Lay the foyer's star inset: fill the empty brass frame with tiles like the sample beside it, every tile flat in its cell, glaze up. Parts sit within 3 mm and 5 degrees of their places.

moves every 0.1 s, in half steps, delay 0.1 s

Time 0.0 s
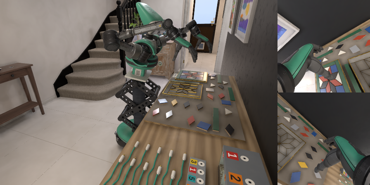C525 R563560490499600500597501476096t515488623i521606624m504606625r487607622l472604602e457530497 L622565578500600500403500524096t515512623i521394624m504394625r487393622l472396602e598540667

hold
B500498499
B498494496
B497487492
B495481487
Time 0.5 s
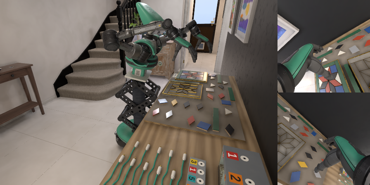C525 R561560488499600500597501475096t515488623i521606624m504606625r487607622l472604602e455530495 L621565575500600499403500525096t515512623i521394624m504394625r487393622l472396602e598540664

B493474483
B491468479
B490462476
B489458473
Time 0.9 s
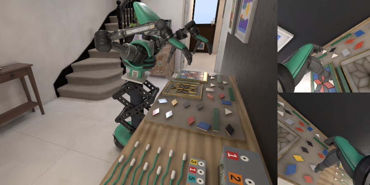C525 R548560473499600500595501470096t515488623i521606624m504606625r487607622l472604602e443530486 L612565557500600500405500530096t515512623i521394624m504394625r487393622l472396602e595540647

B487455470
B486452467
B485449466
L497498501 B485446465
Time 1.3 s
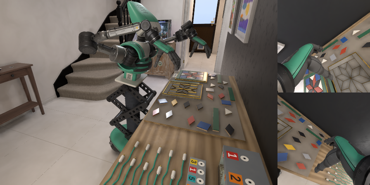C525 R529560455499600500593501462096t515488623i521606624m504606625r487607622l472604602e428530478 L600565533500600500407500538096t515512623i521394624m504394625r487393622l472396602e590540628

R498500499 B485445464
B485446464
B485447465
B485448466
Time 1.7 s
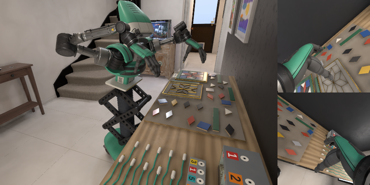C525 R499560430499600501588501452096t515488623i521606624m504606625r487607622l472604602e398530464 L578565500500600500412500548096t515512623i521394624m504394625r487393622l472396602e578540593

B486450467
B487454469
B488458472
B489462475
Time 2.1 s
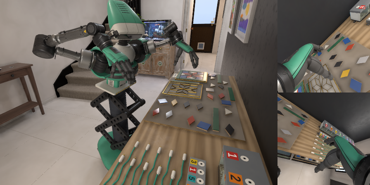C525 R473560414500600501583501445096t515488623i521606624m504606625r487607622l472604602e376530456 L558565476500600500417500556096t515512623i521394624m504394625r487393622l472396602e566540569

B491467479
B493473482
B495480486
B496486491
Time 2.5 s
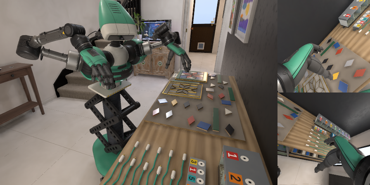C525 R457560405500600501580501440096t515488623i521606624m504606625r487607622l472604602e362530453 L545565463501600500420501560096t515512623i521394624m504394625r487393622l472396602e558540555

B498493496
hold
hold
hold
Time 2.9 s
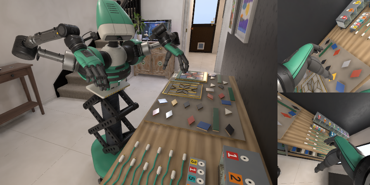C525 R455560404500600501580501440096t515488623i521606624m504606625r487607622l472604602e360530452 L544565462500600500420500560096t515512623i521394624m504394625r487393622l472396602e557540553

hold
hold
R498502499 L498502499
R503514499e502530485 L503514499e509544484
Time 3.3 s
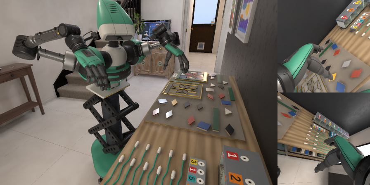C525 R455560404500600501580501440096t515488623i521606624m504606625r487607622l472604602e360530452 L544565462500600500420501560096t515512623i521394624m504394625r487393622l472396602e557540553

R504532500502500501500e503564474 L503534499502500501500e518592469
R504550498e506584473 L504554498e521624459
R503556495e506580485 L503558495e517622459
R501552498e505572491 L501552498e513612461
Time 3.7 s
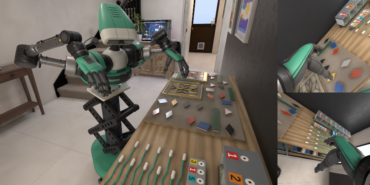C525 R456569403499600502580502440096t515488623i521606624m504606625r487607622l472604602e361544448 L544575461500600500420500560096t515512623i521394624m504394625r487393622l472396602e561561546

R498542503e506566494 L496542502e508598461
R495528504e506564497 L495528504e507574467
R495512504498500499500e506554497 L495510504498500499500e508540477
R496500502e504530498
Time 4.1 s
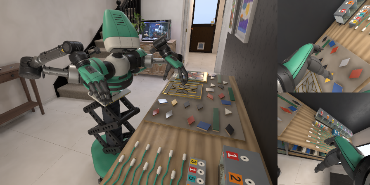C525 R456576404500600501580501440096t515488623i521606624m504606625r487607622l472604602e362557447 L544581462500600500420500560096t515512623i521394624m504394625r487393622l472396602e563577540

hold
hold
hold
L501502498
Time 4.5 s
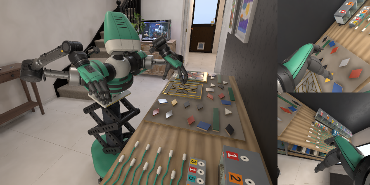C525 R455575404500600501580500440096t515488623i521606624m504606625r487607622l472604602e362558447 L543580462500600499420501560096t515512623i521394624m504394625r487393622l472396602e563576540

hold
L500500500r500504501
Li501500500m501500500r500524499l501512505
Li502500500m502500500r501558481l504543504
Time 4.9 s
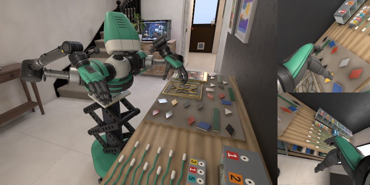C525 R455575404500600501580501440096t515488623i521606624m504606625r487607622l472604602e362558447 L544580462500600499420500560096t515512623i521394624m504394625r488401623l472398604e563576540

Li502500500r502559455l507562480
Lr503537450l506549456
Lr501510468l503521458
Lr501501490
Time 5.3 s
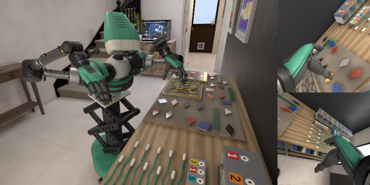C525 R455575404500600501580501440096t515488623i521606624m504606625r487607622l472604602e362558447 L544580462500600499420500560096t515512623i523394624m506394625r490460572l479462568e563576540

Lr500500498l500499492
L504502500t500497501i501507501m500504500r500499495l500499496
L514506503t500491501i501513501m500510500e505490519
L533514507501498498500t500489501i500514500m500512500r500500497e510480538
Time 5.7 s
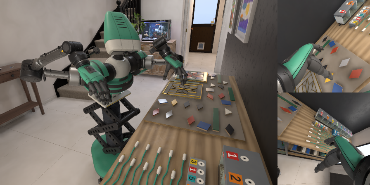C525 R455575404500600501580501440096t515488623i521606624m504606625r487607622l472604602e362558447 L545581462500600500420500560094t515509624i524402625m506398625r490459567l478461560e563576541

L557522514501494498500t500489500i500511500m500512500e515474562
L577532518500492500500t500490500i500505500m500506500e515480571
L594536521499492502500t500494500i500503500m500505500e513496570
L600540522499492502500t500496500i500502500m500502500e509514561
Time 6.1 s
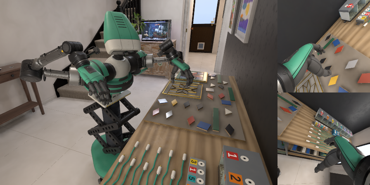C525 R455575404500600501580501440096t515488623i521606624m504606625r487607622l472604602e362558447 L556586465501600500418500557071t515496624i524412625m506409625r490460566l478461560e565572550

L602542523500492500500t500489500i500506500m500506500r500500498l501500498
L600542522501492498500t500499500i500500501m500502500r500499500l501500500
L600544522501490498500i500498500r500500501
L601542521498490499500i500497500r500500501
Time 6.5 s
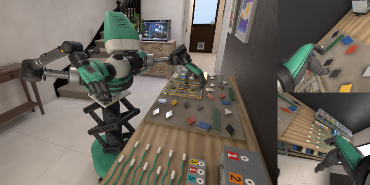C525 R455575404500600501580501440096t515488623i521606624m504606625r487607622l472604602e362558447 L580595470500600501414500552063t515492624i524414626m506413625r490460566l479461559e567577563

L603540522498492499500
L602542523500492500500
L600542522501490498500
L600542522501490498500
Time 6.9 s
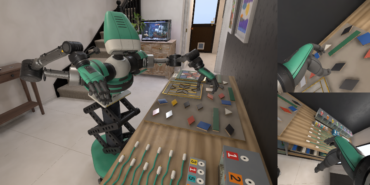C525 R455575404500600501580501440096t515488623i521606624m504606625r487607622l472604602e362558447 L600604474500600500411500546066t515494624i524413626m506413625r490460566l479461560e567581567

L601542521498492499500
L601542521498492499500
L600542522498492499500
L595542519501492498500
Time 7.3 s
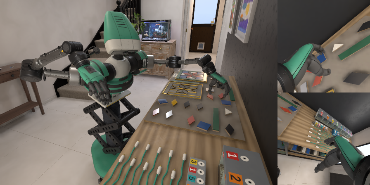C525 R455575404500600501580501440096t515488623i521606624m504606625r487607622l472604602e362558447 L621613479499600500409499541066t515494624i524413626m506413625r490460566l479461560e567584566

L584542518501492498500
L565540512499494497500
L542530508498496499500
L521516503
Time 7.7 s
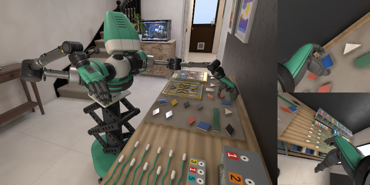C525 R455575404500600501580501440096t515488623i521606624m504606625r487607622l472604602e362558447 L634620482500600500407500537066t515494624i524413626m506413625r490460566l479461560e566586563

hold
hold
L498500499
hold
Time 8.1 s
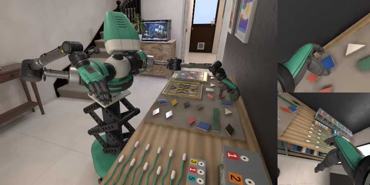C525 R455575404500600501580501440096t515488623i521606624m504606625r487607622l472604602e362558447 L636621482500600500407500537066t515494624i524413626m506413625r490460566l479461560e566586562

hold
L501502503501498498500
L501508505
L502516508500498500500
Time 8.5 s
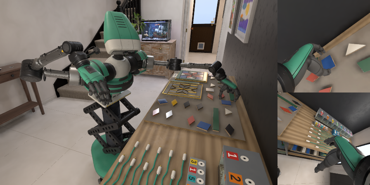C525 R455575404500600501580501440096t515488623i521606624m504606625r487607622l472604602e362558447 L636622482501600501407500536066t515494624i524413626m506413625r490460566l479461560e566587562

L502522508
L501524507
L499522502
L498518499
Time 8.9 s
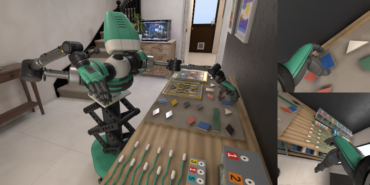C525 R455575404500600501580501440096t515488623i521606624m504606625r487607622l472604602e362558447 L637627484500600500407500536066t515494624i524413626m506413625r490460566l479461560e566589563

L498512499t500498500m500501500
L499506502t500494500i500504500m500505500
L501502503
Lt500495500i500504500m501505500
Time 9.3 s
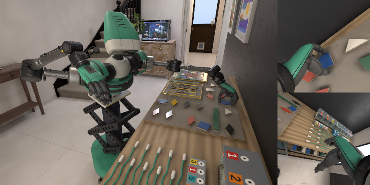C525 R455575404500600501580501440096t515488623i521606624m504606625r487607622l472604602e362558447 L636629484500600500407500536058t515489624i524416626m506416625r490460566l479461560e566589563

Lt500496500i500505500m501505500
Lt500496500i500505500m500505500
Lt500501500i500505500m500505500
Li500505500m499500500
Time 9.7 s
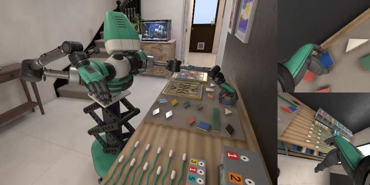C525 R455575404500600501580501440096t515488623i521606624m504606625r487607622l472604602e362558447 L637629484500600500407500536053t515488624i524420626m506420626r490460566l479461560e566589563

Lt500494500i500502500m500502500r500500499
Lt500486499i499503500m500504499r500500497l500500498
Lt501480497i499506499m500508498
L500492500i499507499r500500497l500500497
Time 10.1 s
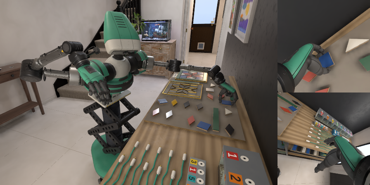C525 R455575404500600501580501440096t515488623i521606624m504606625r487607622l472604602e362558447 L636629484500600500407500536051t515486625i524421626m506421626r490460565l479460559e566589563

L502482501t501482497i499509498m500510497r500500497e502486501
L499468502i499510499m500511498r500500497l501500498
L495456504r500500497l501499498
L480454514
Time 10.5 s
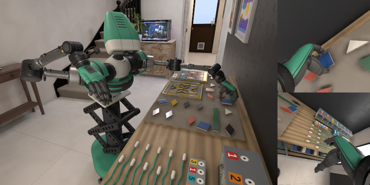C525 R456575404500600501580501440096t515488623i521606624m504606625r487607622l472604602e362558447 L636625484500600500407500536050t515486624i523421625m506421625r490460561l479460556e566587564

L466458527498500499500r500500497l500500498
L446472543497500498500
L430484554r500499497l500500498
L420494563497502501500
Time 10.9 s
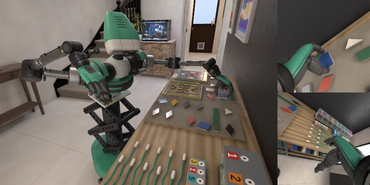C525 R455575404500600501580501440096t515488623i521606624m504606625r487607622l472604602e362558447 L628618490502600499407502536050t515486624i523421626m506421626r490460558l479460553e566586572

L417496565497502501500e474492598
L415500564497502501500i500509499r499499499l500499499
L415500564497500501500
L417502565497500501500
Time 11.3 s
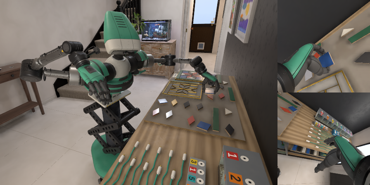C525 R455575404500600501580501440096t515488623i521606624m504606625r487607622l472604602e362557447 L612617503503600496407504536050t515486624i524421626m507421626r490459557l478459552e561585592

L418502564497502501500r500498499l500499499
L426508557497502501500
L436514548497502501500
L454516536
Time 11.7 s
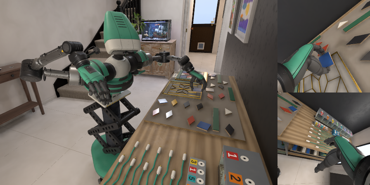C525 R455575404500600501580501440096t515488623i521606624m504606625r487607622l472604602e362557447 L595619516504600494407506537050t515486624i524421626m507421626r490457556l478458551e549581611

L472514521
L488510509
hold
hold
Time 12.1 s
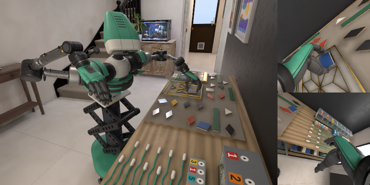C525 R455575404500600501580501440096t515488623i521606624m504606625r487607622l472604602e362557447 L591621519503600494407505537050t515486624i524421626m507421626r490457556l478458551e546579615

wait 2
Lt502482498
L498502499
L498506496498498499500
L497510498
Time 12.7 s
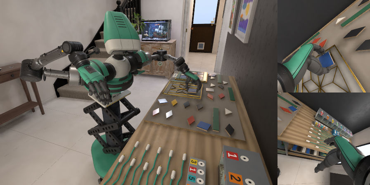C525 R455575404500600501580501440096t515488623i521606624m504606625r487607622l472604602e362557447 L591621519503600494407505537050t516486625i524422626m507422626r490457556l478458551e546579615

L498512499500498500500
L499512502
L500512500
L499510502
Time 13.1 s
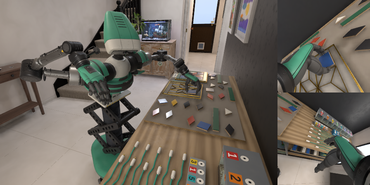C525 R455575404500600501580501440096t515488623i521606624m504606625r487607622l472604602e362557447 L591623518503600493407505536050t516486625i524422626m507422626r490457556l478458551e546580614

L498506503
L497502505
hold
hold
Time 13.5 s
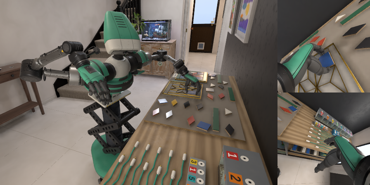C525 R455575404500600501580501440096t515488623i521606624m504606625r487607622l472604602e362557447 L591625519503600493407506536050t516486625i524421626m507421626r490457556l478458551e546580615

Lt501485498i499507499m499508498
L499498502t500494500i500503500m500503500
Lt500501500i500499500m500499500
L499496502t500501500i500499500
L500486500t500502500i500498500m500499500
L500474496t500502500i500498500m500498500
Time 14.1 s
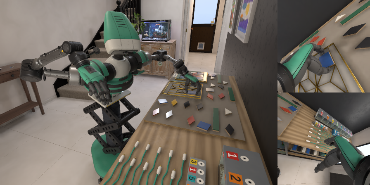C525 R455575404500600501580501440096t515488623i521606624m504606625r487607622l472604602e362557447 L590624519503600493407505536054t516487625i524419626m507419626r490457556l478458551e546580615

L502464480t500505500i500496500m500495500r500501501l500500501
L504466461t499497499i499503499m500504499r500503511l501503509
L510476434502500501500
L513490413t499495500i500505500e559524412
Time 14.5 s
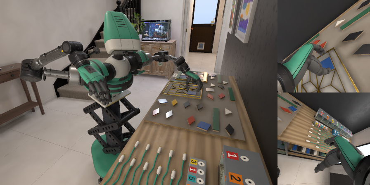C525 R455575404500600501580501440096t515488623i521606624m504606625r487607622l472604602e362557447 L591618512503600494407505536051t515487624i524420625m507421625r490460564l479461558e552582608

L513498400503502502500t500495500i500505500m500505500r500500502e559522400
L515500393i500505500
L513500392503502499500t500496500
L513500392503500499500t500497500m499502500
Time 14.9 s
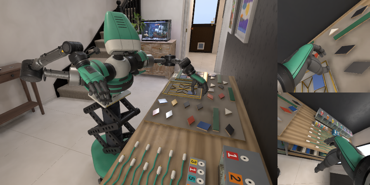C525 R455575404500600501580501440096t515488623i521606624m504606625r487607622l472604602e362558447 L595618491502600496407503537042t515482624i524426625m507426625r490460566l479461560e563587586

L515498393503500499500t500499500m499500500
L516500392502500501500t500497500i500502500m500502500
L516500392502502501500t499500500i500500501m500499500e506494393
L515500393
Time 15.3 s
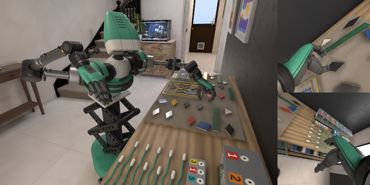C525 R455575404500600501580501440096t515488623i521606624m504606625r487607622l472604602e362558447 L598618469500600499407501538038t515480624i524427625m506427625r490460566l479461560e566588563

L515500393501500498500t500501500i500499500m500499500
L514502395500500500500
L513506408500502500500
L512512426501502498500
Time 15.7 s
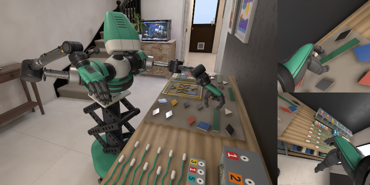C525 R455575404500600501580501440096t515488623i521606624m504606625r487607622l472604602e362558447 L600618448499600500408499538040t515481624i524426625m506426625r490460566l479461560e563586541

L509512452
L506510473
L503506490
hold
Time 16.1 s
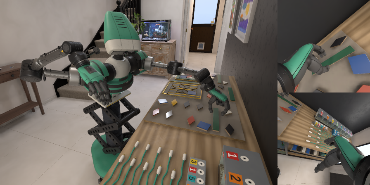C525 R455575404500600501580501440096t515488623i521606624m504606625r487607622l472604602e362558447 L601620441500600501408500539040t515481624i524426625m506426625r490460566l479461560e560585533

hold
hold
L500512500499500502500
L501524498
L501534498
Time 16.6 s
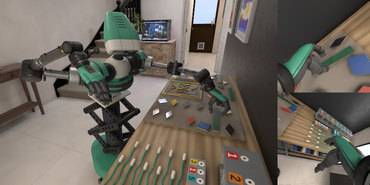C525 R455575404500600501580501440096t515488623i521606624m504606625r487607622l472604602e362558447 L601622441500600500408500539040t515481624i524426625m506426625r490460566l479461560e560587534

L500530500
L500524500
L500514500t500497500i500503500m500503500
L499506502t500495500i500505500m500505500
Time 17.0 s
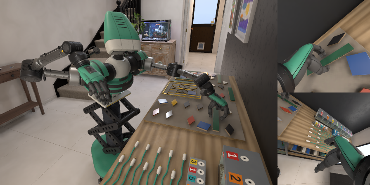C525 R455575404500600501580501440096t515488623i521606624m504606625r487607622l472604602e362558447 L602628440500600500408500539040t515480624i524426625m506426625r490460566l479461560e560589534

L501502503i500505500m500505500
Lt500496500i500505500m500505500
Lt500496500i500505500m500505500
Lt500496500i500505500m500505500
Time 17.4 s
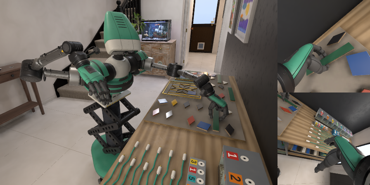C525 R455575404500600501580501440096t515488623i521606624m504606625r487607622l472604602e362558447 L602628441500600500408500539028t515476624i524432625m506432625r490460566l479461560e560589534

Lt500501500i500505500m500505500
Lt500493499i499503499m500503499r500500499l500500499
Lt501485496i499505498m500505497r500500497l500500497
Lt502477493i499507497m500507496l501500497
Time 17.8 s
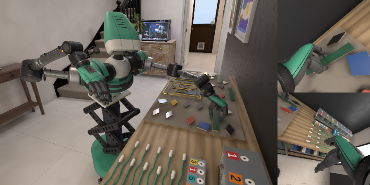C525 R455575404500600501580501440096t515488623i521606624m504606625r487607622l472604602e362558447 L602628441500600500408500539025t515475625i523435625m506435625r490460566l479461559e560589534

Lt502479494i499508498r500500497
Li499510497m499510496r500500497l501499497
Li499511497
Lr500500497l500500498
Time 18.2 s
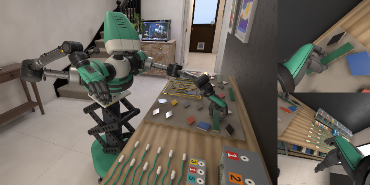C525 R455575404500600501580501440096t515488623i521606624m504606625r487607622l472604602e362558447 L602628441500600500408500539024t515473624i524435625m506434625r490460562l479460555e560589534

Lm500510497r500500497l500500498
hold
hold
Li498510497r500499498l500499498
L499498502
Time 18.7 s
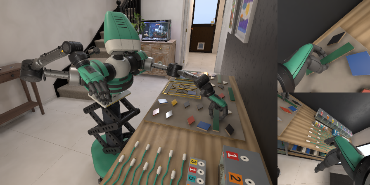C525 R455575404500600501580501440096t515488623i521606624m504606625r487607622l472604602e362558447 L602628441500600500408500539024t515473624i524435625m507435625r490459557l479459552e560589534

hold
Lr499499499l500499499
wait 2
L500488500r500498499e502488501
L498476499500502500500
L499462502500504500500
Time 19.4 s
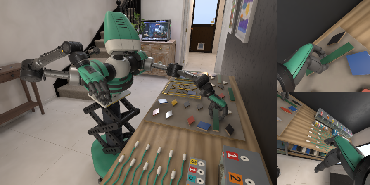C525 R456575404500600501580501440096t515488623i521606624m504606625r487607622l472604602e362558447 L602627441500600500408500539024t515473624i523435625m507435625r490458556l478458551e560587534

L495454509500506500500
L489452528499516497500
L482460547499528497500
L475476573498542499500
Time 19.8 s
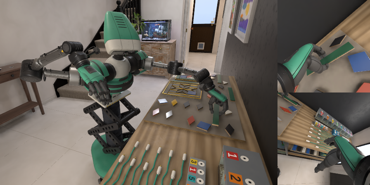C525 R455576404500600501580501440096t515488623i521606624m504606625r487607622l472604602e362558447 L601620443501600500410501544024t515473624i523435625m507435625r490457556l478458551e562586537

L468488588497554498500
L465496598497560498500e515512640
L462498598497560498500e502506637
L462498598497560498500e490502630
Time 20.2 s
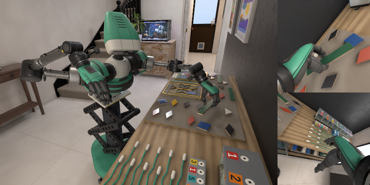C525 R456575404500600501580501440096t515488623i521606624m504606625r487607622l472604602e362558447 L594617461503600497434504575024t515473624i523435625m507435625r490457556l478458551e566588568

L462498598496560500500
L464498599496560500500
L464498599496560500500
L464498599495560501500
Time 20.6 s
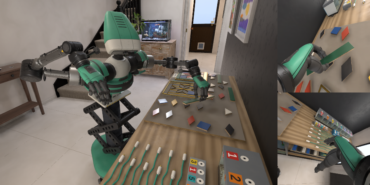C525 R455575404500600501580501440096t515488623i521606624m504606625r487607622l472604602e362558447 L586617481503600493469507595024t515473624i523435625m507435625r490457556l478458551e561588591

L465498598495560501500
L465500598495560501500
L465502593495560501500
L470508584496552502500
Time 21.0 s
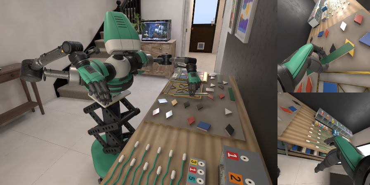C525 R455575404500600501580501440096t515488623i521606624m504606625r487607622l472604602e362558447 L579617500500599489510511599023t515473624i523435625m507435625r490457556l478458551e552584607

L477514570498542503500
L485516547498530503500
L492512526499518502500
L496508511
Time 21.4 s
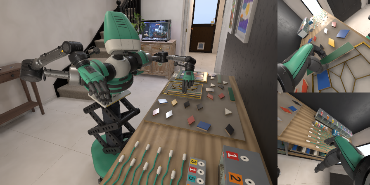C525 R455575404500600501580501440096t515488623i521606624m504606625r487607622l472604602e362558447 L574620512496599488536513592023t515473624i523435625m507435625r490457556l478458551e548582612

hold
hold
hold
L500500500
L498504499
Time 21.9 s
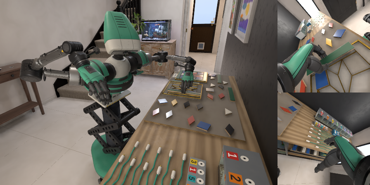C525 R455575404500600501580501440096t515488623i521606624m504606625r487607622l472604602e362558447 L574620513495599488537513592023t515473624i523435625m507435625r490457556l478458551e548582613

L497508498
L496510500
L497512501498500499500
L499512502
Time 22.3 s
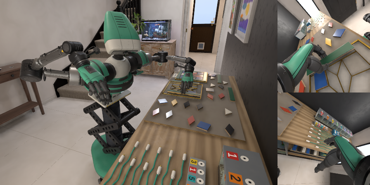C525 R455575404500600501580501440096t515488623i521606624m504606625r487607622l472604602e362558447 L574622513495599488537513592023t515473624i523435625m507435625r490457556l478458551e548582613

L500510500
L500510500
L502508501
L501504503
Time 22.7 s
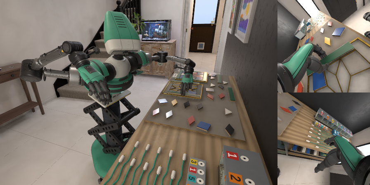C525 R455575404500600501580501440096t515488623i521606624m504606625r487607622l472604602e362558447 L574625513496599487537513592023t515473624i523435625m507435625r490457556l478458551e547582613

L500500504
hold
hold
hold
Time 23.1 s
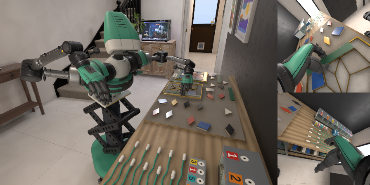C525 R455575404500600501580501440096t515488623i521606624m504606625r487607622l472604602e362558447 L574625514496599487537513592023t515473624i523435625m507435625r490457556l478458551e547582613

L500498500t501488497i500506499m499506498
L500496500t500498500i500501500m500501500
Lt500501500i500499500m500499500
L500494500t500501500i499499500m500499500
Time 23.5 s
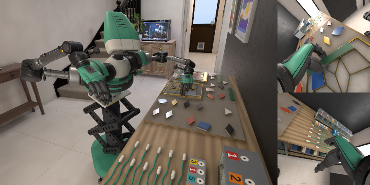C525 R455575404500600501580501440096t515488623i521606624m504606625r487607622l472604602e362558447 L574625514496599487537513592026t515475625i524434626m507434626r490457556l478458551e547582613

L500486500t500502500i500498500m500498500
L499474497t500502500i500498500m500498500
L500464484500494500500t500504500i500495500m500494500r500501504l500501503
L501462466503486499500t500501500i500498500m500498500
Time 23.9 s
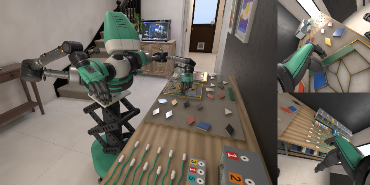C525 R455575404500600501580501440096t515488623i521606624m504606625r487607622l472604602e362558447 L574621512496599487536513592032t515477624i524431626m506431626r490457556l478459551e548582613

L503472442503476499500t500505500i500494500m500494500r500502507l501502506
L503488421503468499500t500510500i500489500m500490500l500501504e533518454
L504498408503464499500t500515500i500484500m500485500r500500503l500500503e538516446
L504500403504462498500r500500502l500500502e539518435
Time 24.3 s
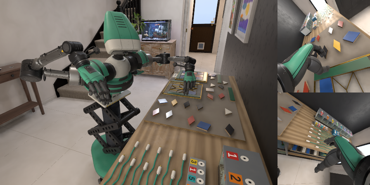C525 R455575404500600501580501440096t515488623i521606624m504606625r487607622l472604602e362558447 L575617498498599489517511598053t515487625i524419626m507419626r490459563l478460557e554585604

L503500403504460498500r500500502e539518428
L503498403503458499500
L504500403504458500500r500500502l501500501
L505500402504460500500r500501501
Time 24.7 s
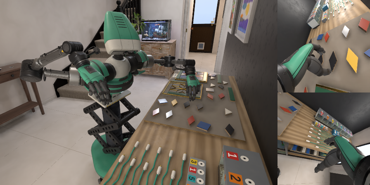C525 R455575404500600501580501440096t515488623i521606624m504606625r487607622l472604602e362558447 L576617481500600492492508599065t515493625i524413626m507414626r490459565l478460558e560588593

L505500402503460499500
L505500402503460499500l500501501
L504500403503460499500
L504502403504460500500
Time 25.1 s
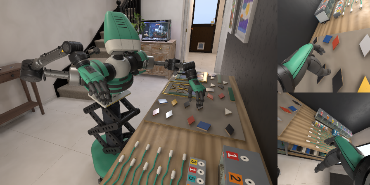C525 R455575404500600501580501440096t515488623i521606624m504606625r487607622l472604602e362558447 L577617459501600495462505592065t515493624i524413626m507414626r490460566l479461560e566590567

L504502403504460500500
L505500402504460500500e486482386
L505502402502460501500
L505504406502460501500
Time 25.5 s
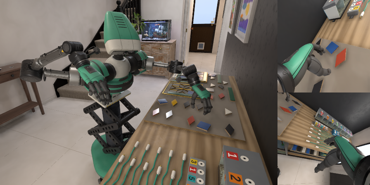C525 R455575404500600501580501440096t515488623i521606624m504606625r487607622l472604602e362558447 L578617439500600498438502579065t515493624i524413626m507414626r490460566l479461560e564587544

L504510417502466501500
L504512433503472499500
L504512456503480499500
L502512476500488500500
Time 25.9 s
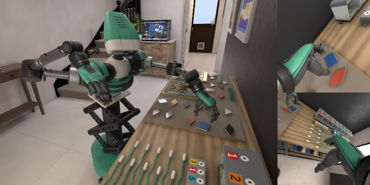C525 R455576404500600501580501440096t515488623i521606624m504606625r487607622l472604602e362558447 L579619425500600501424499565065t515493624i524413626m507414626r490460566l479461560e556585526

hold
L501502498
hold
L500500500
hold
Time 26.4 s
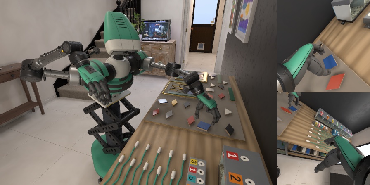C525 R455575404500600501580501440096t515488623i521606624m504606625r487607622l472604602e362558447 L579620424499600500422500563065t515493624i524413626m507414626r490460566l479461560e555585525

hold
L500512500501500498500
L498526499
L497534498
L498532499
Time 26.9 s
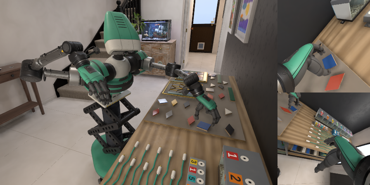C525 R455575404500600501580501440096t515488623i521606624m504606625r487607622l472604602e362558447 L579623424500600500422500563065t515493624i524413626m507414626r490460566l479461560e555586525

L500524500
L501516503t500497500i500501500m500503500
L501508503t500495500i500504500m500505500
Lm500505500
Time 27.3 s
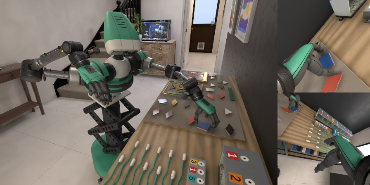C525 R455575404500600501580501440096t515488623i521606624m504606625r487607622l472604602e362558447 L579628424500600500422500563063t515492624i524413626m506415626r490460566l479461560e555589525

Lt500496500i500504500m500506500
Lt500496500i500504500m500506500
Lt500496500i500505500m500506499
Lt500501500i500504500m500501499
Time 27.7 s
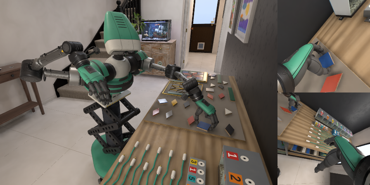C525 R455575404500600501580501440096t515488623i521606624m504606625r487607622l472604602e362558447 L579628424500600500422500563053t515488625i523419626m506421626r490460566l479461560e555589525

Li500505500
Li500505500
Lt500496500i500501500m500502500
L499496502t500488499i500503499m500505499r500499498l500499498
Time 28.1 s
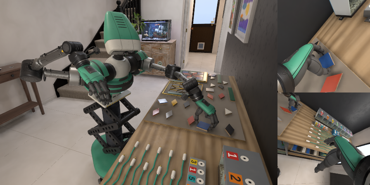C525 R455575404500600501580501440096t515488623i521606624m504606625r487607622l472604602e362558447 L579628424500600500422500563053t515490624i524423626m506422625r490460566l479461560e555589525

L499488502t501481498i499506499m500508499r500500497l501500497
L502476501t501481498i499508499m500508498r500500497l501499497
L500458500t501481498i499510499m499510498r500500497l501499497e502474497
L500444500r500500497
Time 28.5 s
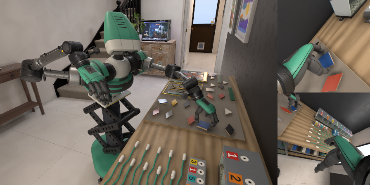C525 R455575404500600501580501440096t515488623i521606624m504606625r487607622l472604602e362558447 L579626424500600500422500563050t515487624i523422626m507422625r490460563l479461557e555588525

L500442500r500500497l500500498
L500454500r500500497l500500498
L500472500
Lt501481497r500499497l500499498
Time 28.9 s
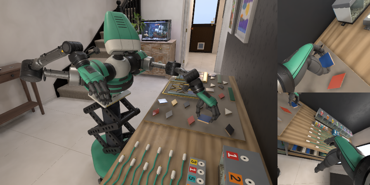C525 R455575404500600501580501440096t515488623i521606624m504606625r487607622l472604602e362558447 L579615424500600500422500563050t515487625i523423626m506423625r490460559l479460554e555582524

hold
hold
Lr500499499l500499499 B499502499
B496506497
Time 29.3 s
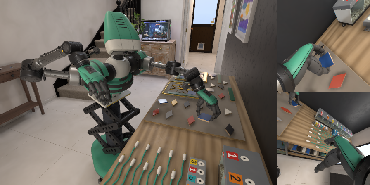C525 R455575404500600501580501440096t515488623i521606624m504606625r487607622l472604602e362558447 L579615424500600500422500563050t515487625i523423626m506423625r490459557l478459552e555582524

B490513494
Lr499499499l500500499 B485520490
B480527487
B476533484
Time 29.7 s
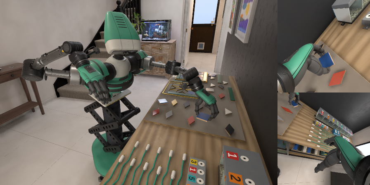C525 R453576411500600501579501438096t515488623i521606624m504606625r487607622l472604602e360558458 L577615428500600501424500565050t515487625i523423626m506423625r490458556l478458551e555582530

B471538481
B468543478
B466547477
B464550476
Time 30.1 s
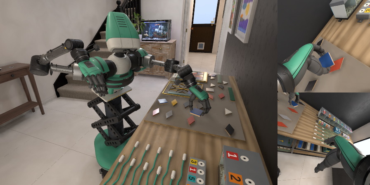C525 R446576430500600501575501434096t515488623i521606624m504606625r487607622l472604602e357558484 L571615441500600500427500569050t515487625i523423626m506423625r490458556l478458551e555582545

B463551475
B462552474
B462552474
B463552474
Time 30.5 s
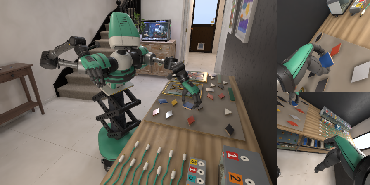C525 R440575456500600501570501429096t515488623i521606624m504606625r487607622l472604602e354558516 L565615458500600500432500574050t515487625i523423626m506423625r490458556l478458551e557582563

B464549475
B467546477
B470541480
B473537482
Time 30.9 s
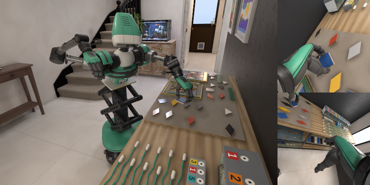C525 R436575481500600501565501424096t515488623i521606624m504606625r487607622l472604602e354558545 L561615474500600500438500578050t515487625i523423626m506423625r490458556l478458551e559582579

B477531485
B482524488
B487517491
B492511494
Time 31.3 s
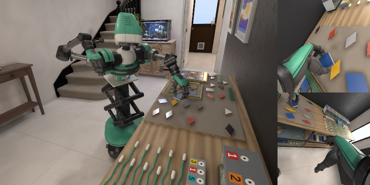C525 R434575496500600500562500422096t515488623i521606624m504606625r487607622l472604602e355558562 L559614485500600500441500581050t515487625i523423626m506423625r490458556l478458551e561582587

hold
hold
hold
hold
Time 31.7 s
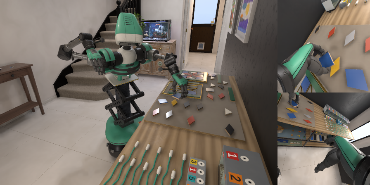C525 R434575498500600501561501421096t515488623i521606624m504606625r487607622l472604602e355558563 L558615485500600500441500581050t515487625i523423626m506423625r490458556l478458551e561582588

hold
hold
hold
hold
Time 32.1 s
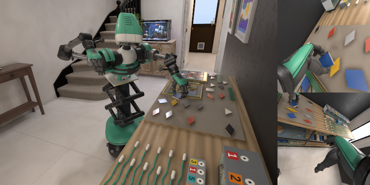C525 R434575498500600501561501421096t515488623i521606624m504606625r487607622l472604602e355558564 L558615486500600500441500581050t515487625i523423626m506423625r490458556l478458551e561582588

L499500513500496500500
L500500532499490502500
L502500561501480503500
L503502587501470505500
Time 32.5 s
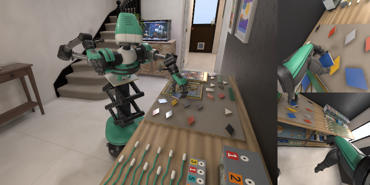C525 R434576498500600501561501421096t515488623i521606624m504606625r487607622l472604602e355558564 L558615489500600500438500578050t515487625i523423626m506423625r490458556l478458551e565584592

L502502605501464505500
L502504614500462504500e548512566
L503504617501462505500e543510566
L502508614501462505500e537512565
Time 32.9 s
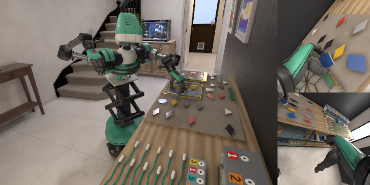C525 R434575498500600501561501421096t515488623i521606624m504606625r487607622l472604602e355558564 L559616510497600498421498561050t515487625i523423626m506423625r490458556l478458551e575586605

L502514602501466505500
L501518583501472505500
L501518556502480504500
L500514532502488501500
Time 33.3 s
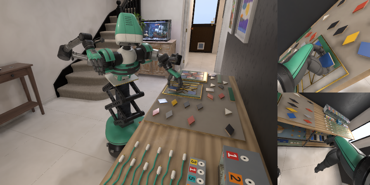C525 R434575498500600501561501421096t515488623i521606624m504606625r487607622l472604602e355558563 L559619529494600497409495542050t515487625i523423626m506423625r490458556l478458551e579590616

L499508513
hold
hold
hold
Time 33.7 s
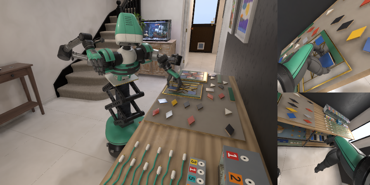C525 R434575498500600501561501421096t515488623i521606624m504606625r487607622l472604602e355558563 L559621532494600497408495539050t515487625i523423626m506423625r490458556l478458551e579590616

hold
L498500499
L497504498
L498510496
L498512496
L498510499
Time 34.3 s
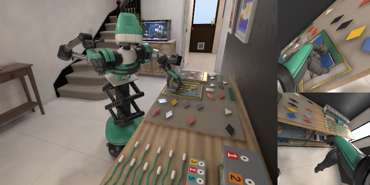C525 R434575498500600501561501421096t515488623i521606624m504606625r487607622l472604602e355558563 L558622532494600497408495539050t515487625i523423626m506423625r490458556l478458551e579591616

L500510500500498500500t500481497m501510497r500499500
L502510501
L503508502
L503506502
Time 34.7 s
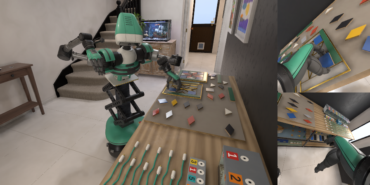C525 R434575498500600501561501421096t515488623i521606624m504606625r487607622l472604602e355558564 L558624531493600497408495538050t515487625i524423626m507423625r490457556l478458551e579592616

L503502502
hold
hold
Lt501482498m499509498
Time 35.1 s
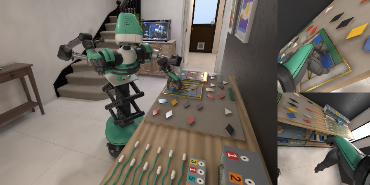C525 R434575498500600501561501421096t515488623i521606624m504606625r487607622l472604602e355558564 L559625531493600497408495538050t514487624i524423626m507423625r490457556l478458551e579592616

Lt501491499i499504499m500504499
L499498502t500501500i500499500m501500500
Lm500499500
L500496500t500501500i500498500m500498500
L500486500t500501500i500498500m500498500
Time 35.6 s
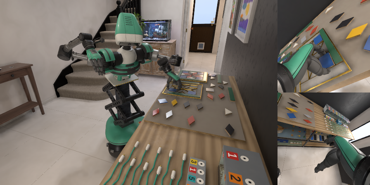C525 R434575498500600501561501421096t515488623i521606624m504606625r487607622l472604602e355558563 L559625532494600497408495538053t515490625i524422626m507421625r490457556l478458551e579592617

L498474499500502500500t500503500i500497500m500497500
L493466492500508500500t500504500i500493500m500494500r500500503l500501501
L488464481500514500500t500501500i500496500m499496500r500501504l501502505
L479474468501524498500t500502500i500495500m499495500r500502507l501501504e495482481
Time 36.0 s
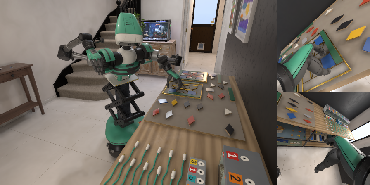C525 R434575498500600501561501421096t515488623i521606624m504606625r487607622l472604602e355558563 L558620530493600498409495541061t515492625i524416626m507417625r490457557l478459551e579590615

L471488458501532498500r500501504l501501506e492486477
L467498453499536497500r500500503e489492475
L466500451499538497500r500500502l500501504
L467500449499540497500r500500502l500500502
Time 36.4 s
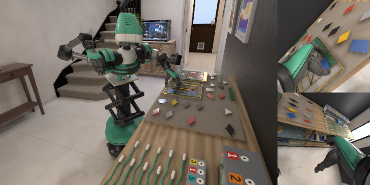C525 R434575498500600501561501421096t515488623i521606624m504606625r487607622l472604602e355558564 L552617522495600500420496560066t514494625i524413626m506413625r490458563l479461558e577588609

L464500450499540497500
L464500450498540499500r500501501
L464498450498540499500r500501501
L466498451497540498500
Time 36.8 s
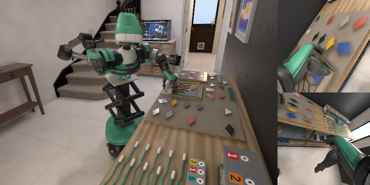C525 R434575498500600501561501421096t515488623i521606624m504606625r487607622l472604602e355558564 L546617513496600501438497578066t514494625i524413626m506413625r490459565l478461559e574588605

L466498451498538496500
L466502451498538496500r500500501e481494473
L466502451497538498500
L471506458498534499500
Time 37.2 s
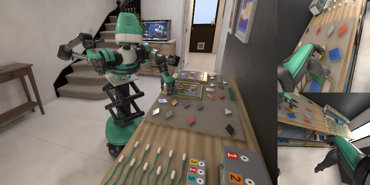C525 R434575498500600501561501421096t515488623i521606624m504606625r487607622l472604602e355557564 L538618501499600501465499593066t514494625i524413626m506413625r490459566l478461559e569587598

L476512466498528499500
L485512478498518499500
L491510488497510501500
hold
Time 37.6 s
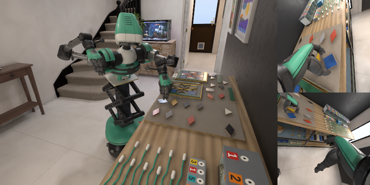C525 R434576498500600501561501421096t515488623i521606624m504606625r487607622l472604602e355558564 L534620495500600500481500598066t514494625i524413626m506413625r490459566l478461559e567588595

hold
L500498500500500500500
L500500500
hold
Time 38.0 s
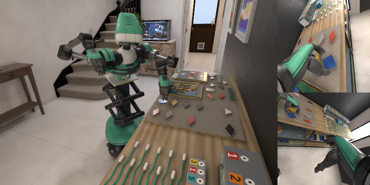C525 R434575498500600501561501421096t515488623i521606624m504606625r487607622l472604602e355558564 L534620495500600500482500598066t514494625i524413626m506413625r490459566l478461559e566589595

hold
L500512500
L500526500500498500500
L499534502
L499532502
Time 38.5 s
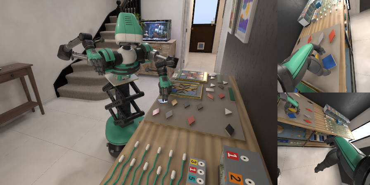C525 R434575498500600501561501421096t515488623i521606624m504606625r487607622l472604602e355558564 L534623494500600500482500598066t514494625i524413626m506413625r490459566l478461559e566591595

L500524500
L502516501t501498500i500501500m500503500
Lt501496500i500504500m500505500
L502502501t500496500m500505500
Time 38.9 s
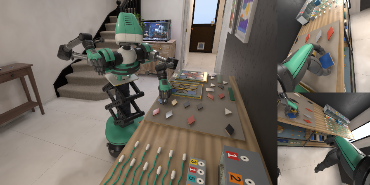C525 R434575498500600501561501421096t515488623i521606624m504606625r487607622l472604602e355558564 L534628495500600500481500598064t515493625i524413626m506414625r490459566l478461559e566593595

Lt500496500i500504500m500505500
Lt500496500i500504500m500505500
Lt500496500i500505500m500505500
Lt500496500i500505500m500502500
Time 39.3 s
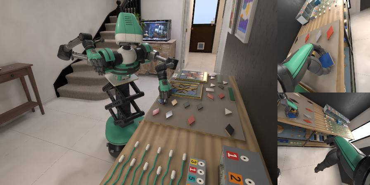C525 R434575498500600501561501421096t515488623i521606624m504606625r487607622l472604602e355558564 L534628495500600500481500598054t515488625i524419626m506420625r490459566l478461559e566593595

Lt500501500i500505500m500499500
Lt500498500i500501500m500502500
Lt500491499i500503499m500506499r500500498l501500499
L500496500t501483498i499506499m500508498r500500497l501500497
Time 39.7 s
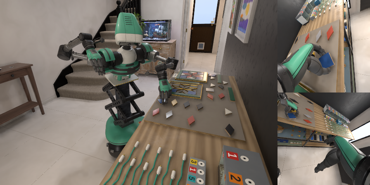C525 R434575498500600501561501421096t515488623i521606624m504606625r487607622l472604602e355558564 L534628495500600500481500598053t515489625i524422626m506421626r490459566l478461559e566593595

L500488500t501481498i499508499m500508498
L500478500t501481498i499509499m500510498r500500497l501500497
L502464504i499510499r500500497
L505456512500502500500l500500498e511476504
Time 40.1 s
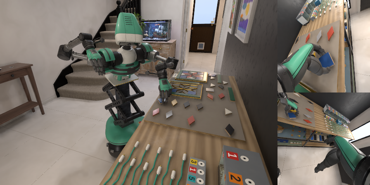C525 R434575498500600501561501421096t515488623i521606624m504606625r487607622l472604602e355558564 L534625495500600500481500598050t515487625i523422625m506422625r490460562l479461556e567591595

L517454530500508500500r500500497l500500498
L529462551502512501500
L542474577502518501500t501481497r500499497l500499498
L551488596503522502500
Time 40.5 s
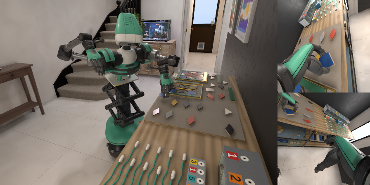C525 R434575498500600501561501421096t515488623i521606624m504606625r487607622l472604602e355558563 L538617502500600500487500599050t515487625i523423626m506423626r490460559l479460554e573589603

L558496604502526504500
L560500605502526504500r500499498l500499498e544504613
L557500606503526502500
L557498606503526502500
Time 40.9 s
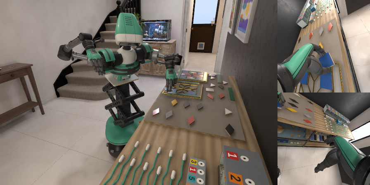C525 R434575498500600501561501421096t515488623i521606624m504606625r487607622l472604602e355558564 L548617520498600501502499600050t515487625i523422626m506423626r490459557l478459552e581590620

L557500606505526503500r499499499
L560500605505526503500
L558502604505526503500
L556504603503524502500
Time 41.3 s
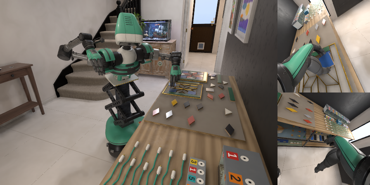C525 R434575498500600501561501421096t515488623i521606624m504606625r487607622l472604602e355558564 L561617544498600504522497597050t515487625i523422626m506423626r490458556l478459551e584589648

L549510592503522502500
L541514574503518502500
L528516548503512502500
L516514528502506501500
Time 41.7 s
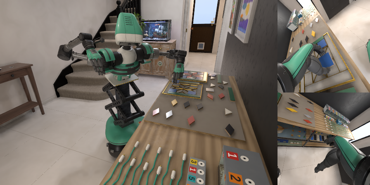C525 R434575498500600501561501421096t515488623i521606624m504606625r487607622l472604602e355558564 L570619561498600506536495593050t515487625i523422626m506423626r490458556l478459551e582586663

L506510513502504501500
hold
hold
hold
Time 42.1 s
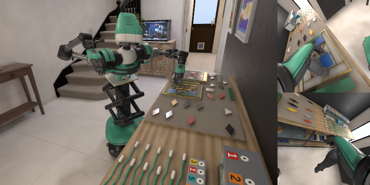C525 R434575498500600501561501421096t515488623i521606624m504606625r487607622l472604602e355558564 L571620564497600507538495592050t515487625i523422626m506423626r490458556l478459551e581586664

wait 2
L497502501
L496506502
L497510501
L497512501
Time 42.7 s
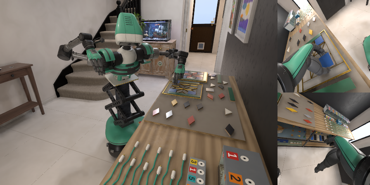C525 R434575498500600501561501421096t515488623i521606624m504606625r487607622l472604602e355558564 L571621564497600507538495592050t515487625i523422626m506423626r490458556l478459551e581586665

L498512499
L500512500
L501508498
L502506497
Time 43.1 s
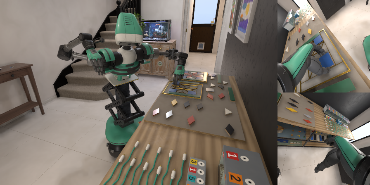C525 R434575498500600501561501421096t515488623i521606624m504606625r487607622l472604602e355558564 L571624564497600507538495592050t515487625i523422626m506423626r490458556l478459551e581587665

hold
hold
hold
Lt500487498i500506499m500507498
Lt500496500i500502500m500502500
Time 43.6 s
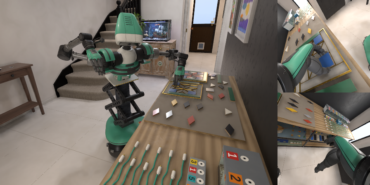C525 R434575498500600501561501421096t515488623i521606624m504606625r487607622l472604602e355558564 L571625563497600507538495592050t515487625i524422626m506422626r490458556l478459551e581587664

L500498500t500501500i500499500m500499500
L500496500t500501500i500498500m500498500
L500486500t500501500i500498500m500498500
L503474502t500502500i500498500m500498500
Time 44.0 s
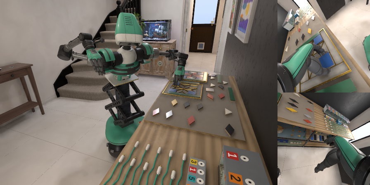C525 R434575498500600501561501421096t515488623i521606624m504606625r487607622l472604602e355558564 L571624563497600507538495592054t515489625i524420626m507420626r490458556l478459551e581587664

L518466513498500499500t500505500i500494500m500493500r500501502l500501501
L537466528497500498500t500496500i500503500m500504500r500502510l501502509
L566476547495500497500t500489500i500508500m500507500
L584492559492500498500t500488500i500512500m500512500
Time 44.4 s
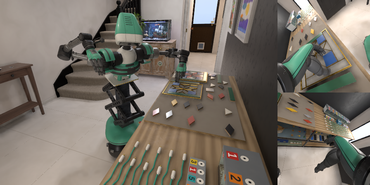C525 R434575498500600501561501421096t515488623i521606624m504606625r487607622l472604602e355558564 L578618568498600505538496592050t515487625i524422626m507422626r490460564l479461558e580584669

L587506561492500498500t500494500i500506500m500506500
L573512553495502497500t500496500i500503500m500504500
L551512536t500499499i500502499m500502499
L529508519498500499500t500494499i500505499m500504499r500500499l500500499
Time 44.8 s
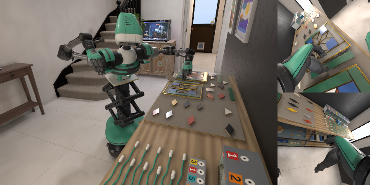C525 R434575498500600501561501421096t515488623i521606624m504606625r487607622l472604602e355558564 L593619579500600500539500592036t515479625i524429625m507429626r490460566l479461560e576580677

L511506509t500499500i500501500m500501500r501500500l500501500
Lt500494499i500502500m500503499r500500499l500500499
Lt500501500i500498500m500498500r500500501l500500501
Li500498500
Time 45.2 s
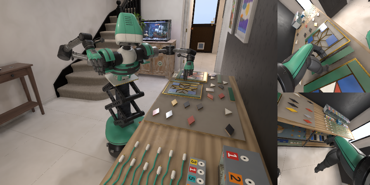C525 R434575498500600501561501421096t515488623i521606624m504606625r487607622l472604602e355558564 L595620580500600500538500592029t515475624i524431625m507431625r490460565l478461559e576580678

hold
hold
Ll501500500
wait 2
L499506502t500499500
L501516503t501493499i500503499m500503499r500500498l500500498
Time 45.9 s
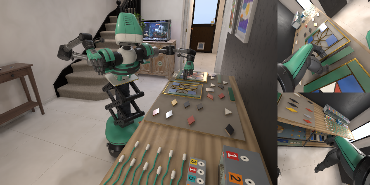C525 R434575498500600501561501421096t515488623i521606624m504606625r487607622l472604602e355558564 L594620580500600500538500592034t515477624i524429625m507429625r490460566l479461560e576580678

L500522504t500499500i500501500m500501500r500500499l500500499
L501524503t500493499i499504500m500504499r500500499l500500499
L499520502t499502501i500500501m500500501r500500501l500500501
L499518502t500497500i500501500m500502500
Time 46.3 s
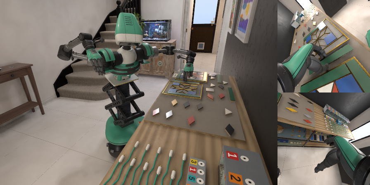C525 R434575498500600501561501421096t515488623i521606624m504606625r487607622l472604602e355558564 L594625580500600500538500592025t515472624i523432625m507432625r490460565l479461559e575580679

L501510503t500503501i500499500m500499501
L502508504i500499500
L502508504
L502510501t500497500i500502500m500503500
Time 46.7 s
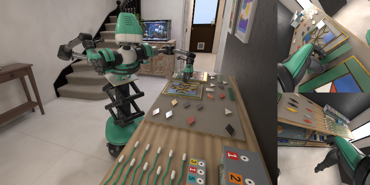C525 R433575498500600501561501421096t515488623i521606624m504606625r487607622l472604602e355558564 L595627581500600499538501592029t515475624i523431625m507431625r490460566l479461560e575580679

L502512501t500495500i500504500m500504500
Lt500495500i500499500
L503510502t500496500m500504501
Lt500496500
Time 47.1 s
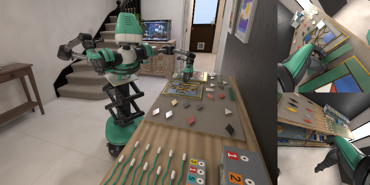C525 R433576498500600501561501421096t515488623i521606624m504606625r487607622l472604602e355558564 L594627580500600499538501592023t515470625i523431625m507433625r490460566l479461560e575580679

Lt499500500
Lt500501500m499505500
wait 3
L504510505m500505500
L504502505
L502490504t500496499i501500500m500502500
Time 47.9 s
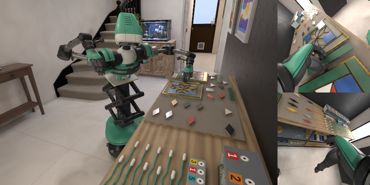C525 R433576498500600501561501421096t515488623i521606624m504606625r487607622l472604602e355558564 L594627580500600499539501592023t515470625i523431625m507434625r490460566l479461560e575580679

L499476497505500499500t501490497i500504499m499505498r500500498l500500498
L492462486506500497500t501490497r500500497
L474464460512498495500t500492498i499504499m500503498r500500497l501500497e522514457
L461476439517498494500m500502499r500500497
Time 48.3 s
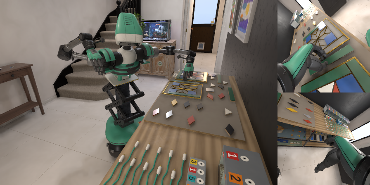C525 R434575498500600501561501421096t515488623i521606624m504606625r487607622l472604602e355558563 L594622579501600502538498592010t516461622i523434624m506439624r490460564l478461558e577581675

L465492441516498493500t499505502i500501501m500502501r500500503l500500502
L476504461512498495500t499504503m500501502l500500503
L488506484t500503502i501501501m500502501
Lt500498501i500504501m500504501
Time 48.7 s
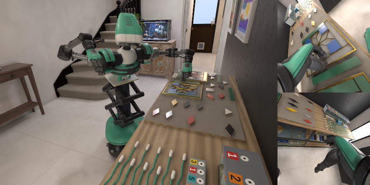C525 R434575498500600501561501421096t515488623i521606624m504606625r487607622l472604602e355558563 L588620569505599512537487592011t515464624i523436625m506440625r490460566l479461559e581585665

Lt500496500i500504500m500505500
Lt500496500i500506500m500505500
Lt500495500i500506500m500505500
Li500505500m500504500
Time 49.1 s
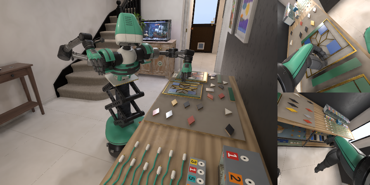C525 R434575498500600501561501421096t515488623i521606624m504606625r487607622l472604602e355558563 L588620569505599512537487592003t515460624i524440626m506445625r490460566l479461560e581585665

Lt500505500i500501500m500496500
L503494506497500501500t500511500i500493500m500489500
L509488517495500501500t500516500i500487500m500484500
L519484531491502504500t500514500i500487500m500486500
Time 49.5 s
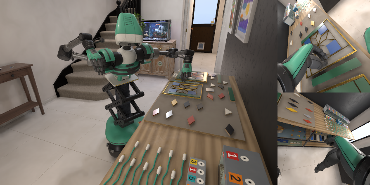C525 R434575498500600501561501421096t515488623i521606624m504606625r487607622l472604602e355558563 L588620569505599512537487592005t515463625i524442626m506443625r490460566l479461560e581585665

L526486543488502505500
L528496544487500506500
L526508540488500505500
L516512528492500502500
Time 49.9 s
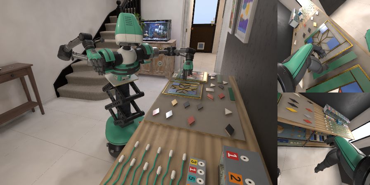C525 R434575498500600501561501421096t515488623i521606624m504606625r487607622l472604602e355558563 L593618577501600503537497593032t515476625i524430626m506429625r490460566l479461560e577581676

L509510517495500501500
L503506506
hold
hold
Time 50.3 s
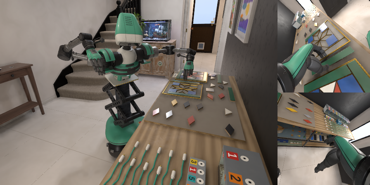C525 R434575498500600501561501421096t515488623i521606624m504606625r487607622l472604602e355558563 L595620580500600499538500593032t515476625i524429626m506429625r490460566l479461560e576579679

hold
L500502500
L500506500502502501500
L502510501
L501512503
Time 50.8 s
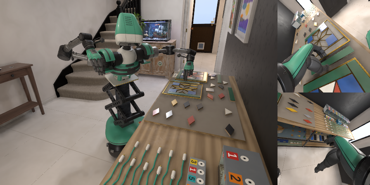C525 R434575498500600501561501421096t515488623i521606624m504606625r487607622l472604602e355558563 L595621580500600500538500592032t515476625i524429626m506429625r490460566l479461560e576580678

L499512502
L499512502
L500510500
L502510501
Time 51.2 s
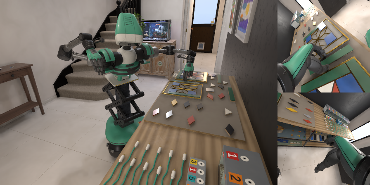C525 R434575498500600501561501421096t515488623i521606624m504606625r487607622l472604602e355558563 L595624580500600500538500592032t515476625i524429626m506429625r490460566l479461560e576580678

L500512500
L500512500
L500512500
L500512500
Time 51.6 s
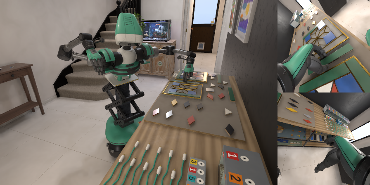C525 R434575498500600501561501421096t515488623i521606624m504606625r487607622l472604602e355558563 L595626580500600500538500592032t515476625i524429626m506429625r490460566l479461560e576580679

L500512500
L500514500
L500498500
hold
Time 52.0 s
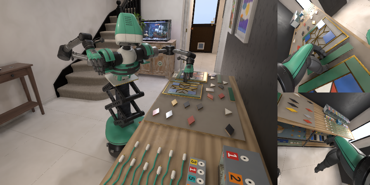C525 R433575498500600501561501421096t515488623i521606624m504606625r487607622l472604602e355558563 L595627580500600500538500592031t515476625i524430626m506432624r490460566l479461560e575580679

Lm500497502
Lm500498501
hold
hold
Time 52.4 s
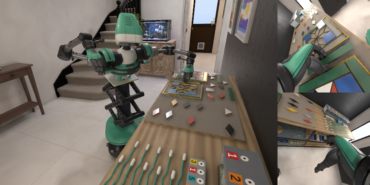C525 R434575498500600501561501421096t515488623i521606624m504606625r487607622l472604602e355558563 L595626580500600500538500592032t515477625i524430626m506431625r490460566l479461560e576580679

L500502500t500499500i500502500m500499501
L499504502
L501506503
L501506503m501499500
L501506503
L501504503
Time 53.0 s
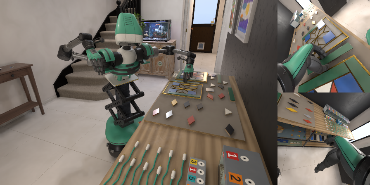C525 R433575498500600501561501421096t515488623i521606624m504606625r487607622l472604602e355558563 L595627581500600500538500592030t515476625i524431626m506431626r490460566l479461560e575580679

L501504503
L501506503
L499508502
L499512502
Lm499499501
L502500501500500500500i500500499
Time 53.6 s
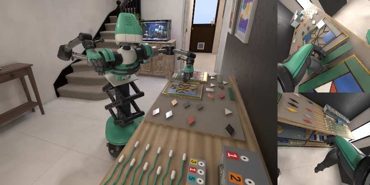C525 R433575498500600501561501421096t515488623i521606624m504606625r487607622l472604602e355558563 L595627581500600499538501592030t515476625i524431626m507432625r490460566l479461560e575580679

L502500501502500501500
hold
hold
Li500500501
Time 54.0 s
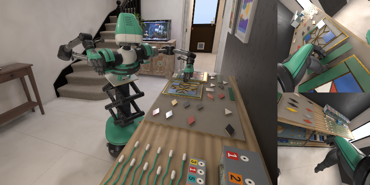C525 R434575498500600501561501421096t515488623i521606624m504606625r487607622l472604602e355558563 L595627581500600499538501592030t515476625i524431625m506431626r490460566l479461560e575580679

hold
L501502503t500497500i500501501m501500500
L501502503503500499500t500494500i500501500m500501500
hold
Lt500495500
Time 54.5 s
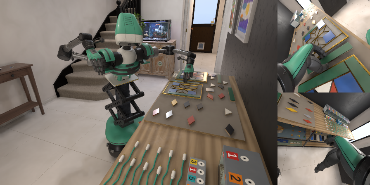C525 R433575498500600501561501421096t515488623i521606624m504606625r487607622l472604602e355558563 L595627581500600500538500592026t515471625i524431626m506431626r490460566l479461560e575580679

L501504503t500495500
Lt500495500
Lt500495500
Lt500498499i500503499m500502499
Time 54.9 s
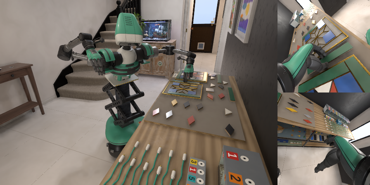C525 R433575498500600501561501421096t515488623i521606624m504606625r487607622l472604602e355558563 L595627581500600500538500592021t515467625i524431625m506430625r490460566l479461560e575580679

Lt500495498i499505499m500505499r500500498l500500498
Lt500494498i499506499r500500497
Ll501500497
Li500504499r500500497
Lt501497499r500500497l501500498
Lt501496499i500503500m500504499l500499498
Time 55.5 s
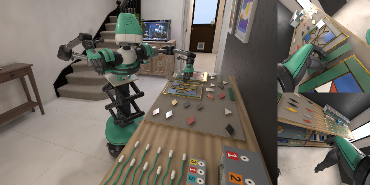C525 R433575498500600501561501421096t515488623i521606624m504606625r487607622l472604602e355558563 L595627581500600500538500592015t515463624i523434625m506432626r490460562l479461557e575580679

Lt501495498i500503499m500505498r500499498
L501506503t501494498i500503499r500499498l500499498
Lt501493497i500504499m500505498r500499497l500499498
Ll500499498
Lr500499498l500499498
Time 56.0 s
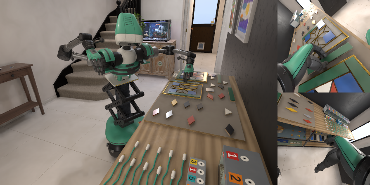C525 R433575498500600501561501421096t515488623i521606624m504606625r487607622l472604602e355558563 L595627581500600500538500592014t515463623i524435625m506433625r490459559l479459554e575580679

Lr500499498l500499498
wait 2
L497506505
L493506508
L486506513
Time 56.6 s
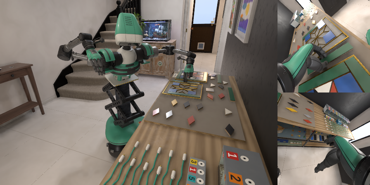C525 R434575498500600501561501421096t515488623i521606624m504606625r487607622l472604602e355558563 L595627581500600500538500592014t515463623i524435625m506433625r490458557l478458551e575580680

L479506516
L470506520
L467506522
L461506524
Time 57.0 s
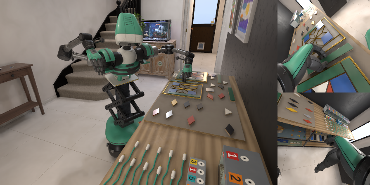C525 R434575498500600501561501421096t515488623i521606624m504606625r487607622l472604602e355558563 L591627584500600500538500593014t515464623i523436625m506433625r490458557l478458551e572577684

L459506523r499499499
L457506524
L456506525
L454506524
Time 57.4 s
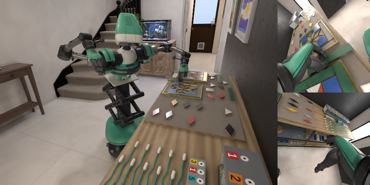C525 R434575498500600501561501421096t515488623i521606624m504606625r487607622l472604602e355558563 L585627587501600500538500593014t514464623i523436624m506434625r490457556l478458551e569574687

L455506523
L457506519
L461504517
L464504514
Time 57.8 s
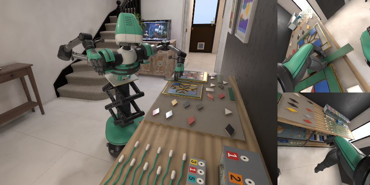C525 R434575498500600501561501421096t515488623i521606624m504606625r487607622l472604602e355558563 L577627591501600500538500593014t514464623i523436624m506434625r490457556l478458551e565569692

L470504513
L478504510
L484504507
hold
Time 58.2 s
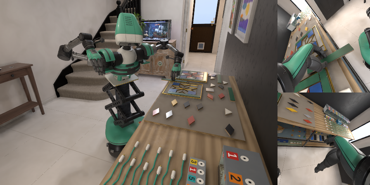C525 R434575498500600501561501421096t515488623i521606624m504606625r487607622l472604602e355558563 L571627593500600500538500592014t514464623i523436624m506434625r490457556l478458551e562567695

L494504503
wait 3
Lt502494498i500501500m500503499r500500501
L497498501t502502500i500497500m500499500r501502503l500500502
L497496501t501512501i500492501m500495500r500501505l501503505
L497496501500502500500t501515502i500491501m500494501r500501505l501504506
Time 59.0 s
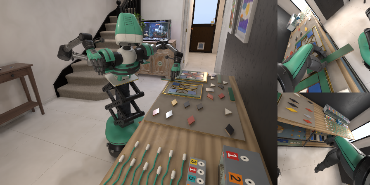C525 R434575498500600501561501421096t515488623i521606624m504606625r487607622l472604602e355558563 L570627594500600501538500592015t515465623i523435624m506433625r490458558l478458552e562567695

L500498500500504500500t500513501r500501504l501502506
L500498500499504502500t500506500r500500502
L500500500499504502500m500499500r500500502
L499500502500504500500r500500502
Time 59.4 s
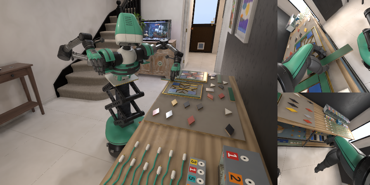C525 R434575498500600501561501421096t515488623i521606624m504606625r487607622l472604602e355558563 L570626594499600500540500592036t515479624i523427625m506428626r490459563l479461559e562567695

L500502500r500500502
L500506500r500500502
L500510500
L500512500r500501501
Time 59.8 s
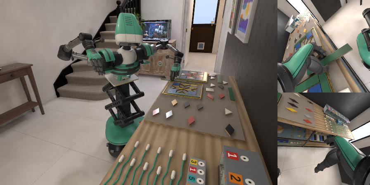C525 R434575498500600501561501421096t515488623i521606624m504606625r487607622l472604602e355558563 L570627594500600500542500591037t515479624i523427625m506427625r490459565l479461559e562567694

L500510500
hold
hold
hold
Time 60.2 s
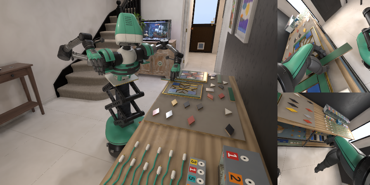C525 R434575498500600501561501421096t515488623i521606624m504606625r487607622l472604602e355558563 L570628594500600500542500591036t515479624i523427625m506428625r490460566l479461559e562567694

Lt500496500i500505500m500504500
Lm500504500
Lt500496500i500505500m500504500
Lt500497500i501500500m500499500
L499500502t500497500i500499500
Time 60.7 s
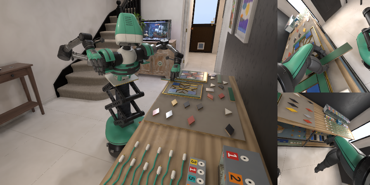C525 R434575498500600501561501421096t515488623i521606624m504606625r487607622l472604602e355558563 L570629594500600500542500591029t515475624i523431625m506431625r490460566l479461559e562567694

Lt500497500
Lt500496500
Lt500499500
Lt500495499i500504499m500503499r500500499
Lt501488496i499508498m500507498r500500497l500500498
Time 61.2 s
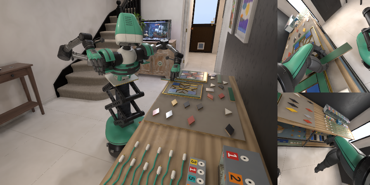C525 R434575498500600501561501421096t515488623i521606624m504606625r487607622l472604602e355558563 L570629594500600500542500591025t515471624i524431625m506431625r490460565l479461559e562567694

Lt502481494i499511497m500510497l501500497
Lr500500497
Lr500500497l501499497
Li499509498r500500497
Lr500500497l500500498
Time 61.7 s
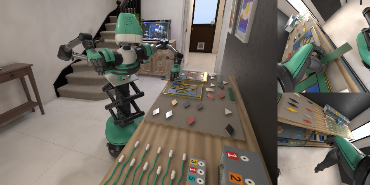C525 R434575498500600501561501421096t515488623i521606624m504606625r487607622l472604602e355558563 L570629594500600500542500591024t515471624i524432625m507432625r490460561l479460555e562567694

Lr500500497l500500498
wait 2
Lr500499498l500499498
hold
L500494500
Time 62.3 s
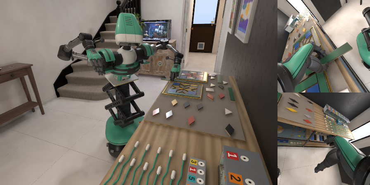C525 R434575498500600501561501421096t515488623i521606624m504606625r487607622l472604602e355558563 L570629594500600500542500591024t515471624i524432625m507432625r490459557l479459552e562567694

L500486500r499499499l500499499
L501472498
L503460495
L510452483503500499500r500498500
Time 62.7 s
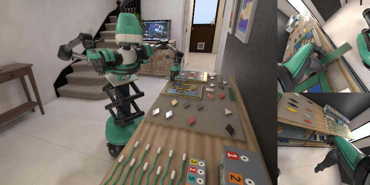C525 R434575498500600501561501421096t515488623i521606624m504606625r487607622l472604602e355558563 L570624593500600500542500591024t515471624i524432625m507432625r490459556l478458551e562567694

L523456464505498499500
L538468441509498496500
L553486420512496495500
L556500410512496495500
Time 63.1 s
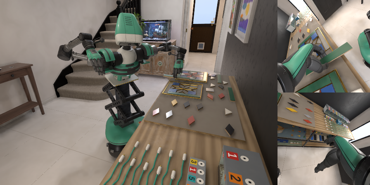C525 R434575498500600501561501421096t515488623i521606624m504606625r487607622l472604602e355558563 L578618583502600506540494591024t515471624i524432625m507432625r490457556l478458551e573577682

L549510418510494494500e551562398
L538514437508496493500
L524514461
L513512482504500498500
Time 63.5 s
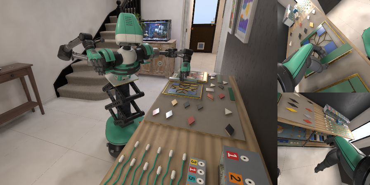C525 R434575498500600501561501421096t515488623i521606624m504606625r487607622l472604602e355558563 L586620570504599512538487592024t515471624i524432625m507432625r490457556l478458551e581586665

L505506496501500498500
hold
hold
hold
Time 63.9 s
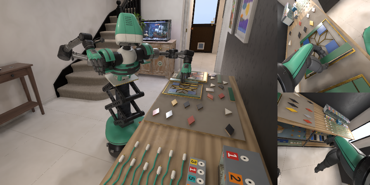C525 R434575498500600501561501421096t515488623i521606624m504606625r487607622l472604602e355558563 L587621569505599513537486592024t515471624i524432625m507432625r490457556l478458551e581587665

hold
L501502503499498497500
L501506505498498496500
L500508504
L499508502
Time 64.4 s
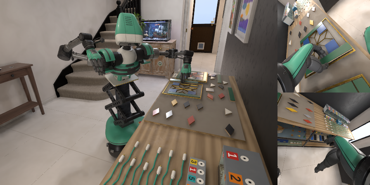C525 R434575498500600501561501421096t515488623i521606624m504606625r487607622l472604602e355558563 L587622570506599512536486592024t515471624i524432625m507432625r490457556l478458551e581587666

L500508500
L500506500
L499506497
hold
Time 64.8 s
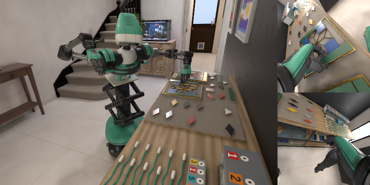C525 R434575498500600501561501421096t515488623i521606624m504606625r487607622l472604602e355558563 L587624570506599512536487592024t515471624i524432625m507432625r490457556l478458551e581587666

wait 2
Lt501490497i499505499m499505498
Lt500499500i500501500m500501500
Lt500501500i500499500m500499500
L500496500t500501500i500498500m500498500
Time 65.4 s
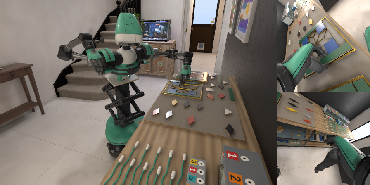C525 R434575498500600501561501421096t515488623i521606624m504606625r487607622l472604602e355558563 L587625569506599512536487592026t515473624i524431625m507431625r490457556l478458551e581587666

L500486500t500501500i500498500m500498500
L502474501501498498500t500505500i500496500m500496500r500501502l500501501
L511466504500492500500t500506500i500498500m500497500l500501503
L526466510498486499500m500499500r500502506l501502504
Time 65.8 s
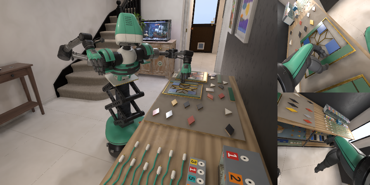C525 R434575498500600501561501421096t515488623i521606624m504606625r487607622l472604602e355558563 L587621570506599512535486592032t515475624i524428625m507428625r490458557l478459551e581587666

L545476519497474501500t500505500i500497500m500497500r500500504l501501505
L559490526497466501500t500504500r500501503l500501503
L568498530497460501500i500497500r500500502l500500502
L573500530497460501500r500500502l500500502
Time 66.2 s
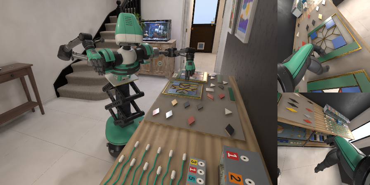C525 R434575498500600501561501421096t515488623i521606624m504606625r487607622l472604602e355558563 L597617574503599511517488598041t515481624i524425625m507425625r490459562l478461556e580584669

L574498528496458500500r500500502
L573498530496458500500r500500502l500500502
L573500530497458498500
L573500530497458498500r500501501l501500501
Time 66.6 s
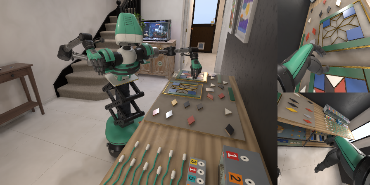C525 R434575498500600501561501421096t515488623i521606624m504606625r487607622l472604602e355558563 L611617580500600509488491599042t515482624i524424625m507425625r490459565l478461559e578582674

L573500530497458498500r500501501
L573498530497458498500
L570500531497460498500
L570500531497458498500
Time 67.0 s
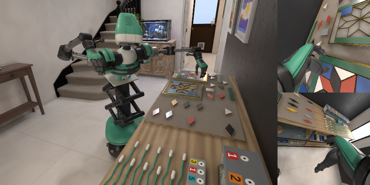C525 R434575498500600501561501421096t515488623i521606624m504606625r487607622l472604602e355558563 L626617585498600506460493591042t515482624i524424625m507425625r490460566l479461559e577581677

L573500530497458498500
L573498530498458496500
L571498529498458496500
L571498529498458496500
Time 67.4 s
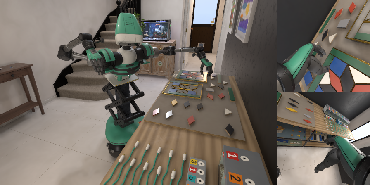C525 R434575498500600501561501421096t515488623i521606624m504606625r487607622l472604602e355558563 L643617592498600503432496573042t515482624i524424625m507425625r490460566l479461559e577581676

L571500529498458496500
L570502531498460496500
L561508526499466497500e509502480
L548512520499472497500e507502483
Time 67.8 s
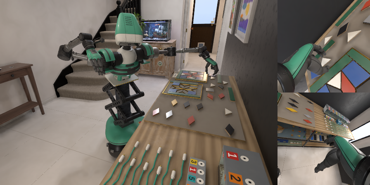C525 R434575498500600501561501421096t515488623i521606624m504606625r487607622l472604602e355558563 L656618598498600501414498552042t515482624i524424625m507425625r490460566l479461559e579583672

L533510512500480496500
L518510508499488497500
hold
L502502501
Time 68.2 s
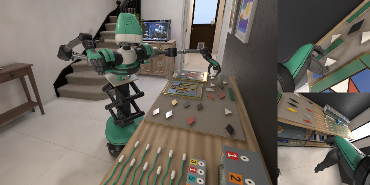C525 R434575498500600501561501421096t515488623i521606624m504606625r487607622l472604602e355558563 L661620600500600500410500543042t515482624i524424625m507425625r490460566l479461559e580584670

hold
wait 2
L499512497
L499526497
L499534497
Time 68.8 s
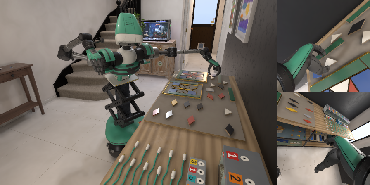C525 R434575498500600501561501421096t515488623i521606624m504606625r487607622l472604602e355558563 L661622599500600500410500543042t515482624i524424625m507425625r490460566l479461559e580584670

L500532500
L500524500
L500516500t500498500i500503500m500502500
Lt500496500i500505500m500505500
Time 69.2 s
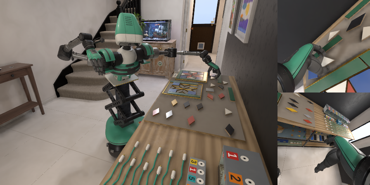C525 R434575498500600501561501421096t515488623i521606624m504606625r487607622l472604602e355558563 L661628599500600500410500543042t515482624i524424625m507425625r490460566l479461559e579585670

L500502500i500505500
Lt500496500i500505500m500505500
Lt500497500i500505500m500505500
Lt500497500i500505500m500505500
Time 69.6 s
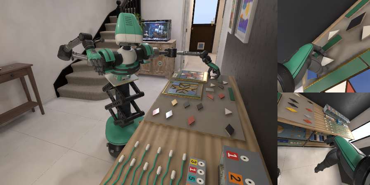C525 R434575498500600501561501421096t515488623i521606624m504606625r487607622l472604602e355558563 L661628599500600500410500543031t515477624i524432625m507431625r490460566l479461559e579585670

Lt500497500i500505500m500505500
Lt500501500i500505500m500499500
Lt500497499i500501499m500501499
Lt501491498i499503499m499504498r500500498l500500499
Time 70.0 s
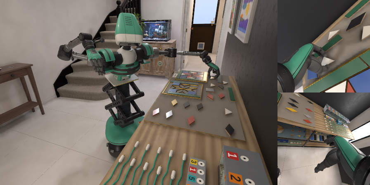C525 R434575498500600501561501421096t515488623i521606624m504606625r487607622l472604602e355558563 L661628599500600500410500543029t515478624i524435626m507433625r490460566l479461559e579585670

L499498502t501488498m499505499r500500497l500500497
L499488502t501490498i499504499m500505499
L500478500i499505499r500500497l501500497
L498464499500502500500m500506498r500500497
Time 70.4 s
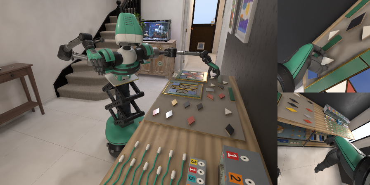C525 R434575498500600501561501421096t515488623i521606624m504606625r487607622l472604602e355558563 L661626599500600500410500543026t515475624i524435625m506433625r490460563l479461556e579585670

L493456496502504501500l501499498
L481456489502512501500r500500497l500500498
L465462480502520501500
L450476474501528503500t500491498m500505498r500499497l500500498
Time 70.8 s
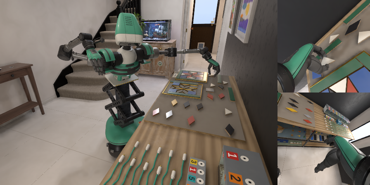C525 R434575498500600501561501421096t515488623i521606624m504606625r487607622l472604602e355558563 L658618597500600501413499550026t515476624i523435625m506434625r490460559l479460554e579583670

L438488467501536503500
L433498464502540504500
L431498463502540504500t500489498i500505498r499499499l500499499
L430498460502540504500t500488497i499506498m500506498
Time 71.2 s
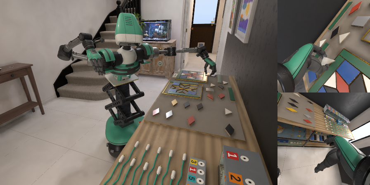C525 R434575498500600501561501421096t515488623i521606624m504606625r487607622l472604602e355558563 L645617590498600503429497571026t515476624i524435625m506434625r490459557l479460552e578582673

L430498460502542504500t500486497i499506498r500499499l500499499
L429500462502542504500t501486497r500499499l500499499
L431500463502540504500m500507498
L431500463502540504500r500499499
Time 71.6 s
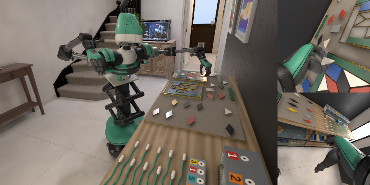C525 R434575498500600501561501421096t515488623i521606624m504606625r487607622l472604602e355558563 L631617583498600506453494588026t514475624i524435625m506434625r490458556l478458551e578583673

L430500460502540504500
L430500460503540502500
L431498463503540502500e508506477
L429498462503542502500e508504477
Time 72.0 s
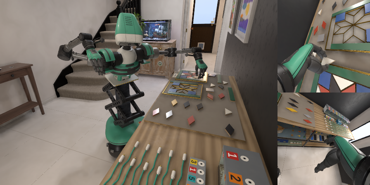C525 R434575498500600501561501421096t515488623i521606624m504606625r487607622l472604602e355558563 L617617575499600509479491597026t515475624i524435625m506434625r490457556l478458551e580585669

L429498462503540502500
L429500462504540500500
L431500463504540500500
L431502463504542500500
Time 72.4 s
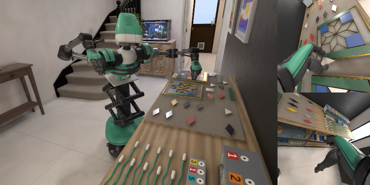C525 R434575498500600501561501421096t515488623i521606624m504606625r487607622l472604602e355558563 L602617567502599512508488599026t515475624i524435625m506434625r490457556l478458551e582587663

L431504463502540501500
L440508468502534501500
L450514474503528499500
L467516481503518499500
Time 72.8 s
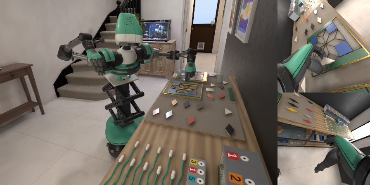C525 R434575498500600501561501421096t515488623i521606624m504606625r487607622l472604602e355558563 L590618561505599513532486594026t515475624i524435625m506434625r490457556l478458551e583590655

L481514489500510500500
L493506496499504502500
hold
hold
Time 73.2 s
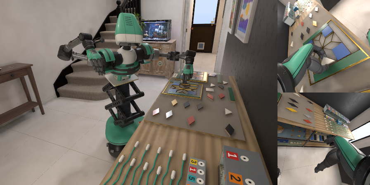C525 R434575498500600501561501421096t515488623i521606624m504606625r487607622l472604602e355558563 L588620559505599513537486592026t515475624i524435625m506434625r490457556l478458551e583591654

hold
L501502503
L501506505500498500500
L501508507500496500500
L501510505
L501512503
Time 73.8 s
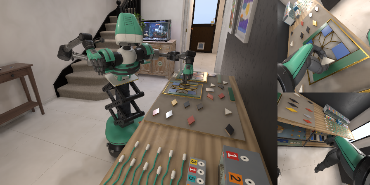C525 R434575498500600501561501421096t515488623i521606624m504606625r487607622l472604602e355558563 L588622560505599513535486593026t515475624i524435625m506434625r490457556l478458551e583591655

L500512500
L500510500
L499504497
L498502496
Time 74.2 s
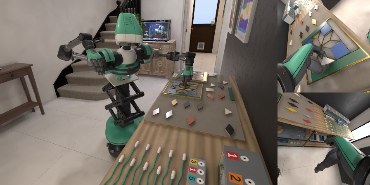C525 R434575498500600501561501421096t515488623i521606624m504606625r487607622l472604602e355558563 L588624560505599513535486593026t515475624i524435625m506434625r490457556l478458551e583591656

hold
hold
hold
Lt501492498i499504499m500504498
L500496500t500499500i500501500m500501500
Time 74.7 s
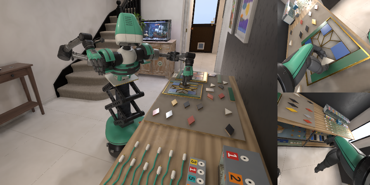C525 R434575498500600501561501421096t515488623i521606624m504606625r487607622l472604602e355558563 L588624560505599513535486593026t515475624i524435625m506434625r490457556l478458551e583592655

Lt500501500i500499500m500499500
L500496500t500501500i500498500m500498500
L501488503501498498500t500501500i500498500m500498500
L503476502t500502500i500497500m500497500
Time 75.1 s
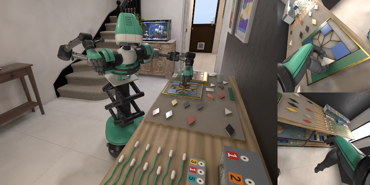C525 R434575498500600501561501421096t515488623i521606624m504606625r487607622l472604602e355558563 L588623560505599513534486593030t514477624i524433625m506432625r490457556l478458551e583591655

L513468505500492500500t500504500i500493500m500494500r500500503l500502504
L526466510499486502500t500501500i500496500m500497500r500501503l500501503
L546478520497476501500t501502500i500496500m500497500r500502507l501502506e499482522
L563490527497470501500i500498500r500501504e497482530
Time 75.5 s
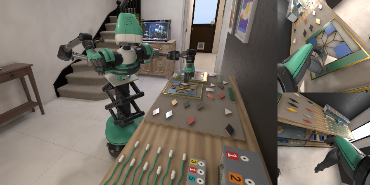C525 R434576498500600501561501421096t515488623i521606624m504606625r487607622l472604602e355558563 L593617562504599513525487596037t515480624i524428625m506427625r490459560l478460555e583589657

L573498530497464501500r500500504l500500503
L576498532497462501500r500500502l500500502
L576500532497460498500r500500502
L576500532497460498500r500500502
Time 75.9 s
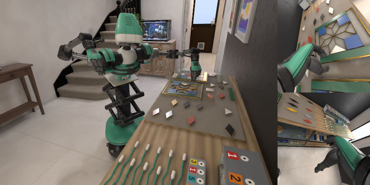C525 R434575498500600501561501421096t515488623i521606624m504606625r487607622l472604602e355558563 L606617567500599511503489599039t515480624i524426625m506426625r490459564l478461558e582587661

L576500532497462498500r500500502l501500501
L576498532497462498500
L576498532497462498500r500501501l500500501
L576500532497460498500
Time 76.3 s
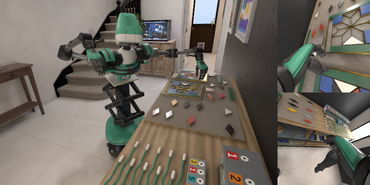C525 R434575498500600501561501421096t515488623i521606624m504606625r487607622l472604602e355558563 L623617574498600508473492596039t515481624i524426625m506426625r490459566l479461559e581586666

L576500532497460498500
L576500532497462498500
L576498532497462498500
L574498531498462496500
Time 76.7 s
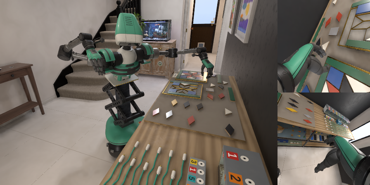C525 R434575498500600501561501421096t515488623i521606624m504606625r487607622l472604602e355558563 L639617581497600505448494585039t515481624i524426625m506426625r490460566l478461560e581585666

L574498531498460496500
L574500531498460496500e507496483
L576500532498462496500e506496481
L574500531498462496500
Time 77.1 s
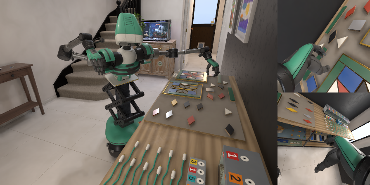C525 R434575498500600501561501421096t515488623i521606624m504606625r487607622l472604602e355558563 L654617587497600502426496568039t515481624i524426625m506426625r490460566l478461560e582585663

L574502531500462496500
L574502528500462496500
L566506526500466496500
L552510522499472497500
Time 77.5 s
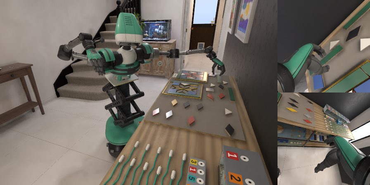C525 R434575498500600501561501421096t515488623i521606624m504606625r487607622l472604602e355558564 L669618593498600501411498546039t515481624i524426625m506426625r490460566l478461560e584586656

L535512515499482497500
L519510506499490497500
L508506502
hold
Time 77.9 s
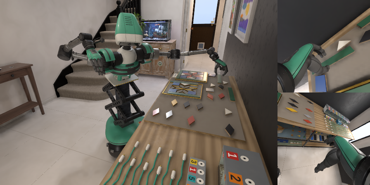C525 R434575498500600501561501421096t515488623i521606624m504606625r487607622l472604602e355558564 L674620595499600500408499538039t515481624i524426625m506426625r490460566l478461560e584586653

hold
hold
L500512500
L499526497
L499534497
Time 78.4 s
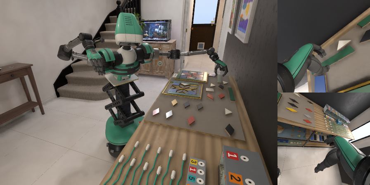C525 R434575498500600501561501421096t515488623i521606624m504606625r487607622l472604602e355558563 L674622595500600500408500538039t515481624i524426625m506426625r490460566l478461560e584587653

L499532497
L500526500
L499516502t500498500i500502500m500503500
Lt500495500i500505500m500505500
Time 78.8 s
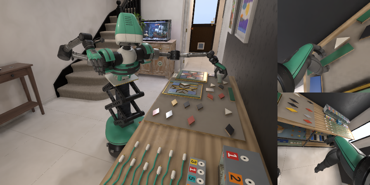C525 R434575498500600501561501421096t515488623i521606624m504606625r487607622l472604602e355558563 L674628595500600500408500538039t515480624i524427625m506427625r490460566l478461560e584589654

Lm500505500
L500498500t500496500i500505500m500505500
Lt500497500i500505500m500505500
Lt500497500i500505500m500505500
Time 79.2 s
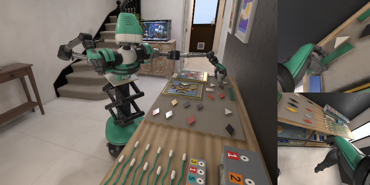C525 R434575498500600501561501421096t515488623i521606624m504606625r487607622l472604602e355558563 L674628595500600500408500538028t515476624i524432625m506432626r490460566l478461560e584589654

L500500500t500499500i500505500m500500499
Lt500496499i500501499m500502498
Lt501488497i499504498m500506497r500500497l501500498
Lt501480494i499507497m500509497
L500498500i499509498m500509497r500500497l501500497
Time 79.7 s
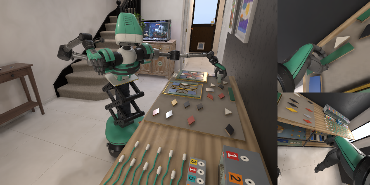C525 R434575498500600501561501421096t515488623i521606624m504606625r487607622l472604602e355558563 L674628595500600500408500538024t515474624i524435625m506435625r490460564l479461558e584589654

L500488500m500509497r500500497l501500497
L500478500
L496464500m499510497r500500497l500500498
L488456498t502482495r500500497l500500498
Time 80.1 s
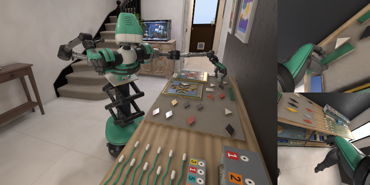C525 R434575498500600501561501421096t515488623i521606624m504606625r487607622l472604602e355558563 L674625595500600500408500538024t515473624i524435625m507435625r491460561l479461555e584588654

L467452488
L445458480r499499497l500499498
L417474469502500501500e494486543
L398486460502500504500
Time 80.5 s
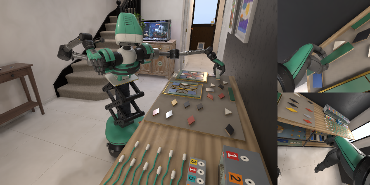C525 R434575498500600501561501421096t515488623i521606624m504606625r487607622l472604602e355558563 L664617591500600501408500538023t516474624i524435625m506435625r490460558l479460553e583586660

L387496456r500499499l500499499
L384498457501500505500
L384500457
L385500455501500505500r500499499l500499499
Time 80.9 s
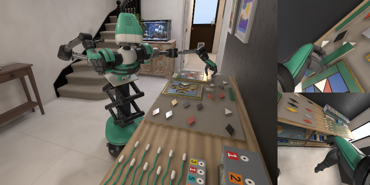C525 R434575498500600501561501421096t515488623i521606624m504606625r487607622l472604602e355558563 L641617582498600502408498538023t516474624i524435625m506435625r490459557l478459552e581585666

L385498455501500505500
L385498455501500505500
L385498455501500505500
L383498454501500505500e508506470
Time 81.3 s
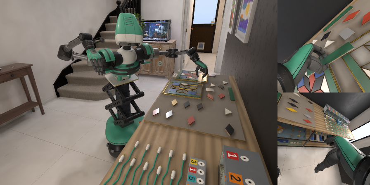C525 R434575498500600501561501421096t515488623i521606624m504606625r487607622l472604602e355558563 L618617573496600502408495538023t516474624i524435625m506435625r490458556l478458551e582586664

L383498454501500505500e510506462
L385498455501500505500
L385500455
L385498455501500505500
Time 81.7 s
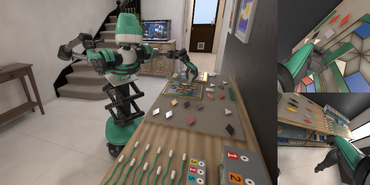C525 R434575498500600501561501421096t515488623i521606624m504606625r487607622l472604602e355558563 L595617564493600503408492538023t516474624i524435625m506435625r490458556l478458551e584588655

L385498455
L385498455502500504500e502512416
L385500455502500504500e500494415
L389502457501500505500e498474418
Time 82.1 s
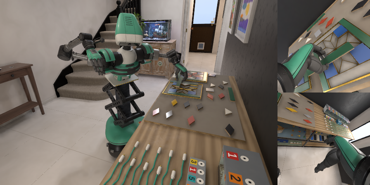C525 R434575498500600501561501421096t515488623i521606624m504606625r487607622l472604602e355558563 L574617556491600504408490537023t516474624i524435625m506435625r490458556l478458551e584591643

L403508463e497466429
L422512472501500503500e494468441
L447514479e495478460
L469512489501500503500e495486476
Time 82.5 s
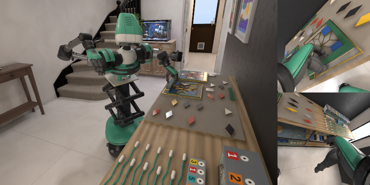C525 R434576498500600501561501421096t515488623i521606624m504606625r487607622l472604602e355558563 L556619549489599505408488537023t516474624i524435625m506435625r490458556l478458551e584585628

L489508496e498494492
hold
L500498500
hold
hold
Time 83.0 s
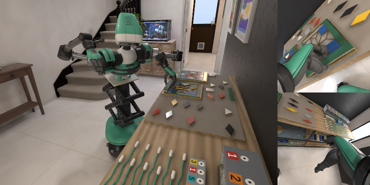C525 R434575498500600501561501421096t515488623i521606624m504606625r487607622l472604602e355558563 L553620548488599505408487537023t516474624i524435625m506435625r490458556l478458551e583584625

L499500502500502500500
L499504502500504500500t500482495m500509496r500499500e501492503
L500508500e503488506
L500510500500502500500e503488506
L500510500e501492505
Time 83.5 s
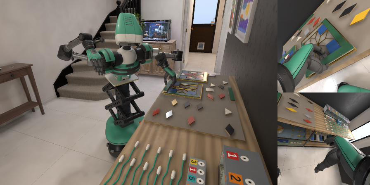C525 R434575498500600501561501421096t515488623i521606624m504606625r487607622l472604602e355558563 L553622548488599505409487539023t515474624i524435625m506436625r490457556l478458551e583582626

L500510500
L503506499
L503508499
L503506499
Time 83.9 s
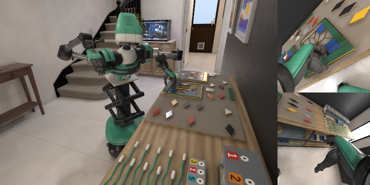C525 R434575498500600501561501421096t515488623i521606624m504606625r487607622l472604602e355558564 L553624548488599506409487539023t515474624i524435625m506436625r490457556l478458551e583582626

hold
hold
hold
Lt500489498i499504499m500505499
L500498500t500499500i500501500m500501500
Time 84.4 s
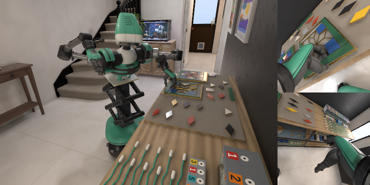C525 R434575498500600501561501421096t515488623i521606624m504606625r487607622l472604602e355558564 L554625548488599506409487539023t515474624i524436625m506436625r490457556l478458551e583582627

Lt500501500i500499500m500499500
L500496500t500501500i500498500m500498500
L501486503t500504500i500496500m500496500
L504474505t500505500i500493500m500493500r500502503l500500503
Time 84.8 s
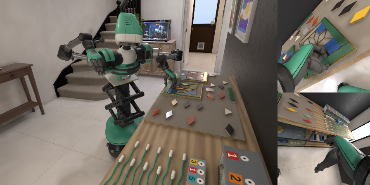C525 R434575498500600501561501421096t515488623i521606624m504606625r487607622l472604602e355558563 L554624548488599506409487539025t515475624i524435625m506435625r490457556l478458551e583582626

L516466512498494499500i500494500m500494500r500502506l501502505
L535464520498488499500t500501500i500497500m500497500r500501504l501503505
L562476537499480497500t500505500i500494500m500494500r500500502l501502504
L581490551499472497500t500510500i500489500m500489500r500500502l500500503
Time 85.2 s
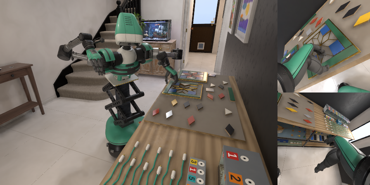C525 R434575498500600501561501421096t515488623i521606624m504606625r487607622l472604602e355558563 L557619550489599504407488535036t515479624i524428625m506429625r490459561l479460555e584580629

L594498561499468497500t500514500i500486500m500485500l500500502e507494577
L600500564499466497500r500500502l500500502
L600498564500466496500r500500502
L601498562500466496500
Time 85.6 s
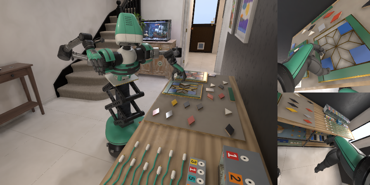C525 R434575498500600501561501421096t515488623i521606624m504606625r487607622l472604602e355558563 L578617563490599501401490512064t515492624i524414625m506414625r490459563l478461559e585579648

L601500562502466497500r500500502
L601500565502466497500
L600500564500466496500
L598498563500466496500r500501501e491492541
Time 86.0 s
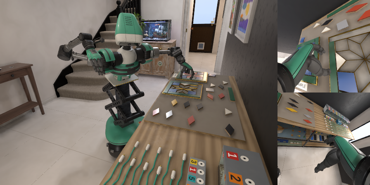C525 R434575498500600501561501421096t515488623i521606624m504606625r487607622l472604602e355558563 L598617576492600499401492489066t515494624i524413625m506413625r490459565l479461559e583580659

L599500561500466496500
L601498562502466497500
L601500562503466495500
L601500562503466495500
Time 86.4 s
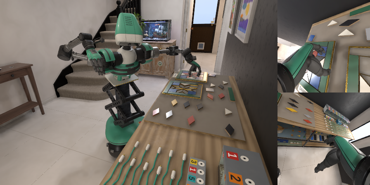C525 R434575498500600501561501421096t515488623i521606624m504606625r487607622l472604602e355558563 L619617588494600498406494465066t515494624i524413625m506413625r490460566l479461559e582579664

L599500561501466494500
L598498563502466497500
L598500563502466497500
L601500562503466495500e506494478
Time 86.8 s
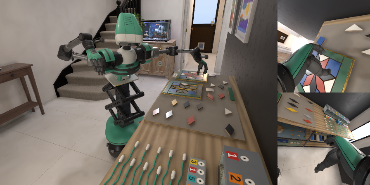C525 R434575498500600501561501421096t515488623i521606624m504606625r487607622l472604602e355558563 L639617601496600498417496444066t515494624i524413625m506413625r490460566l479461559e582579664

L602502560503466495500
L598500558503466495500
L584508550502470497500
L570510540502476497500
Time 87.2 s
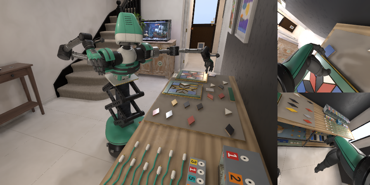C525 R434575498500600501561501421096t515488623i521606624m504606625r487607622l472604602e355557564 L659618614499600500433499426066t515494624i524413625m506413625r490460566l479461559e584579656

L547512527502484497500
L526508515502492497500
L510504503
L503500499
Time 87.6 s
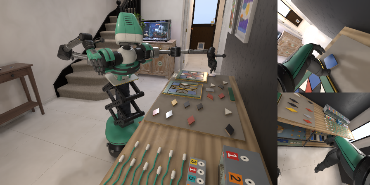C525 R434575498500600501561501421096t515488623i521606624m504606625r487607622l472604602e355557564 L668620619500600500441500419066t515494624i524413625m506413625r490460566l479461559e585579651

hold
hold
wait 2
L499500497
hold
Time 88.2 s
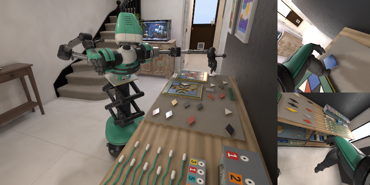C525 R434575498500600501561501421096t515488623i521606624m504606625r487607622l472604602e355557564 L668620619500600501441501419066t515494624i524413625m506413625r490460566l479461559e585579651

hold
hold
L502512501
L503526499498498499500
L503536499
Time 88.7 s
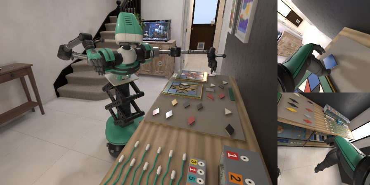C525 R434575498500600501561501421096t515488623i521606624m504606625r487607622l472604602e355557564 L668621619500600500441501419066t515494624i524413625m506413625r490460566l479461559e585580650

L501534498499500502500
L500524500
L500514500t500496500i500503500m500503500
L500506500t500494500i500505500m500505500
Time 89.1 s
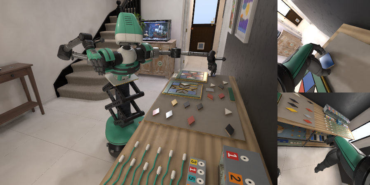C525 R434575498500600501561501421096t515488623i521606624m504606625r487607622l472604602e355557564 L668628618500600500441500419065t515493624i524413625m506413625r490460566l479461559e585582650

L497502501t500494500i500505500
Lt500495500i500505500m500505500
Lt500495500i500505500m500505500
Li500505500m500505500
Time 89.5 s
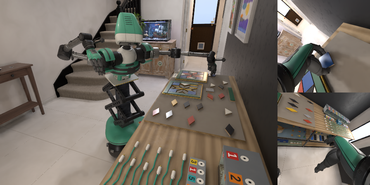C525 R434575498500600501561501421096t515488623i521606624m504606625r487607622l472604602e355557564 L668628618500600500441500419053t515487624i524419625m506419625r490460566l479461559e585582650

Lt500499500i500501500m500500501
Lt500492500i499503500m500502500r500499499l500500499
Lt501485499i499506500m500505499r500500497l500500497
Lt501482497i499508499m500508498l501500497
L500498500r500500497
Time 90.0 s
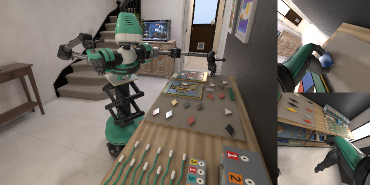C525 R434575498500600501561501421096t515488623i521606624m504606625r487607622l472604602e355557564 L668628618500600500441500419050t515486625i524420626m506420625r490460564l478461557e585582650

L500490500t501482497i499511499m500510498r500500497l501499498
L500478500l500500498
L497462498r500500497l500500498
L492454493500504500500r500500497l500500498
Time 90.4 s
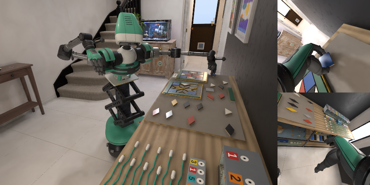C525 R434575498500600501561501421096t515488623i521606624m504606625r487607622l472604602e355557564 L668626618500600500441500419050t515485624i524421626m507421625r491460561l479460555e585582650

L481452480501512498500e500480516
L469460466501520498500m499509498r499499498l500499498
L451476449502528501500
L439488438502534501500
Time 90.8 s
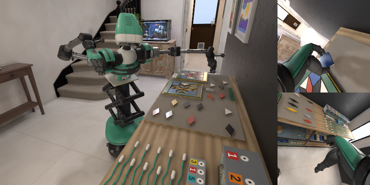C525 R434575498500600501561501421096t515488623i521606624m504606625r487607622l472604602e355558563 L662617612500600500431501427050t515485624i524421626m506421625r490459558l479459552e584578654

L434496430502538501500r500499498l500499499
L432498429502540501500
L432500429502540501500
L432500429502540501500r500498499
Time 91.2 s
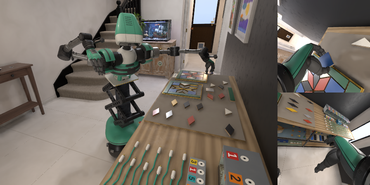C525 R434575498500600501561501421096t515488623i521606624m504606625r487607622l472604602e355558563 L648616598501600502414502449050t515485624i523421626m506421625r490459556l478458551e584579658

L432500429502540501500
L432498429502540501500e501494494
L432498429500540500500
L432498429500540500500
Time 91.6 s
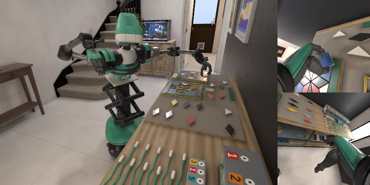C525 R434575498500600501561501421096t515488623i521606624m504606625r487607622l472604602e355558563 L635616583502600503403503475050t515485624i523421626m506421625r490457556l478458551e584579657

L432500429502540501500
L434500430503540499500
L432500429501540498500
L433500432501538498500e503496474
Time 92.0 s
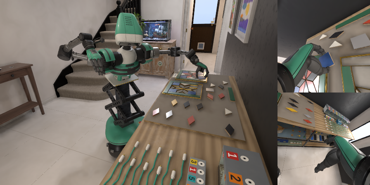C525 R434575498500600501561501421096t515488623i521606624m504606625r487607622l472604602e355558563 L621617569504600504400504503050t515485624i523421626m506421625r490457556l478458551e584580653

L433500432500538500500
L435500433500538500500
L442510440500534500500
L453514450501528498500
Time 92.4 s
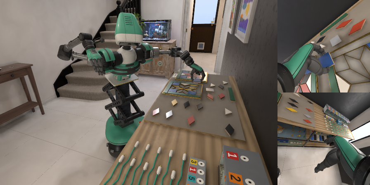C525 R434575498500600501561501421096t515488623i521606624m504606625r487607622l472604602e355558564 L608617555506600504404505528050t515485624i523421626m506421625r490457556l478458551e585580646

L468516468500520500500
L482512483
L494506494498504499500
hold
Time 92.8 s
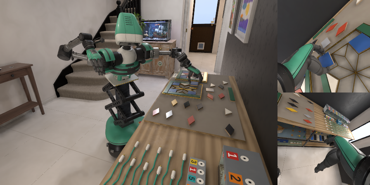C525 R434575498500600501561501421096t515488623i521606624m504606625r487607622l472604602e355558564 L604620550507600503407505537050t515485624i523421626m506421625r490457556l478458551e585581644

L500500500
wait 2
L499500502
L501504503
L501510503
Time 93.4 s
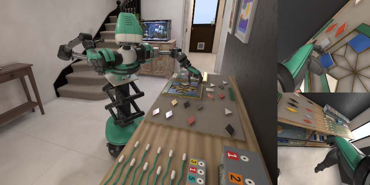C525 R434575498500600501561501421096t515488623i521606624m504606625r487607622l472604602e355558564 L604621551507600503407505537050t515485624i523421626m506421625r490457556l478458551e585581644

L499512502
L497512501
L498510499
L498510499
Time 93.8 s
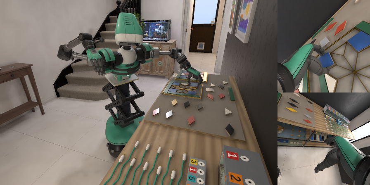C525 R434575498500600501561501421096t515488623i521606624m504606625r487607622l472604602e355558564 L604623551507600503407505537050t515485624i523421626m506421625r490457556l478458551e585582645

L497508498
L496504500t500482497i500510498
hold
L497500501
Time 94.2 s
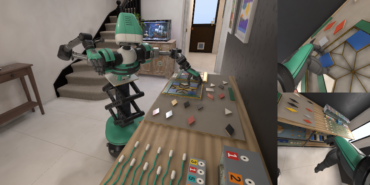C525 R434575498500600501561501421096t515488623i521606624m504606625r487607622l472604602e355558564 L603625551507600503407505537050t515485624i524421625m506421625r490457556l478458551e585583644

hold
hold
L498498499t500484498i499509499m500508498
L498496499t500493499i500504499m500504499
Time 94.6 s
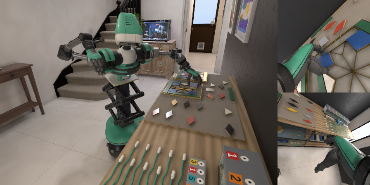C525 R434575498500600501561501421096t515488623i521606624m504606625r487607622l472604602e355558564 L603625551507600503407505537050t515485624i524421625m506421625r490457556l478458551e585583644

Lt500501500i500499500m500499500
L500496500
L500486500t500502500i500499500m500498500
L503474502t500502500i500498500m500498500e502486501
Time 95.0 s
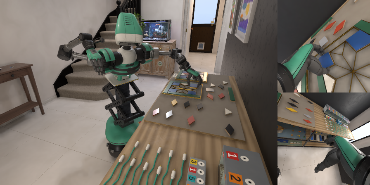C525 R434575498500600501561501421096t515488623i521606624m504606625r487607622l472604602e355558564 L603624550507600503407505537053t515487624i524419625m506419625r490457556l478458551e585583644

L517464503499500502500t500504500i500496500m500496500r500501501l500500501e501482505
L535464506501502503500t500496500i500503500m500503500r500503510l501503509
L560474509498502503500t500494500i500505500m500505500
L579490515498504503500
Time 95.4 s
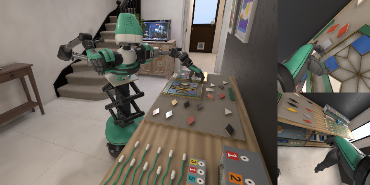C525 R434575498500600501561501421096t515488623i521606624m504606625r487607622l472604602e355558563 L609617551505600502408504538051t515486624i524420625m506420625r490460564l479461558e585580646

L591498517497504505500t501500500i500501500m500501500
L597498516498504503500t501496500i500502500m500502500l500499499
L597500516498504503500t500499500m500502500l500499500
L594504517498504503500t500496500
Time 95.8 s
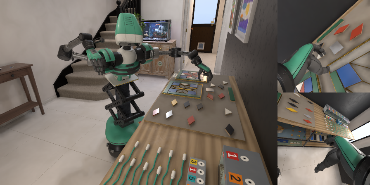C525 R434575498500600501561501421096t515488623i521606624m504606625r487607622l472604602e355558563 L628617554502600501409501541044t515482624i524423625m506423625r490460566l479461559e585580647

L583508515498502503500t500490499i499506500m500506499r500500498l500500498e500496491
L569510512498502503500t500498500i500501500m500502500r500500501l500501500
L544510507t500503500m501500500r500500501
L525510505m500498500
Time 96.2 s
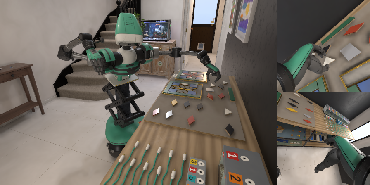C525 R434575498500600501561501421096t515488623i521606624m504606625r487607622l472604602e355558563 L643619557499600500410499543038t515479624i524425625m506426625r490460566l478461559e585580645

L509506500
hold
hold
hold
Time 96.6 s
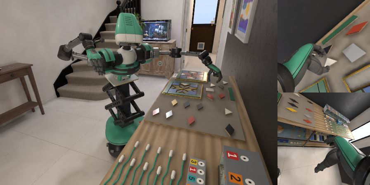C525 R434575498500600501561501421096t515488623i521606624m504606625r487607622l472604602e355558563 L644620557499600500409499543043t515482624i524425625m506425625r490460566l478462560e585580645

L500512500
L501526498499500497500
L501534498
L501532498
L500524500
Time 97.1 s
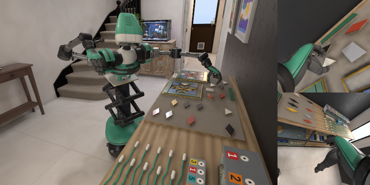C525 R434575498500600501561501421096t515488623i521606624m504606625r487607622l472604602e355558563 L644625557500600500410500543043t515482624i524425625m506425625r490460566l478462560e585582645

L500516500t500497500i500503500m500502500
Lt500495500i500505500m500504500
L501502503t500495500
Lt500496500i500505500m500504500
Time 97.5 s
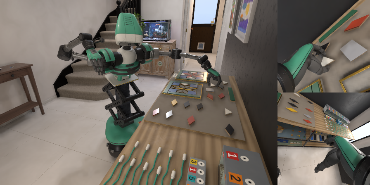C525 R434575498500600501561501421096t515488623i521606624m504606625r487607622l472604602e355558563 L644628557500600500409501543036t515479624i524428625m506427625r490460566l478462560e585583645

Lt500496500i500505500m500504500
Li500505500m500504500
Lt500496500i500505500m500504500
Lt499500500i500501500m500499500
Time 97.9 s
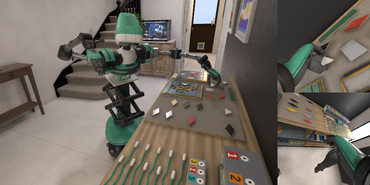C525 R434575498500600501561501421096t515488623i521606624m504606625r487607622l472604602e355558563 L644628557500600500410501543029t515476624i524433625m506431625r490460566l478462560e585583645

Lt500494498i499502499m500501499r500500499
Lt501489497i499504498m500504498r500500497l501499498
L500498500t501488497i499505498m500506498
L500490500i499506499r500500497l501499497
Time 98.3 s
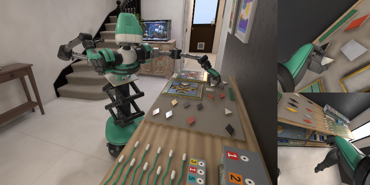C525 R434575498500600501561501421096t515488623i521606624m504606625r487607622l472604602e355558563 L644628557500600500409501543027t515474624i524434625m506432625r490460564l479461558e585583645

L498478499r500500497
L496464500t501489498r500500497l500500498
L489456499r500500497l500500498
L471454498502500501500
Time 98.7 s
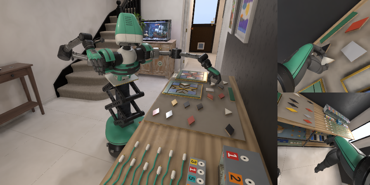C525 R434575498500600501561501421096t515488623i521606624m504606625r487607622l472604602e355558563 L644624557500600500409501543026t515474624i524434625m506432624r490460561l479460556e585582645

L447460495502500504500t501488497i499506498r500499497l500499498
L422476492502498504500l500499498
L404488491501498505500t501486497i499508498m500507498r500499498l500499498e499490513
L394496488501498505500r500499498l500499498e500492509
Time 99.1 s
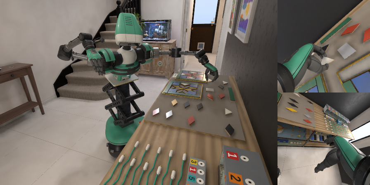C525 R434575498500600501561501421096t515488623i521606624m504606625r487607622l472604602e355558563 L632617555499600501409499542026t515474624i524434625m506432625r490459558l478459553e585580648

L391498489503498506500e500494504
L391502489503498506500
L391500489503498506500r499499499
L391500489503498506500
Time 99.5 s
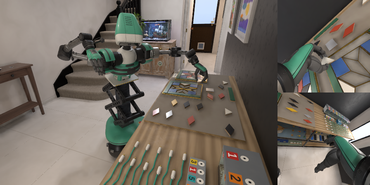C525 R434575498500600501561501421096t515488623i521606624m504606625r487607622l472604602e355558563 L610616553496600502409495540025t515474624i524434625m506432625r490458556l478459551e585579648

L391500489503498506500
L390500488503498506500
L390500488503498506500e500494463
L392500487503498506500e499492458
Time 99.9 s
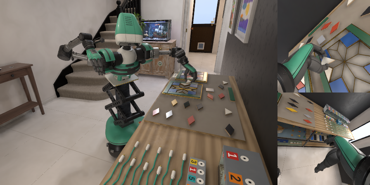C525 R434575498500600501561501421096t515488623i521606624m504606625r487607622l472604602e355558563 L588616551492600503408491539025t515474624i524434625m506432625r490458556l478458551e585579642

L396502489e498496455
L406510490501500505500e497504457
L424516491501500505500e497506461
L452516496
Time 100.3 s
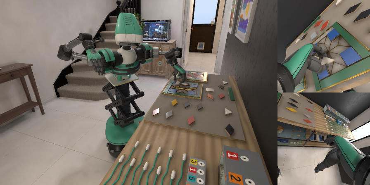C525 R434576498500600501561501421096t515488623i521606624m504606625r487607622l472604602e355558563 L568618549489599504408488538025t515474624i524434625m506432625r490458556l478458551e585579633

L471514498
L488506500502500501500
hold
hold
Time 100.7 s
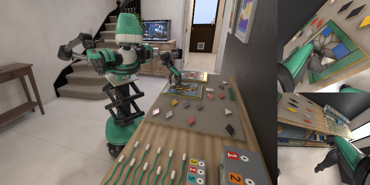C525 R434575498500600501561501421096t515488623i521606624m504606625r487607622l472604602e355558563 L562620548488599505408487538025t515474624i524434625m506432625r490458556l478458551e584580631

hold
L500502500
L497506501500498500500
L496510502
L498510503
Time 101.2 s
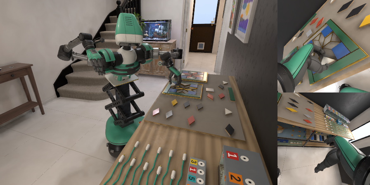C525 R434575498500600501561501421096t515488623i521606624m504606625r487607622l472604602e355558563 L562621548488599505408487537025t515474624i524434625m506432625r490458556l478458551e584580631

L499512502
L500512500
L500512500
L503506499
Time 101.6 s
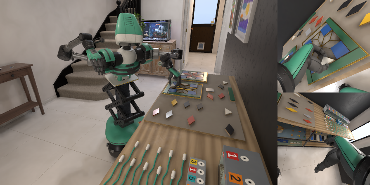C525 R434575498500600501561501421096t515488623i521606624m504606625r487607622l472604602e355558563 L562623549488599505408487537025t515474624i524434625m506432625r490458556l478458551e584581631

L504502500
hold
hold
hold
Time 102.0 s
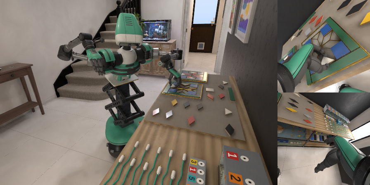C525 R434575498500600501561501421096t515488623i521606624m504606625r487607622l472604602e355558563 L563624549488599505408487537025t515474624i524435625m506432625r490458556l478458551e584582632

Lt501491498i499505499m500504499
L500498500t500498500i500501500m500501500
Lt500501500i500499500m500499500
L500496500t500501500i500499500m500499500
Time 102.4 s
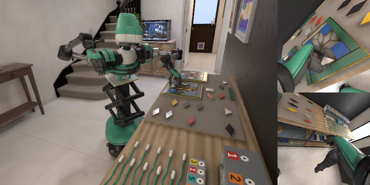C525 R434575498500600501561501421096t515488623i521606624m504606625r487607622l472604602e355558563 L563624549488599505408487537028t515475625i524434626m506432625r490458556l478458551e584582632

L500490500t500502500i500498500m500498500
L500480500t500502500i500497500m500497500
L503470502500498500500t500505500i500493500m500494500r500502502l500501502
L512464502t500501500i500497500m500499500r500502506l500501503
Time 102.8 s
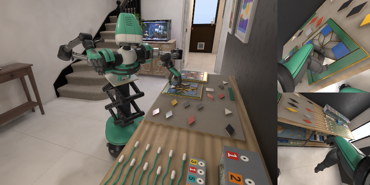C525 R434575498500600501561501421096t515488623i521606624m504606625r487607622l472604602e355558563 L563621549488599505408487536034t515478625i524430626m506428625r490458556l478459552e584580631

L536466509498498499500t500503500i500496500m500498500
L560474516498496499500l501501505
L584484522499494497500r500500502
L600494527499494497500r500500502l501501504e502494557
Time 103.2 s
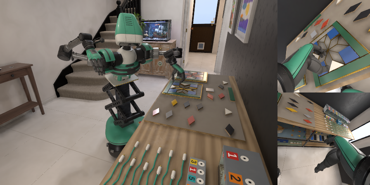C525 R434575498500600501561501421096t515488623i521606624m504606625r487607622l472604602e355558563 L574615551488599504407488534040t515480625i524426626m506426625r490460562l478460557e585579637

L609500530499492495500r500500502e501494558
L610500528499492495500r500500502e499496550
L610502528499492495500r500500502l500500501
L610498528498492496500r500500502
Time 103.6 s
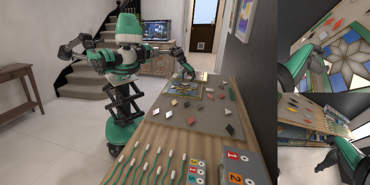C525 R434575498500600501561501421096t515488623i521606624m504606625r487607622l472604602e355558563 L593615556490599503405490530040t515481625i524426626m506426625r490460564l479461559e585578646

L609500530498492496500
L609498527499492495500
L609500527499492495500
L609500527499492495500
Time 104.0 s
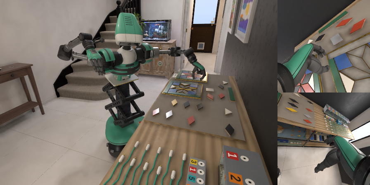C525 R434575498500600501561501421096t515488623i521606624m504606625r487607622l472604602e355558564 L618615563493600502403493524040t515481625i524426626m506426625r490460566l478461560e585579652

L610500528499492495500e500494504
L610498528499492495500
L610498528499492495500
L609500527499492495500
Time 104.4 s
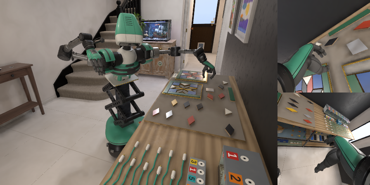C525 R434575498500600501561501421096t515488623i521606624m504606625r487607622l472604602e355558563 L638615568495600501402495519040t515481625i524426626m506426625r490460566l479461560e585579652

L607500526499492495500
L605500525499492495500
L593498523500494496500
L575500517500496496500
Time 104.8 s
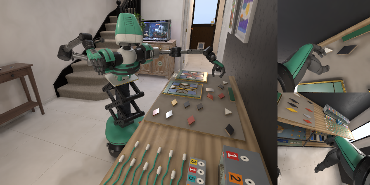C525 R434575498500600501561501421096t515488623i521606624m504606625r487607622l472604602e355558563 L662615574498600500401498514040t515481625i524426626m506426625r490460566l479461560e585579644

L550498510500496496500
L528498504
L511498501
hold
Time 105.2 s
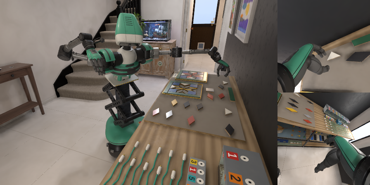C525 R434575498500600501561501421096t515488623i521606624m504606625r487607622l472604602e355558563 L670615576499600500401499512040t515481625i524426626m506426625r490460566l479461560e585579639

L498500499498500499500
hold
hold
B501501495
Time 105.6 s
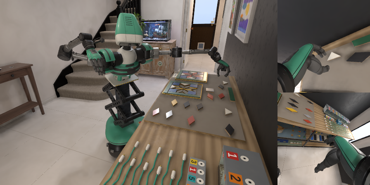C525 R434575498500600501561501421096t515488623i521606624m504606625r487607622l472604602e355558563 L670615576500600499401500512040t515481625i524426626m506426625r490460566l479461560e585579640

B505503482
L501500498 B511506463
B517509447
B520511438
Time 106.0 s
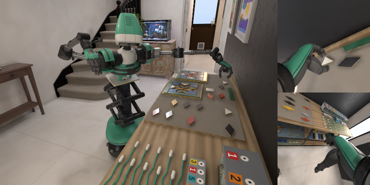C525 R426575499500600501554501416096t515488623i521606624m504606625r487607622l472604602e354558571 L668615556500600499402500521040t515481625i524426626m506426625r490460566l479461560e590579626

B519510438
B516509445
B512506460
B506504479
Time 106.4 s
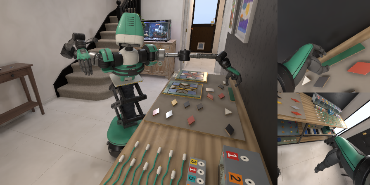C525 R414575501500600501541501409096t515488623i521606624m504606625r487607622l472604602e353558584 L662615520500600500407500536040t515481625i524426626m506426625r490460566l479461560e595579602

hold
hold
hold
hold
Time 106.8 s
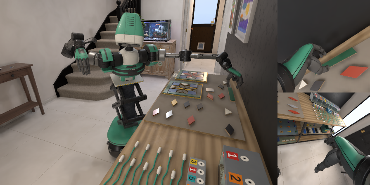C525 R413575502500600501540501408096t515488623i521606624m504606625r487607622l472604602e353558585 L661615518500600500407500536040t515481625i524426626m506426625r490460566l479461560e595579600

hold
hold
hold
hold
hold
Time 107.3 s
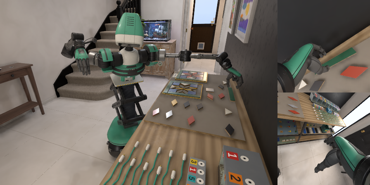C525 R413575502500600501540501408096t515488623i521606624m504606625r487607622l472604602e353558584 L661615518500600500407500537040t515481625i524426626m506426625r490460566l479461560e595579600

hold
L499510497
L497520494
L495534493500502500500
L497540494
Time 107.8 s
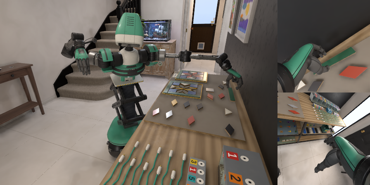C525 R413575502500600501540501408096t515488623i521606624m504606625r487607622l472604602e353558584 L661619517500600500407500537040t515481625i524426626m506426625r490460566l479461560e595580600

L499542497
L500538500
L500530500
L499520502t500496500i500504500m500502500
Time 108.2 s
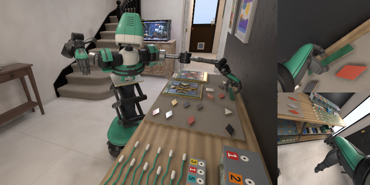C525 R413575502500600501540501408096t515488623i521606624m504606625r487607622l472604602e353558584 L661627516500600500407500537040t515481625i524426626m506426625r490460566l479461560e595583600

Lt500494500i500506500m500505500
L501502503i500506500
Lt500495500i500506500m500505500
Lt500495500i500506500m500505500
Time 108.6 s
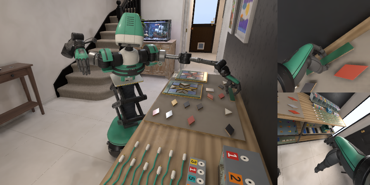C525 R413575502500600501540501408096t515488623i521606624m504606625r487607622l472604602e353558584 L661628517500600500407500537028t515475625i524432626m506431625r490460566l479461560e595584600

Lt500498500i500506500
Lt500500499i499501499m500502500
Lt501491498i499505499m500502499r500500499l500500499
Lt502482496i498508498m500505498r500500497l501500497
Lt502477493i498511497m500508497
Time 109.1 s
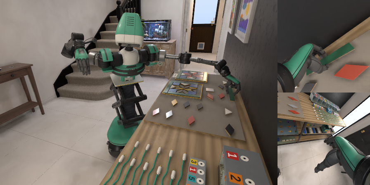C525 R413575502500600501540501408096t515488623i521606624m504606625r487607622l472604602e353558584 L661628516500600500407500537025t515474625i524435626m506434625r490460565l479461558e595584600

L500496500r500500497
L500490500t502478493i499512496m500509496r500500497l501500498
L500478500t502479494i499513496l501500498
L496462502r500500497l500500498
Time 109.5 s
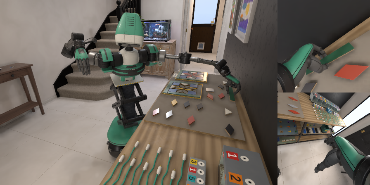C525 R413575501500600501540501408096t515488623i521606624m504606625r487607622l472604602e353558584 L661627516499600500407500537023t515472624i524435626m506434625r490460561l479461555e595583600

L488452505501500498500l500500498
L466452511499500497500m499509497r500499497l500500498
L442460517498500496500
L416474530499500495500r500499498l500499498
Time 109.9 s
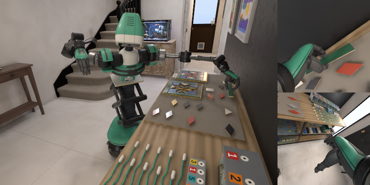C525 R413575501500600501540501408096t515488623i521606624m504606625r487607622l472604602e353558584 L655618518502600499407502537023t514473624i524435626m506434625r490460558l479461553e597581606

L396488537499500495500e511494582
L385496540499502495500
L382498541497502494500r500499499l500499499
L382502541499500495500
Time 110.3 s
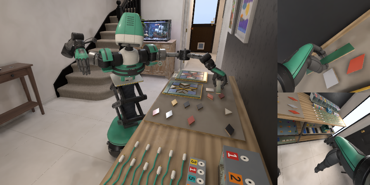C525 R413575502500600501540501408096t515488623i521606624m504606625r487607622l472604602e353558585 L633616526507600497408508538023t514473624i524435626m506434625r490459557l478459552e598580622

L385504540499500495500
L399508537499500495500t503479493r499498499l500499500
L416514530
L443516518501500498500
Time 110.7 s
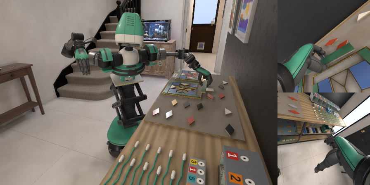C525 R413575502500600501540501408096t515488623i521606624m504606625r487607622l472604602e353558585 L613618533512599495408513537023t515473624i524435626m506434625r490457556l478458551e598580630

L467514509500500500500
L486508504
hold
hold
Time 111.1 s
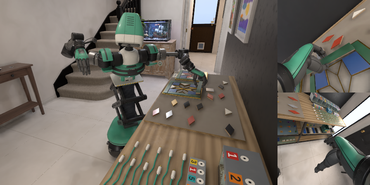C525 R413575502500600501540501408096t515488623i521606624m504606625r487607622l472604602e353558585 L609620534512599495408513537023t515473624i524435626m506434625r490457556l478458551e598581630

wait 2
L500502500500498500500
L502508501500496500500
L502512501
L500510500
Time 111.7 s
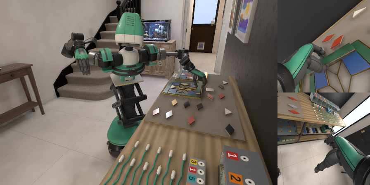C525 R413575502500600501540501408096t515488623i521606624m504606625r487607622l472604602e353558585 L609622534512599495407513536023t515473624i524435626m506434625r490457556l478458551e598581630

L499510502498498499500
L499510502
L499510502
L497508501
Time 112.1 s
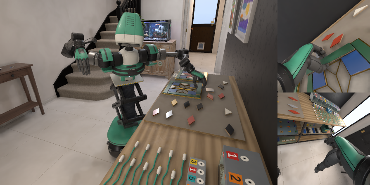C525 R413575502500600501540501408096t515488623i521606624m504606625r487607622l472604602e353558585 L609624534512599495407513535023t515473624i524435626m506434625r490457556l478458551e598581630

hold
L497500501
hold
hold
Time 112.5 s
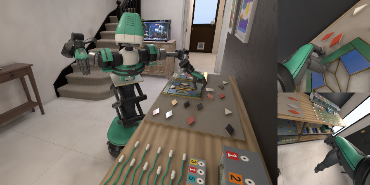C525 R413575502500600501540501408096t515488623i521606624m504606625r487607622l472604602e353558585 L608625534512599495407513535023t515473624i524435626m506434625r490457556l478458551e598582630

Lt503480494i498512496
Lt502490498i499506499m500504499
Lt500501500i500499500m500499500
hold
L499496502t500501500i500498500m500498500
L499490502t500502500i500498500m500498500
L499484502t500503500i500497500m500497500
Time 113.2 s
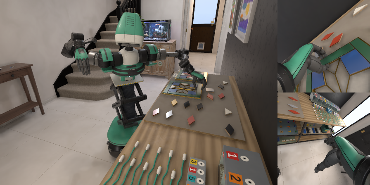C525 R413575502500600501540501408096t515488623i521606624m504606625r487607622l472604602e353558585 L608625534512599494407513535027t515474624i525433626m506432625r490457556l478458551e598582630

L500474500t500505500i500494500m500495500r500501502l500500502
L500464500m500497500r500502506l501502505
L500462500i499497499r500501504l500501503
L500470500i499500499r501503504l501502505
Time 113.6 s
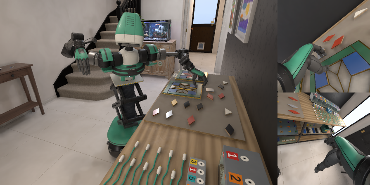C525 R413575502500600501540501408096t515488623i521606624m504606625r487607622l472604602e353558585 L608618534512599494407513535037t515479624i524427626m506428625r490459560l478459555e598581630

L500482500r501502504
hold
Lr500500502l500500502
Lr499500502
Lr499499501
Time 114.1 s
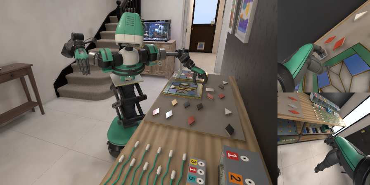C525 R413575502500600501540501408096t515488623i521606624m504606625r487607622l472604602e353558585 L608616534512599495407513535037t515480624i524427625m506428625r490461565l478461559e598580630

Lt500501500i500498501
Lt500507501i498490502m499509495
Lt500519501i495479501m499525477
Lt500527499i493474498m500526462r500500501
Lt501525498i494478497m501517459
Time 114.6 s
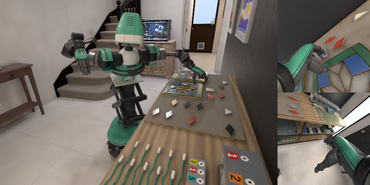C525 R413575502500600501540501408096t515488623i521606624m504606625r487607622l472604602e353558585 L608616534512599495407513535048t515492626i520411627m505447610r490460565l478460559e598580630

Li496488497m501506476
Lm501500488
Lm500500495
hold
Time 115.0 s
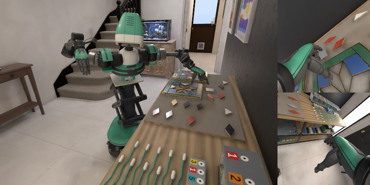C525 R413575502500600501540501408096t515488623i521606624m504606625r487607622l472604602e353558585 L608616534512599495407513535071t516512623i515395624m506456576r490460566l478460559e598580630

Lt500494501i500506501
L509500505t500488501i500513502
L524500511501496503500t499484501i500517501
L546500524501492503500t499487500i500514500
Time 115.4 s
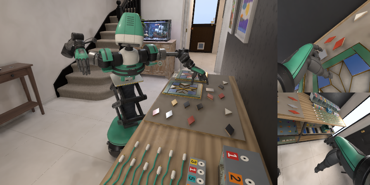C525 R413575501500600501540501408096t515488623i521606624m504606625r487607622l472604602e353558585 L609616535512599495407513535058t516503624i515404625m506457574r490460566l478460559e598580631

L565500535502488504500t500488500i500512500
L583500545502484504500t500486500i500513500
L590500549501482505500t500495500i500504500
L593500551500482504500t499500500i500501500
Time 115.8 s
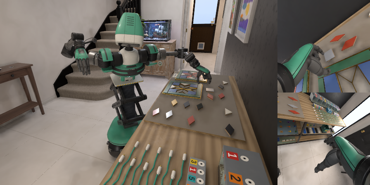C525 R413575502500600501540501408096t515488623i521606624m504606625r487607622l472604602e353558585 L623616542509600497404510526033t515487624i515422625m506457574r490460566l478460559e597579637

L595500552500482504500t500498500i500503500
L597500553502482504500
L596500550502482504500t501496500
L596500550500482504500i500502500
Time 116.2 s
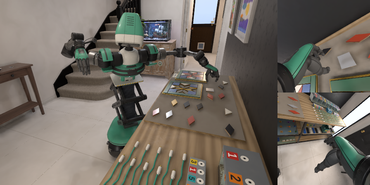C525 R413575502500600501540501408096t515488623i521606624m504606625r487607622l472604602e353558585 L642617553506600499401506514029t515485624i515424625m506457574r490460566l478460559e596578641

L595502552500482504500t501491499i501509499m500500498r500500498l501500499
L595502552501482503500t500498500i500501500m500499500r501500500l501500500
L591502550501482503500m500500501
L583508545501484503500m500500501r500500501
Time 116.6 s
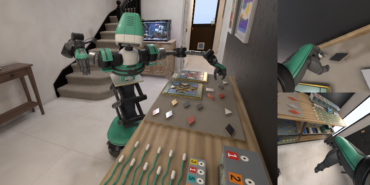C525 R413575502500600501540501408096t515488623i521606624m504606625r487607622l472604602e353558585 L662617563502600500400502501022t516480624i516428625m506456574r490460565l479460559e596579640

L571512538501488503500i499498500
L548512525501492503500
L527510513500494500500
L511506504
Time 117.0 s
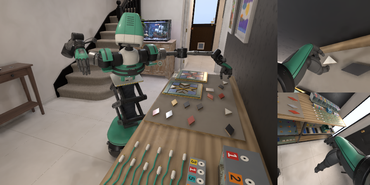C525 R413575502500600501540501408096t515488623i521606624m504606625r487607622l472604602e353558585 L674619570499600500400499494026t515481624i515425625m506457574r490460566l479460559e597580636

hold
hold
hold
L500514500
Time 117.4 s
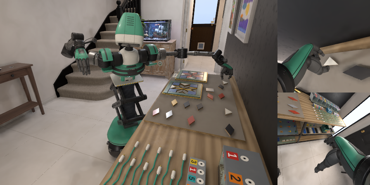C525 R413575502500600501540501408096t515488623i521606624m504606625r487607622l472604602e353558585 L675620571500600500400500493026t515481624i515425625m506457574r490460566l479460559e597580636

L501528498
L501536498
L499532497
L498526499
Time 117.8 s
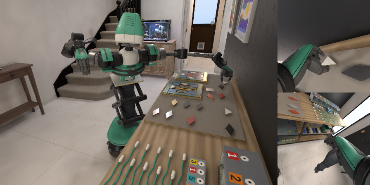C525 R413575502500600501540501408096t515488623i521606624m504606625r487607622l472604602e353558585 L675626570500600500400500492026t515481624i515425625m506457574r490460566l479460559e597581636

L500516500t499497500i500502500
L501508503t499494500i500504500
Lt500495500i500504500
Lt500495500i500504500
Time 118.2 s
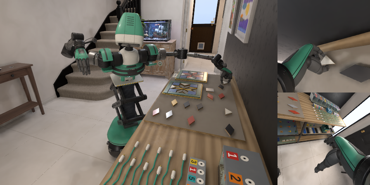C525 R413575502500600501540501408096t515488623i521606624m504606625r487607622l472604602e353558585 L675629570500600500400500493021t515478624i515428625m506457574r490460566l479460559e597581636

Lt500496500i500504500
Lt500496500i500504500
Lt500496500i500505500
Lt500497499i500503499
Lt501493498i501507498m500500497r500500498l500500498
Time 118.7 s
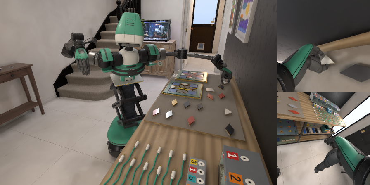C525 R413575502500600501540501408096t515488623i521606624m504606625r487607622l472604602e353558585 L675629570500600500400500493015t515474625i515431626m506457574r490460566l479460559e597581636

Li501507498r500500497
Lt501492498i501508498m500500497r500500497l501500497
Lm500500497r500500497
Lt500492498m500500497r500500497l501500498
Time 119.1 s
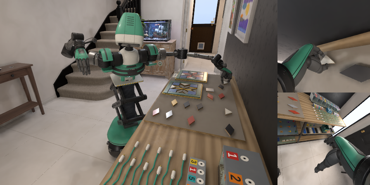C525 R413575502500600501540501408096t515488623i521606624m504606625r487607622l472604602e353558585 L675629570500600500400500493014t515473624i515432625m506457570r490460563l479460556e597581636

Lt500491498i501508498m500500497r500500497l500500498
Lm500500497r500500497l500500498
Lt501491498i501509498m500500497r500500497l500500498
L500492500500498500500m500500497l500499498
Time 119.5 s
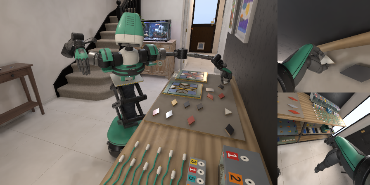C525 R413575502500600501540501408096t515488623i521606624m504606625r487607622l472604602e353558585 L675629570500600500400500493014t515473624i515432625m506456566r490460559l479460554e597581636

L500482500t501490498m500500497r500499498l500499498
L498470499i501510498m500499498
L496458500500502500500l500499499
L490454497500510500500m500499499r499499499l500499499
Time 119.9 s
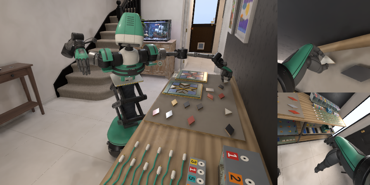C525 R413575502500600501540501408096t515488623i521606624m504606625r487607622l472604602e353558585 L675623570500600500400500492014t515472624i515432625m506456563r491460557l479459552e597580636

L482456492499522502500t501489497
L469468485501536503500t501488497i502512497r500499499
L461482480501548503500r500498499
L456494477501556503500
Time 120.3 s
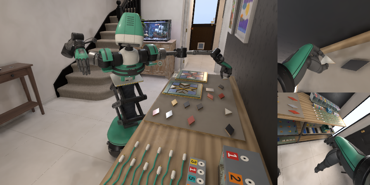C525 R413575502500600501540501408096t515488623i521606624m504606625r487607622l472604602e353558585 L669617568499600501401499515014t515472624i515432625m506455563r490458556l478458551e596579640

L454498476501560503500t501487497i502514497
L451498477502560504500
L451500477502558504500t501486496
L452500475501558503500
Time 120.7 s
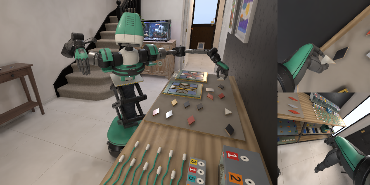C525 R413575502500600501540501408096t515488623i521606624m504606625r487607622l472604602e353558585 L660617563498600503415496553014t515472624i515433625m506455563r490457556l478458551e594577646

L450500474501560503500
L451498477503560502500
L451498477503560502500
L451498477502558501500
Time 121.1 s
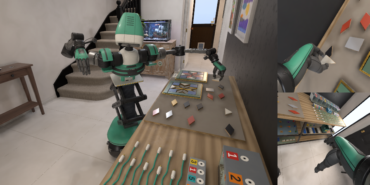C525 R413575502500600501540501408096t515488623i521606624m504606625r487607622l472604602e353558585 L650617558499600506445494583013t515472624i515432625m506455563r490457556l478458551e594576647

L451500477502558501500
L451500477504558500500
L452500475504560500500
L450500474503560499500
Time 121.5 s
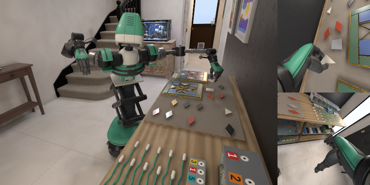C525 R413575502500600501540501408096t515488623i521606624m504606625r487607622l472604602e353558585 L640617553502600508483492598013t515472624i515432625m506455563r490457556l478458551e595577644

L449498476502560501500
L449498476503558499500
L451500477503558499500
L451500477503560499500
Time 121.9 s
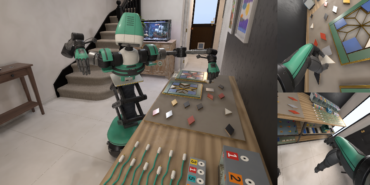C525 R413575502500600501540501408096t515488623i521606624m504606625r487607622l472604602e353558585 L630617548506599508524490597013t515472624i515432625m506455563r490457556l478458551e596579639

L451500477503560499500e508506461
L451498477501558498500e508504458
L448498478501558498500e506502462
L448500478501558498500
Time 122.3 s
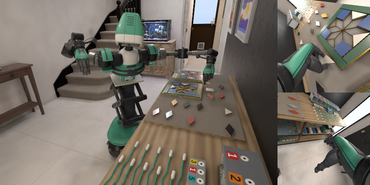C525 R413575502500600501540501408096t515488623i521606624m504606625r487607622l472604602e353558585 L622616544510599506556489582013t515472624i515432625m506455563r490457556l478458551e598580633

L451500477502558497500
L451498477502558497500
L450500479501560498500
L450500479501560498500
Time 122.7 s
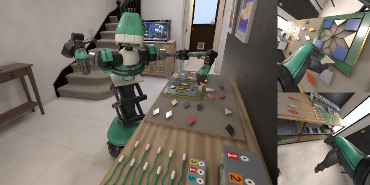C525 R413575502500600501540501408096t515488623i521606624m504606625r487607622l472604602e353558585 L610617538515599501587486547013t515472624i515432625m506455563r490457556l478458551e598582622

L451502477501558498500
L455506479499552497500
L462512483499546497500
L472516489501534498500
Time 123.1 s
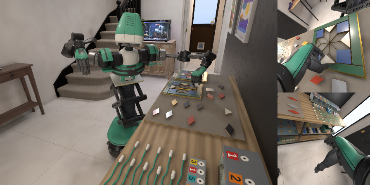C525 R413575501500600501540501408096t515488623i521606624m504606625r487607622l472604602e353558585 L601618534516599495598484512013t515472624i515432625m506455563r490457556l478458551e598583613

L483514493500522500500
L492510498500510500500
L497504501
Lt500487497i503515496
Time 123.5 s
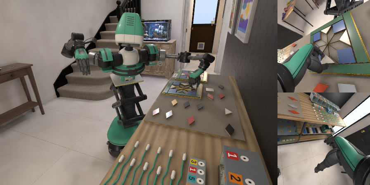C525 R413575502500600501540501408096t515488623i521606624m504606625r487607622l472604602e353558585 L599620533516599494599484502013t515472624i515432625m506455563r490457556l478458551e597584611

hold
hold
L501500498
L504504500500502500500
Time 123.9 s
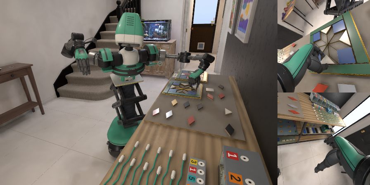C525 R413575502500600501540501408096t515488623i521606624m504606625r487607622l472604602e353558585 L599620533516599494599484502014t514473624i516433625m506455563r490457556l478458551e597584611

L506508501
L504510500500502500500
L503512499t502486496i501514496
L500512500
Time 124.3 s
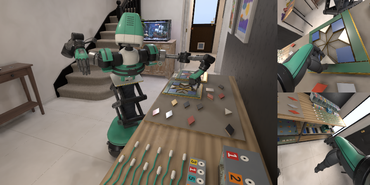C525 R413575502500600501540501408096t515488623i521606624m504606625r487607622l472604602e353558585 L600622532516599494599484501014t514473624i516433625m506455563r490457556l478458551e597585611

L500512500
L499510502
hold
L496502502
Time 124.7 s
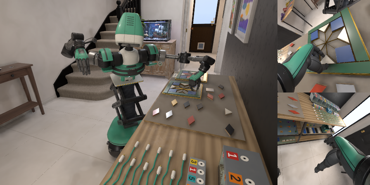C525 R413575502500600501540501408096t515488623i521606624m504606625r487607622l472604602e353558585 L600624533516599494599484501014t514472624i515433625m506455563r490457556l478458551e597586611

hold
hold
hold
L500500500t502491498i501508498
L500498500t500499500i500501500
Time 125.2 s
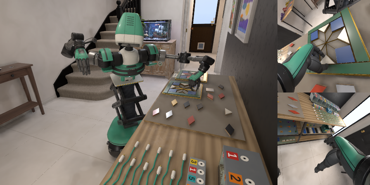C525 R413575502500600501540501408096t515488623i521606624m504606625r487607622l472604602e353558585 L599624533516598494599484501014t514473624i515433625m506455563r490457556l478458551e597586611

Lt500501500i500499500
Lt500502500i500499500
L500490500t500502500i500498500e501490503
L500480500t500502500i500498500
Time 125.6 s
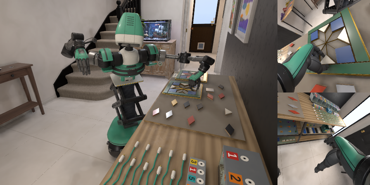C525 R413575502500600501540501408096t515488623i521606624m504606625r487607622l472604602e353558585 L599624533516599494599484501017t514475624i515431625m506455563r490457556l478458551e597585611

L501468498t500506500i500495500m500501505r500502503l500500502
L499462493500496500500t501502500i500499500m500501506r500502506l500501503
L497464480499486502500t501504500i500497500m500500506r500502506l501503504
L495474468501476503500i500498500m500500506r500500503l501502505
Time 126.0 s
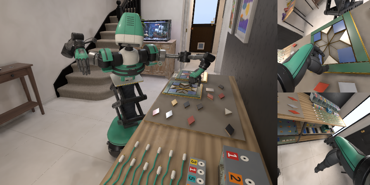C525 R413575502500600501540501408096t515488623i521606624m504606625r487607622l472604602e353558585 L599617531516599494599484504022t514479624i515428625m506456568r490460561l478460554e597583609

L494486453502468504500m500500505r500500502l500500503
L493494443501462503500m500501503r500500502l500500503
L493498439500460504500m500500502r500501503
L492500440500458504500r500500502
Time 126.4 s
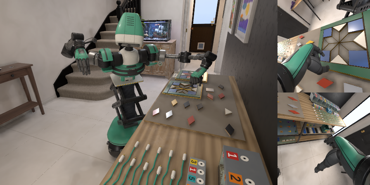C525 R413575501500600501540501408096t515488623i521606624m504606625r487607622l472604602e353558585 L598615521514599499595487529025t515481624i515425626m506457573r490460564l478461558e596583602

L492500440500458504500r500500502l500500501
L492500440498458503500
L493500439498458503500
L493500439498458503500e491490476
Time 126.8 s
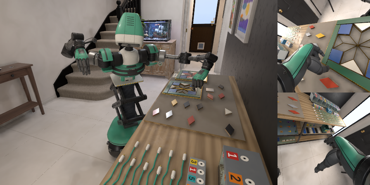C525 R413575502500600501540501408096t515488623i521606624m504606625r487607622l472604602e353558585 L597615510511599502585490552025t515481624i515425626m506457574r490460566l478461559e594583597

L492500440498458503500e491492476
L494498441496458502500
L494500441496460502500
L495500440496460502500
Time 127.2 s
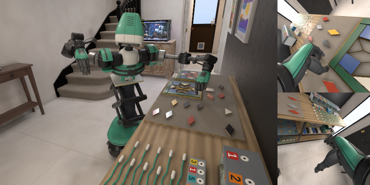C525 R413575502500600501540501408096t515488623i521606624m504606625r487607622l472604602e353558585 L595615496506600504564493577025t515481624i515425626m506457574r490460566l478461559e591582590

L492500440496458502500
L492500440496458502500
L492498440496458502500
L492498440496458502500
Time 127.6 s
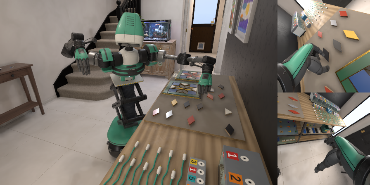C525 R413575502500600501540501408096t515488623i521606624m504606625r487607622l472604602e353558585 L594615484503600504539496592025t515481624i515425626m506457574r490460566l478461559e588582584

L494498441495458501500
L493500443495460501500
L494500450495466501500
L495500460496472500500
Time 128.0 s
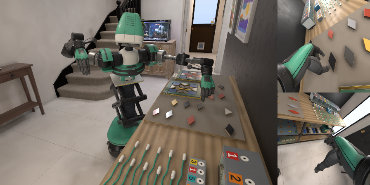C525 R413575502500600501540501408096t515488623i521606624m504606625r487607622l472604602e353558585 L592615472500600501512499599025t515481624i515425626m506457574r490460566l478461559e584581577

L497500473498480499500e487488483
L497498485498488499500
hold
hold
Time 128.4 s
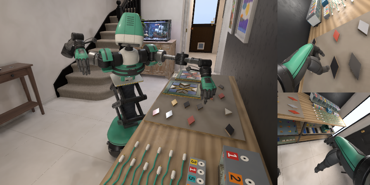C525 R413575501500600501540501408096t515488623i521606624m504606625r487607622l472604602e353558585 L592615468500600500502500600025t515481624i515425626m506457574r490460566l478461559e582579575

L500500500500500500500
hold
L500500500
B501499501
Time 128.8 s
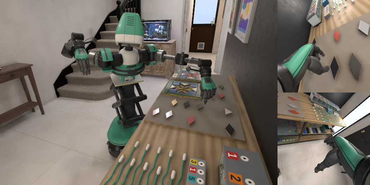C525 R413575501500600501540501408096t515488623i521606624m504606625r487607622l472604602e353558585 L592615468500600500502500600025t515481624i515425626m506457574r490460566l478461559e582579575

B503495505
B507488510
B511481516
B516475521
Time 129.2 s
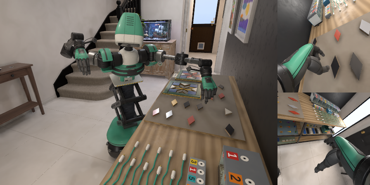C525 R414575498500600500541500409096t515488623i521606624m504606625r487607622l472604602e353558581 L593615468500600500500500600025t515481624i515425626m506457574r490460566l478461559e581579574

B520469526
B524463531
B527458536
B530454541
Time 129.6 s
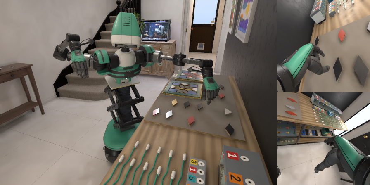C525 R415575479500600501549501413096t515488623i521606624m504606625r487607622l472604602e346558554 L596615465500600500491500600025t515481624i515425626m506457574r490460566l478461559e574579569

B533450544
B535446548
B538443550
B540440553
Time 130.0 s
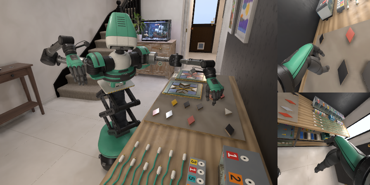C525 R419575455500600501559501419096t515488623i521606624m504606625r487607622l472604602e343558528 L601615462500600500480500598025t515481624i515425626m506457574r490460566l478461559e568579565

B542438554
B542436556
B543436556
B543436557
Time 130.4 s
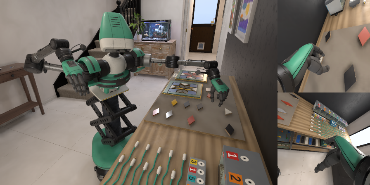C525 R431575420500600501572501431096t515488623i521606624m504606625r487607622l472604602e344558473 L609615459500600500463500593025t515481624i515425626m506457574r490460566l478461559e558579553

B543436556
B542437555
B540439553
B539442552
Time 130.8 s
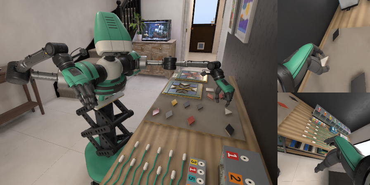C525 R445576394500600501581501441096t515488623i521606624m504606625r487607622l472604602e350558440 L615615457500600500451500587025t515481624i515425626m506457574r490460566l478461559e553579544

B537445549
B534448546
B531452541
B528457538
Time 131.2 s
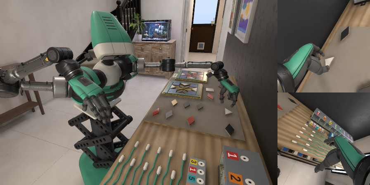C525 R464576368499600501589501454096t515488623i521606624m504606625r487607622l472604602e365558395 L623616456500600500438500579025t515481624i515425626m506457574r490460566l478461559e547579532

B524462533
B520467529
B517473523
B513479518
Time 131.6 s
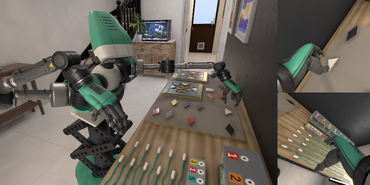C525 R475576357499600501592501461096t515488623i521606624m504606625r487607622l472604602e373558378 L627616456500600500432500574025t515481624i515425626m506457574r490460566l478461559e546579527

B509486512
B505492507
hold
hold
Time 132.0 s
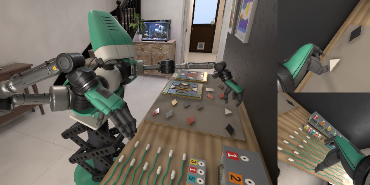C525 R480576352499600501593501464096t515488623i521606624m504606625r487607622l472604602e378558368 L628615456500600500430500572025t515481624i515425626m506457574r490460566l478461559e545579524

hold
hold
hold
L493510496
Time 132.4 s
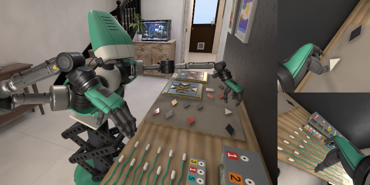C525 R479575352499600501593501464096t515488623i521606624m504606625r487607622l472604602e378558368 L628615456500600500430500572025t515481624i515425626m506457574r490460566l478461559e545579524

L486520492500502500500
L484534491
L486540492
L491544495
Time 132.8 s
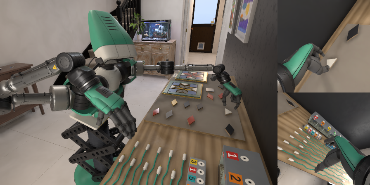C525 R479575352499600501593501464096t515488623i521606624m504606625r487607622l472604602e378558368 L626620455500600500431500572025t515481624i515425626m506457574r490460566l478461559e545581525

L497540498
L500530500
L500520500t500497500i500503500
Lt500495500i500506500
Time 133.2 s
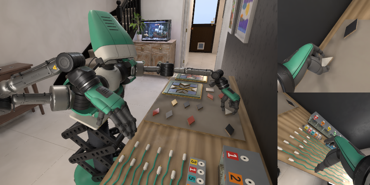C525 R479575352499600501593501464096t515488623i521606624m504606625r487607622l472604602e378558368 L625628454500600500431500572024t515480624i515426626m506457574r490460566l478461559e544585526

L501502503
Lt500496500i500506500
Lt500496500i500506500
L500500500t500496500i500506500
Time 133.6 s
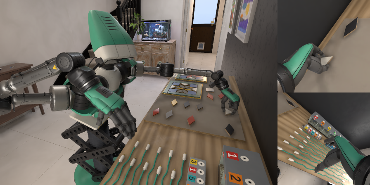C525 R479575352499600501593501464096t515488623i521606624m504606625r487607622l472604602e378558368 L625628455500600500431500572016t515476624i515432626m506457574r490460566l478461559e544585526

Lt500498499i500503499
Lt501493499i501507498m500500499r500500499l501500499
Lt501488497i502511496m500500497r500500497l501500497
Lt501487497i502512497
Lt501486497i502513497m500500497r500500497
Lm500500497r500500497l501500498
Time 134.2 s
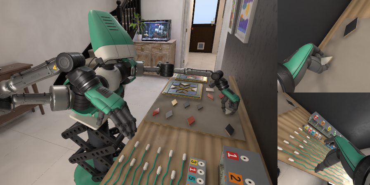C525 R479575352499600501593501464096t515488623i521606624m504606625r487607622l472604602e378558368 L625629455500600500431500572014t515474624i516434625m506456571r490460563l479461557e544586526

Li501514496m500500497l501499498
Lm500500497r500500497l500499498
Lt501486496i502514496m500500497r500500497l500500498
Lm500500497l500500498
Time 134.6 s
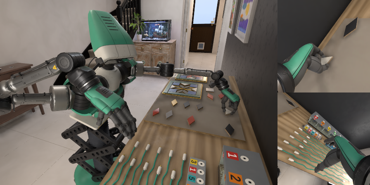C525 R479575352499600501593501464096t515488623i521606624m504606625r487607622l472604602e378558368 L625628455500600500431500572014t515474624i515435625m507456567r490460560l479460554e544586526

Lm500500497r500499498l500499498
hold
Lm500499498r500499499l500499499
L499498502
Lr499499499l500499499
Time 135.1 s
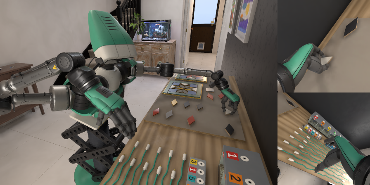C525 R479575352499600501593501464096t515488623i521606624m504606625r487607622l472604602e378558368 L625628455500600500431500572014t515474624i516434625m507456564r491459557l479459552e544586526

hold
hold
L500490500r500499499
L498478499
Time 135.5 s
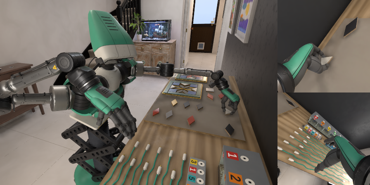C525 R479575352499600501593501464096t515488623i521606624m504606625r487607622l472604602e378558368 L625628455500600500431500572014t515474624i516434626m507455563r490458556l478458551e544585526

L496462502
L492456509499494502500
L481454526501482503500
L468460544502470504500e488476562
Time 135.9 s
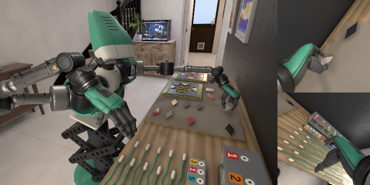C525 R479575352499600501593501464096t515488623i521606624m504606625r487607622l472604602e378558368 L623620457499600500427500568014t515474624i516434626m507455563r490458556l478458551e544582530

L451474566501456505500e478478587
L440488581501446507500
L433496589501440507500
L432500590501440507500
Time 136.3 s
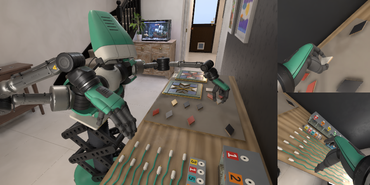C525 R479575352499600501593501464096t515488623i521606624m504606625r487607622l472604602e378558368 L614617470497600500410497544014t515474624i516434626m507455563r490458556l478458551e540580543

L432500590501440507500
L432500590500438509500
L432498590500438509500
L434500591498438508500
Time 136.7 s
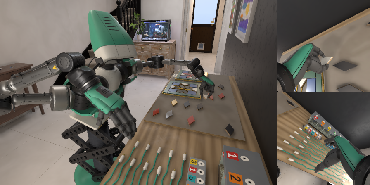C525 R479575352499600501593501464096t515488623i521606624m504606625r487607622l472604602e378558368 L600617488493600496400493503014t515474624i516434626m507455563r490458556l478458551e532579559

L433500593498438508500e450490555
L431500592498438508500
L431500592496440507500
L433502589496440507500
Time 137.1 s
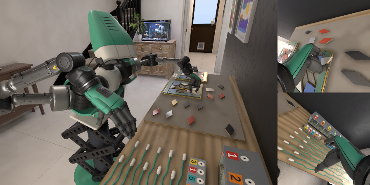C525 R479575352499600501593501464096t515488623i521606624m504606625r487607622l472604602e378558368 L585617508492599489411488457014t515474624i516434626m507455563r490458556l478458551e518578573

L441508579496448507500
L452514565497456505500
L468518544498470503500
L482514524501484503500
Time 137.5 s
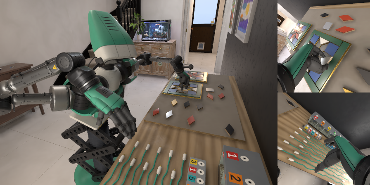C525 R479575352499600501593501464096t515488623i521606624m504606625r487607622l472604602e378558368 L575619520494599484428485433014t515474624i516434626m507455563r490458556l478458551e510578579

L492508509501494503500
hold
Lt502486497r500499500
L500498500
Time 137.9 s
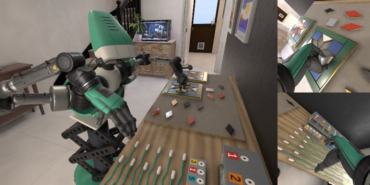C525 R479575352499600501593501464096t515488623i521606624m504606625r487607622l472604602e378558368 L574621522494598484431484430014t515474624i516434626m507455563r490458556l478458551e507578580

hold
L501500498
L505504496500498500500
L506508494
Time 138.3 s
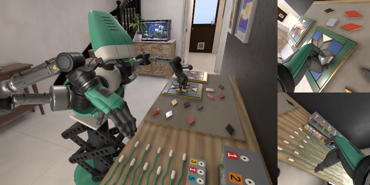C525 R479575352499600501593501464096t515488623i521606624m504606625r487607622l472604602e378558368 L574621522494598484431484429014t515474624i516434626m507455563r490457556l478458551e508578580

L505510496
L503510499
L502510501
L500510500
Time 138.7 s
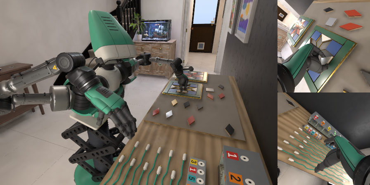C525 R479575352499600501593501464096t515488623i521606624m504606625r487607622l472604602e378558368 L575623522494598484431484429014t515474624i516434626m507455563r490457556l478458551e509578580

L499506502
L501502503
L501500503
hold
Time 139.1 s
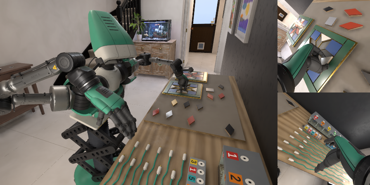C525 R479575352499600501593501464096t515488623i521606624m504606625r487607622l472604602e378558368 L575624522494598484431484429014t515474624i516434626m507455563r490457556l478458551e508578580

hold
L500498500t501493498i501507498
Lt501500500i500501500
L500496500t500501500i500499500
Lt500501500i500498500
L500492500t499502500i500498500
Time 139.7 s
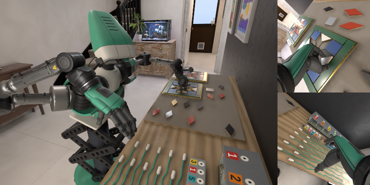C525 R479575352499600501593501464096t515488623i521606624m504606625r487607622l472604602e378558368 L575624522494598484431484429017t516476625i516433626m507455563r490457556l478458551e508578580

L500486500t499503500i500498500
L500476500t500505500i500494500m500501505r500502503l501502502
L499468502t500504500m500502507r500503504l500501503
L499468502t500502500m500502507r500502506l501502506
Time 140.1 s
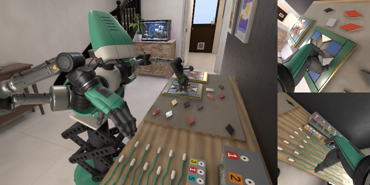C525 R479575352499600501593501464096t515488623i521606624m504606625r487607622l472604602e378558368 L575621522494598484431484429021t515478624i516430626m507456564r490457557l478458551e508578580

L500472500m500500506l500501503
hold
L500494500m500499503r500500502l500500502
Lr500500502
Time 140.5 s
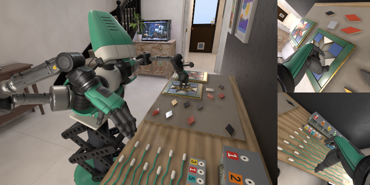C525 R479575352499600501593501464096t515488623i521606624m504606625r487607622l472604602e378558368 L575616522494598484431484429024t515480624i516426626m507457573r490460563l478460556e509578579

Lr500500502
Lr500500502l500500502
Lt500501500i500498500
Lt500507501i499491501
Lt499519501i499480501
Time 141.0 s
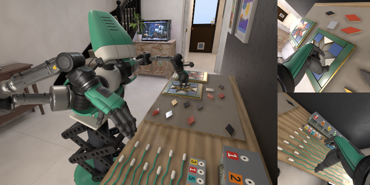C525 R479575352499600501593501464096t515488623i521606624m504606625r487607622l472604602e378558368 L575616522494598484431484429028t515482625i515423626m507456574r490460566l478460559e509578579

Lt500527499i500474498
Lt500524498i500479497
Li501488497
hold
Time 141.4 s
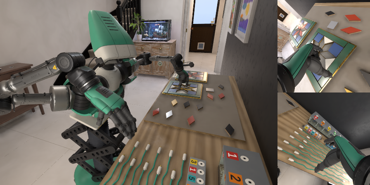C525 R479575352499600501593501464096t515488623i521606624m504606625r487607622l472604602e378558368 L575616522494598484431484429070t515510624i515395624m507456574r490460566l478460559e509578579

hold
hold
L515500495500504500500t500494502i499506502
L531504490503508499500t500489501i499513502
L558508480506516497500t500486500i500517498
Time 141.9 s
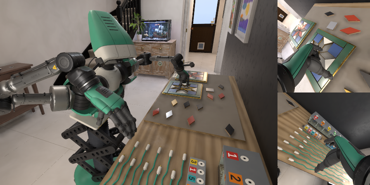C525 R479575352500600501593501464096t515488623i521606624m504606625r487607622l472604602e378558368 L577616522494599484430484430067t515509624i515397625m507456574r490460566l478460559e509578579

L580510472507524495500t500489498
L599512467510530494500t500491494i500509489e558500455
L609514463511532493500t500490488i501510485
L613514463510532490500t501489484i500504492
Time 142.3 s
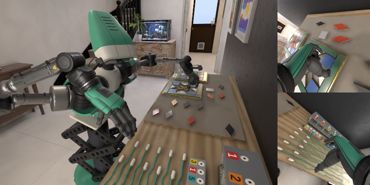C525 R479575352500600501593501464096t515488623i521606624m504606625r487607622l472604602e378558368 L596618515494600492417491444039t515491619i515419615m507456574r490460566l478460559e522578570

L608518465509532492500t500496491i501503493
L596520469508528491500t500499497i500499500
L579522474505524491500t499498501i500503499m500500499l501500499
L553520484504516493500t500498498i500501498m499500500l501501500
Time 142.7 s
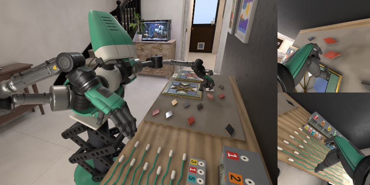C525 R479575352499600501593501464096t515488623i521606624m504606625r487607622l472604602e378558368 L616623509498600499408497462032t516486610i516421610m507456574r490460566l478460559e531580559

L530514492503510495500t500498500i500503498
Lt500496500i500505499m500500497r500500497l500500498
L504500498t501492497i501508497l500500497
Lt501501498i500498500m500500501r500500501l500500501
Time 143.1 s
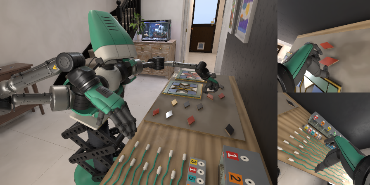C525 R479575352499600501593501464096t515488623i521606624m504606625r487607622l472604602e378558368 L620624508500600500406500466026t516482609i516425608m506456572r490460564l479461558e533581557

Lt500504498i499495500m500500503r500500502l500500502
Li499494501
L499500502r500500501
hold
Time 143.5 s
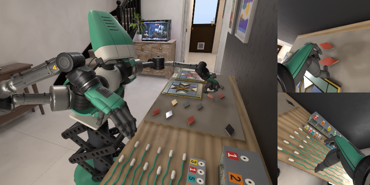C525 R479575352499600501593501464096t515488623i521606624m504606625r487607622l472604602e378558368 L620624508500600500406500466030t516484607i516422608m506456574r490460566l479461559e533581557

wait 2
L501510498e500496500
L501522498
L501530498
L498530499
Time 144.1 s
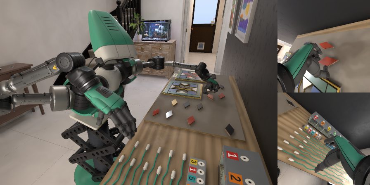C525 R479575352499600501593501464096t515488623i521606624m504606625r487607622l472604602e378558368 L620627508500600500406500466030t516484607i516422608m506456574r490460566l479461559e533581557

L500522500
L500514500t500498500i500503500
L499506502t501495499i501505500
hold
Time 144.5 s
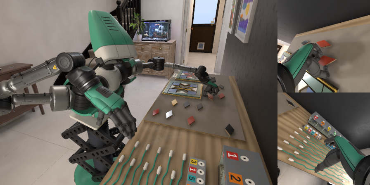C525 R479575352499600501593501464096t515488623i521606624m504606625r487607622l472604602e378558368 L620631508500600500406500466028t516483607i516423608m506456574r490460566l479461559e533583557

Lt501495500i501505500
L499500502i500505500
Li500505500
Lt500503500i500501500
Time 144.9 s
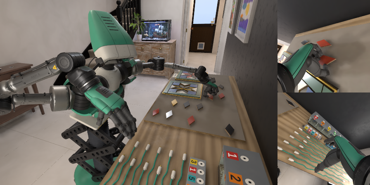C525 R479575352499600501593501464096t515488623i521606624m504606625r487607622l472604602e378558368 L620632508500600500406500466020t517478607i517429608m506456574r490460566l479461559e533582557

L500500500t499500499i500502499m500500499r500500499l500500499
Lt499498499i500503498m500500497r500500497l500500498
Lt500496499i501504499l501500497
L498498499m500500497r500500497
L500490500i501505499m500500497r500500497l500499498
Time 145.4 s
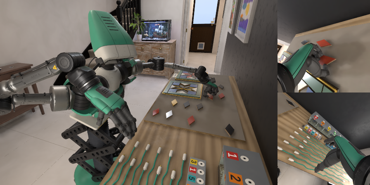C525 R479575352499600501593501464096t515488623i521606624m504606625r487607622l472604602e378558368 L620632508500600500406500466020t517478606i517430607m506456572r490460563l479461557e533583557

L500478500t500496499i501507498m500500497l500499498
L497464501500502500500t500495499i501508498m500500497r500499497l500500498
L491454504500504500500t500494498i501508497m500500497l500499498
L475454511498510499500
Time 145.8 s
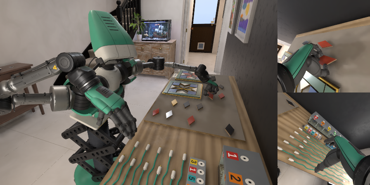C525 R479575352499600501593501464096t515488623i521606624m504606625r487607622l472604602e378558368 L620627508500600500406500466020t517478607i517430608m506456568r490459560l479460555e532581558

L458460522498518499500t500493497i501509496m500500497r499499498l500499498
L436476532497528501500
L423486539499534502500
L414496543499538502500i501508497m500499498r500499498l500499498
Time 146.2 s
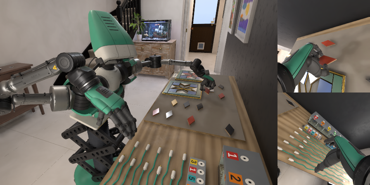C525 R479575352499600501593501464096t515488623i521606624m504606625r487607622l472604602e378558368 L610620513500600499402500480020t517478607i517430608m506456565r490458558l478459552e522580570

L414498543497538501500
L411500544497538501500
L411500544497538501500
L414500543497538501500
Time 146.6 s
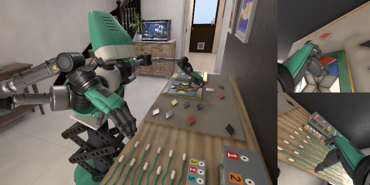C525 R479575352499600501593501464096t515488623i521606624m504606625r487607622l472604602e378558368 L592620521500600498400501507020t517478607i517430608m506455563r490458556l478458551e502578583

L416504542496538502500e397492536
L425510535496534502500e407498525
L438514529499526502500e424502517
L459516520499518502500
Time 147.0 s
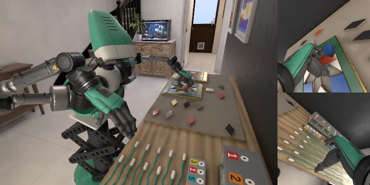C525 R479575352499600501593501464096t515488623i521606624m504606625r487607622l472604602e378558368 L576621529499600497405500531020t517478607i517430608m506455563r490458556l478458551e483577589

L477514512499510502500
hold
L496502502
hold
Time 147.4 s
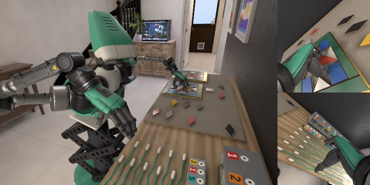C525 R479575352499600501593501464096t515488623i521606624m504606625r487607622l472604602e378558368 L572624531499600497407500537020t517478607i517430608m506455563r490458556l478458551e479577589

hold
hold
L502502501499500502500
L502506501498500503500
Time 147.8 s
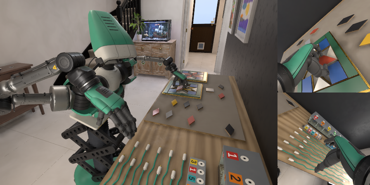C525 R479575352499600501593501464096t515488623i521606624m504606625r487607622l472604602e378558368 L572624531498600496407500537020t517478607i517430608m506455563r490458556l478458551e479577589

L501508503496500502500
L501510503496500502500
L501512503
L500512500
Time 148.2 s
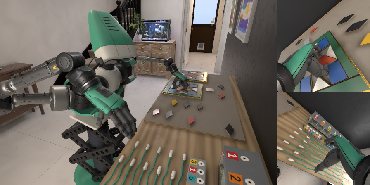C525 R479575352499600501593501464096t515488623i521606624m504606625r487607622l472604602e378558368 L572626531496600494407499537020t517478607i517430608m506455563r490458556l478458551e480576589

L500510500
L500508500
L500508500
hold
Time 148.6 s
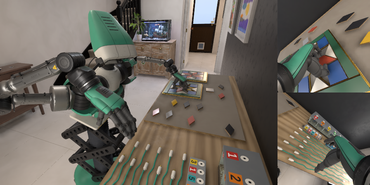C525 R479575352499600501593501464096t515488623i521606624m504606625r487607622l472604602e378558368 L572628531496600494407499537020t517478607i517430608m506455563r490458556l478458551e480576589

hold
hold
L500498500t500496498i501505498
Lt500499500i500501500
Lt500501500i500499500
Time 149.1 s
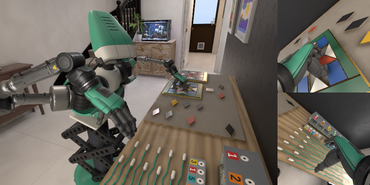C525 R479575352499600501593501464096t515488623i521606624m504606625r487607622l472604602e378558368 L572628531496600494407499537020t517478607i517430608m506455563r490458556l478458551e480576589

L500496500t500502500i500498500
L500488500t500503500i500497500
L498478496500502500500t499506500i499493499m500501505r500502503l500501501
L497470480500504500500t499504500m500500506r500502506l501502505
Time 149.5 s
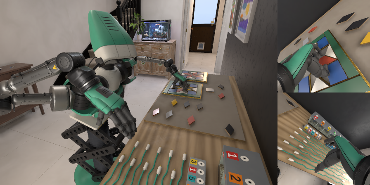C525 R479575352499600501593501464096t515488623i521606624m504606625r487607622l472604602e378558368 L572626531497600494407499537026t517481607i517426608m506456564r490458557l478458551e480576589

L498468460500506500500t500500499i500498499m500500506r500500505l500502504
L497478429503510499500t500501500i500498500m500500506r500500503l501502506
L495492407503512499500m500501505r500500502
L492498392501514498500r500500502l501500504
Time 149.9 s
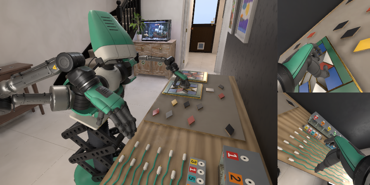C525 R479575352499600501593501464096t515488623i521606624m504606625r487607622l472604602e378558368 L571622521497600496409499542029t516483607i516423607m506456571r490459562l479461557e484576588

L493500388501516498500m500500502r500500502l500500502
L492498385501518498500r500500502
L492500385501516498500r500500502
L492500385501516498500
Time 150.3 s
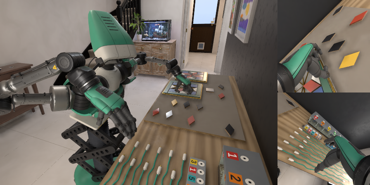C525 R479575352499600501593501464096t515488623i521606624m504606625r487607622l472604602e378558368 L570622499497600497414499552030t516484607i516422608m506456574r490459565l478461559e500577584

L492500385501516498500r500500501e590506443
L492500385501516498500e589502433
L494498386501516498500e584500428
L491502387501516498500e578504423
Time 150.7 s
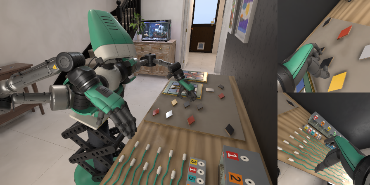C525 R479576352499600501593501464096t515488623i521606624m504606625r487607622l472604602e378558368 L569622472498600499421499562031t516484607i516422608m506456574r490459566l478461559e523579569

L494498386499516497500
L494498386499516497500
L492502389501514498500
L493508404501512498500
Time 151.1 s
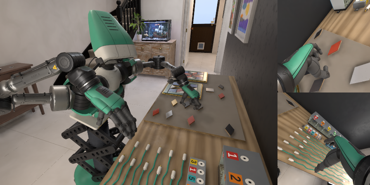C525 R479575352499600500593501464096t515488623i521606624m504606625r487607622l472604602e378558368 L567622449499600500429499570031t516484607i516422608m506456574r490459566l478461559e537580551

L494512421499512497500e531502430
L497512448499508497500
L498508471
L499506490
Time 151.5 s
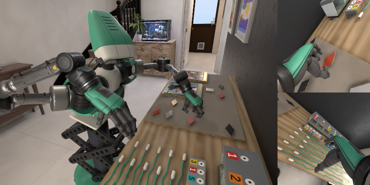C525 R479575352499600501593501464096t515488623i521606624m504606625r487607622l472604602e378558368 L567624437500600500433500574031t516484607i516422608m506456574r490459566l478461559e541581541

L499502497
hold
hold
L499512502500502500500
L496524502
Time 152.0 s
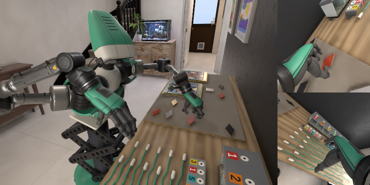C525 R479575352499600501593501464096t515488623i521606624m504606625r487607622l472604602e378558368 L567625437500600500433500574031t516484607i516422608m506456574r490459566l478461559e541581540

L496530502
L499528502
L500522500
L499516502t500498499i500503500
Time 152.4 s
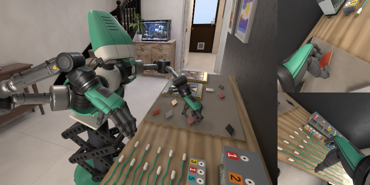C525 R479575352499600501593501464096t515488623i521606624m504606625r487607622l472604602e378558368 L566631437500600500433500575031t516484607i516422608m506456574r490459566l478461559e541584541

Lt500495499i500505500
L502500501
L502498501t501495500i501505500
Li501505500
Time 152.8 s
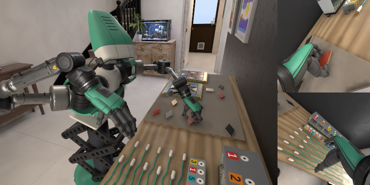C525 R479575352499600501593501464096t515488623i521606624m504606625r487607622l472604602e378558368 L566632437500600500433500575023t516479606i517427608m506456574r490459566l478461559e541584541

Li501505500
Lt500503500i500501500
Lt499500499i500502499m500500499r500500499
Lt499498499i500503498m500500497r500500497l501499498
Li501504499
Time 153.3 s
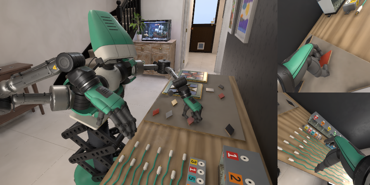C525 R479575352499600501593501464096t515488623i521606624m504606625r487607622l472604602e378558368 L566632437500600500433500575022t517480606i517430607m506456574r490459565l479461559e541584541

L500498500t500496499m500500497r500500497l501500497
L500490500i501505499m500500497r500500497l500500498
L500480500t501496499i501506498m500500497l500500498
L501464503t501495499i501508498m500500497r500500497l500500498
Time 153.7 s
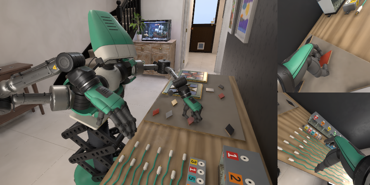C525 R479575352499600501593501464096t515488623i521606624m504606625r487607622l472604602e378558368 L566631437500600500433500575020t517478606i517430608m506456570r490459561l479460556e541584541

L503454511500496500500
L507454532500488500500t500493498i501509497m500500497r500499497l500499498e493476521
L513462554500480500500e484478544
L521474581499470502500t500493497m500500497l500499498e474486559
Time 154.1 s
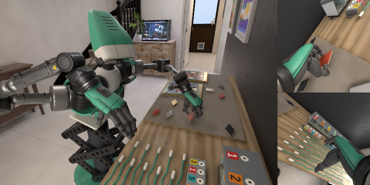C525 R479575352499600501593501464096t515488623i521606624m504606625r487607622l472604602e378558368 L567623440500600500431500572020t517478607i517431608m506456567r490459559l479460554e540581543

L526488600499462502500r499499498l500499498e465496570
L530496609499458502500e457498575
L529500611500458500500m500499498r500499499e454498568
L529498611500458500500
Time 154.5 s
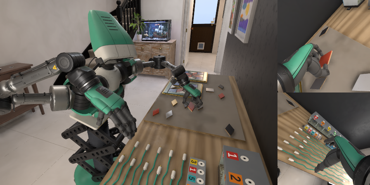C525 R479576352499600501593501464096t515488623i521606624m504606625r487607622l472604602e378558368 L572620459499600499415500553020t517478607i517431608m506456564r490458556l478459552e533579556

L527500610500458500500
L529500611500460500500
L529500611502460501500
L529498611502458501500
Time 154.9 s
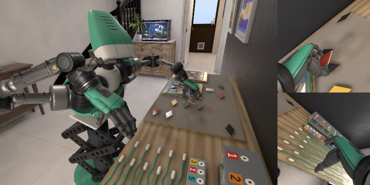C525 R479575352499600501593501464096t515488623i521606624m504606625r487607622l472604602e378558368 L579620484500600498403501523021t517478607i517431608m506455562r490458556l478459551e520579571

L527498610500458500500
L528498608500458500500
L529500611500458500500
L529502611500458500500
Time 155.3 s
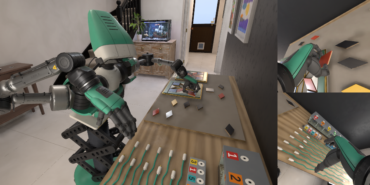C525 R479575352499600501593501464096t515488623i521606624m504606625r487607622l472604602e378558368 L583620503500600497400500498021t517478607i517431608m506455562r490458556l478459551e513578577

L528504608500460500500
L524508594500464500500
L519514575500470500500
L512514551500480500500
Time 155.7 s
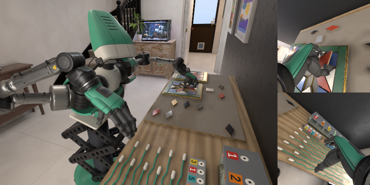C525 R479575352499600501593501464096t515488623i521606624m504606625r487607622l472604602e378558368 L589622527501600497405500467021t517478607i517431608m506455562r490458556l478459551e504578582

L507512529501490498500
L502506513501496498500
L501502503
hold
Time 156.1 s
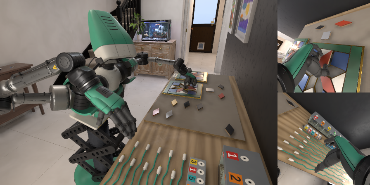C525 R479575352499600501593501464096t515488623i521606624m504606625r487607622l472604602e378558368 L591624532502600497408500461021t517478607i517431608m506455562r490458556l478459551e503578582

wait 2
L501502498
L502504497498502499500
L502508497
L501510498498502499500
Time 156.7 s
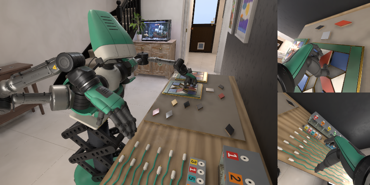C525 R479575352499600501593501464096t515488623i521606624m504606625r487607622l472604602e378558368 L591624532502600496408500462021t517478607i517431608m506455562r490458556l478459551e503578582

L500512500
L500512500
L498510499
L498508499
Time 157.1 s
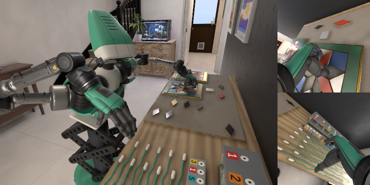C525 R479575352499600501593501464096t515488623i521606624m504606625r487607622l472604602e378558368 L591627532502600496407500462021t517478607i517431608m506455562r490458556l478459551e503578582

L500506500
hold
hold
L500498500t499494498i501507498
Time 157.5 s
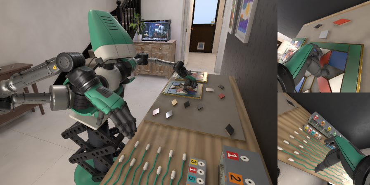C525 R479575352499600501593501464096t515488623i521606624m504606625r487607622l472604602e378558368 L591628532502600496407501462021t517478607i517431608m506455562r490458556l478459551e503578582

Lt499498499i500503499
Lt500501500i500499500
L500496500t500502500
L500488500t500503500i500498500
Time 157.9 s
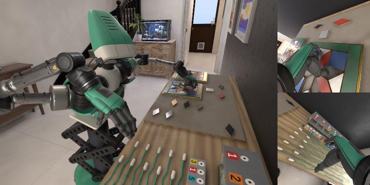C525 R479575352499600501593501464096t515488623i521606624m504606625r487607622l472604602e378558368 L591628532502600496407501462022t517479607i517430608m506455562r490458556l478459551e503578582

L500478496498502499500t499505500i499493500m500501504r500502502l500501502
L502472480500506500500i499493500m500501506r500501504l500501503
L505470459500512500500t500500499i500498499m500500506
L510480430500520500500t500501500i500498499m500500506r500501506l501502503
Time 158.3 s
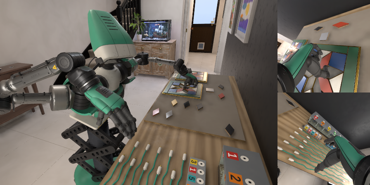C525 R479575352499600501593501464096t515488623i521606624m504606625r487607622l472604602e378558368 L592623528502600495406501466028t516483607i516424608m506456568r490459560l478460554e505578581

L513492408502526501500m500500506l501502503
L516498394502530501500r500501505l501501503e560506463
L517498390500532500500r500500502e562500455
L516498387501532498500r500500502l500500502e564498449
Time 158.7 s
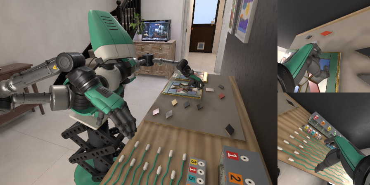C525 R479576352499600501593501464096t515488623i521606624m504606625r487607622l472604602e378558368 L595622508501600496401500485030t516484607i516423607m506456574r490460565l479461558e517579574

L516500387501532498500
L517500385500534500500
L516498387500534500500
L514500386500532500500
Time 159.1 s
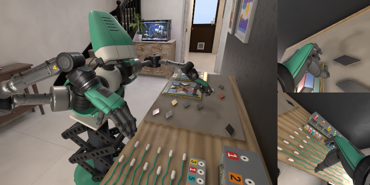C525 R479575352500600500593501464096t515488623i521606624m504606625r487607622l472604602e378558368 L599622485500600497400500509030t516484607i516422607m506456574r490460566l479461559e529579562

L514500386501532498500
L516500387501532498500e544498424
L516500387501532498500e538496421
L516498387500532500500e536498417
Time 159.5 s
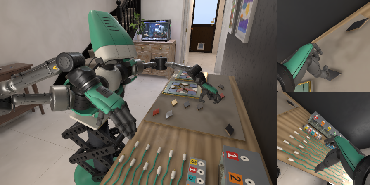C525 R479575352499600501593501464096t515488623i521606624m504606625r487607622l472604602e378558368 L602621461500600498405500531030t516484607i516422607m506456574r490460566l479461559e539579546

L515502389500532500500e531504414
L518500388499532497500e525504411
L516498387499534497500e519500405
L515502389501534498500
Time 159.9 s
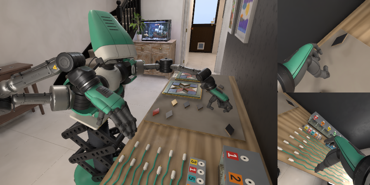C525 R479575352499600501593501464096t515488623i521606624m504606625r487607622l472604602e378558368 L605622441499600499413500549030t516484607i516422607m506456574r490460566l479461559e544580533

L516502392499532497500
L516506403499526497500
L512510422498522499500
L508512449498514499500
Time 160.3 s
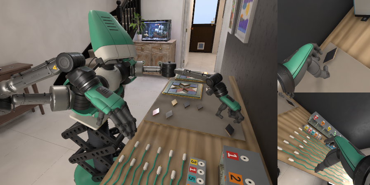C525 R479575352499600501593501464096t515488623i521606624m504606625r487607622l472604602e378558368 L608623419499600500427500568030t516484607i516422607m506456574r490460566l479461559e545581507

L504510472498508499500
L503504490
hold
L500500500
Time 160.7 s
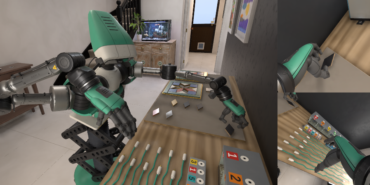C525 R479575352499600501593501464096t515488623i521606624m504606625r487607622l472604602e378558368 L608624415500600499429500571030t516484607i516422607m506456574r490460566l479461559e544582503

hold
hold
L499512502501500498500
L496522502503502499500
L496530502
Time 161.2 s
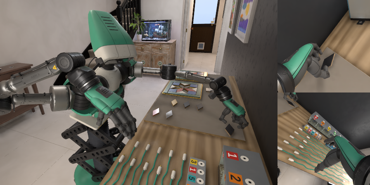C525 R479575352499600501593501464096t515488623i521606624m504606625r487607622l472604602e378558368 L608626415500600500429501571030t516484607i516422607m506456574r490460566l479461559e544583503

L497526501
L500522500
L500514500t500498499i500503500
Lt500496499i500505500
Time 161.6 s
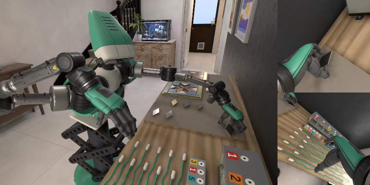C525 R479575352499600501593501464096t515488623i521606624m504606625r487607622l472604602e378558368 L608631415500600500430500571030t516484607i516423607m506456574r490460566l479461559e544585503

L499500502t500495499
Lt500495500i500505500
L502500501i501505500
L502500501t501498500i501505500
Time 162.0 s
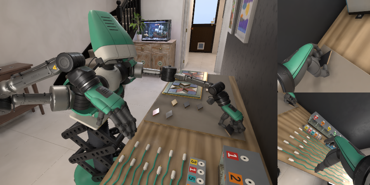C525 R479575352499600501593501464096t515488623i521606624m504606625r487607622l472604602e378558368 L608632415500600500430500571023t516479606i517428607m506456574r490460566l479461559e544585503

Lt500502500i500501500
Lt500498499i500502499m500500499r500499498l500499499
Lt500495499i501505498m500500497r500500497l501499497
hold
L500498500t500493498i501508498m500500497r500500497l501499498
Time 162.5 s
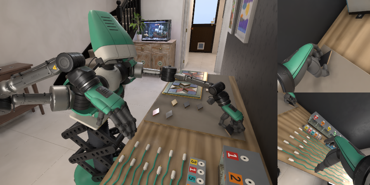C525 R479575352499600501593501464096t515488623i521606624m504606625r487607622l472604602e378558368 L608632415500600500430500571020t517478606i517430607m506456572r490460564l479461557e544585503

L500490500m500500497r500500497l500500498
L500478500m500500497l500500498
L498464503m500500497r500500497l500500498e501478505
L496456511500498500500e503474515
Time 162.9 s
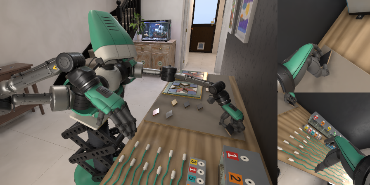C525 R479575352499600501593501464096t515488623i521606624m504606625r487607622l472604602e378558368 L608629415500600500430500571020t517478607i517430608m506456568r491460561l479460554e544583503

L492454534500496500500m500500497r500500497l500499498
L487462559500494500500
L483474587500492500500m500500497r499499498l500499498
L477488604499490502500
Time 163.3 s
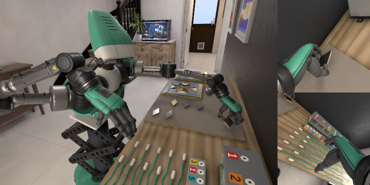C525 R479576352499600501593501464096t515488623i521606624m504606625r487607622l472604602e378558368 L606621423501600500427500569020t517478607i517430608m506456565r491460558l479459552e545580516

L473496616499488502500e489498620
L471498619499488502500m500499499r500499499l500499499e478496619
L471498619501488503500
L471500619501488503500
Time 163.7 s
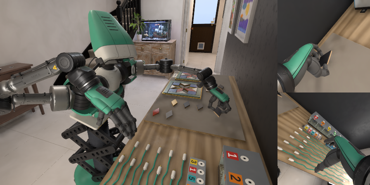C525 R479575352499600501593501464096t515488623i521606624m504606625r487607622l472604602e378558368 L602620443501600499423501563020t517478607i517430608m506456563r490459557l478459551e543580535

L472500618501488503500r500498499
L474500619499488502500
L474500619499488502500
L473500620499488502500
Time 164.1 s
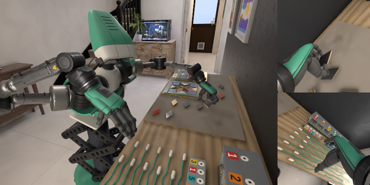C525 R479575352499600501593501464096t515488623i521606624m504606625r487607622l472604602e378558368 L595620470500600499417501556021t517478607i517430608m506455563r490457556l478458551e531581560

L471498619501488503500
L471500619501488503500
L472498618499488502500
L474500619499488502500
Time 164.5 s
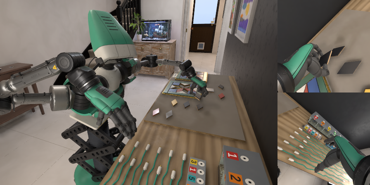C525 R479575352499600501593501464096t515488623i521606624m504606625r487607622l472604602e378558368 L590620494500600498412501548021t517478607i517430608m506455563r490457556l478458550e514579576

L474500619499488502500
L473502616501488503500
L477508602499490502500e423494534
L481514581499492502500
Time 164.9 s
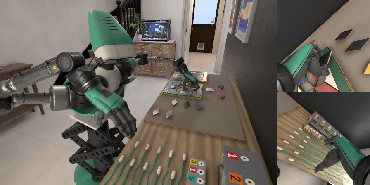C525 R479575352499600501593501464096t515488623i521606624m504606625r487607622l472604602e378558368 L585621515499600497409500542021t517478607i517430608m506455563r490457556l478458550e500577584

L488516553500494500500
L492514530502496501500
L498508512
hold
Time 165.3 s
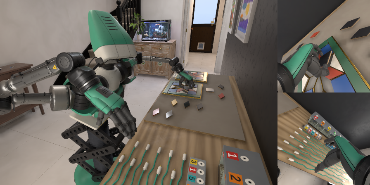C525 R479575352499600501593501464096t515488623i521606624m504606625r487607622l472604602e378558368 L582624527499600497407500537021t517478607i517430608m506455563r490457556l478458550e490577587

hold
hold
L500500500
L498504499
L498508499
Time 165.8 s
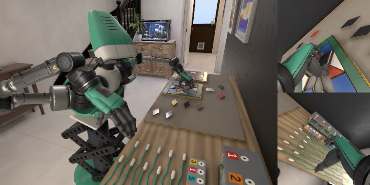C525 R479575352499600501593501464096t515488623i521606624m504606625r487607622l472604602e378558368 L582624528499600497407500537021t517478607i517430608m506455563r490457556l478458550e490577587

L497510501
L499510502
L500512500
L500510500
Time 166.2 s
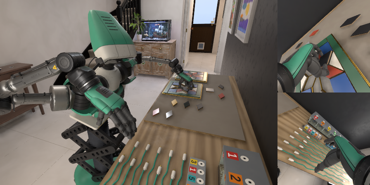C525 R479575352499600501593501464096t515488623i521606624m504606625r487607622l472604602e378558368 L582627528499600497407500537021t517478607i517430608m506455563r490457556l478458550e490576587

L500510500
hold
L500502500
hold
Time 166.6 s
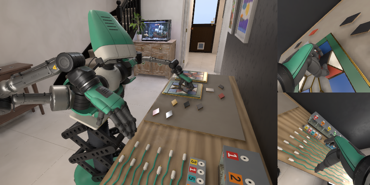C525 R479575352499600501593501464096t515488623i521606624m504606625r487607622l472604602e378558368 L582628528499600497407500537021t517478607i517430608m506455563r490457556l478458550e490576587

hold
Lt500497499i501505498
L500498500t500499500i500501500
Lt500501500i500499500
L500496500t500502500i500498500
L500488500t500503500i500497500
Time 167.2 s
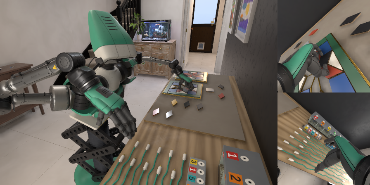C525 R479575352499600501593501464096t515488623i521606624m504606625r487607622l472604602e378558368 L582628528499600497407500537021t517478607i517430608m506455563r490457556l478458550e490576587

L500480496t499506500i499493499m500501505r500501502l500501501
L502472480500498500500t499504500m500502507r500502506l501502505
L506472462500494500500t500500499i500498500m500502508r500502504l500502504
L511480437500490500500t500501500i500498500m500500506r500503504l501502506
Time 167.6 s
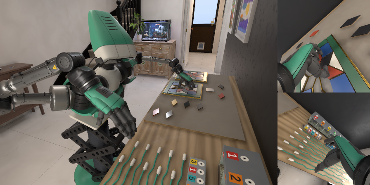C525 R479575352499600501593501464096t515488623i521606624m504606625r487607622l472604602e378558368 L582625526499600497407500537029t516483607i516424607m506456567r490458558l478459552e491576587

L514492418503488499500i500499500m500499504r500501505
L516498403503488499500l501500504
L517500397501486498500r500499503l500500502
L517500397501486498500m500500501r500500502
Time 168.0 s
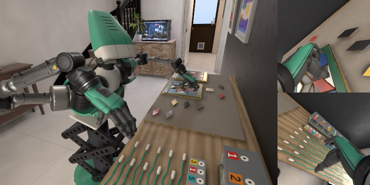C525 R479575352499600501593501464096t515488623i521606624m504606625r487607622l472604602e378558368 L585622508499600498404500529030t516484607i516422607m506456573r490460565l479461559e508578580

L517498397501486498500
L517500397503486499500e586506429
L516502399502486501500e580502424
L514506411501488498500e566502429
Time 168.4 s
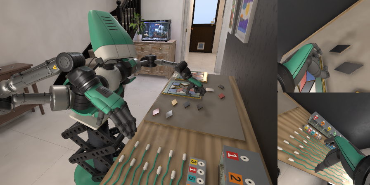C525 R479575352499600500593501464096t515488623i521606624m504606625r487607622l472604602e378558368 L589622488500600499402500519030t516484607i516422607m506456574r490460566l479461559e526580566

L511512428501490498500
L508512454501494498500
L504508472500496500500
L500506491
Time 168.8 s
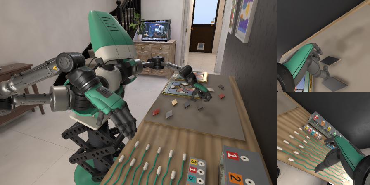C525 R479575352500600501593501464096t515488623i521606624m504606625r487607622l472604602e378558368 L591624475500600500401500513030t516484607i516422607m506456574r490460566l479461559e533581557

L499502497
hold
hold
L499512502
L499524502500502500500
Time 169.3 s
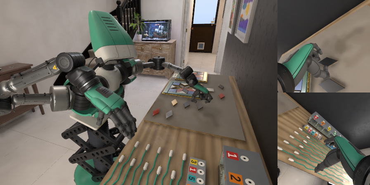C525 R479575352499600501593501464096t515488623i521606624m504606625r487607622l472604602e378558368 L591625474500600500401500512030t516484607i516422607m506456574r490460566l479461559e533582557

L499530502
L500528500
L500522500
L500514500t500498499i500503500
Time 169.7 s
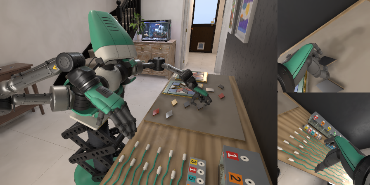C525 R479575352499600501593501464096t515488623i521606624m504606625r487607622l472604602e378558368 L591630474500600500401500513030t516484607i516422607m506456574r490460566l479461559e533583557

L499506502t501495499i501505500
hold
L499500502t501495500i501505500
Li500505500
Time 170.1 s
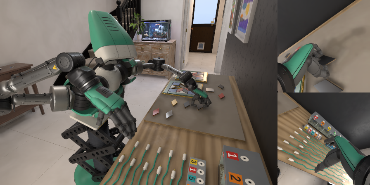C525 R479575352499600501593501464096t515488623i521606624m504606625r487607622l472604602e378558368 L591632474500600500401500513024t517480606i517427607m506456574r490460566l479461559e533584557

Li500505500
Lt500502500i500501500
Lt500499499i501503498m500500498r500499498l500500499
Lt500495499i501505498m500500497r500500497l501500497
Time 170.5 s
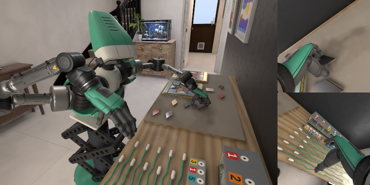C525 R479575352499600501593501464096t515488623i521606624m504606625r487607622l472604602e378558368 L591632474500600500401500513022t517480606i517430607m506456574r490460566l479461559e533584557

Lt500494499m500500497
L500498500t500493498i501507498m500500497r500500497l501499497
L500490500t500493498m500500497r500500497
L500478500i501508498m500500497r500500497l500500498
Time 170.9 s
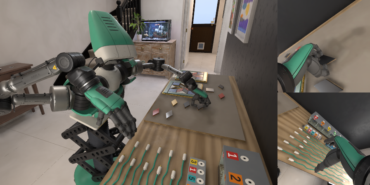C525 R479575352499600501593501464096t515488623i521606624m504606625r487607622l472604602e378558368 L591632474500600500401500513020t517478606i517430607m506456570r490460562l479460555e533584557

L500462504m500500497r500500497l500500498
L499454511m500500497l500500498
L497454530500494500500m500500497r500499497l500499498
L494460552498490499500
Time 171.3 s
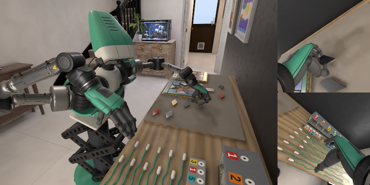C525 R479575352499600501593501464096t515488623i521606624m504606625r487607622l472604602e378558368 L591625475500600500401500513020t517478607i517430608m506456566r491460559l479460553e532582558

L491476580498484499500m500500497l500499498
L489488597500482500500m500499498r499499499e447486562
L488496606500480500500
L488498606500480500500
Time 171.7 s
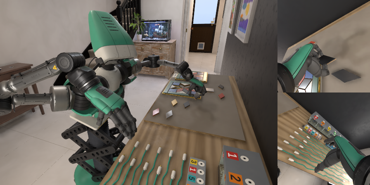C525 R479575352499600501593501464096t515488623i521606624m504606625r487607622l472604602e378558368 L588620495501600499400501500020t517478607i517430608m506455563r490459557l478459551e521579570

L488500606499480502500r500499499l500499500
L488500606499480502500
L487500608500480500500
L487498608500480500500
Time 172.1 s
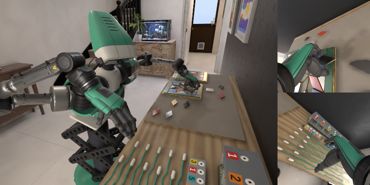C525 R479575352499600501593501464096t515488623i521606624m504606625r487607622l472604602e378558368 L586621516501600498401501486021t517478607i517430608m506455563r490458556l478458551e507579581

L488498606498480499500
L488498606498478499500
L488500606500478500500
L489502604500480500500
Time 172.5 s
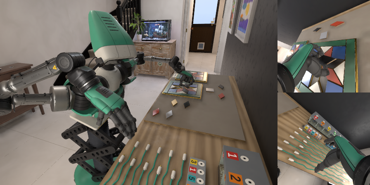C525 R479575352499600501593501464096t515488623i521606624m504606625r487607622l472604602e378558368 L583620538502600497404501471021t517478607i517430608m506455563r490458556l478458551e492577587

L489510593500484500500
L490516575500486500500
L495516550500490500500
L498512529500494500500
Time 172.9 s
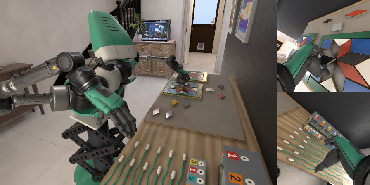C525 R479575352499600501593501464096t515488623i521606624m504606625r487607622l472604602e378558368 L582623553502600497408501462021t517478607i517430608m506455563r490458556l478458551e483575588

L499506511
hold
L500498500
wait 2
L498502499
L499504497503500499500
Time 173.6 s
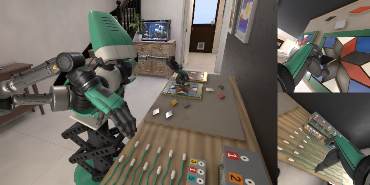C525 R479575352499600501593501464096t515488623i521606624m504606625r487607622l472604602e378558368 L581624555502600497408501461021t517478607i517430608m506455563r490458556l478458551e482575589

L499508497
L499510497503500502500
L501512498
L500510500
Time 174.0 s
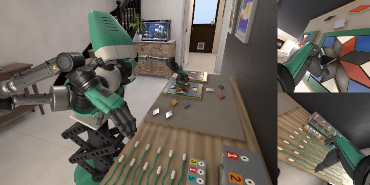C525 R479575352499600501593501464096t515488623i521606624m504606625r487607622l472604602e378558368 L581625555502600499408501461021t517478607i517430608m506455563r490458556l478458551e483575588

L500510500e499508502
L498508499
L500504500
hold
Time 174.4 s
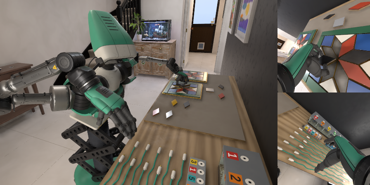C525 R479575352499600501593501464096t515488623i521606624m504606625r487607622l472604602e378558368 L581628554501600499408501461021t517478607i517430608m506455563r490458556l478458551e483576589

hold
hold
hold
Lt500495498i501506498r500499500
L500498500t500498499i500502499r500499500
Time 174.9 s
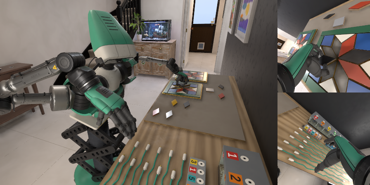C525 R479575352499600501593501464096t515488623i521606624m504606625r487607622l472604602e378558368 L581628555501600499408501461021t517478607i517430608m506455563r490458556l478458551e483576589

Lt500501500i500499500r500501500
L500496500t500502500i500499500r500501500
L500490500t500503500i500498500
L501482498t499505500i499494500m500501503r500501502l500501502
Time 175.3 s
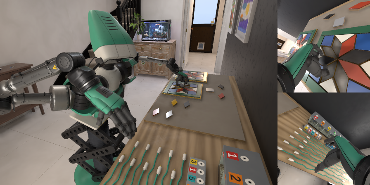C525 R479575352499600501593501464096t515488623i521606624m504606625r487607622l472604602e378558368 L581627555501600499408501461023t517480607i517429608m506455563r490458556l478458551e483576589

L505472496i499494500m500500506l501502503
L511466493t500501500i500498500m500500506r500501506l501502506
L528468479500504500500t500501500i500498499m500500506r500501504l500500504
L549478466500506500500t500501500m500501505l500500502
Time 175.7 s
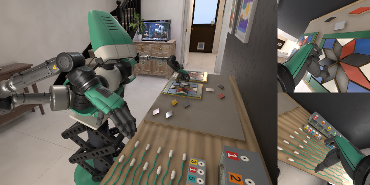C525 R479575352499600501593501464096t515488623i521606624m504606625r487607622l472604602e378558368 L583622553501600499408501461028t516483607i516424608m506455569r490459561l479460556e485576588

L573488449500510500500m500501504r500500502l500500502
L585496440500510500500r500500502
L592500435501512498500r500500502
L593500433501512498500r500500502l500500501
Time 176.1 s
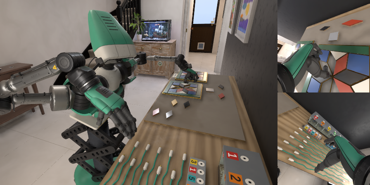C525 R479575352499600501593501464096t515488623i521606624m504606625r487607622l472604602e378558368 L600620541501600499405500468030t516484607i516422607m506457574r490460564l478460558e505578582

L593500433501512498500r500500502
L593500433501510498500
L594500436501510498500l501501501e581504431
L594500436501512498500e578500423
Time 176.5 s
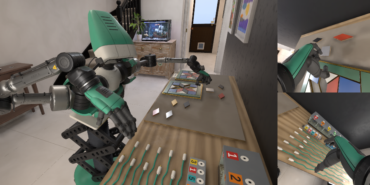C525 R479575352499600501593501464096t515488623i521606624m504606625r487607622l472604602e378558368 L619620528500600499403500476030t516484607i516422607m506457574r490460566l478461559e523580569

L594498436501512498500e575498414
L589500436501512498500
L580498444501510498500
L565500454501508498500
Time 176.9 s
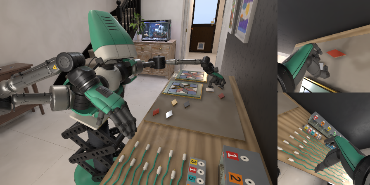C525 R479575352499600501593501464096t515488623i521606624m504606625r487607622l472604602e378558368 L637620516500600500401499484030t516484607i516422607m506457574r490460566l479461560e537580551

L545498470
L525500484
L511498497
hold
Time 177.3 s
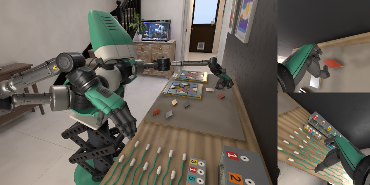C525 R479575352499600501593501464096t515488623i521606624m504606625r487607622l472604602e378558368 L643620511500600500401500486030t516484607i516422607m506457574r490460566l479461560e541580542

hold
hold
L500500500500502500500 B500501500
B500507500
B499519499
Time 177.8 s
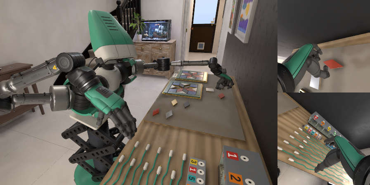C525 R479576352500600501593501464096t515488623i521606624m504606625r487607622l472604602e378558368 L643620512500600500401500487030t516484607i516422607m506457574r490460566l479461560e541580543

B498533498
B498545498
B497553498
B497558498
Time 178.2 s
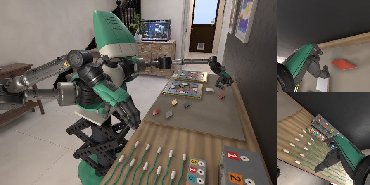C525 R484575368500600501593501464096t515488623i521606624m504606625r487607622l472604602e383558384 L649620527500600500401500487030t516484607i516422607m506457574r490460566l479461560e546580558

B497558497
B498554498
B498545498
B498535499
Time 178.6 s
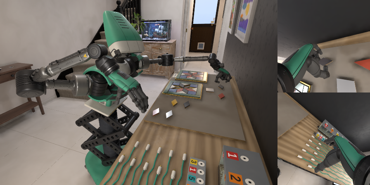C525 R490575387499600500593501463096t515488623i521606624m504606625r487607622l472604602e388558401 L656620545500600500401500488030t516484607i516422607m506457574r490460566l479461560e552580574

B499522499
hold
hold
hold
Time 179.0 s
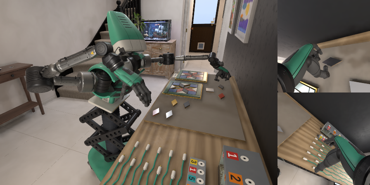C525 R492575394499600500593501463096t515488623i521606624m504606625r487607622l472604602e391558411 L658620551500600500401500488030t516484607i516422607m506457574r490460566l479461560e556580583

hold
hold
hold
hold
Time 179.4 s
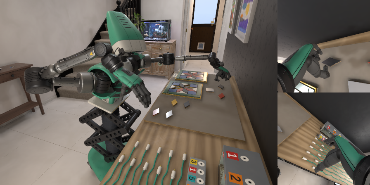C525 R492575394499600501593501463096t515488623i521606624m504606625r487607622l472604602e391558411 L658620551500600500401500488030t516484607i516422607m506457574r490460566l479461560e556580583

hold
hold
hold
L499508497
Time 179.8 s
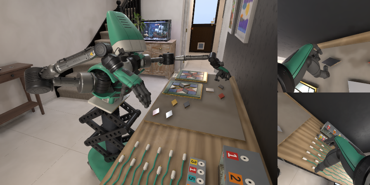C525 R492575394499600501593501463096t515488623i521606624m504606625r487607622l472604602e391558411 L658620551500600500401500488030t516484607i516422607m506457574r490460566l479461560e556580583

L501518494
L500530491
L501538494500502500500
L500540496
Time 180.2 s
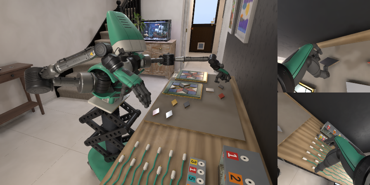C525 R492575394499600501593501463096t515488623i521606624m504606625r487607622l472604602e391558411 L658625549500600500401500488030t516484607i516422607m506457574r490460566l479461560e556582582

L501536498
L498526499
L498516499t500498500i500502501
L499508502t500495500i500505501
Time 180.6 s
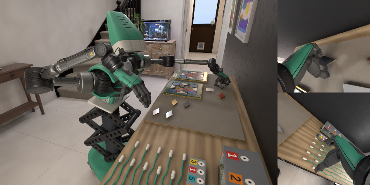C525 R492575394499600501593501463096t515488623i521606624m504606625r487607622l472604602e391558411 L658631549500600500401500489030t516484607i516422607m506457574r490460566l479461560e556584582

hold
Lt501495500i501505500
Li501505500
Li501505500
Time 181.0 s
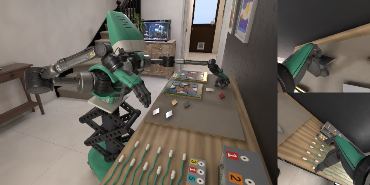C525 R492575394499600501593501463096t515488623i521606624m504606625r487607622l472604602e391558411 L658632549500600500401500489021t517478607i517429608m506457574r490460566l479461560e556584582

Lt500502499i500501499
Lt499499499i500503498m500500499r500500499l500500499
Lt500495498i501505497m500500497r500500497l500500497
Lt500495499l501500497
L500498500i501505499m500500497r500500497
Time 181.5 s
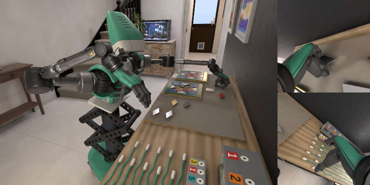C525 R492575394499600501593501463096t515488623i521606624m504606625r487607622l472604602e391558411 L658632549500600500401500489020t516478606i517430607m506457572r490460564l479461558e556584582

L500490500t500495499i500506499m500500497r500500497l501500497
L500478500t501494498i501507498m500500497
L497464501t501493498i501508498m500500497r500500497l500500498
L493456501500504500500t501492497m500500497r500500497l500499498
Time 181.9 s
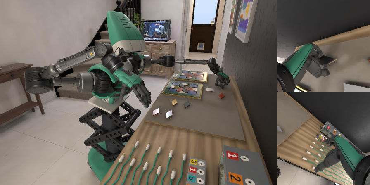C525 R492575394499600501593501463096t515488623i521606624m504606625r487607622l472604602e391558411 L659629549500600500401500489020t517478607i517430608m506456568r491460561l479461555e556584582

L480454498500510500500
L465460496500518500500i501509497m500500497r499499498l500499498
L450476495499528502500
L439490493499536502500e469496563
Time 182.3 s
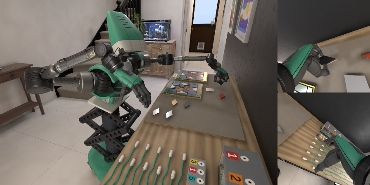C525 R492575394499600501593501463096t515488623i521606624m504606625r487607622l472604602e391558411 L652620549500600500400501501020t517478607i517430609m506456564r490460558l479460552e553581590

L436498491499538502500m500499499r500499499l500499499
L434498490499538502500
L432500491499538502500
L432500491497540501500t499493498m500499499r500499499l500499499
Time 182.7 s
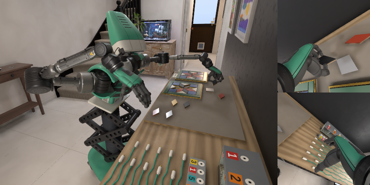C525 R492575394499600501593501463096t515488623i521606624m504606625r487607622l472604602e391558411 L639620547500600500404500527020t517478607i517430609m506456563r490459557l478459551e546581602

L433500492496540502500
L433500492498540503500
L434498490499538502500
L433500489499540502500
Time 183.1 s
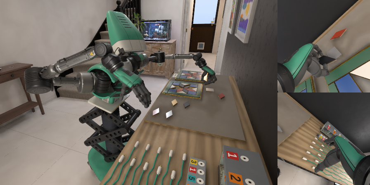C525 R492575394499600501593501463096t515488623i521606624m504606625r487607622l472604602e391558411 L625620545499600499414500552020t517478607i517430609m506455562r490458556l478458551e539581610

L432500491497540501500
L433500492496540502500
L434498490498538503500
L434500490499538502500
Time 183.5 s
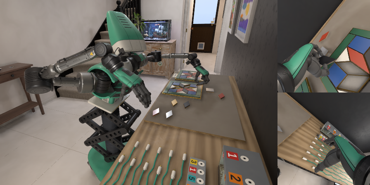C525 R492575394499600501593501463096t515488623i521606624m504606625r487607622l472604602e391558411 L612620543498600498432500573020t517478607i517430609m506455562r490458556l478458551e533581615

L434500490499538502500
L436502491499538502500
L442508492498534503500
L453516494499528502500
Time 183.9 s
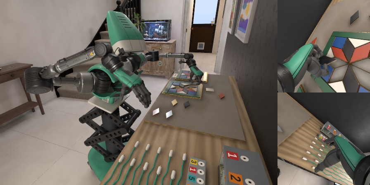C525 R492575394499600501593501463096t515488623i521606624m504606625r487607622l472604602e391558411 L600621541498600499450500587020t517478607i517430609m506455562r490458556l478458551e529580618

L470516497499518502500
L483514497499510502500
L492508498
hold
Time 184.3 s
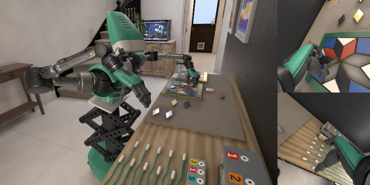C525 R492575394499600501593501463096t515488623i521606624m504606625r487607622l472604602e391558411 L595624540497600498461500592020t517478607i517430609m506455562r490458556l478458551e526580620

hold
hold
L501500503501500503500
L501504503501500505500
L501508503501498507500
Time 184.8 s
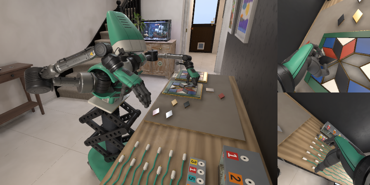C525 R492575394499600501593501463096t515488623i521606624m504606625r487607622l472604602e391558411 L595624541496600499461500592020t517478607i517430609m506455562r490458556l478458551e526580620

L499510502
L499510502
L499510502
L499510502
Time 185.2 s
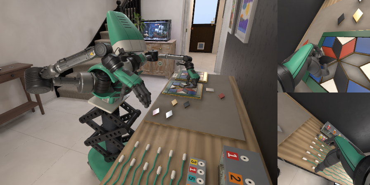C525 R492575394499600501593501463096t515488623i521606624m504606625r487607622l472604602e391558411 L594626541493600498460499592020t517478607i517430609m506455562r490458556l478458551e527580619

L500510500
L500506500
hold
hold
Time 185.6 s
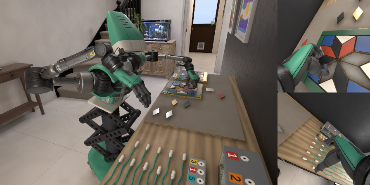C525 R492575394499600501593501463096t515488623i521606624m504606625r487607622l472604602e391558411 L594628541493600499460499592021t517478607i517430609m506455562r490458556l478458551e527581619

Lt500496499i501505498
L500498500t500501500i500501500
Li500499500
L500496500t500502500i500498500
L498488499t500503500i500496500m500500501
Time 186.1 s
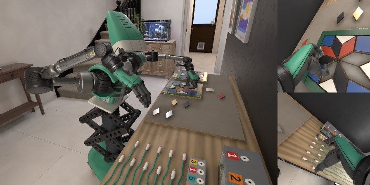C525 R492575394499600501593501463096t515488623i521606624m504606625r487607622l472604602e391558411 L594628541493600499460498592021t517479607i517430609m506455562r490458556l478458551e527581619

L498480496t499506500i499492499m500501505r500502503l500501501
L494472483500498500500t499504500i499494499m500501506r500501506l501502505
L488472465500496500500t500500499i500498499m500500506r500501505l501503505
L478480441501492498500t500501500i500499500m500500506l501501506
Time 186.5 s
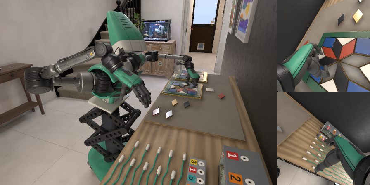C525 R492575394499600501593501463096t515488623i521606624m504606625r487607622l472604602e391558411 L594624540493600498459499591029t516484607i516423608m506456567r490460559l478459552e527580619

L470490423501490498500t500501500i500499500m500501505r500500502
L465498409501488498500t500501500m500501504r500500502l500500503e532500477
L462500405500486496500r500500502
L462498405500486496500r500500502
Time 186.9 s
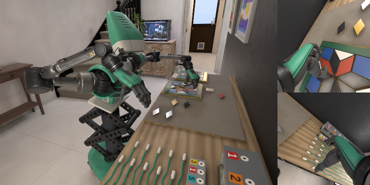C525 R492575394499600501593501463096t515488623i521606624m504606625r487607622l472604602e391558411 L588622523494600499452498588030t516484607i516422608m506457574r490460563l479461558e534581614

L462500405500486496500r500500502l500500501
L463500403501488498500r500500502
L463500403501488498500
L463500403500486496500e554504429
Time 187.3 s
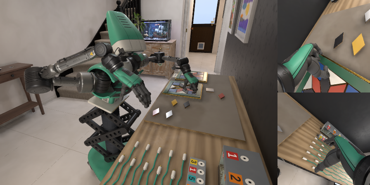C525 R492575394499600501593501463096t515488623i521606624m504606625r487607622l472604602e391558411 L580622503497600499444499583030t516484607i516422608m506457574r490460566l478461560e545583603

L463502408500486496500
L468506419501488498500
L474510432501490498500
L482512455
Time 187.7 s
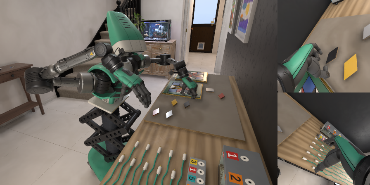C525 R492575394500600501593501463096t515488623i521606624m504606625r487607622l472604602e391558411 L574623486499600500437499578030t516484607i516422608m506457574r490460566l479461560e554584588

L489510475
L496506491
hold
hold
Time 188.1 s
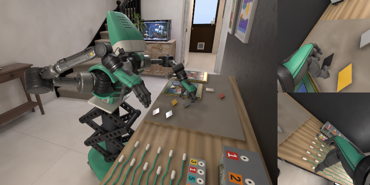C525 R492575394499600501593501463096t515488623i521606624m504606625r487607622l472604602e391558411 L572625481499600500436500577030t516484607i516422608m506457574r490460566l479461560e555585585

hold
L499510502
L498522503
L498532503501498498500
L499530502
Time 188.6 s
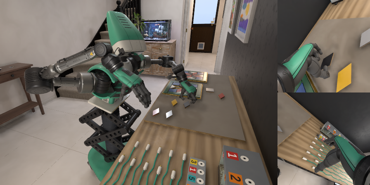C525 R492575394499600501593501463096t515488623i521606624m504606625r487607622l472604602e391558411 L572628481499600500436500577030t516484607i516422608m506457574r490460566l479461560e554587586

L500522500
L500514500t500498500i500503500
L501506503t500495500i500505500
L501502503i501505500
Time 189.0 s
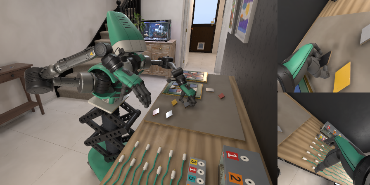C525 R492575394499600501593501463096t515488623i521606624m504606625r487607622l472604602e391558411 L572632481500600500435500576028t516483607i516424608m506457574r490460566l479461560e554588586

Lt501495500i501505500
Li501505500
Li500505500
Lt500501499i500501499
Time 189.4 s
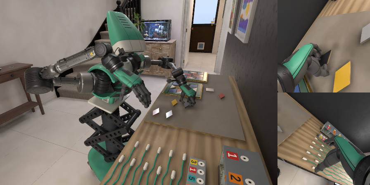C525 R492575394499600501593501463096t515488623i521606624m504606625r487607622l472604602e391558411 L572632481500600500435500576021t517479607i517429608m506457574r490460566l479461560e554588586

Lt499498498i500503498m500500498r500500498l500500498
Lt500495498i501505497m500500497r500500497l501500497
Lm500500497
L500498500t500493498i501508498m500500497r500500497l501499497
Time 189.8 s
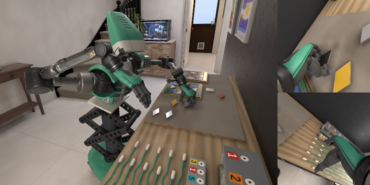C525 R492575394499600501593501463096t515488623i521606624m504606625r487607622l472604602e391558411 L572632481500600500435500576020t516478606i517430607m506456571r490460563l479461557e554588586

L500490500m500500497r500500497
L500478500m500500497l500500498e501484503
L499462502500502500500m500500497r500500497l500500498
L500454509500504500500
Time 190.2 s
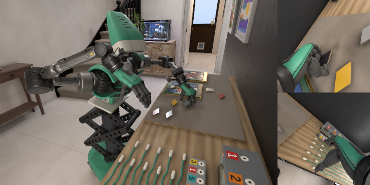C525 R492575394499600501593501463096t515488623i521606624m504606625r487607622l472604602e391558411 L572628482500600500436500577020t516478607i517430608m506456568r490460560l479460554e554586586

L499454522499512502500m500500497r500499497l500499498
L499460538499520502500
L497474558499530502500m500500497l500499498
L494488570499536502500m500499498r499499499
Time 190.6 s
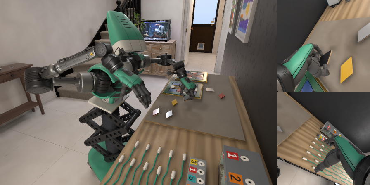C525 R492576394499600501593501463096t515488623i521606624m504606625r487607622l472604602e391558411 L572620489500600500446500584020t516478607i517430608m506456564r491459557l479459552e551583594

L493498577499540502500
L494498579499542502500
L494498579499542502500r500499499l500499499
L496500580499542502500
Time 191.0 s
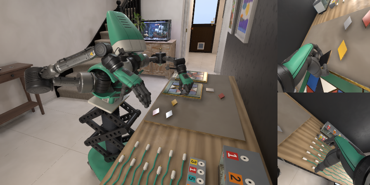C525 R492575394499600501593501463096t515488623i521606624m504606625r487607622l472604602e391558411 L570620502499600499469500595020t516478607i517430608m506455563r490458557l478459551e543583605

L496500580499542502500
L494500579501542503500
L495500578501542503500
L495500578501540503500
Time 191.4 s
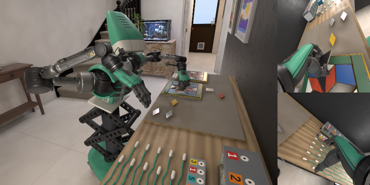C525 R492575394500600501593501463096t515488623i521606624m504606625r487607622l472604602e391558411 L569620518498600499497501600020t516478607i517430608m506455563r490458556l478458551e533581615

L495502578501540503500
L495504578502540501500
L495510569502536501500
L495514557502530501500
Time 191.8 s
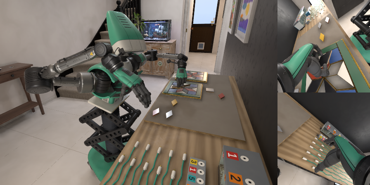C525 R492575394499600501593501463096t515488623i521606624m504606625r487607622l472604602e391558411 L568621535498600500527501596020t516478607i517430608m506455563r490458556l478458551e525579621

L497518537502520504500
L499516522503512502500
L500508509502506501500
hold
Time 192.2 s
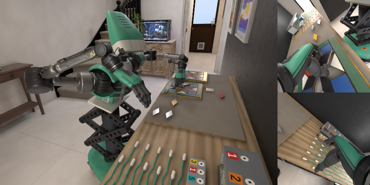C525 R492575394499600501593501463096t515488623i521606624m504606625r487607622l472604602e391558411 L567624541497600501537500593020t516478607i517430608m506455563r490458556l478458551e524579621

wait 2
L500500500
L500502500
L500506500
L500510500
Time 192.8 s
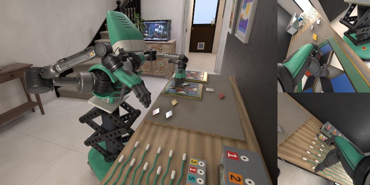C525 R492575394499600501593501463096t515488623i521606624m504606625r487607622l472604602e391558411 L567624541497600501537500593020t516478607i517430608m506455563r490458556l478458551e524579621

L499512502
L499512502
L500510500
L500508500
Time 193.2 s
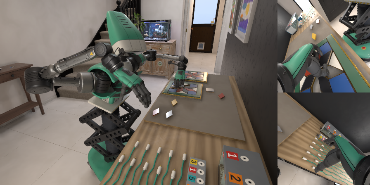C525 R492575394499600501593501463096t515488623i521606624m504606625r487607622l472604602e391558411 L567627541497600501537500593020t516478607i517430608m506455563r490458556l478458551e523579622

L500506500
L500504500
hold
hold
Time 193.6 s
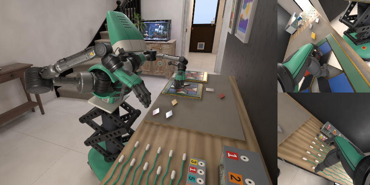C525 R492575394499600501593501463096t515488623i521606624m504606625r487607622l472604602e391558411 L567628541497600501537500593020t516478607i517430608m506455563r490458556l478458551e523579621

hold
Lt500497499i501504498
L500496500t499500500i500501500
Lt500501500i500499500
L500496500t500502500i500498500
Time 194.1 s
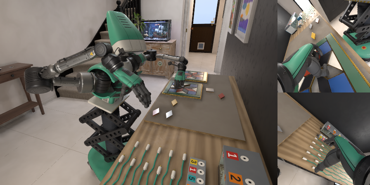C525 R492575394499600501593501463096t515488623i521606624m504606625r487607622l472604602e391558411 L567628541497600501537500593021t516478607i517430608m506455563r490458556l478458551e524579621

L500490500t500503500i500497500
L497480498500502500500t499505500i499494500m500501504r500502503l500501501
L490472485500508500500t500504500m500502507r500502506l501502505
L481470469500514500500t500501500i499498500m500502507r500501505l500502504
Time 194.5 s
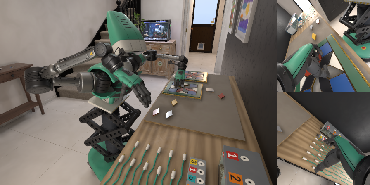C525 R492575394499600501593501463096t515488623i521606624m504606625r487607622l472604602e391558411 L567625541497600501538500592027t516482607i516425608m506456565r490459557l478458551e524579621

L468480447500524500500t500501500i500498500m500500506r500500503l501502506
L459490431498532499500m500499504r500500502e550508464
L452498418498538499500m500499503r500500502l501501504
L450498414498540499500r500500502
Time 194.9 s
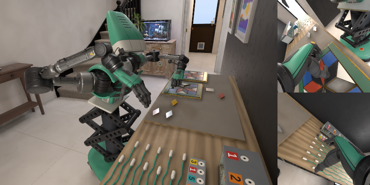C525 R492575394499600501593501463096t515488623i521606624m504606625r487607622l472604602e391558411 L560622529498600501554500584029t516484607i516422608m506457573r490460562l479461558e530581617

L447500412500540500500r500500502
L447500415500540500500r500500502
L447500415498540499500r500500502
L448498413498538499500
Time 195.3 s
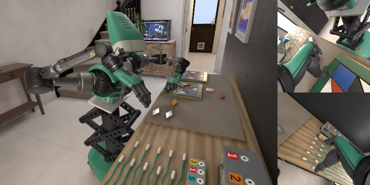C525 R492575394499600501593501463096t515488623i521606624m504606625r487607622l472604602e391558411 L549622510499600502578500562030t516484607i516422608m506457574r490460565l479461559e547585600

L448498413498538499500e553508403
L448498413497540501500e547504398
L447500415497540501500
L447500415497540501500
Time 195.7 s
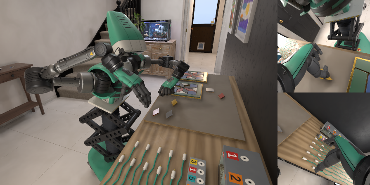C525 R492575394499600501593501463096t515488623i521606624m504606625r487607622l472604602e391558411 L538622492499600501592500538030t516484607i516422608m506457574r490460566l479461559e557587579

L447500415498540499500
L448500413498540499500e511498380
L448500413498538499500e502494379
L449500416497538501500e493496383
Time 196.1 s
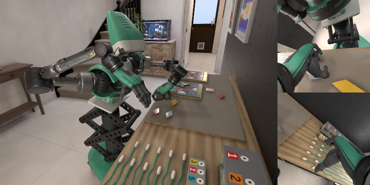C525 R492575394499600500593501463096t515488623i521606624m504606625r487607622l472604602e391558411 L528622474500600501599500511030t516484607i516422608m506457574r490460566l479461559e560587554

L454508428497534501500e485502397
L465510441498528499500
L476512461498518499500
L487510479498510499500
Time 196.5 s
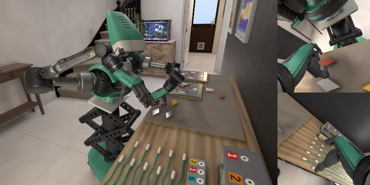C525 R492575394499600501593501463096t515488623i521606624m504606625r487607622l472604602e391558411 L520624462500600501600500491030t516484607i516422608m506457574r490460566l479461559e557587536

L495506493
hold
hold
L500498500
hold
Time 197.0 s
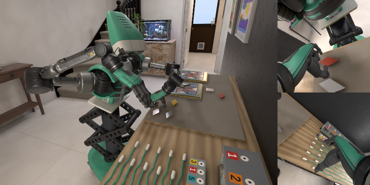C525 R492575394499600501593501463096t515488623i521606624m504606625r487607622l472604602e391558411 L520625461500600500599500490030t516484607i516422608m506457574r490460566l479461559e556588535

L500504500
L500516504
L500526504499498502500
L500530504
L501526503
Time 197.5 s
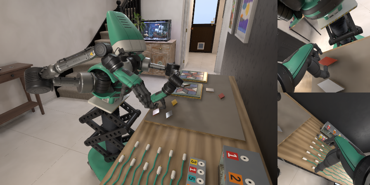C525 R492575394499600501593501463096t515488623i521606624m504606625r487607622l472604602e391558411 L520628461500600500600500490030t516484607i516422608m506457574r490460566l479461559e556590536

L500518500
L498510499t501495500i501505500
L499504497
Li500505500
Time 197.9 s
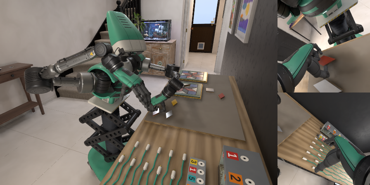C525 R492575394499600501593501463096t515488623i521606624m504606625r487607622l472604602e391558411 L520632461499600500600501491028t516483607i516423608m506457574r490460566l479461559e556592537

Lt500497500i500505500
Li500505500
Li500505500
Lt500501499i500501499
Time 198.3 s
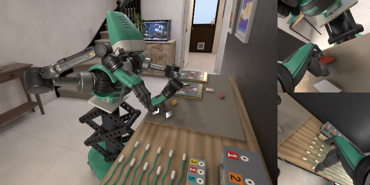C525 R492575394499600501593501463096t515488623i521606624m504606625r487607622l472604602e391558411 L520632461499600500600501490020t516478607i517430608m506457574r490460566l479461559e556592536

Lt500498498i500503498m500500498r500500498l500499498
Lt500498499m500500497r500500497
Lt501496499i501504499m500500497l500500497
L500494500t501496499i501505499m500500497r500500497l500500498
L499486502t501495499i501506499m500500497r500500497l501500498
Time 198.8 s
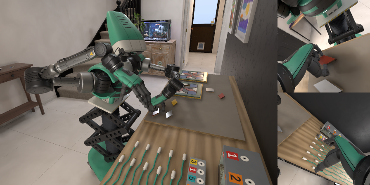C525 R492575394499600501593501463096t515488623i521606624m504606625r487607622l472604602e391558411 L520632461500600500600500490020t517478606i517430608m506456571r490460563l479461557e556592536

L501472503i501508498m500500497r500500497l501499498e504480500
L501460505500498500500t500493498m500500497r500500497l501499498
L509454517500492500500t500492497i501509496m500500497l500499498
L520456534500486500500m500500497r500499497l500500498
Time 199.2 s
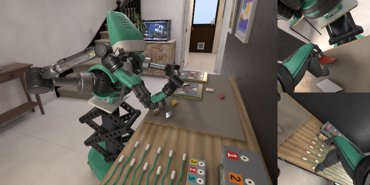C525 R492575394499600501593501463096t515488623i521606624m504606625r487607622l472604602e391558411 L520626462500600500600500491020t517478607i517430608m506456567r490460560l479460554e557588538

L533466556500476500500
L544482576503468499500m500499498l500499498
L551494589502464501500e510498621
L552498594502462501500m500499498r499499499e500496629
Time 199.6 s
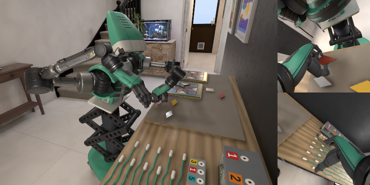C525 R492575394500600501593501463096t515488623i521606624m504606625r487607622l472604602e391558411 L527620474500600500600500510020t517478607i517430608m506456564r490459557l479459552e560587557

L552498594502462501500e490496628
L553500592502462501500e478498623
L553500592502462501500e468496617
L553500592503462499500e459492612
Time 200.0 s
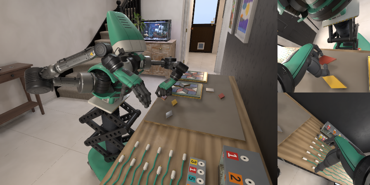C525 R492575394500600501593501463096t515488623i521606624m504606625r487607622l472604602e391558411 L538620493499600500593501536020t517478607i517430608m506455562r490458556l478459551e556586583

L552500594503462499500e451490606
L553500592502462501500e444488599
L553498592502462501500e439486592
L553498592502462501500e436484581
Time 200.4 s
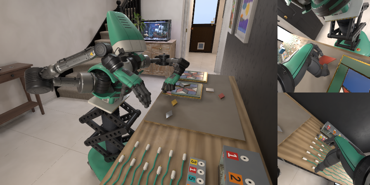C525 R492575394500600501593501463096t515488623i521606624m504606625r487607622l472604602e391558411 L547620509499600500582500557020t517478607i517430608m506455562r490458556l478459551e548585599

L553500592503462502500e437484570
L553498592502462501500e436482560
L553500592502462501500
L553500592503462499500
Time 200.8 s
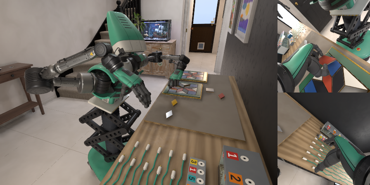C525 R492576394499600501593501463096t515488623i521606624m504606625r487607622l472604602e391558411 L558620528498600501564501577020t517478607i517430608m506455562r490458556l478459551e534582614

L548506585502466501500t499493497r500499499
L542512572502470501500
L531516555502478501500
L520516534503486499500
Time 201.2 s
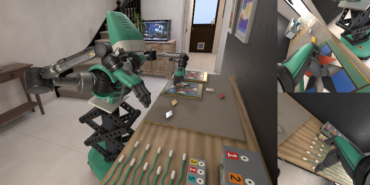C525 R492575394499600501593501463096t515488623i521606624m504606625r487607622l472604602e391558411 L569622547497600501541501591020t517478607i517430608m506455562r490457556l478459551e521578623

L509510517
L502504504500498500500
L500500500
hold
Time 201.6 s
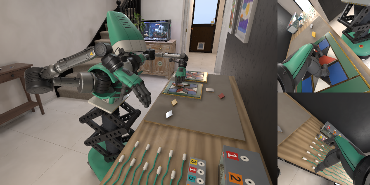C525 R492575394499600501593501463096t515488623i521606624m504606625r487607622l472604602e391558411 L571624550497600501537500593020t517478607i517430608m506455562r490457556l478459551e520578623

L500500500501500498500
hold
hold
hold
L502502501501498503500
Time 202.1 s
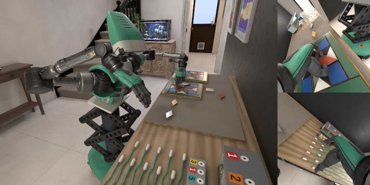C525 R492575394499600501593501463096t515488623i521606624m504606625r487607622l472604602e391558411 L571624550497600501537500593020t517478607i517430608m506455562r490457556l478459551e520578623

L503506502502498504500
L504508500
L503510499502498501500
L500510500
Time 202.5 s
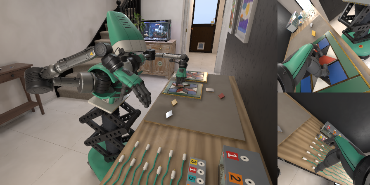C525 R492575394499600501593501463096t515488623i521606624m504606625r487607622l472604602e391558411 L571626550495600503536499593020t517478607i517430608m506455562r490457556l478459551e521579623

L499510502
L500510500
L500508500
L500504500
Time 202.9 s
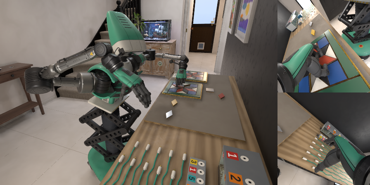C525 R492575394499600501593501463096t515488623i521606624m504606625r487607622l472604602e391558411 L571627550495600503536499593020t517478607i517430608m506455562r490457556l478459551e521579623

hold
L500500500
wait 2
Lt500496499i501505498
L500498500t499500500i500501500
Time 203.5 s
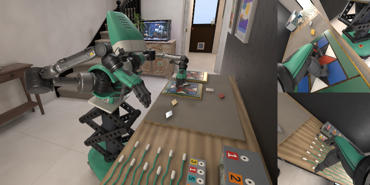C525 R492575394499600501593501463096t515488623i521606624m504606625r487607622l472604602e391558411 L571628550495600503536499593020t517478607i517430608m506455562r490457556l478459551e521579623

L500496500t500501500i500499500
Lt500502500i500498500
L500488500t500503500i500496500m500500501r500500501
L504480498500498500500t499506500i499493499m500501505r500503503l500501504
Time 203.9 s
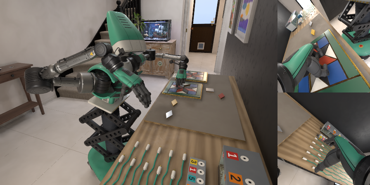C525 R492575394499600501593501463096t515488623i521606624m504606625r487607622l472604602e391558411 L571627550495600503536499593022t516479607i517429608m506455562r490457556l478459551e521579623

L515472490500494500500t499504500m500502507r500502506l500501503
L532472479500486500500t500500499i500498499m500502508r500501504l501503504
L556482465500476500500t500501500i500498500m500500506r500500503l501501504
L577492454499468497500t500501500m500499504r500500502l501501504
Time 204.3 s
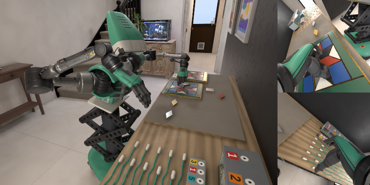C525 R492575394500600501593501463096t515488623i521606624m504606625r487607622l472604602e391558411 L576622548495600502529499596028t516483607i516423607m506457571r490459561l479461555e526580620

L589498445499462497500r500500502
L594500443499460497500m500500502r500500502l500500502e555510455
L595500442499458497500m500500501r500500502e555504451
L595500442500458496500r500500502
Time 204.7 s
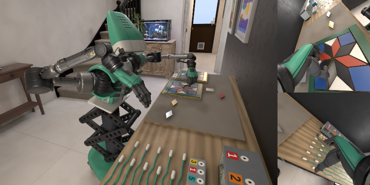C525 R492575394499600501593501463096t515488623i521606624m504606625r487607622l472604602e391558411 L591622538495600501507499600030t516484607i516422608m506456574r490460564l479461559e534582614

L595500442500460496500r500500502
L595500442500460496500
L595500442500458496500
L595502442501458494500
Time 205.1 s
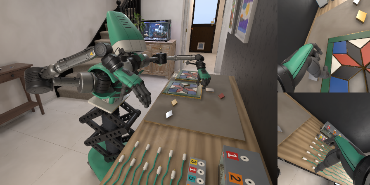C525 R492575394499600501593501463096t515488623i521606624m504606625r487607622l472604602e391558411 L613622525496600500476499597030t516484607i516422608m506456574r490460566l478461559e548584599

L595502442501458494500e543494425
L593502445500460496500e538490421
L583506451500464496500e532492424
L567512460500472496500
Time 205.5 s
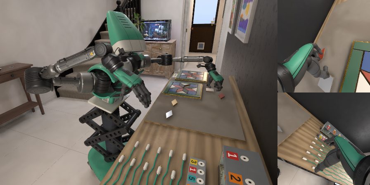C525 R492575394499600501593501463096t515488623i521606624m504606625r487607622l472604602e391558411 L630622515498600500452499588030t516484607i516422608m506456574r490460566l479461559e554583587

L545512473500480496500
L527510485502488497500
L512506495
hold
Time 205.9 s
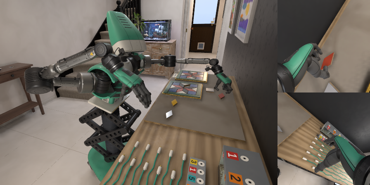C525 R492575394499600501593501463096t515488623i521606624m504606625r487607622l472604602e391558411 L641624509499600500439500579030t516484607i516422608m506456574r490460566l479461559e558583575

hold
hold
L497512501
L496524500
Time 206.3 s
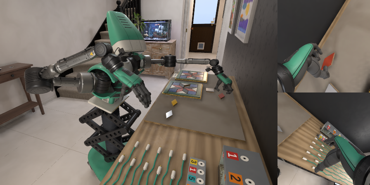C525 R492575394499600501593501463096t515488623i521606624m504606625r487607622l472604602e391558411 L641625509500600500439500579030t516484607i516422608m506456574r490460566l479461559e558583576

L497532501
L498528499
L498522499
L498514499t500498500i500503500
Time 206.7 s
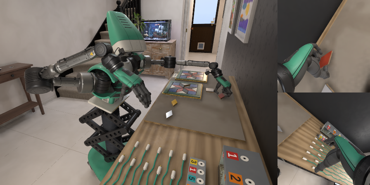C525 R492575394499600501593501463096t515488623i521606624m504606625r487607622l472604602e391558411 L640631509500600500439500579030t516484607i516422608m506456574r490460566l479461559e558585576

L502506501t501495499i501505500
hold
Lt501495500i501505500
Li500505500
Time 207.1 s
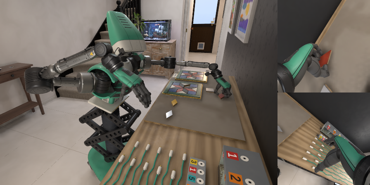C525 R492575394499600501593501463096t515488623i521606624m504606625r487607622l472604602e391558411 L640632509500600500439500579023t516480606i517427608m506456574r490460566l479461559e558586576

Li500505500
Lt500502499i500501499
Lt500499499i501503499m500500498r500500499l500500499
Lt500495498i501505497m500500497r500500497l501500497
Lt500494499i501506498m500500497
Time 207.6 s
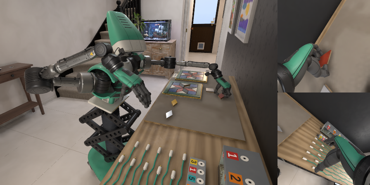C525 R492575394499600501593501463096t515488623i521606624m504606625r487607622l472604602e391558411 L640632509500600500439500579021t517479606i517430607m506456572r490460565l479461558e558586576

L500496500t501493499i501507498m500500497r500500497l501499497
L500488500m500500497r500500497l501499497
L499478502m500500497
L496464502498502499500t500493498i501507498m500500497r500500497l500500498
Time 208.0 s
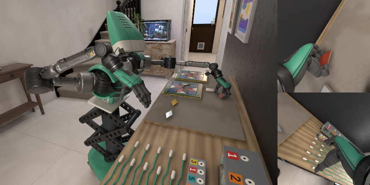C525 R492575394499600501593501463096t515488623i521606624m504606625r487607622l472604602e391558411 L640630509500600500439500579020t517478607i517430607m506456569r490460561l479460555e558585576

L491454508
L474454522500504500500t500493497m500500497r500499497l500500498
L455460539499506502500e481482563
L433474556499508502500m500500497r500499498l500499498
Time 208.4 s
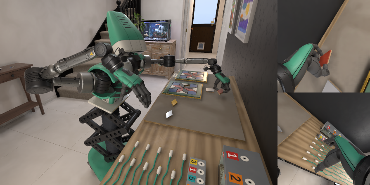C525 R492576394499600501593501463096t515488623i521606624m504606625r487607622l472604602e391558411 L636622513500600500441500581020t517478607i517430608m506456565r490459558l479460552e556582583

L419486569499510502500
L411498576498512503500i501508497m500499498r499499499l500499499
L408498577498514503500
L407500578500514504500
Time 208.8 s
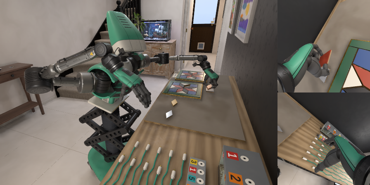C525 R492575394499600501593501463096t515488623i521606624m504606625r487607622l472604602e391558411 L618620527500600499448501585020t517478607i517430608m506455563r490458557l478459551e544582603

L408500577500514504500r500499499l500499500
L408502577500514504500
L411504576498512503500
L420510567499510502500
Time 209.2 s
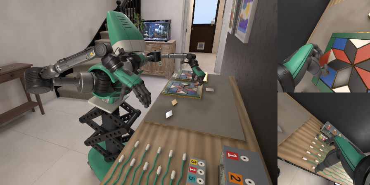C525 R492575394499600501593501463096t515488623i521606624m504606625r487607622l472604602e391558411 L602621540498600499455500589020t517478607i517430608m506455563r490457556l478458551e533581615

L434514555499510502500
L457516535
L476512521501504503500
L491508508
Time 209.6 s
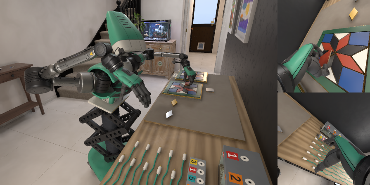C525 R492575394499600501593501463096t515488623i521606624m504606625r487607622l472604602e391558411 L590624550498600498460501592020t517478607i517430608m506455563r490457556l478458551e517577625

hold
L500500500499500502500
hold
hold
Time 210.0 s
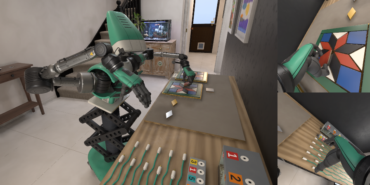C525 R492575394499600501593501463096t515488623i521606624m504606625r487607622l472604602e391558411 L590624551497600498460500592020t517478607i517430608m506455563r490457556l478458551e517577625

L500502500500502500500
L502504501503506499500
L503508502504506498500
L503508502501504498500
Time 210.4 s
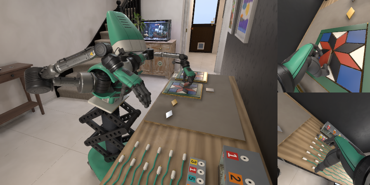C525 R492575394499600501593501463096t515488623i521606624m504606625r487607622l472604602e391558411 L590625551497600500463499593020t517478607i517430608m506455563r490457556l478458551e518577624

L502510501501502498500
L500510500
L498510499
L500508500
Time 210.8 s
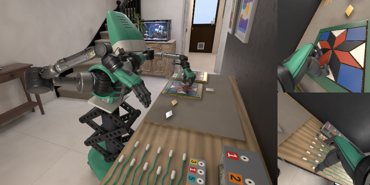C525 R492575394499600501593501463096t515488623i521606624m504606625r487607622l472604602e391558411 L590627551498600500464499593020t517478607i517430608m506455563r490457556l478458551e518577624

hold
hold
L500500500t499493497
hold
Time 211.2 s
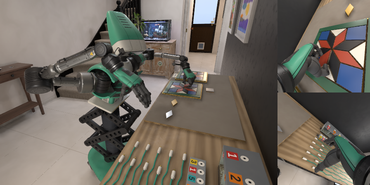C525 R492575394499600501593501463096t515488623i521606624m504606625r487607622l472604602e391558411 L591628551498600500464499593020t517478607i517430608m506455563r490457556l478458551e518578624

hold
Lt499495498i501506498
L500496500t500498499i500502499
Lt500501500i500499500
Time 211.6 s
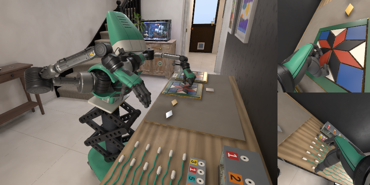C525 R492575394499600501593501463096t515488623i521606624m504606625r487607622l472604602e391558411 L591628551498600500464499593020t516478607i517430608m506455563r490457556l478458551e518578624

L500496500t501502500i500499500
L500488500t500503500i500498500
L502478497t499505500i499495500m500501503r500501502l500501502
L510460483t499504500i499494500m500501507r500501504
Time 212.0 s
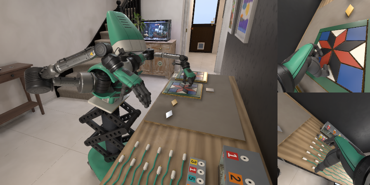C525 R492575394499600501593501463096t515488623i521606624m504606625r487607622l472604602e391558411 L591625551498600500464499593025t516481607i517427608m506456563r490458556l478458551e518577624

L522448466498500499500t500501500i500498500m500502507r500503505l501502505
L533436450t499505504i499495504m500500506r500501506l501501503
L537432443499500497500t499509511i499490512m500500505l501502504
L530432455t500512515i499485516r500499503e551496467
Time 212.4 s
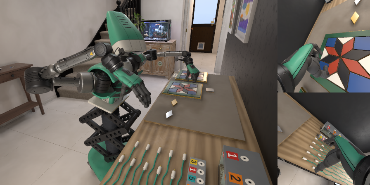C525 R492575394499600501593501463096t515488623i521606624m504606625r487607622l472604602e391558411 L597614542499600499464500593035t515487612i515419614m506457572r490460563l479460556e528579619

L518440473t501515513i500487512r500500502l500501503
L506462490t502517507i501485504r500500502
L499486497t502515501i500487499m500500501
Lt499509499
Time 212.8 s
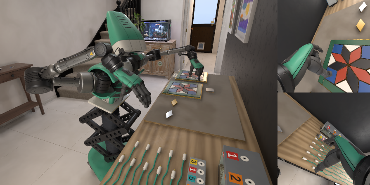C525 R492575394499600501593501463096t515488623i521606624m504606625r487607622l472604602e391558411 L599605538500600499464500593065t517507624i515398625m506457574r490460566l478461559e532578616

Lt498505499
Li500499500
L500500500
hold
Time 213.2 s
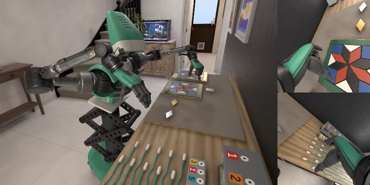C525 R492575394499600501593501463096t515488623i521606624m504606625r487607622l472604602e391558411 L599605538500600499464501593072t515512623i515394623m506457574r490459566l478461559e532578616

hold
hold
hold
hold
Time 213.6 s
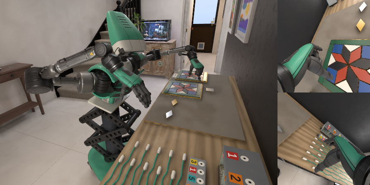C525 R492575394499600501593501463096t515488623i521606624m504606625r487607622l472604602e391558411 L599606538500600499464501593072t515512623i515394624m506457574r490459566l478461559e532578616

hold
hold
hold
hold
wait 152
done
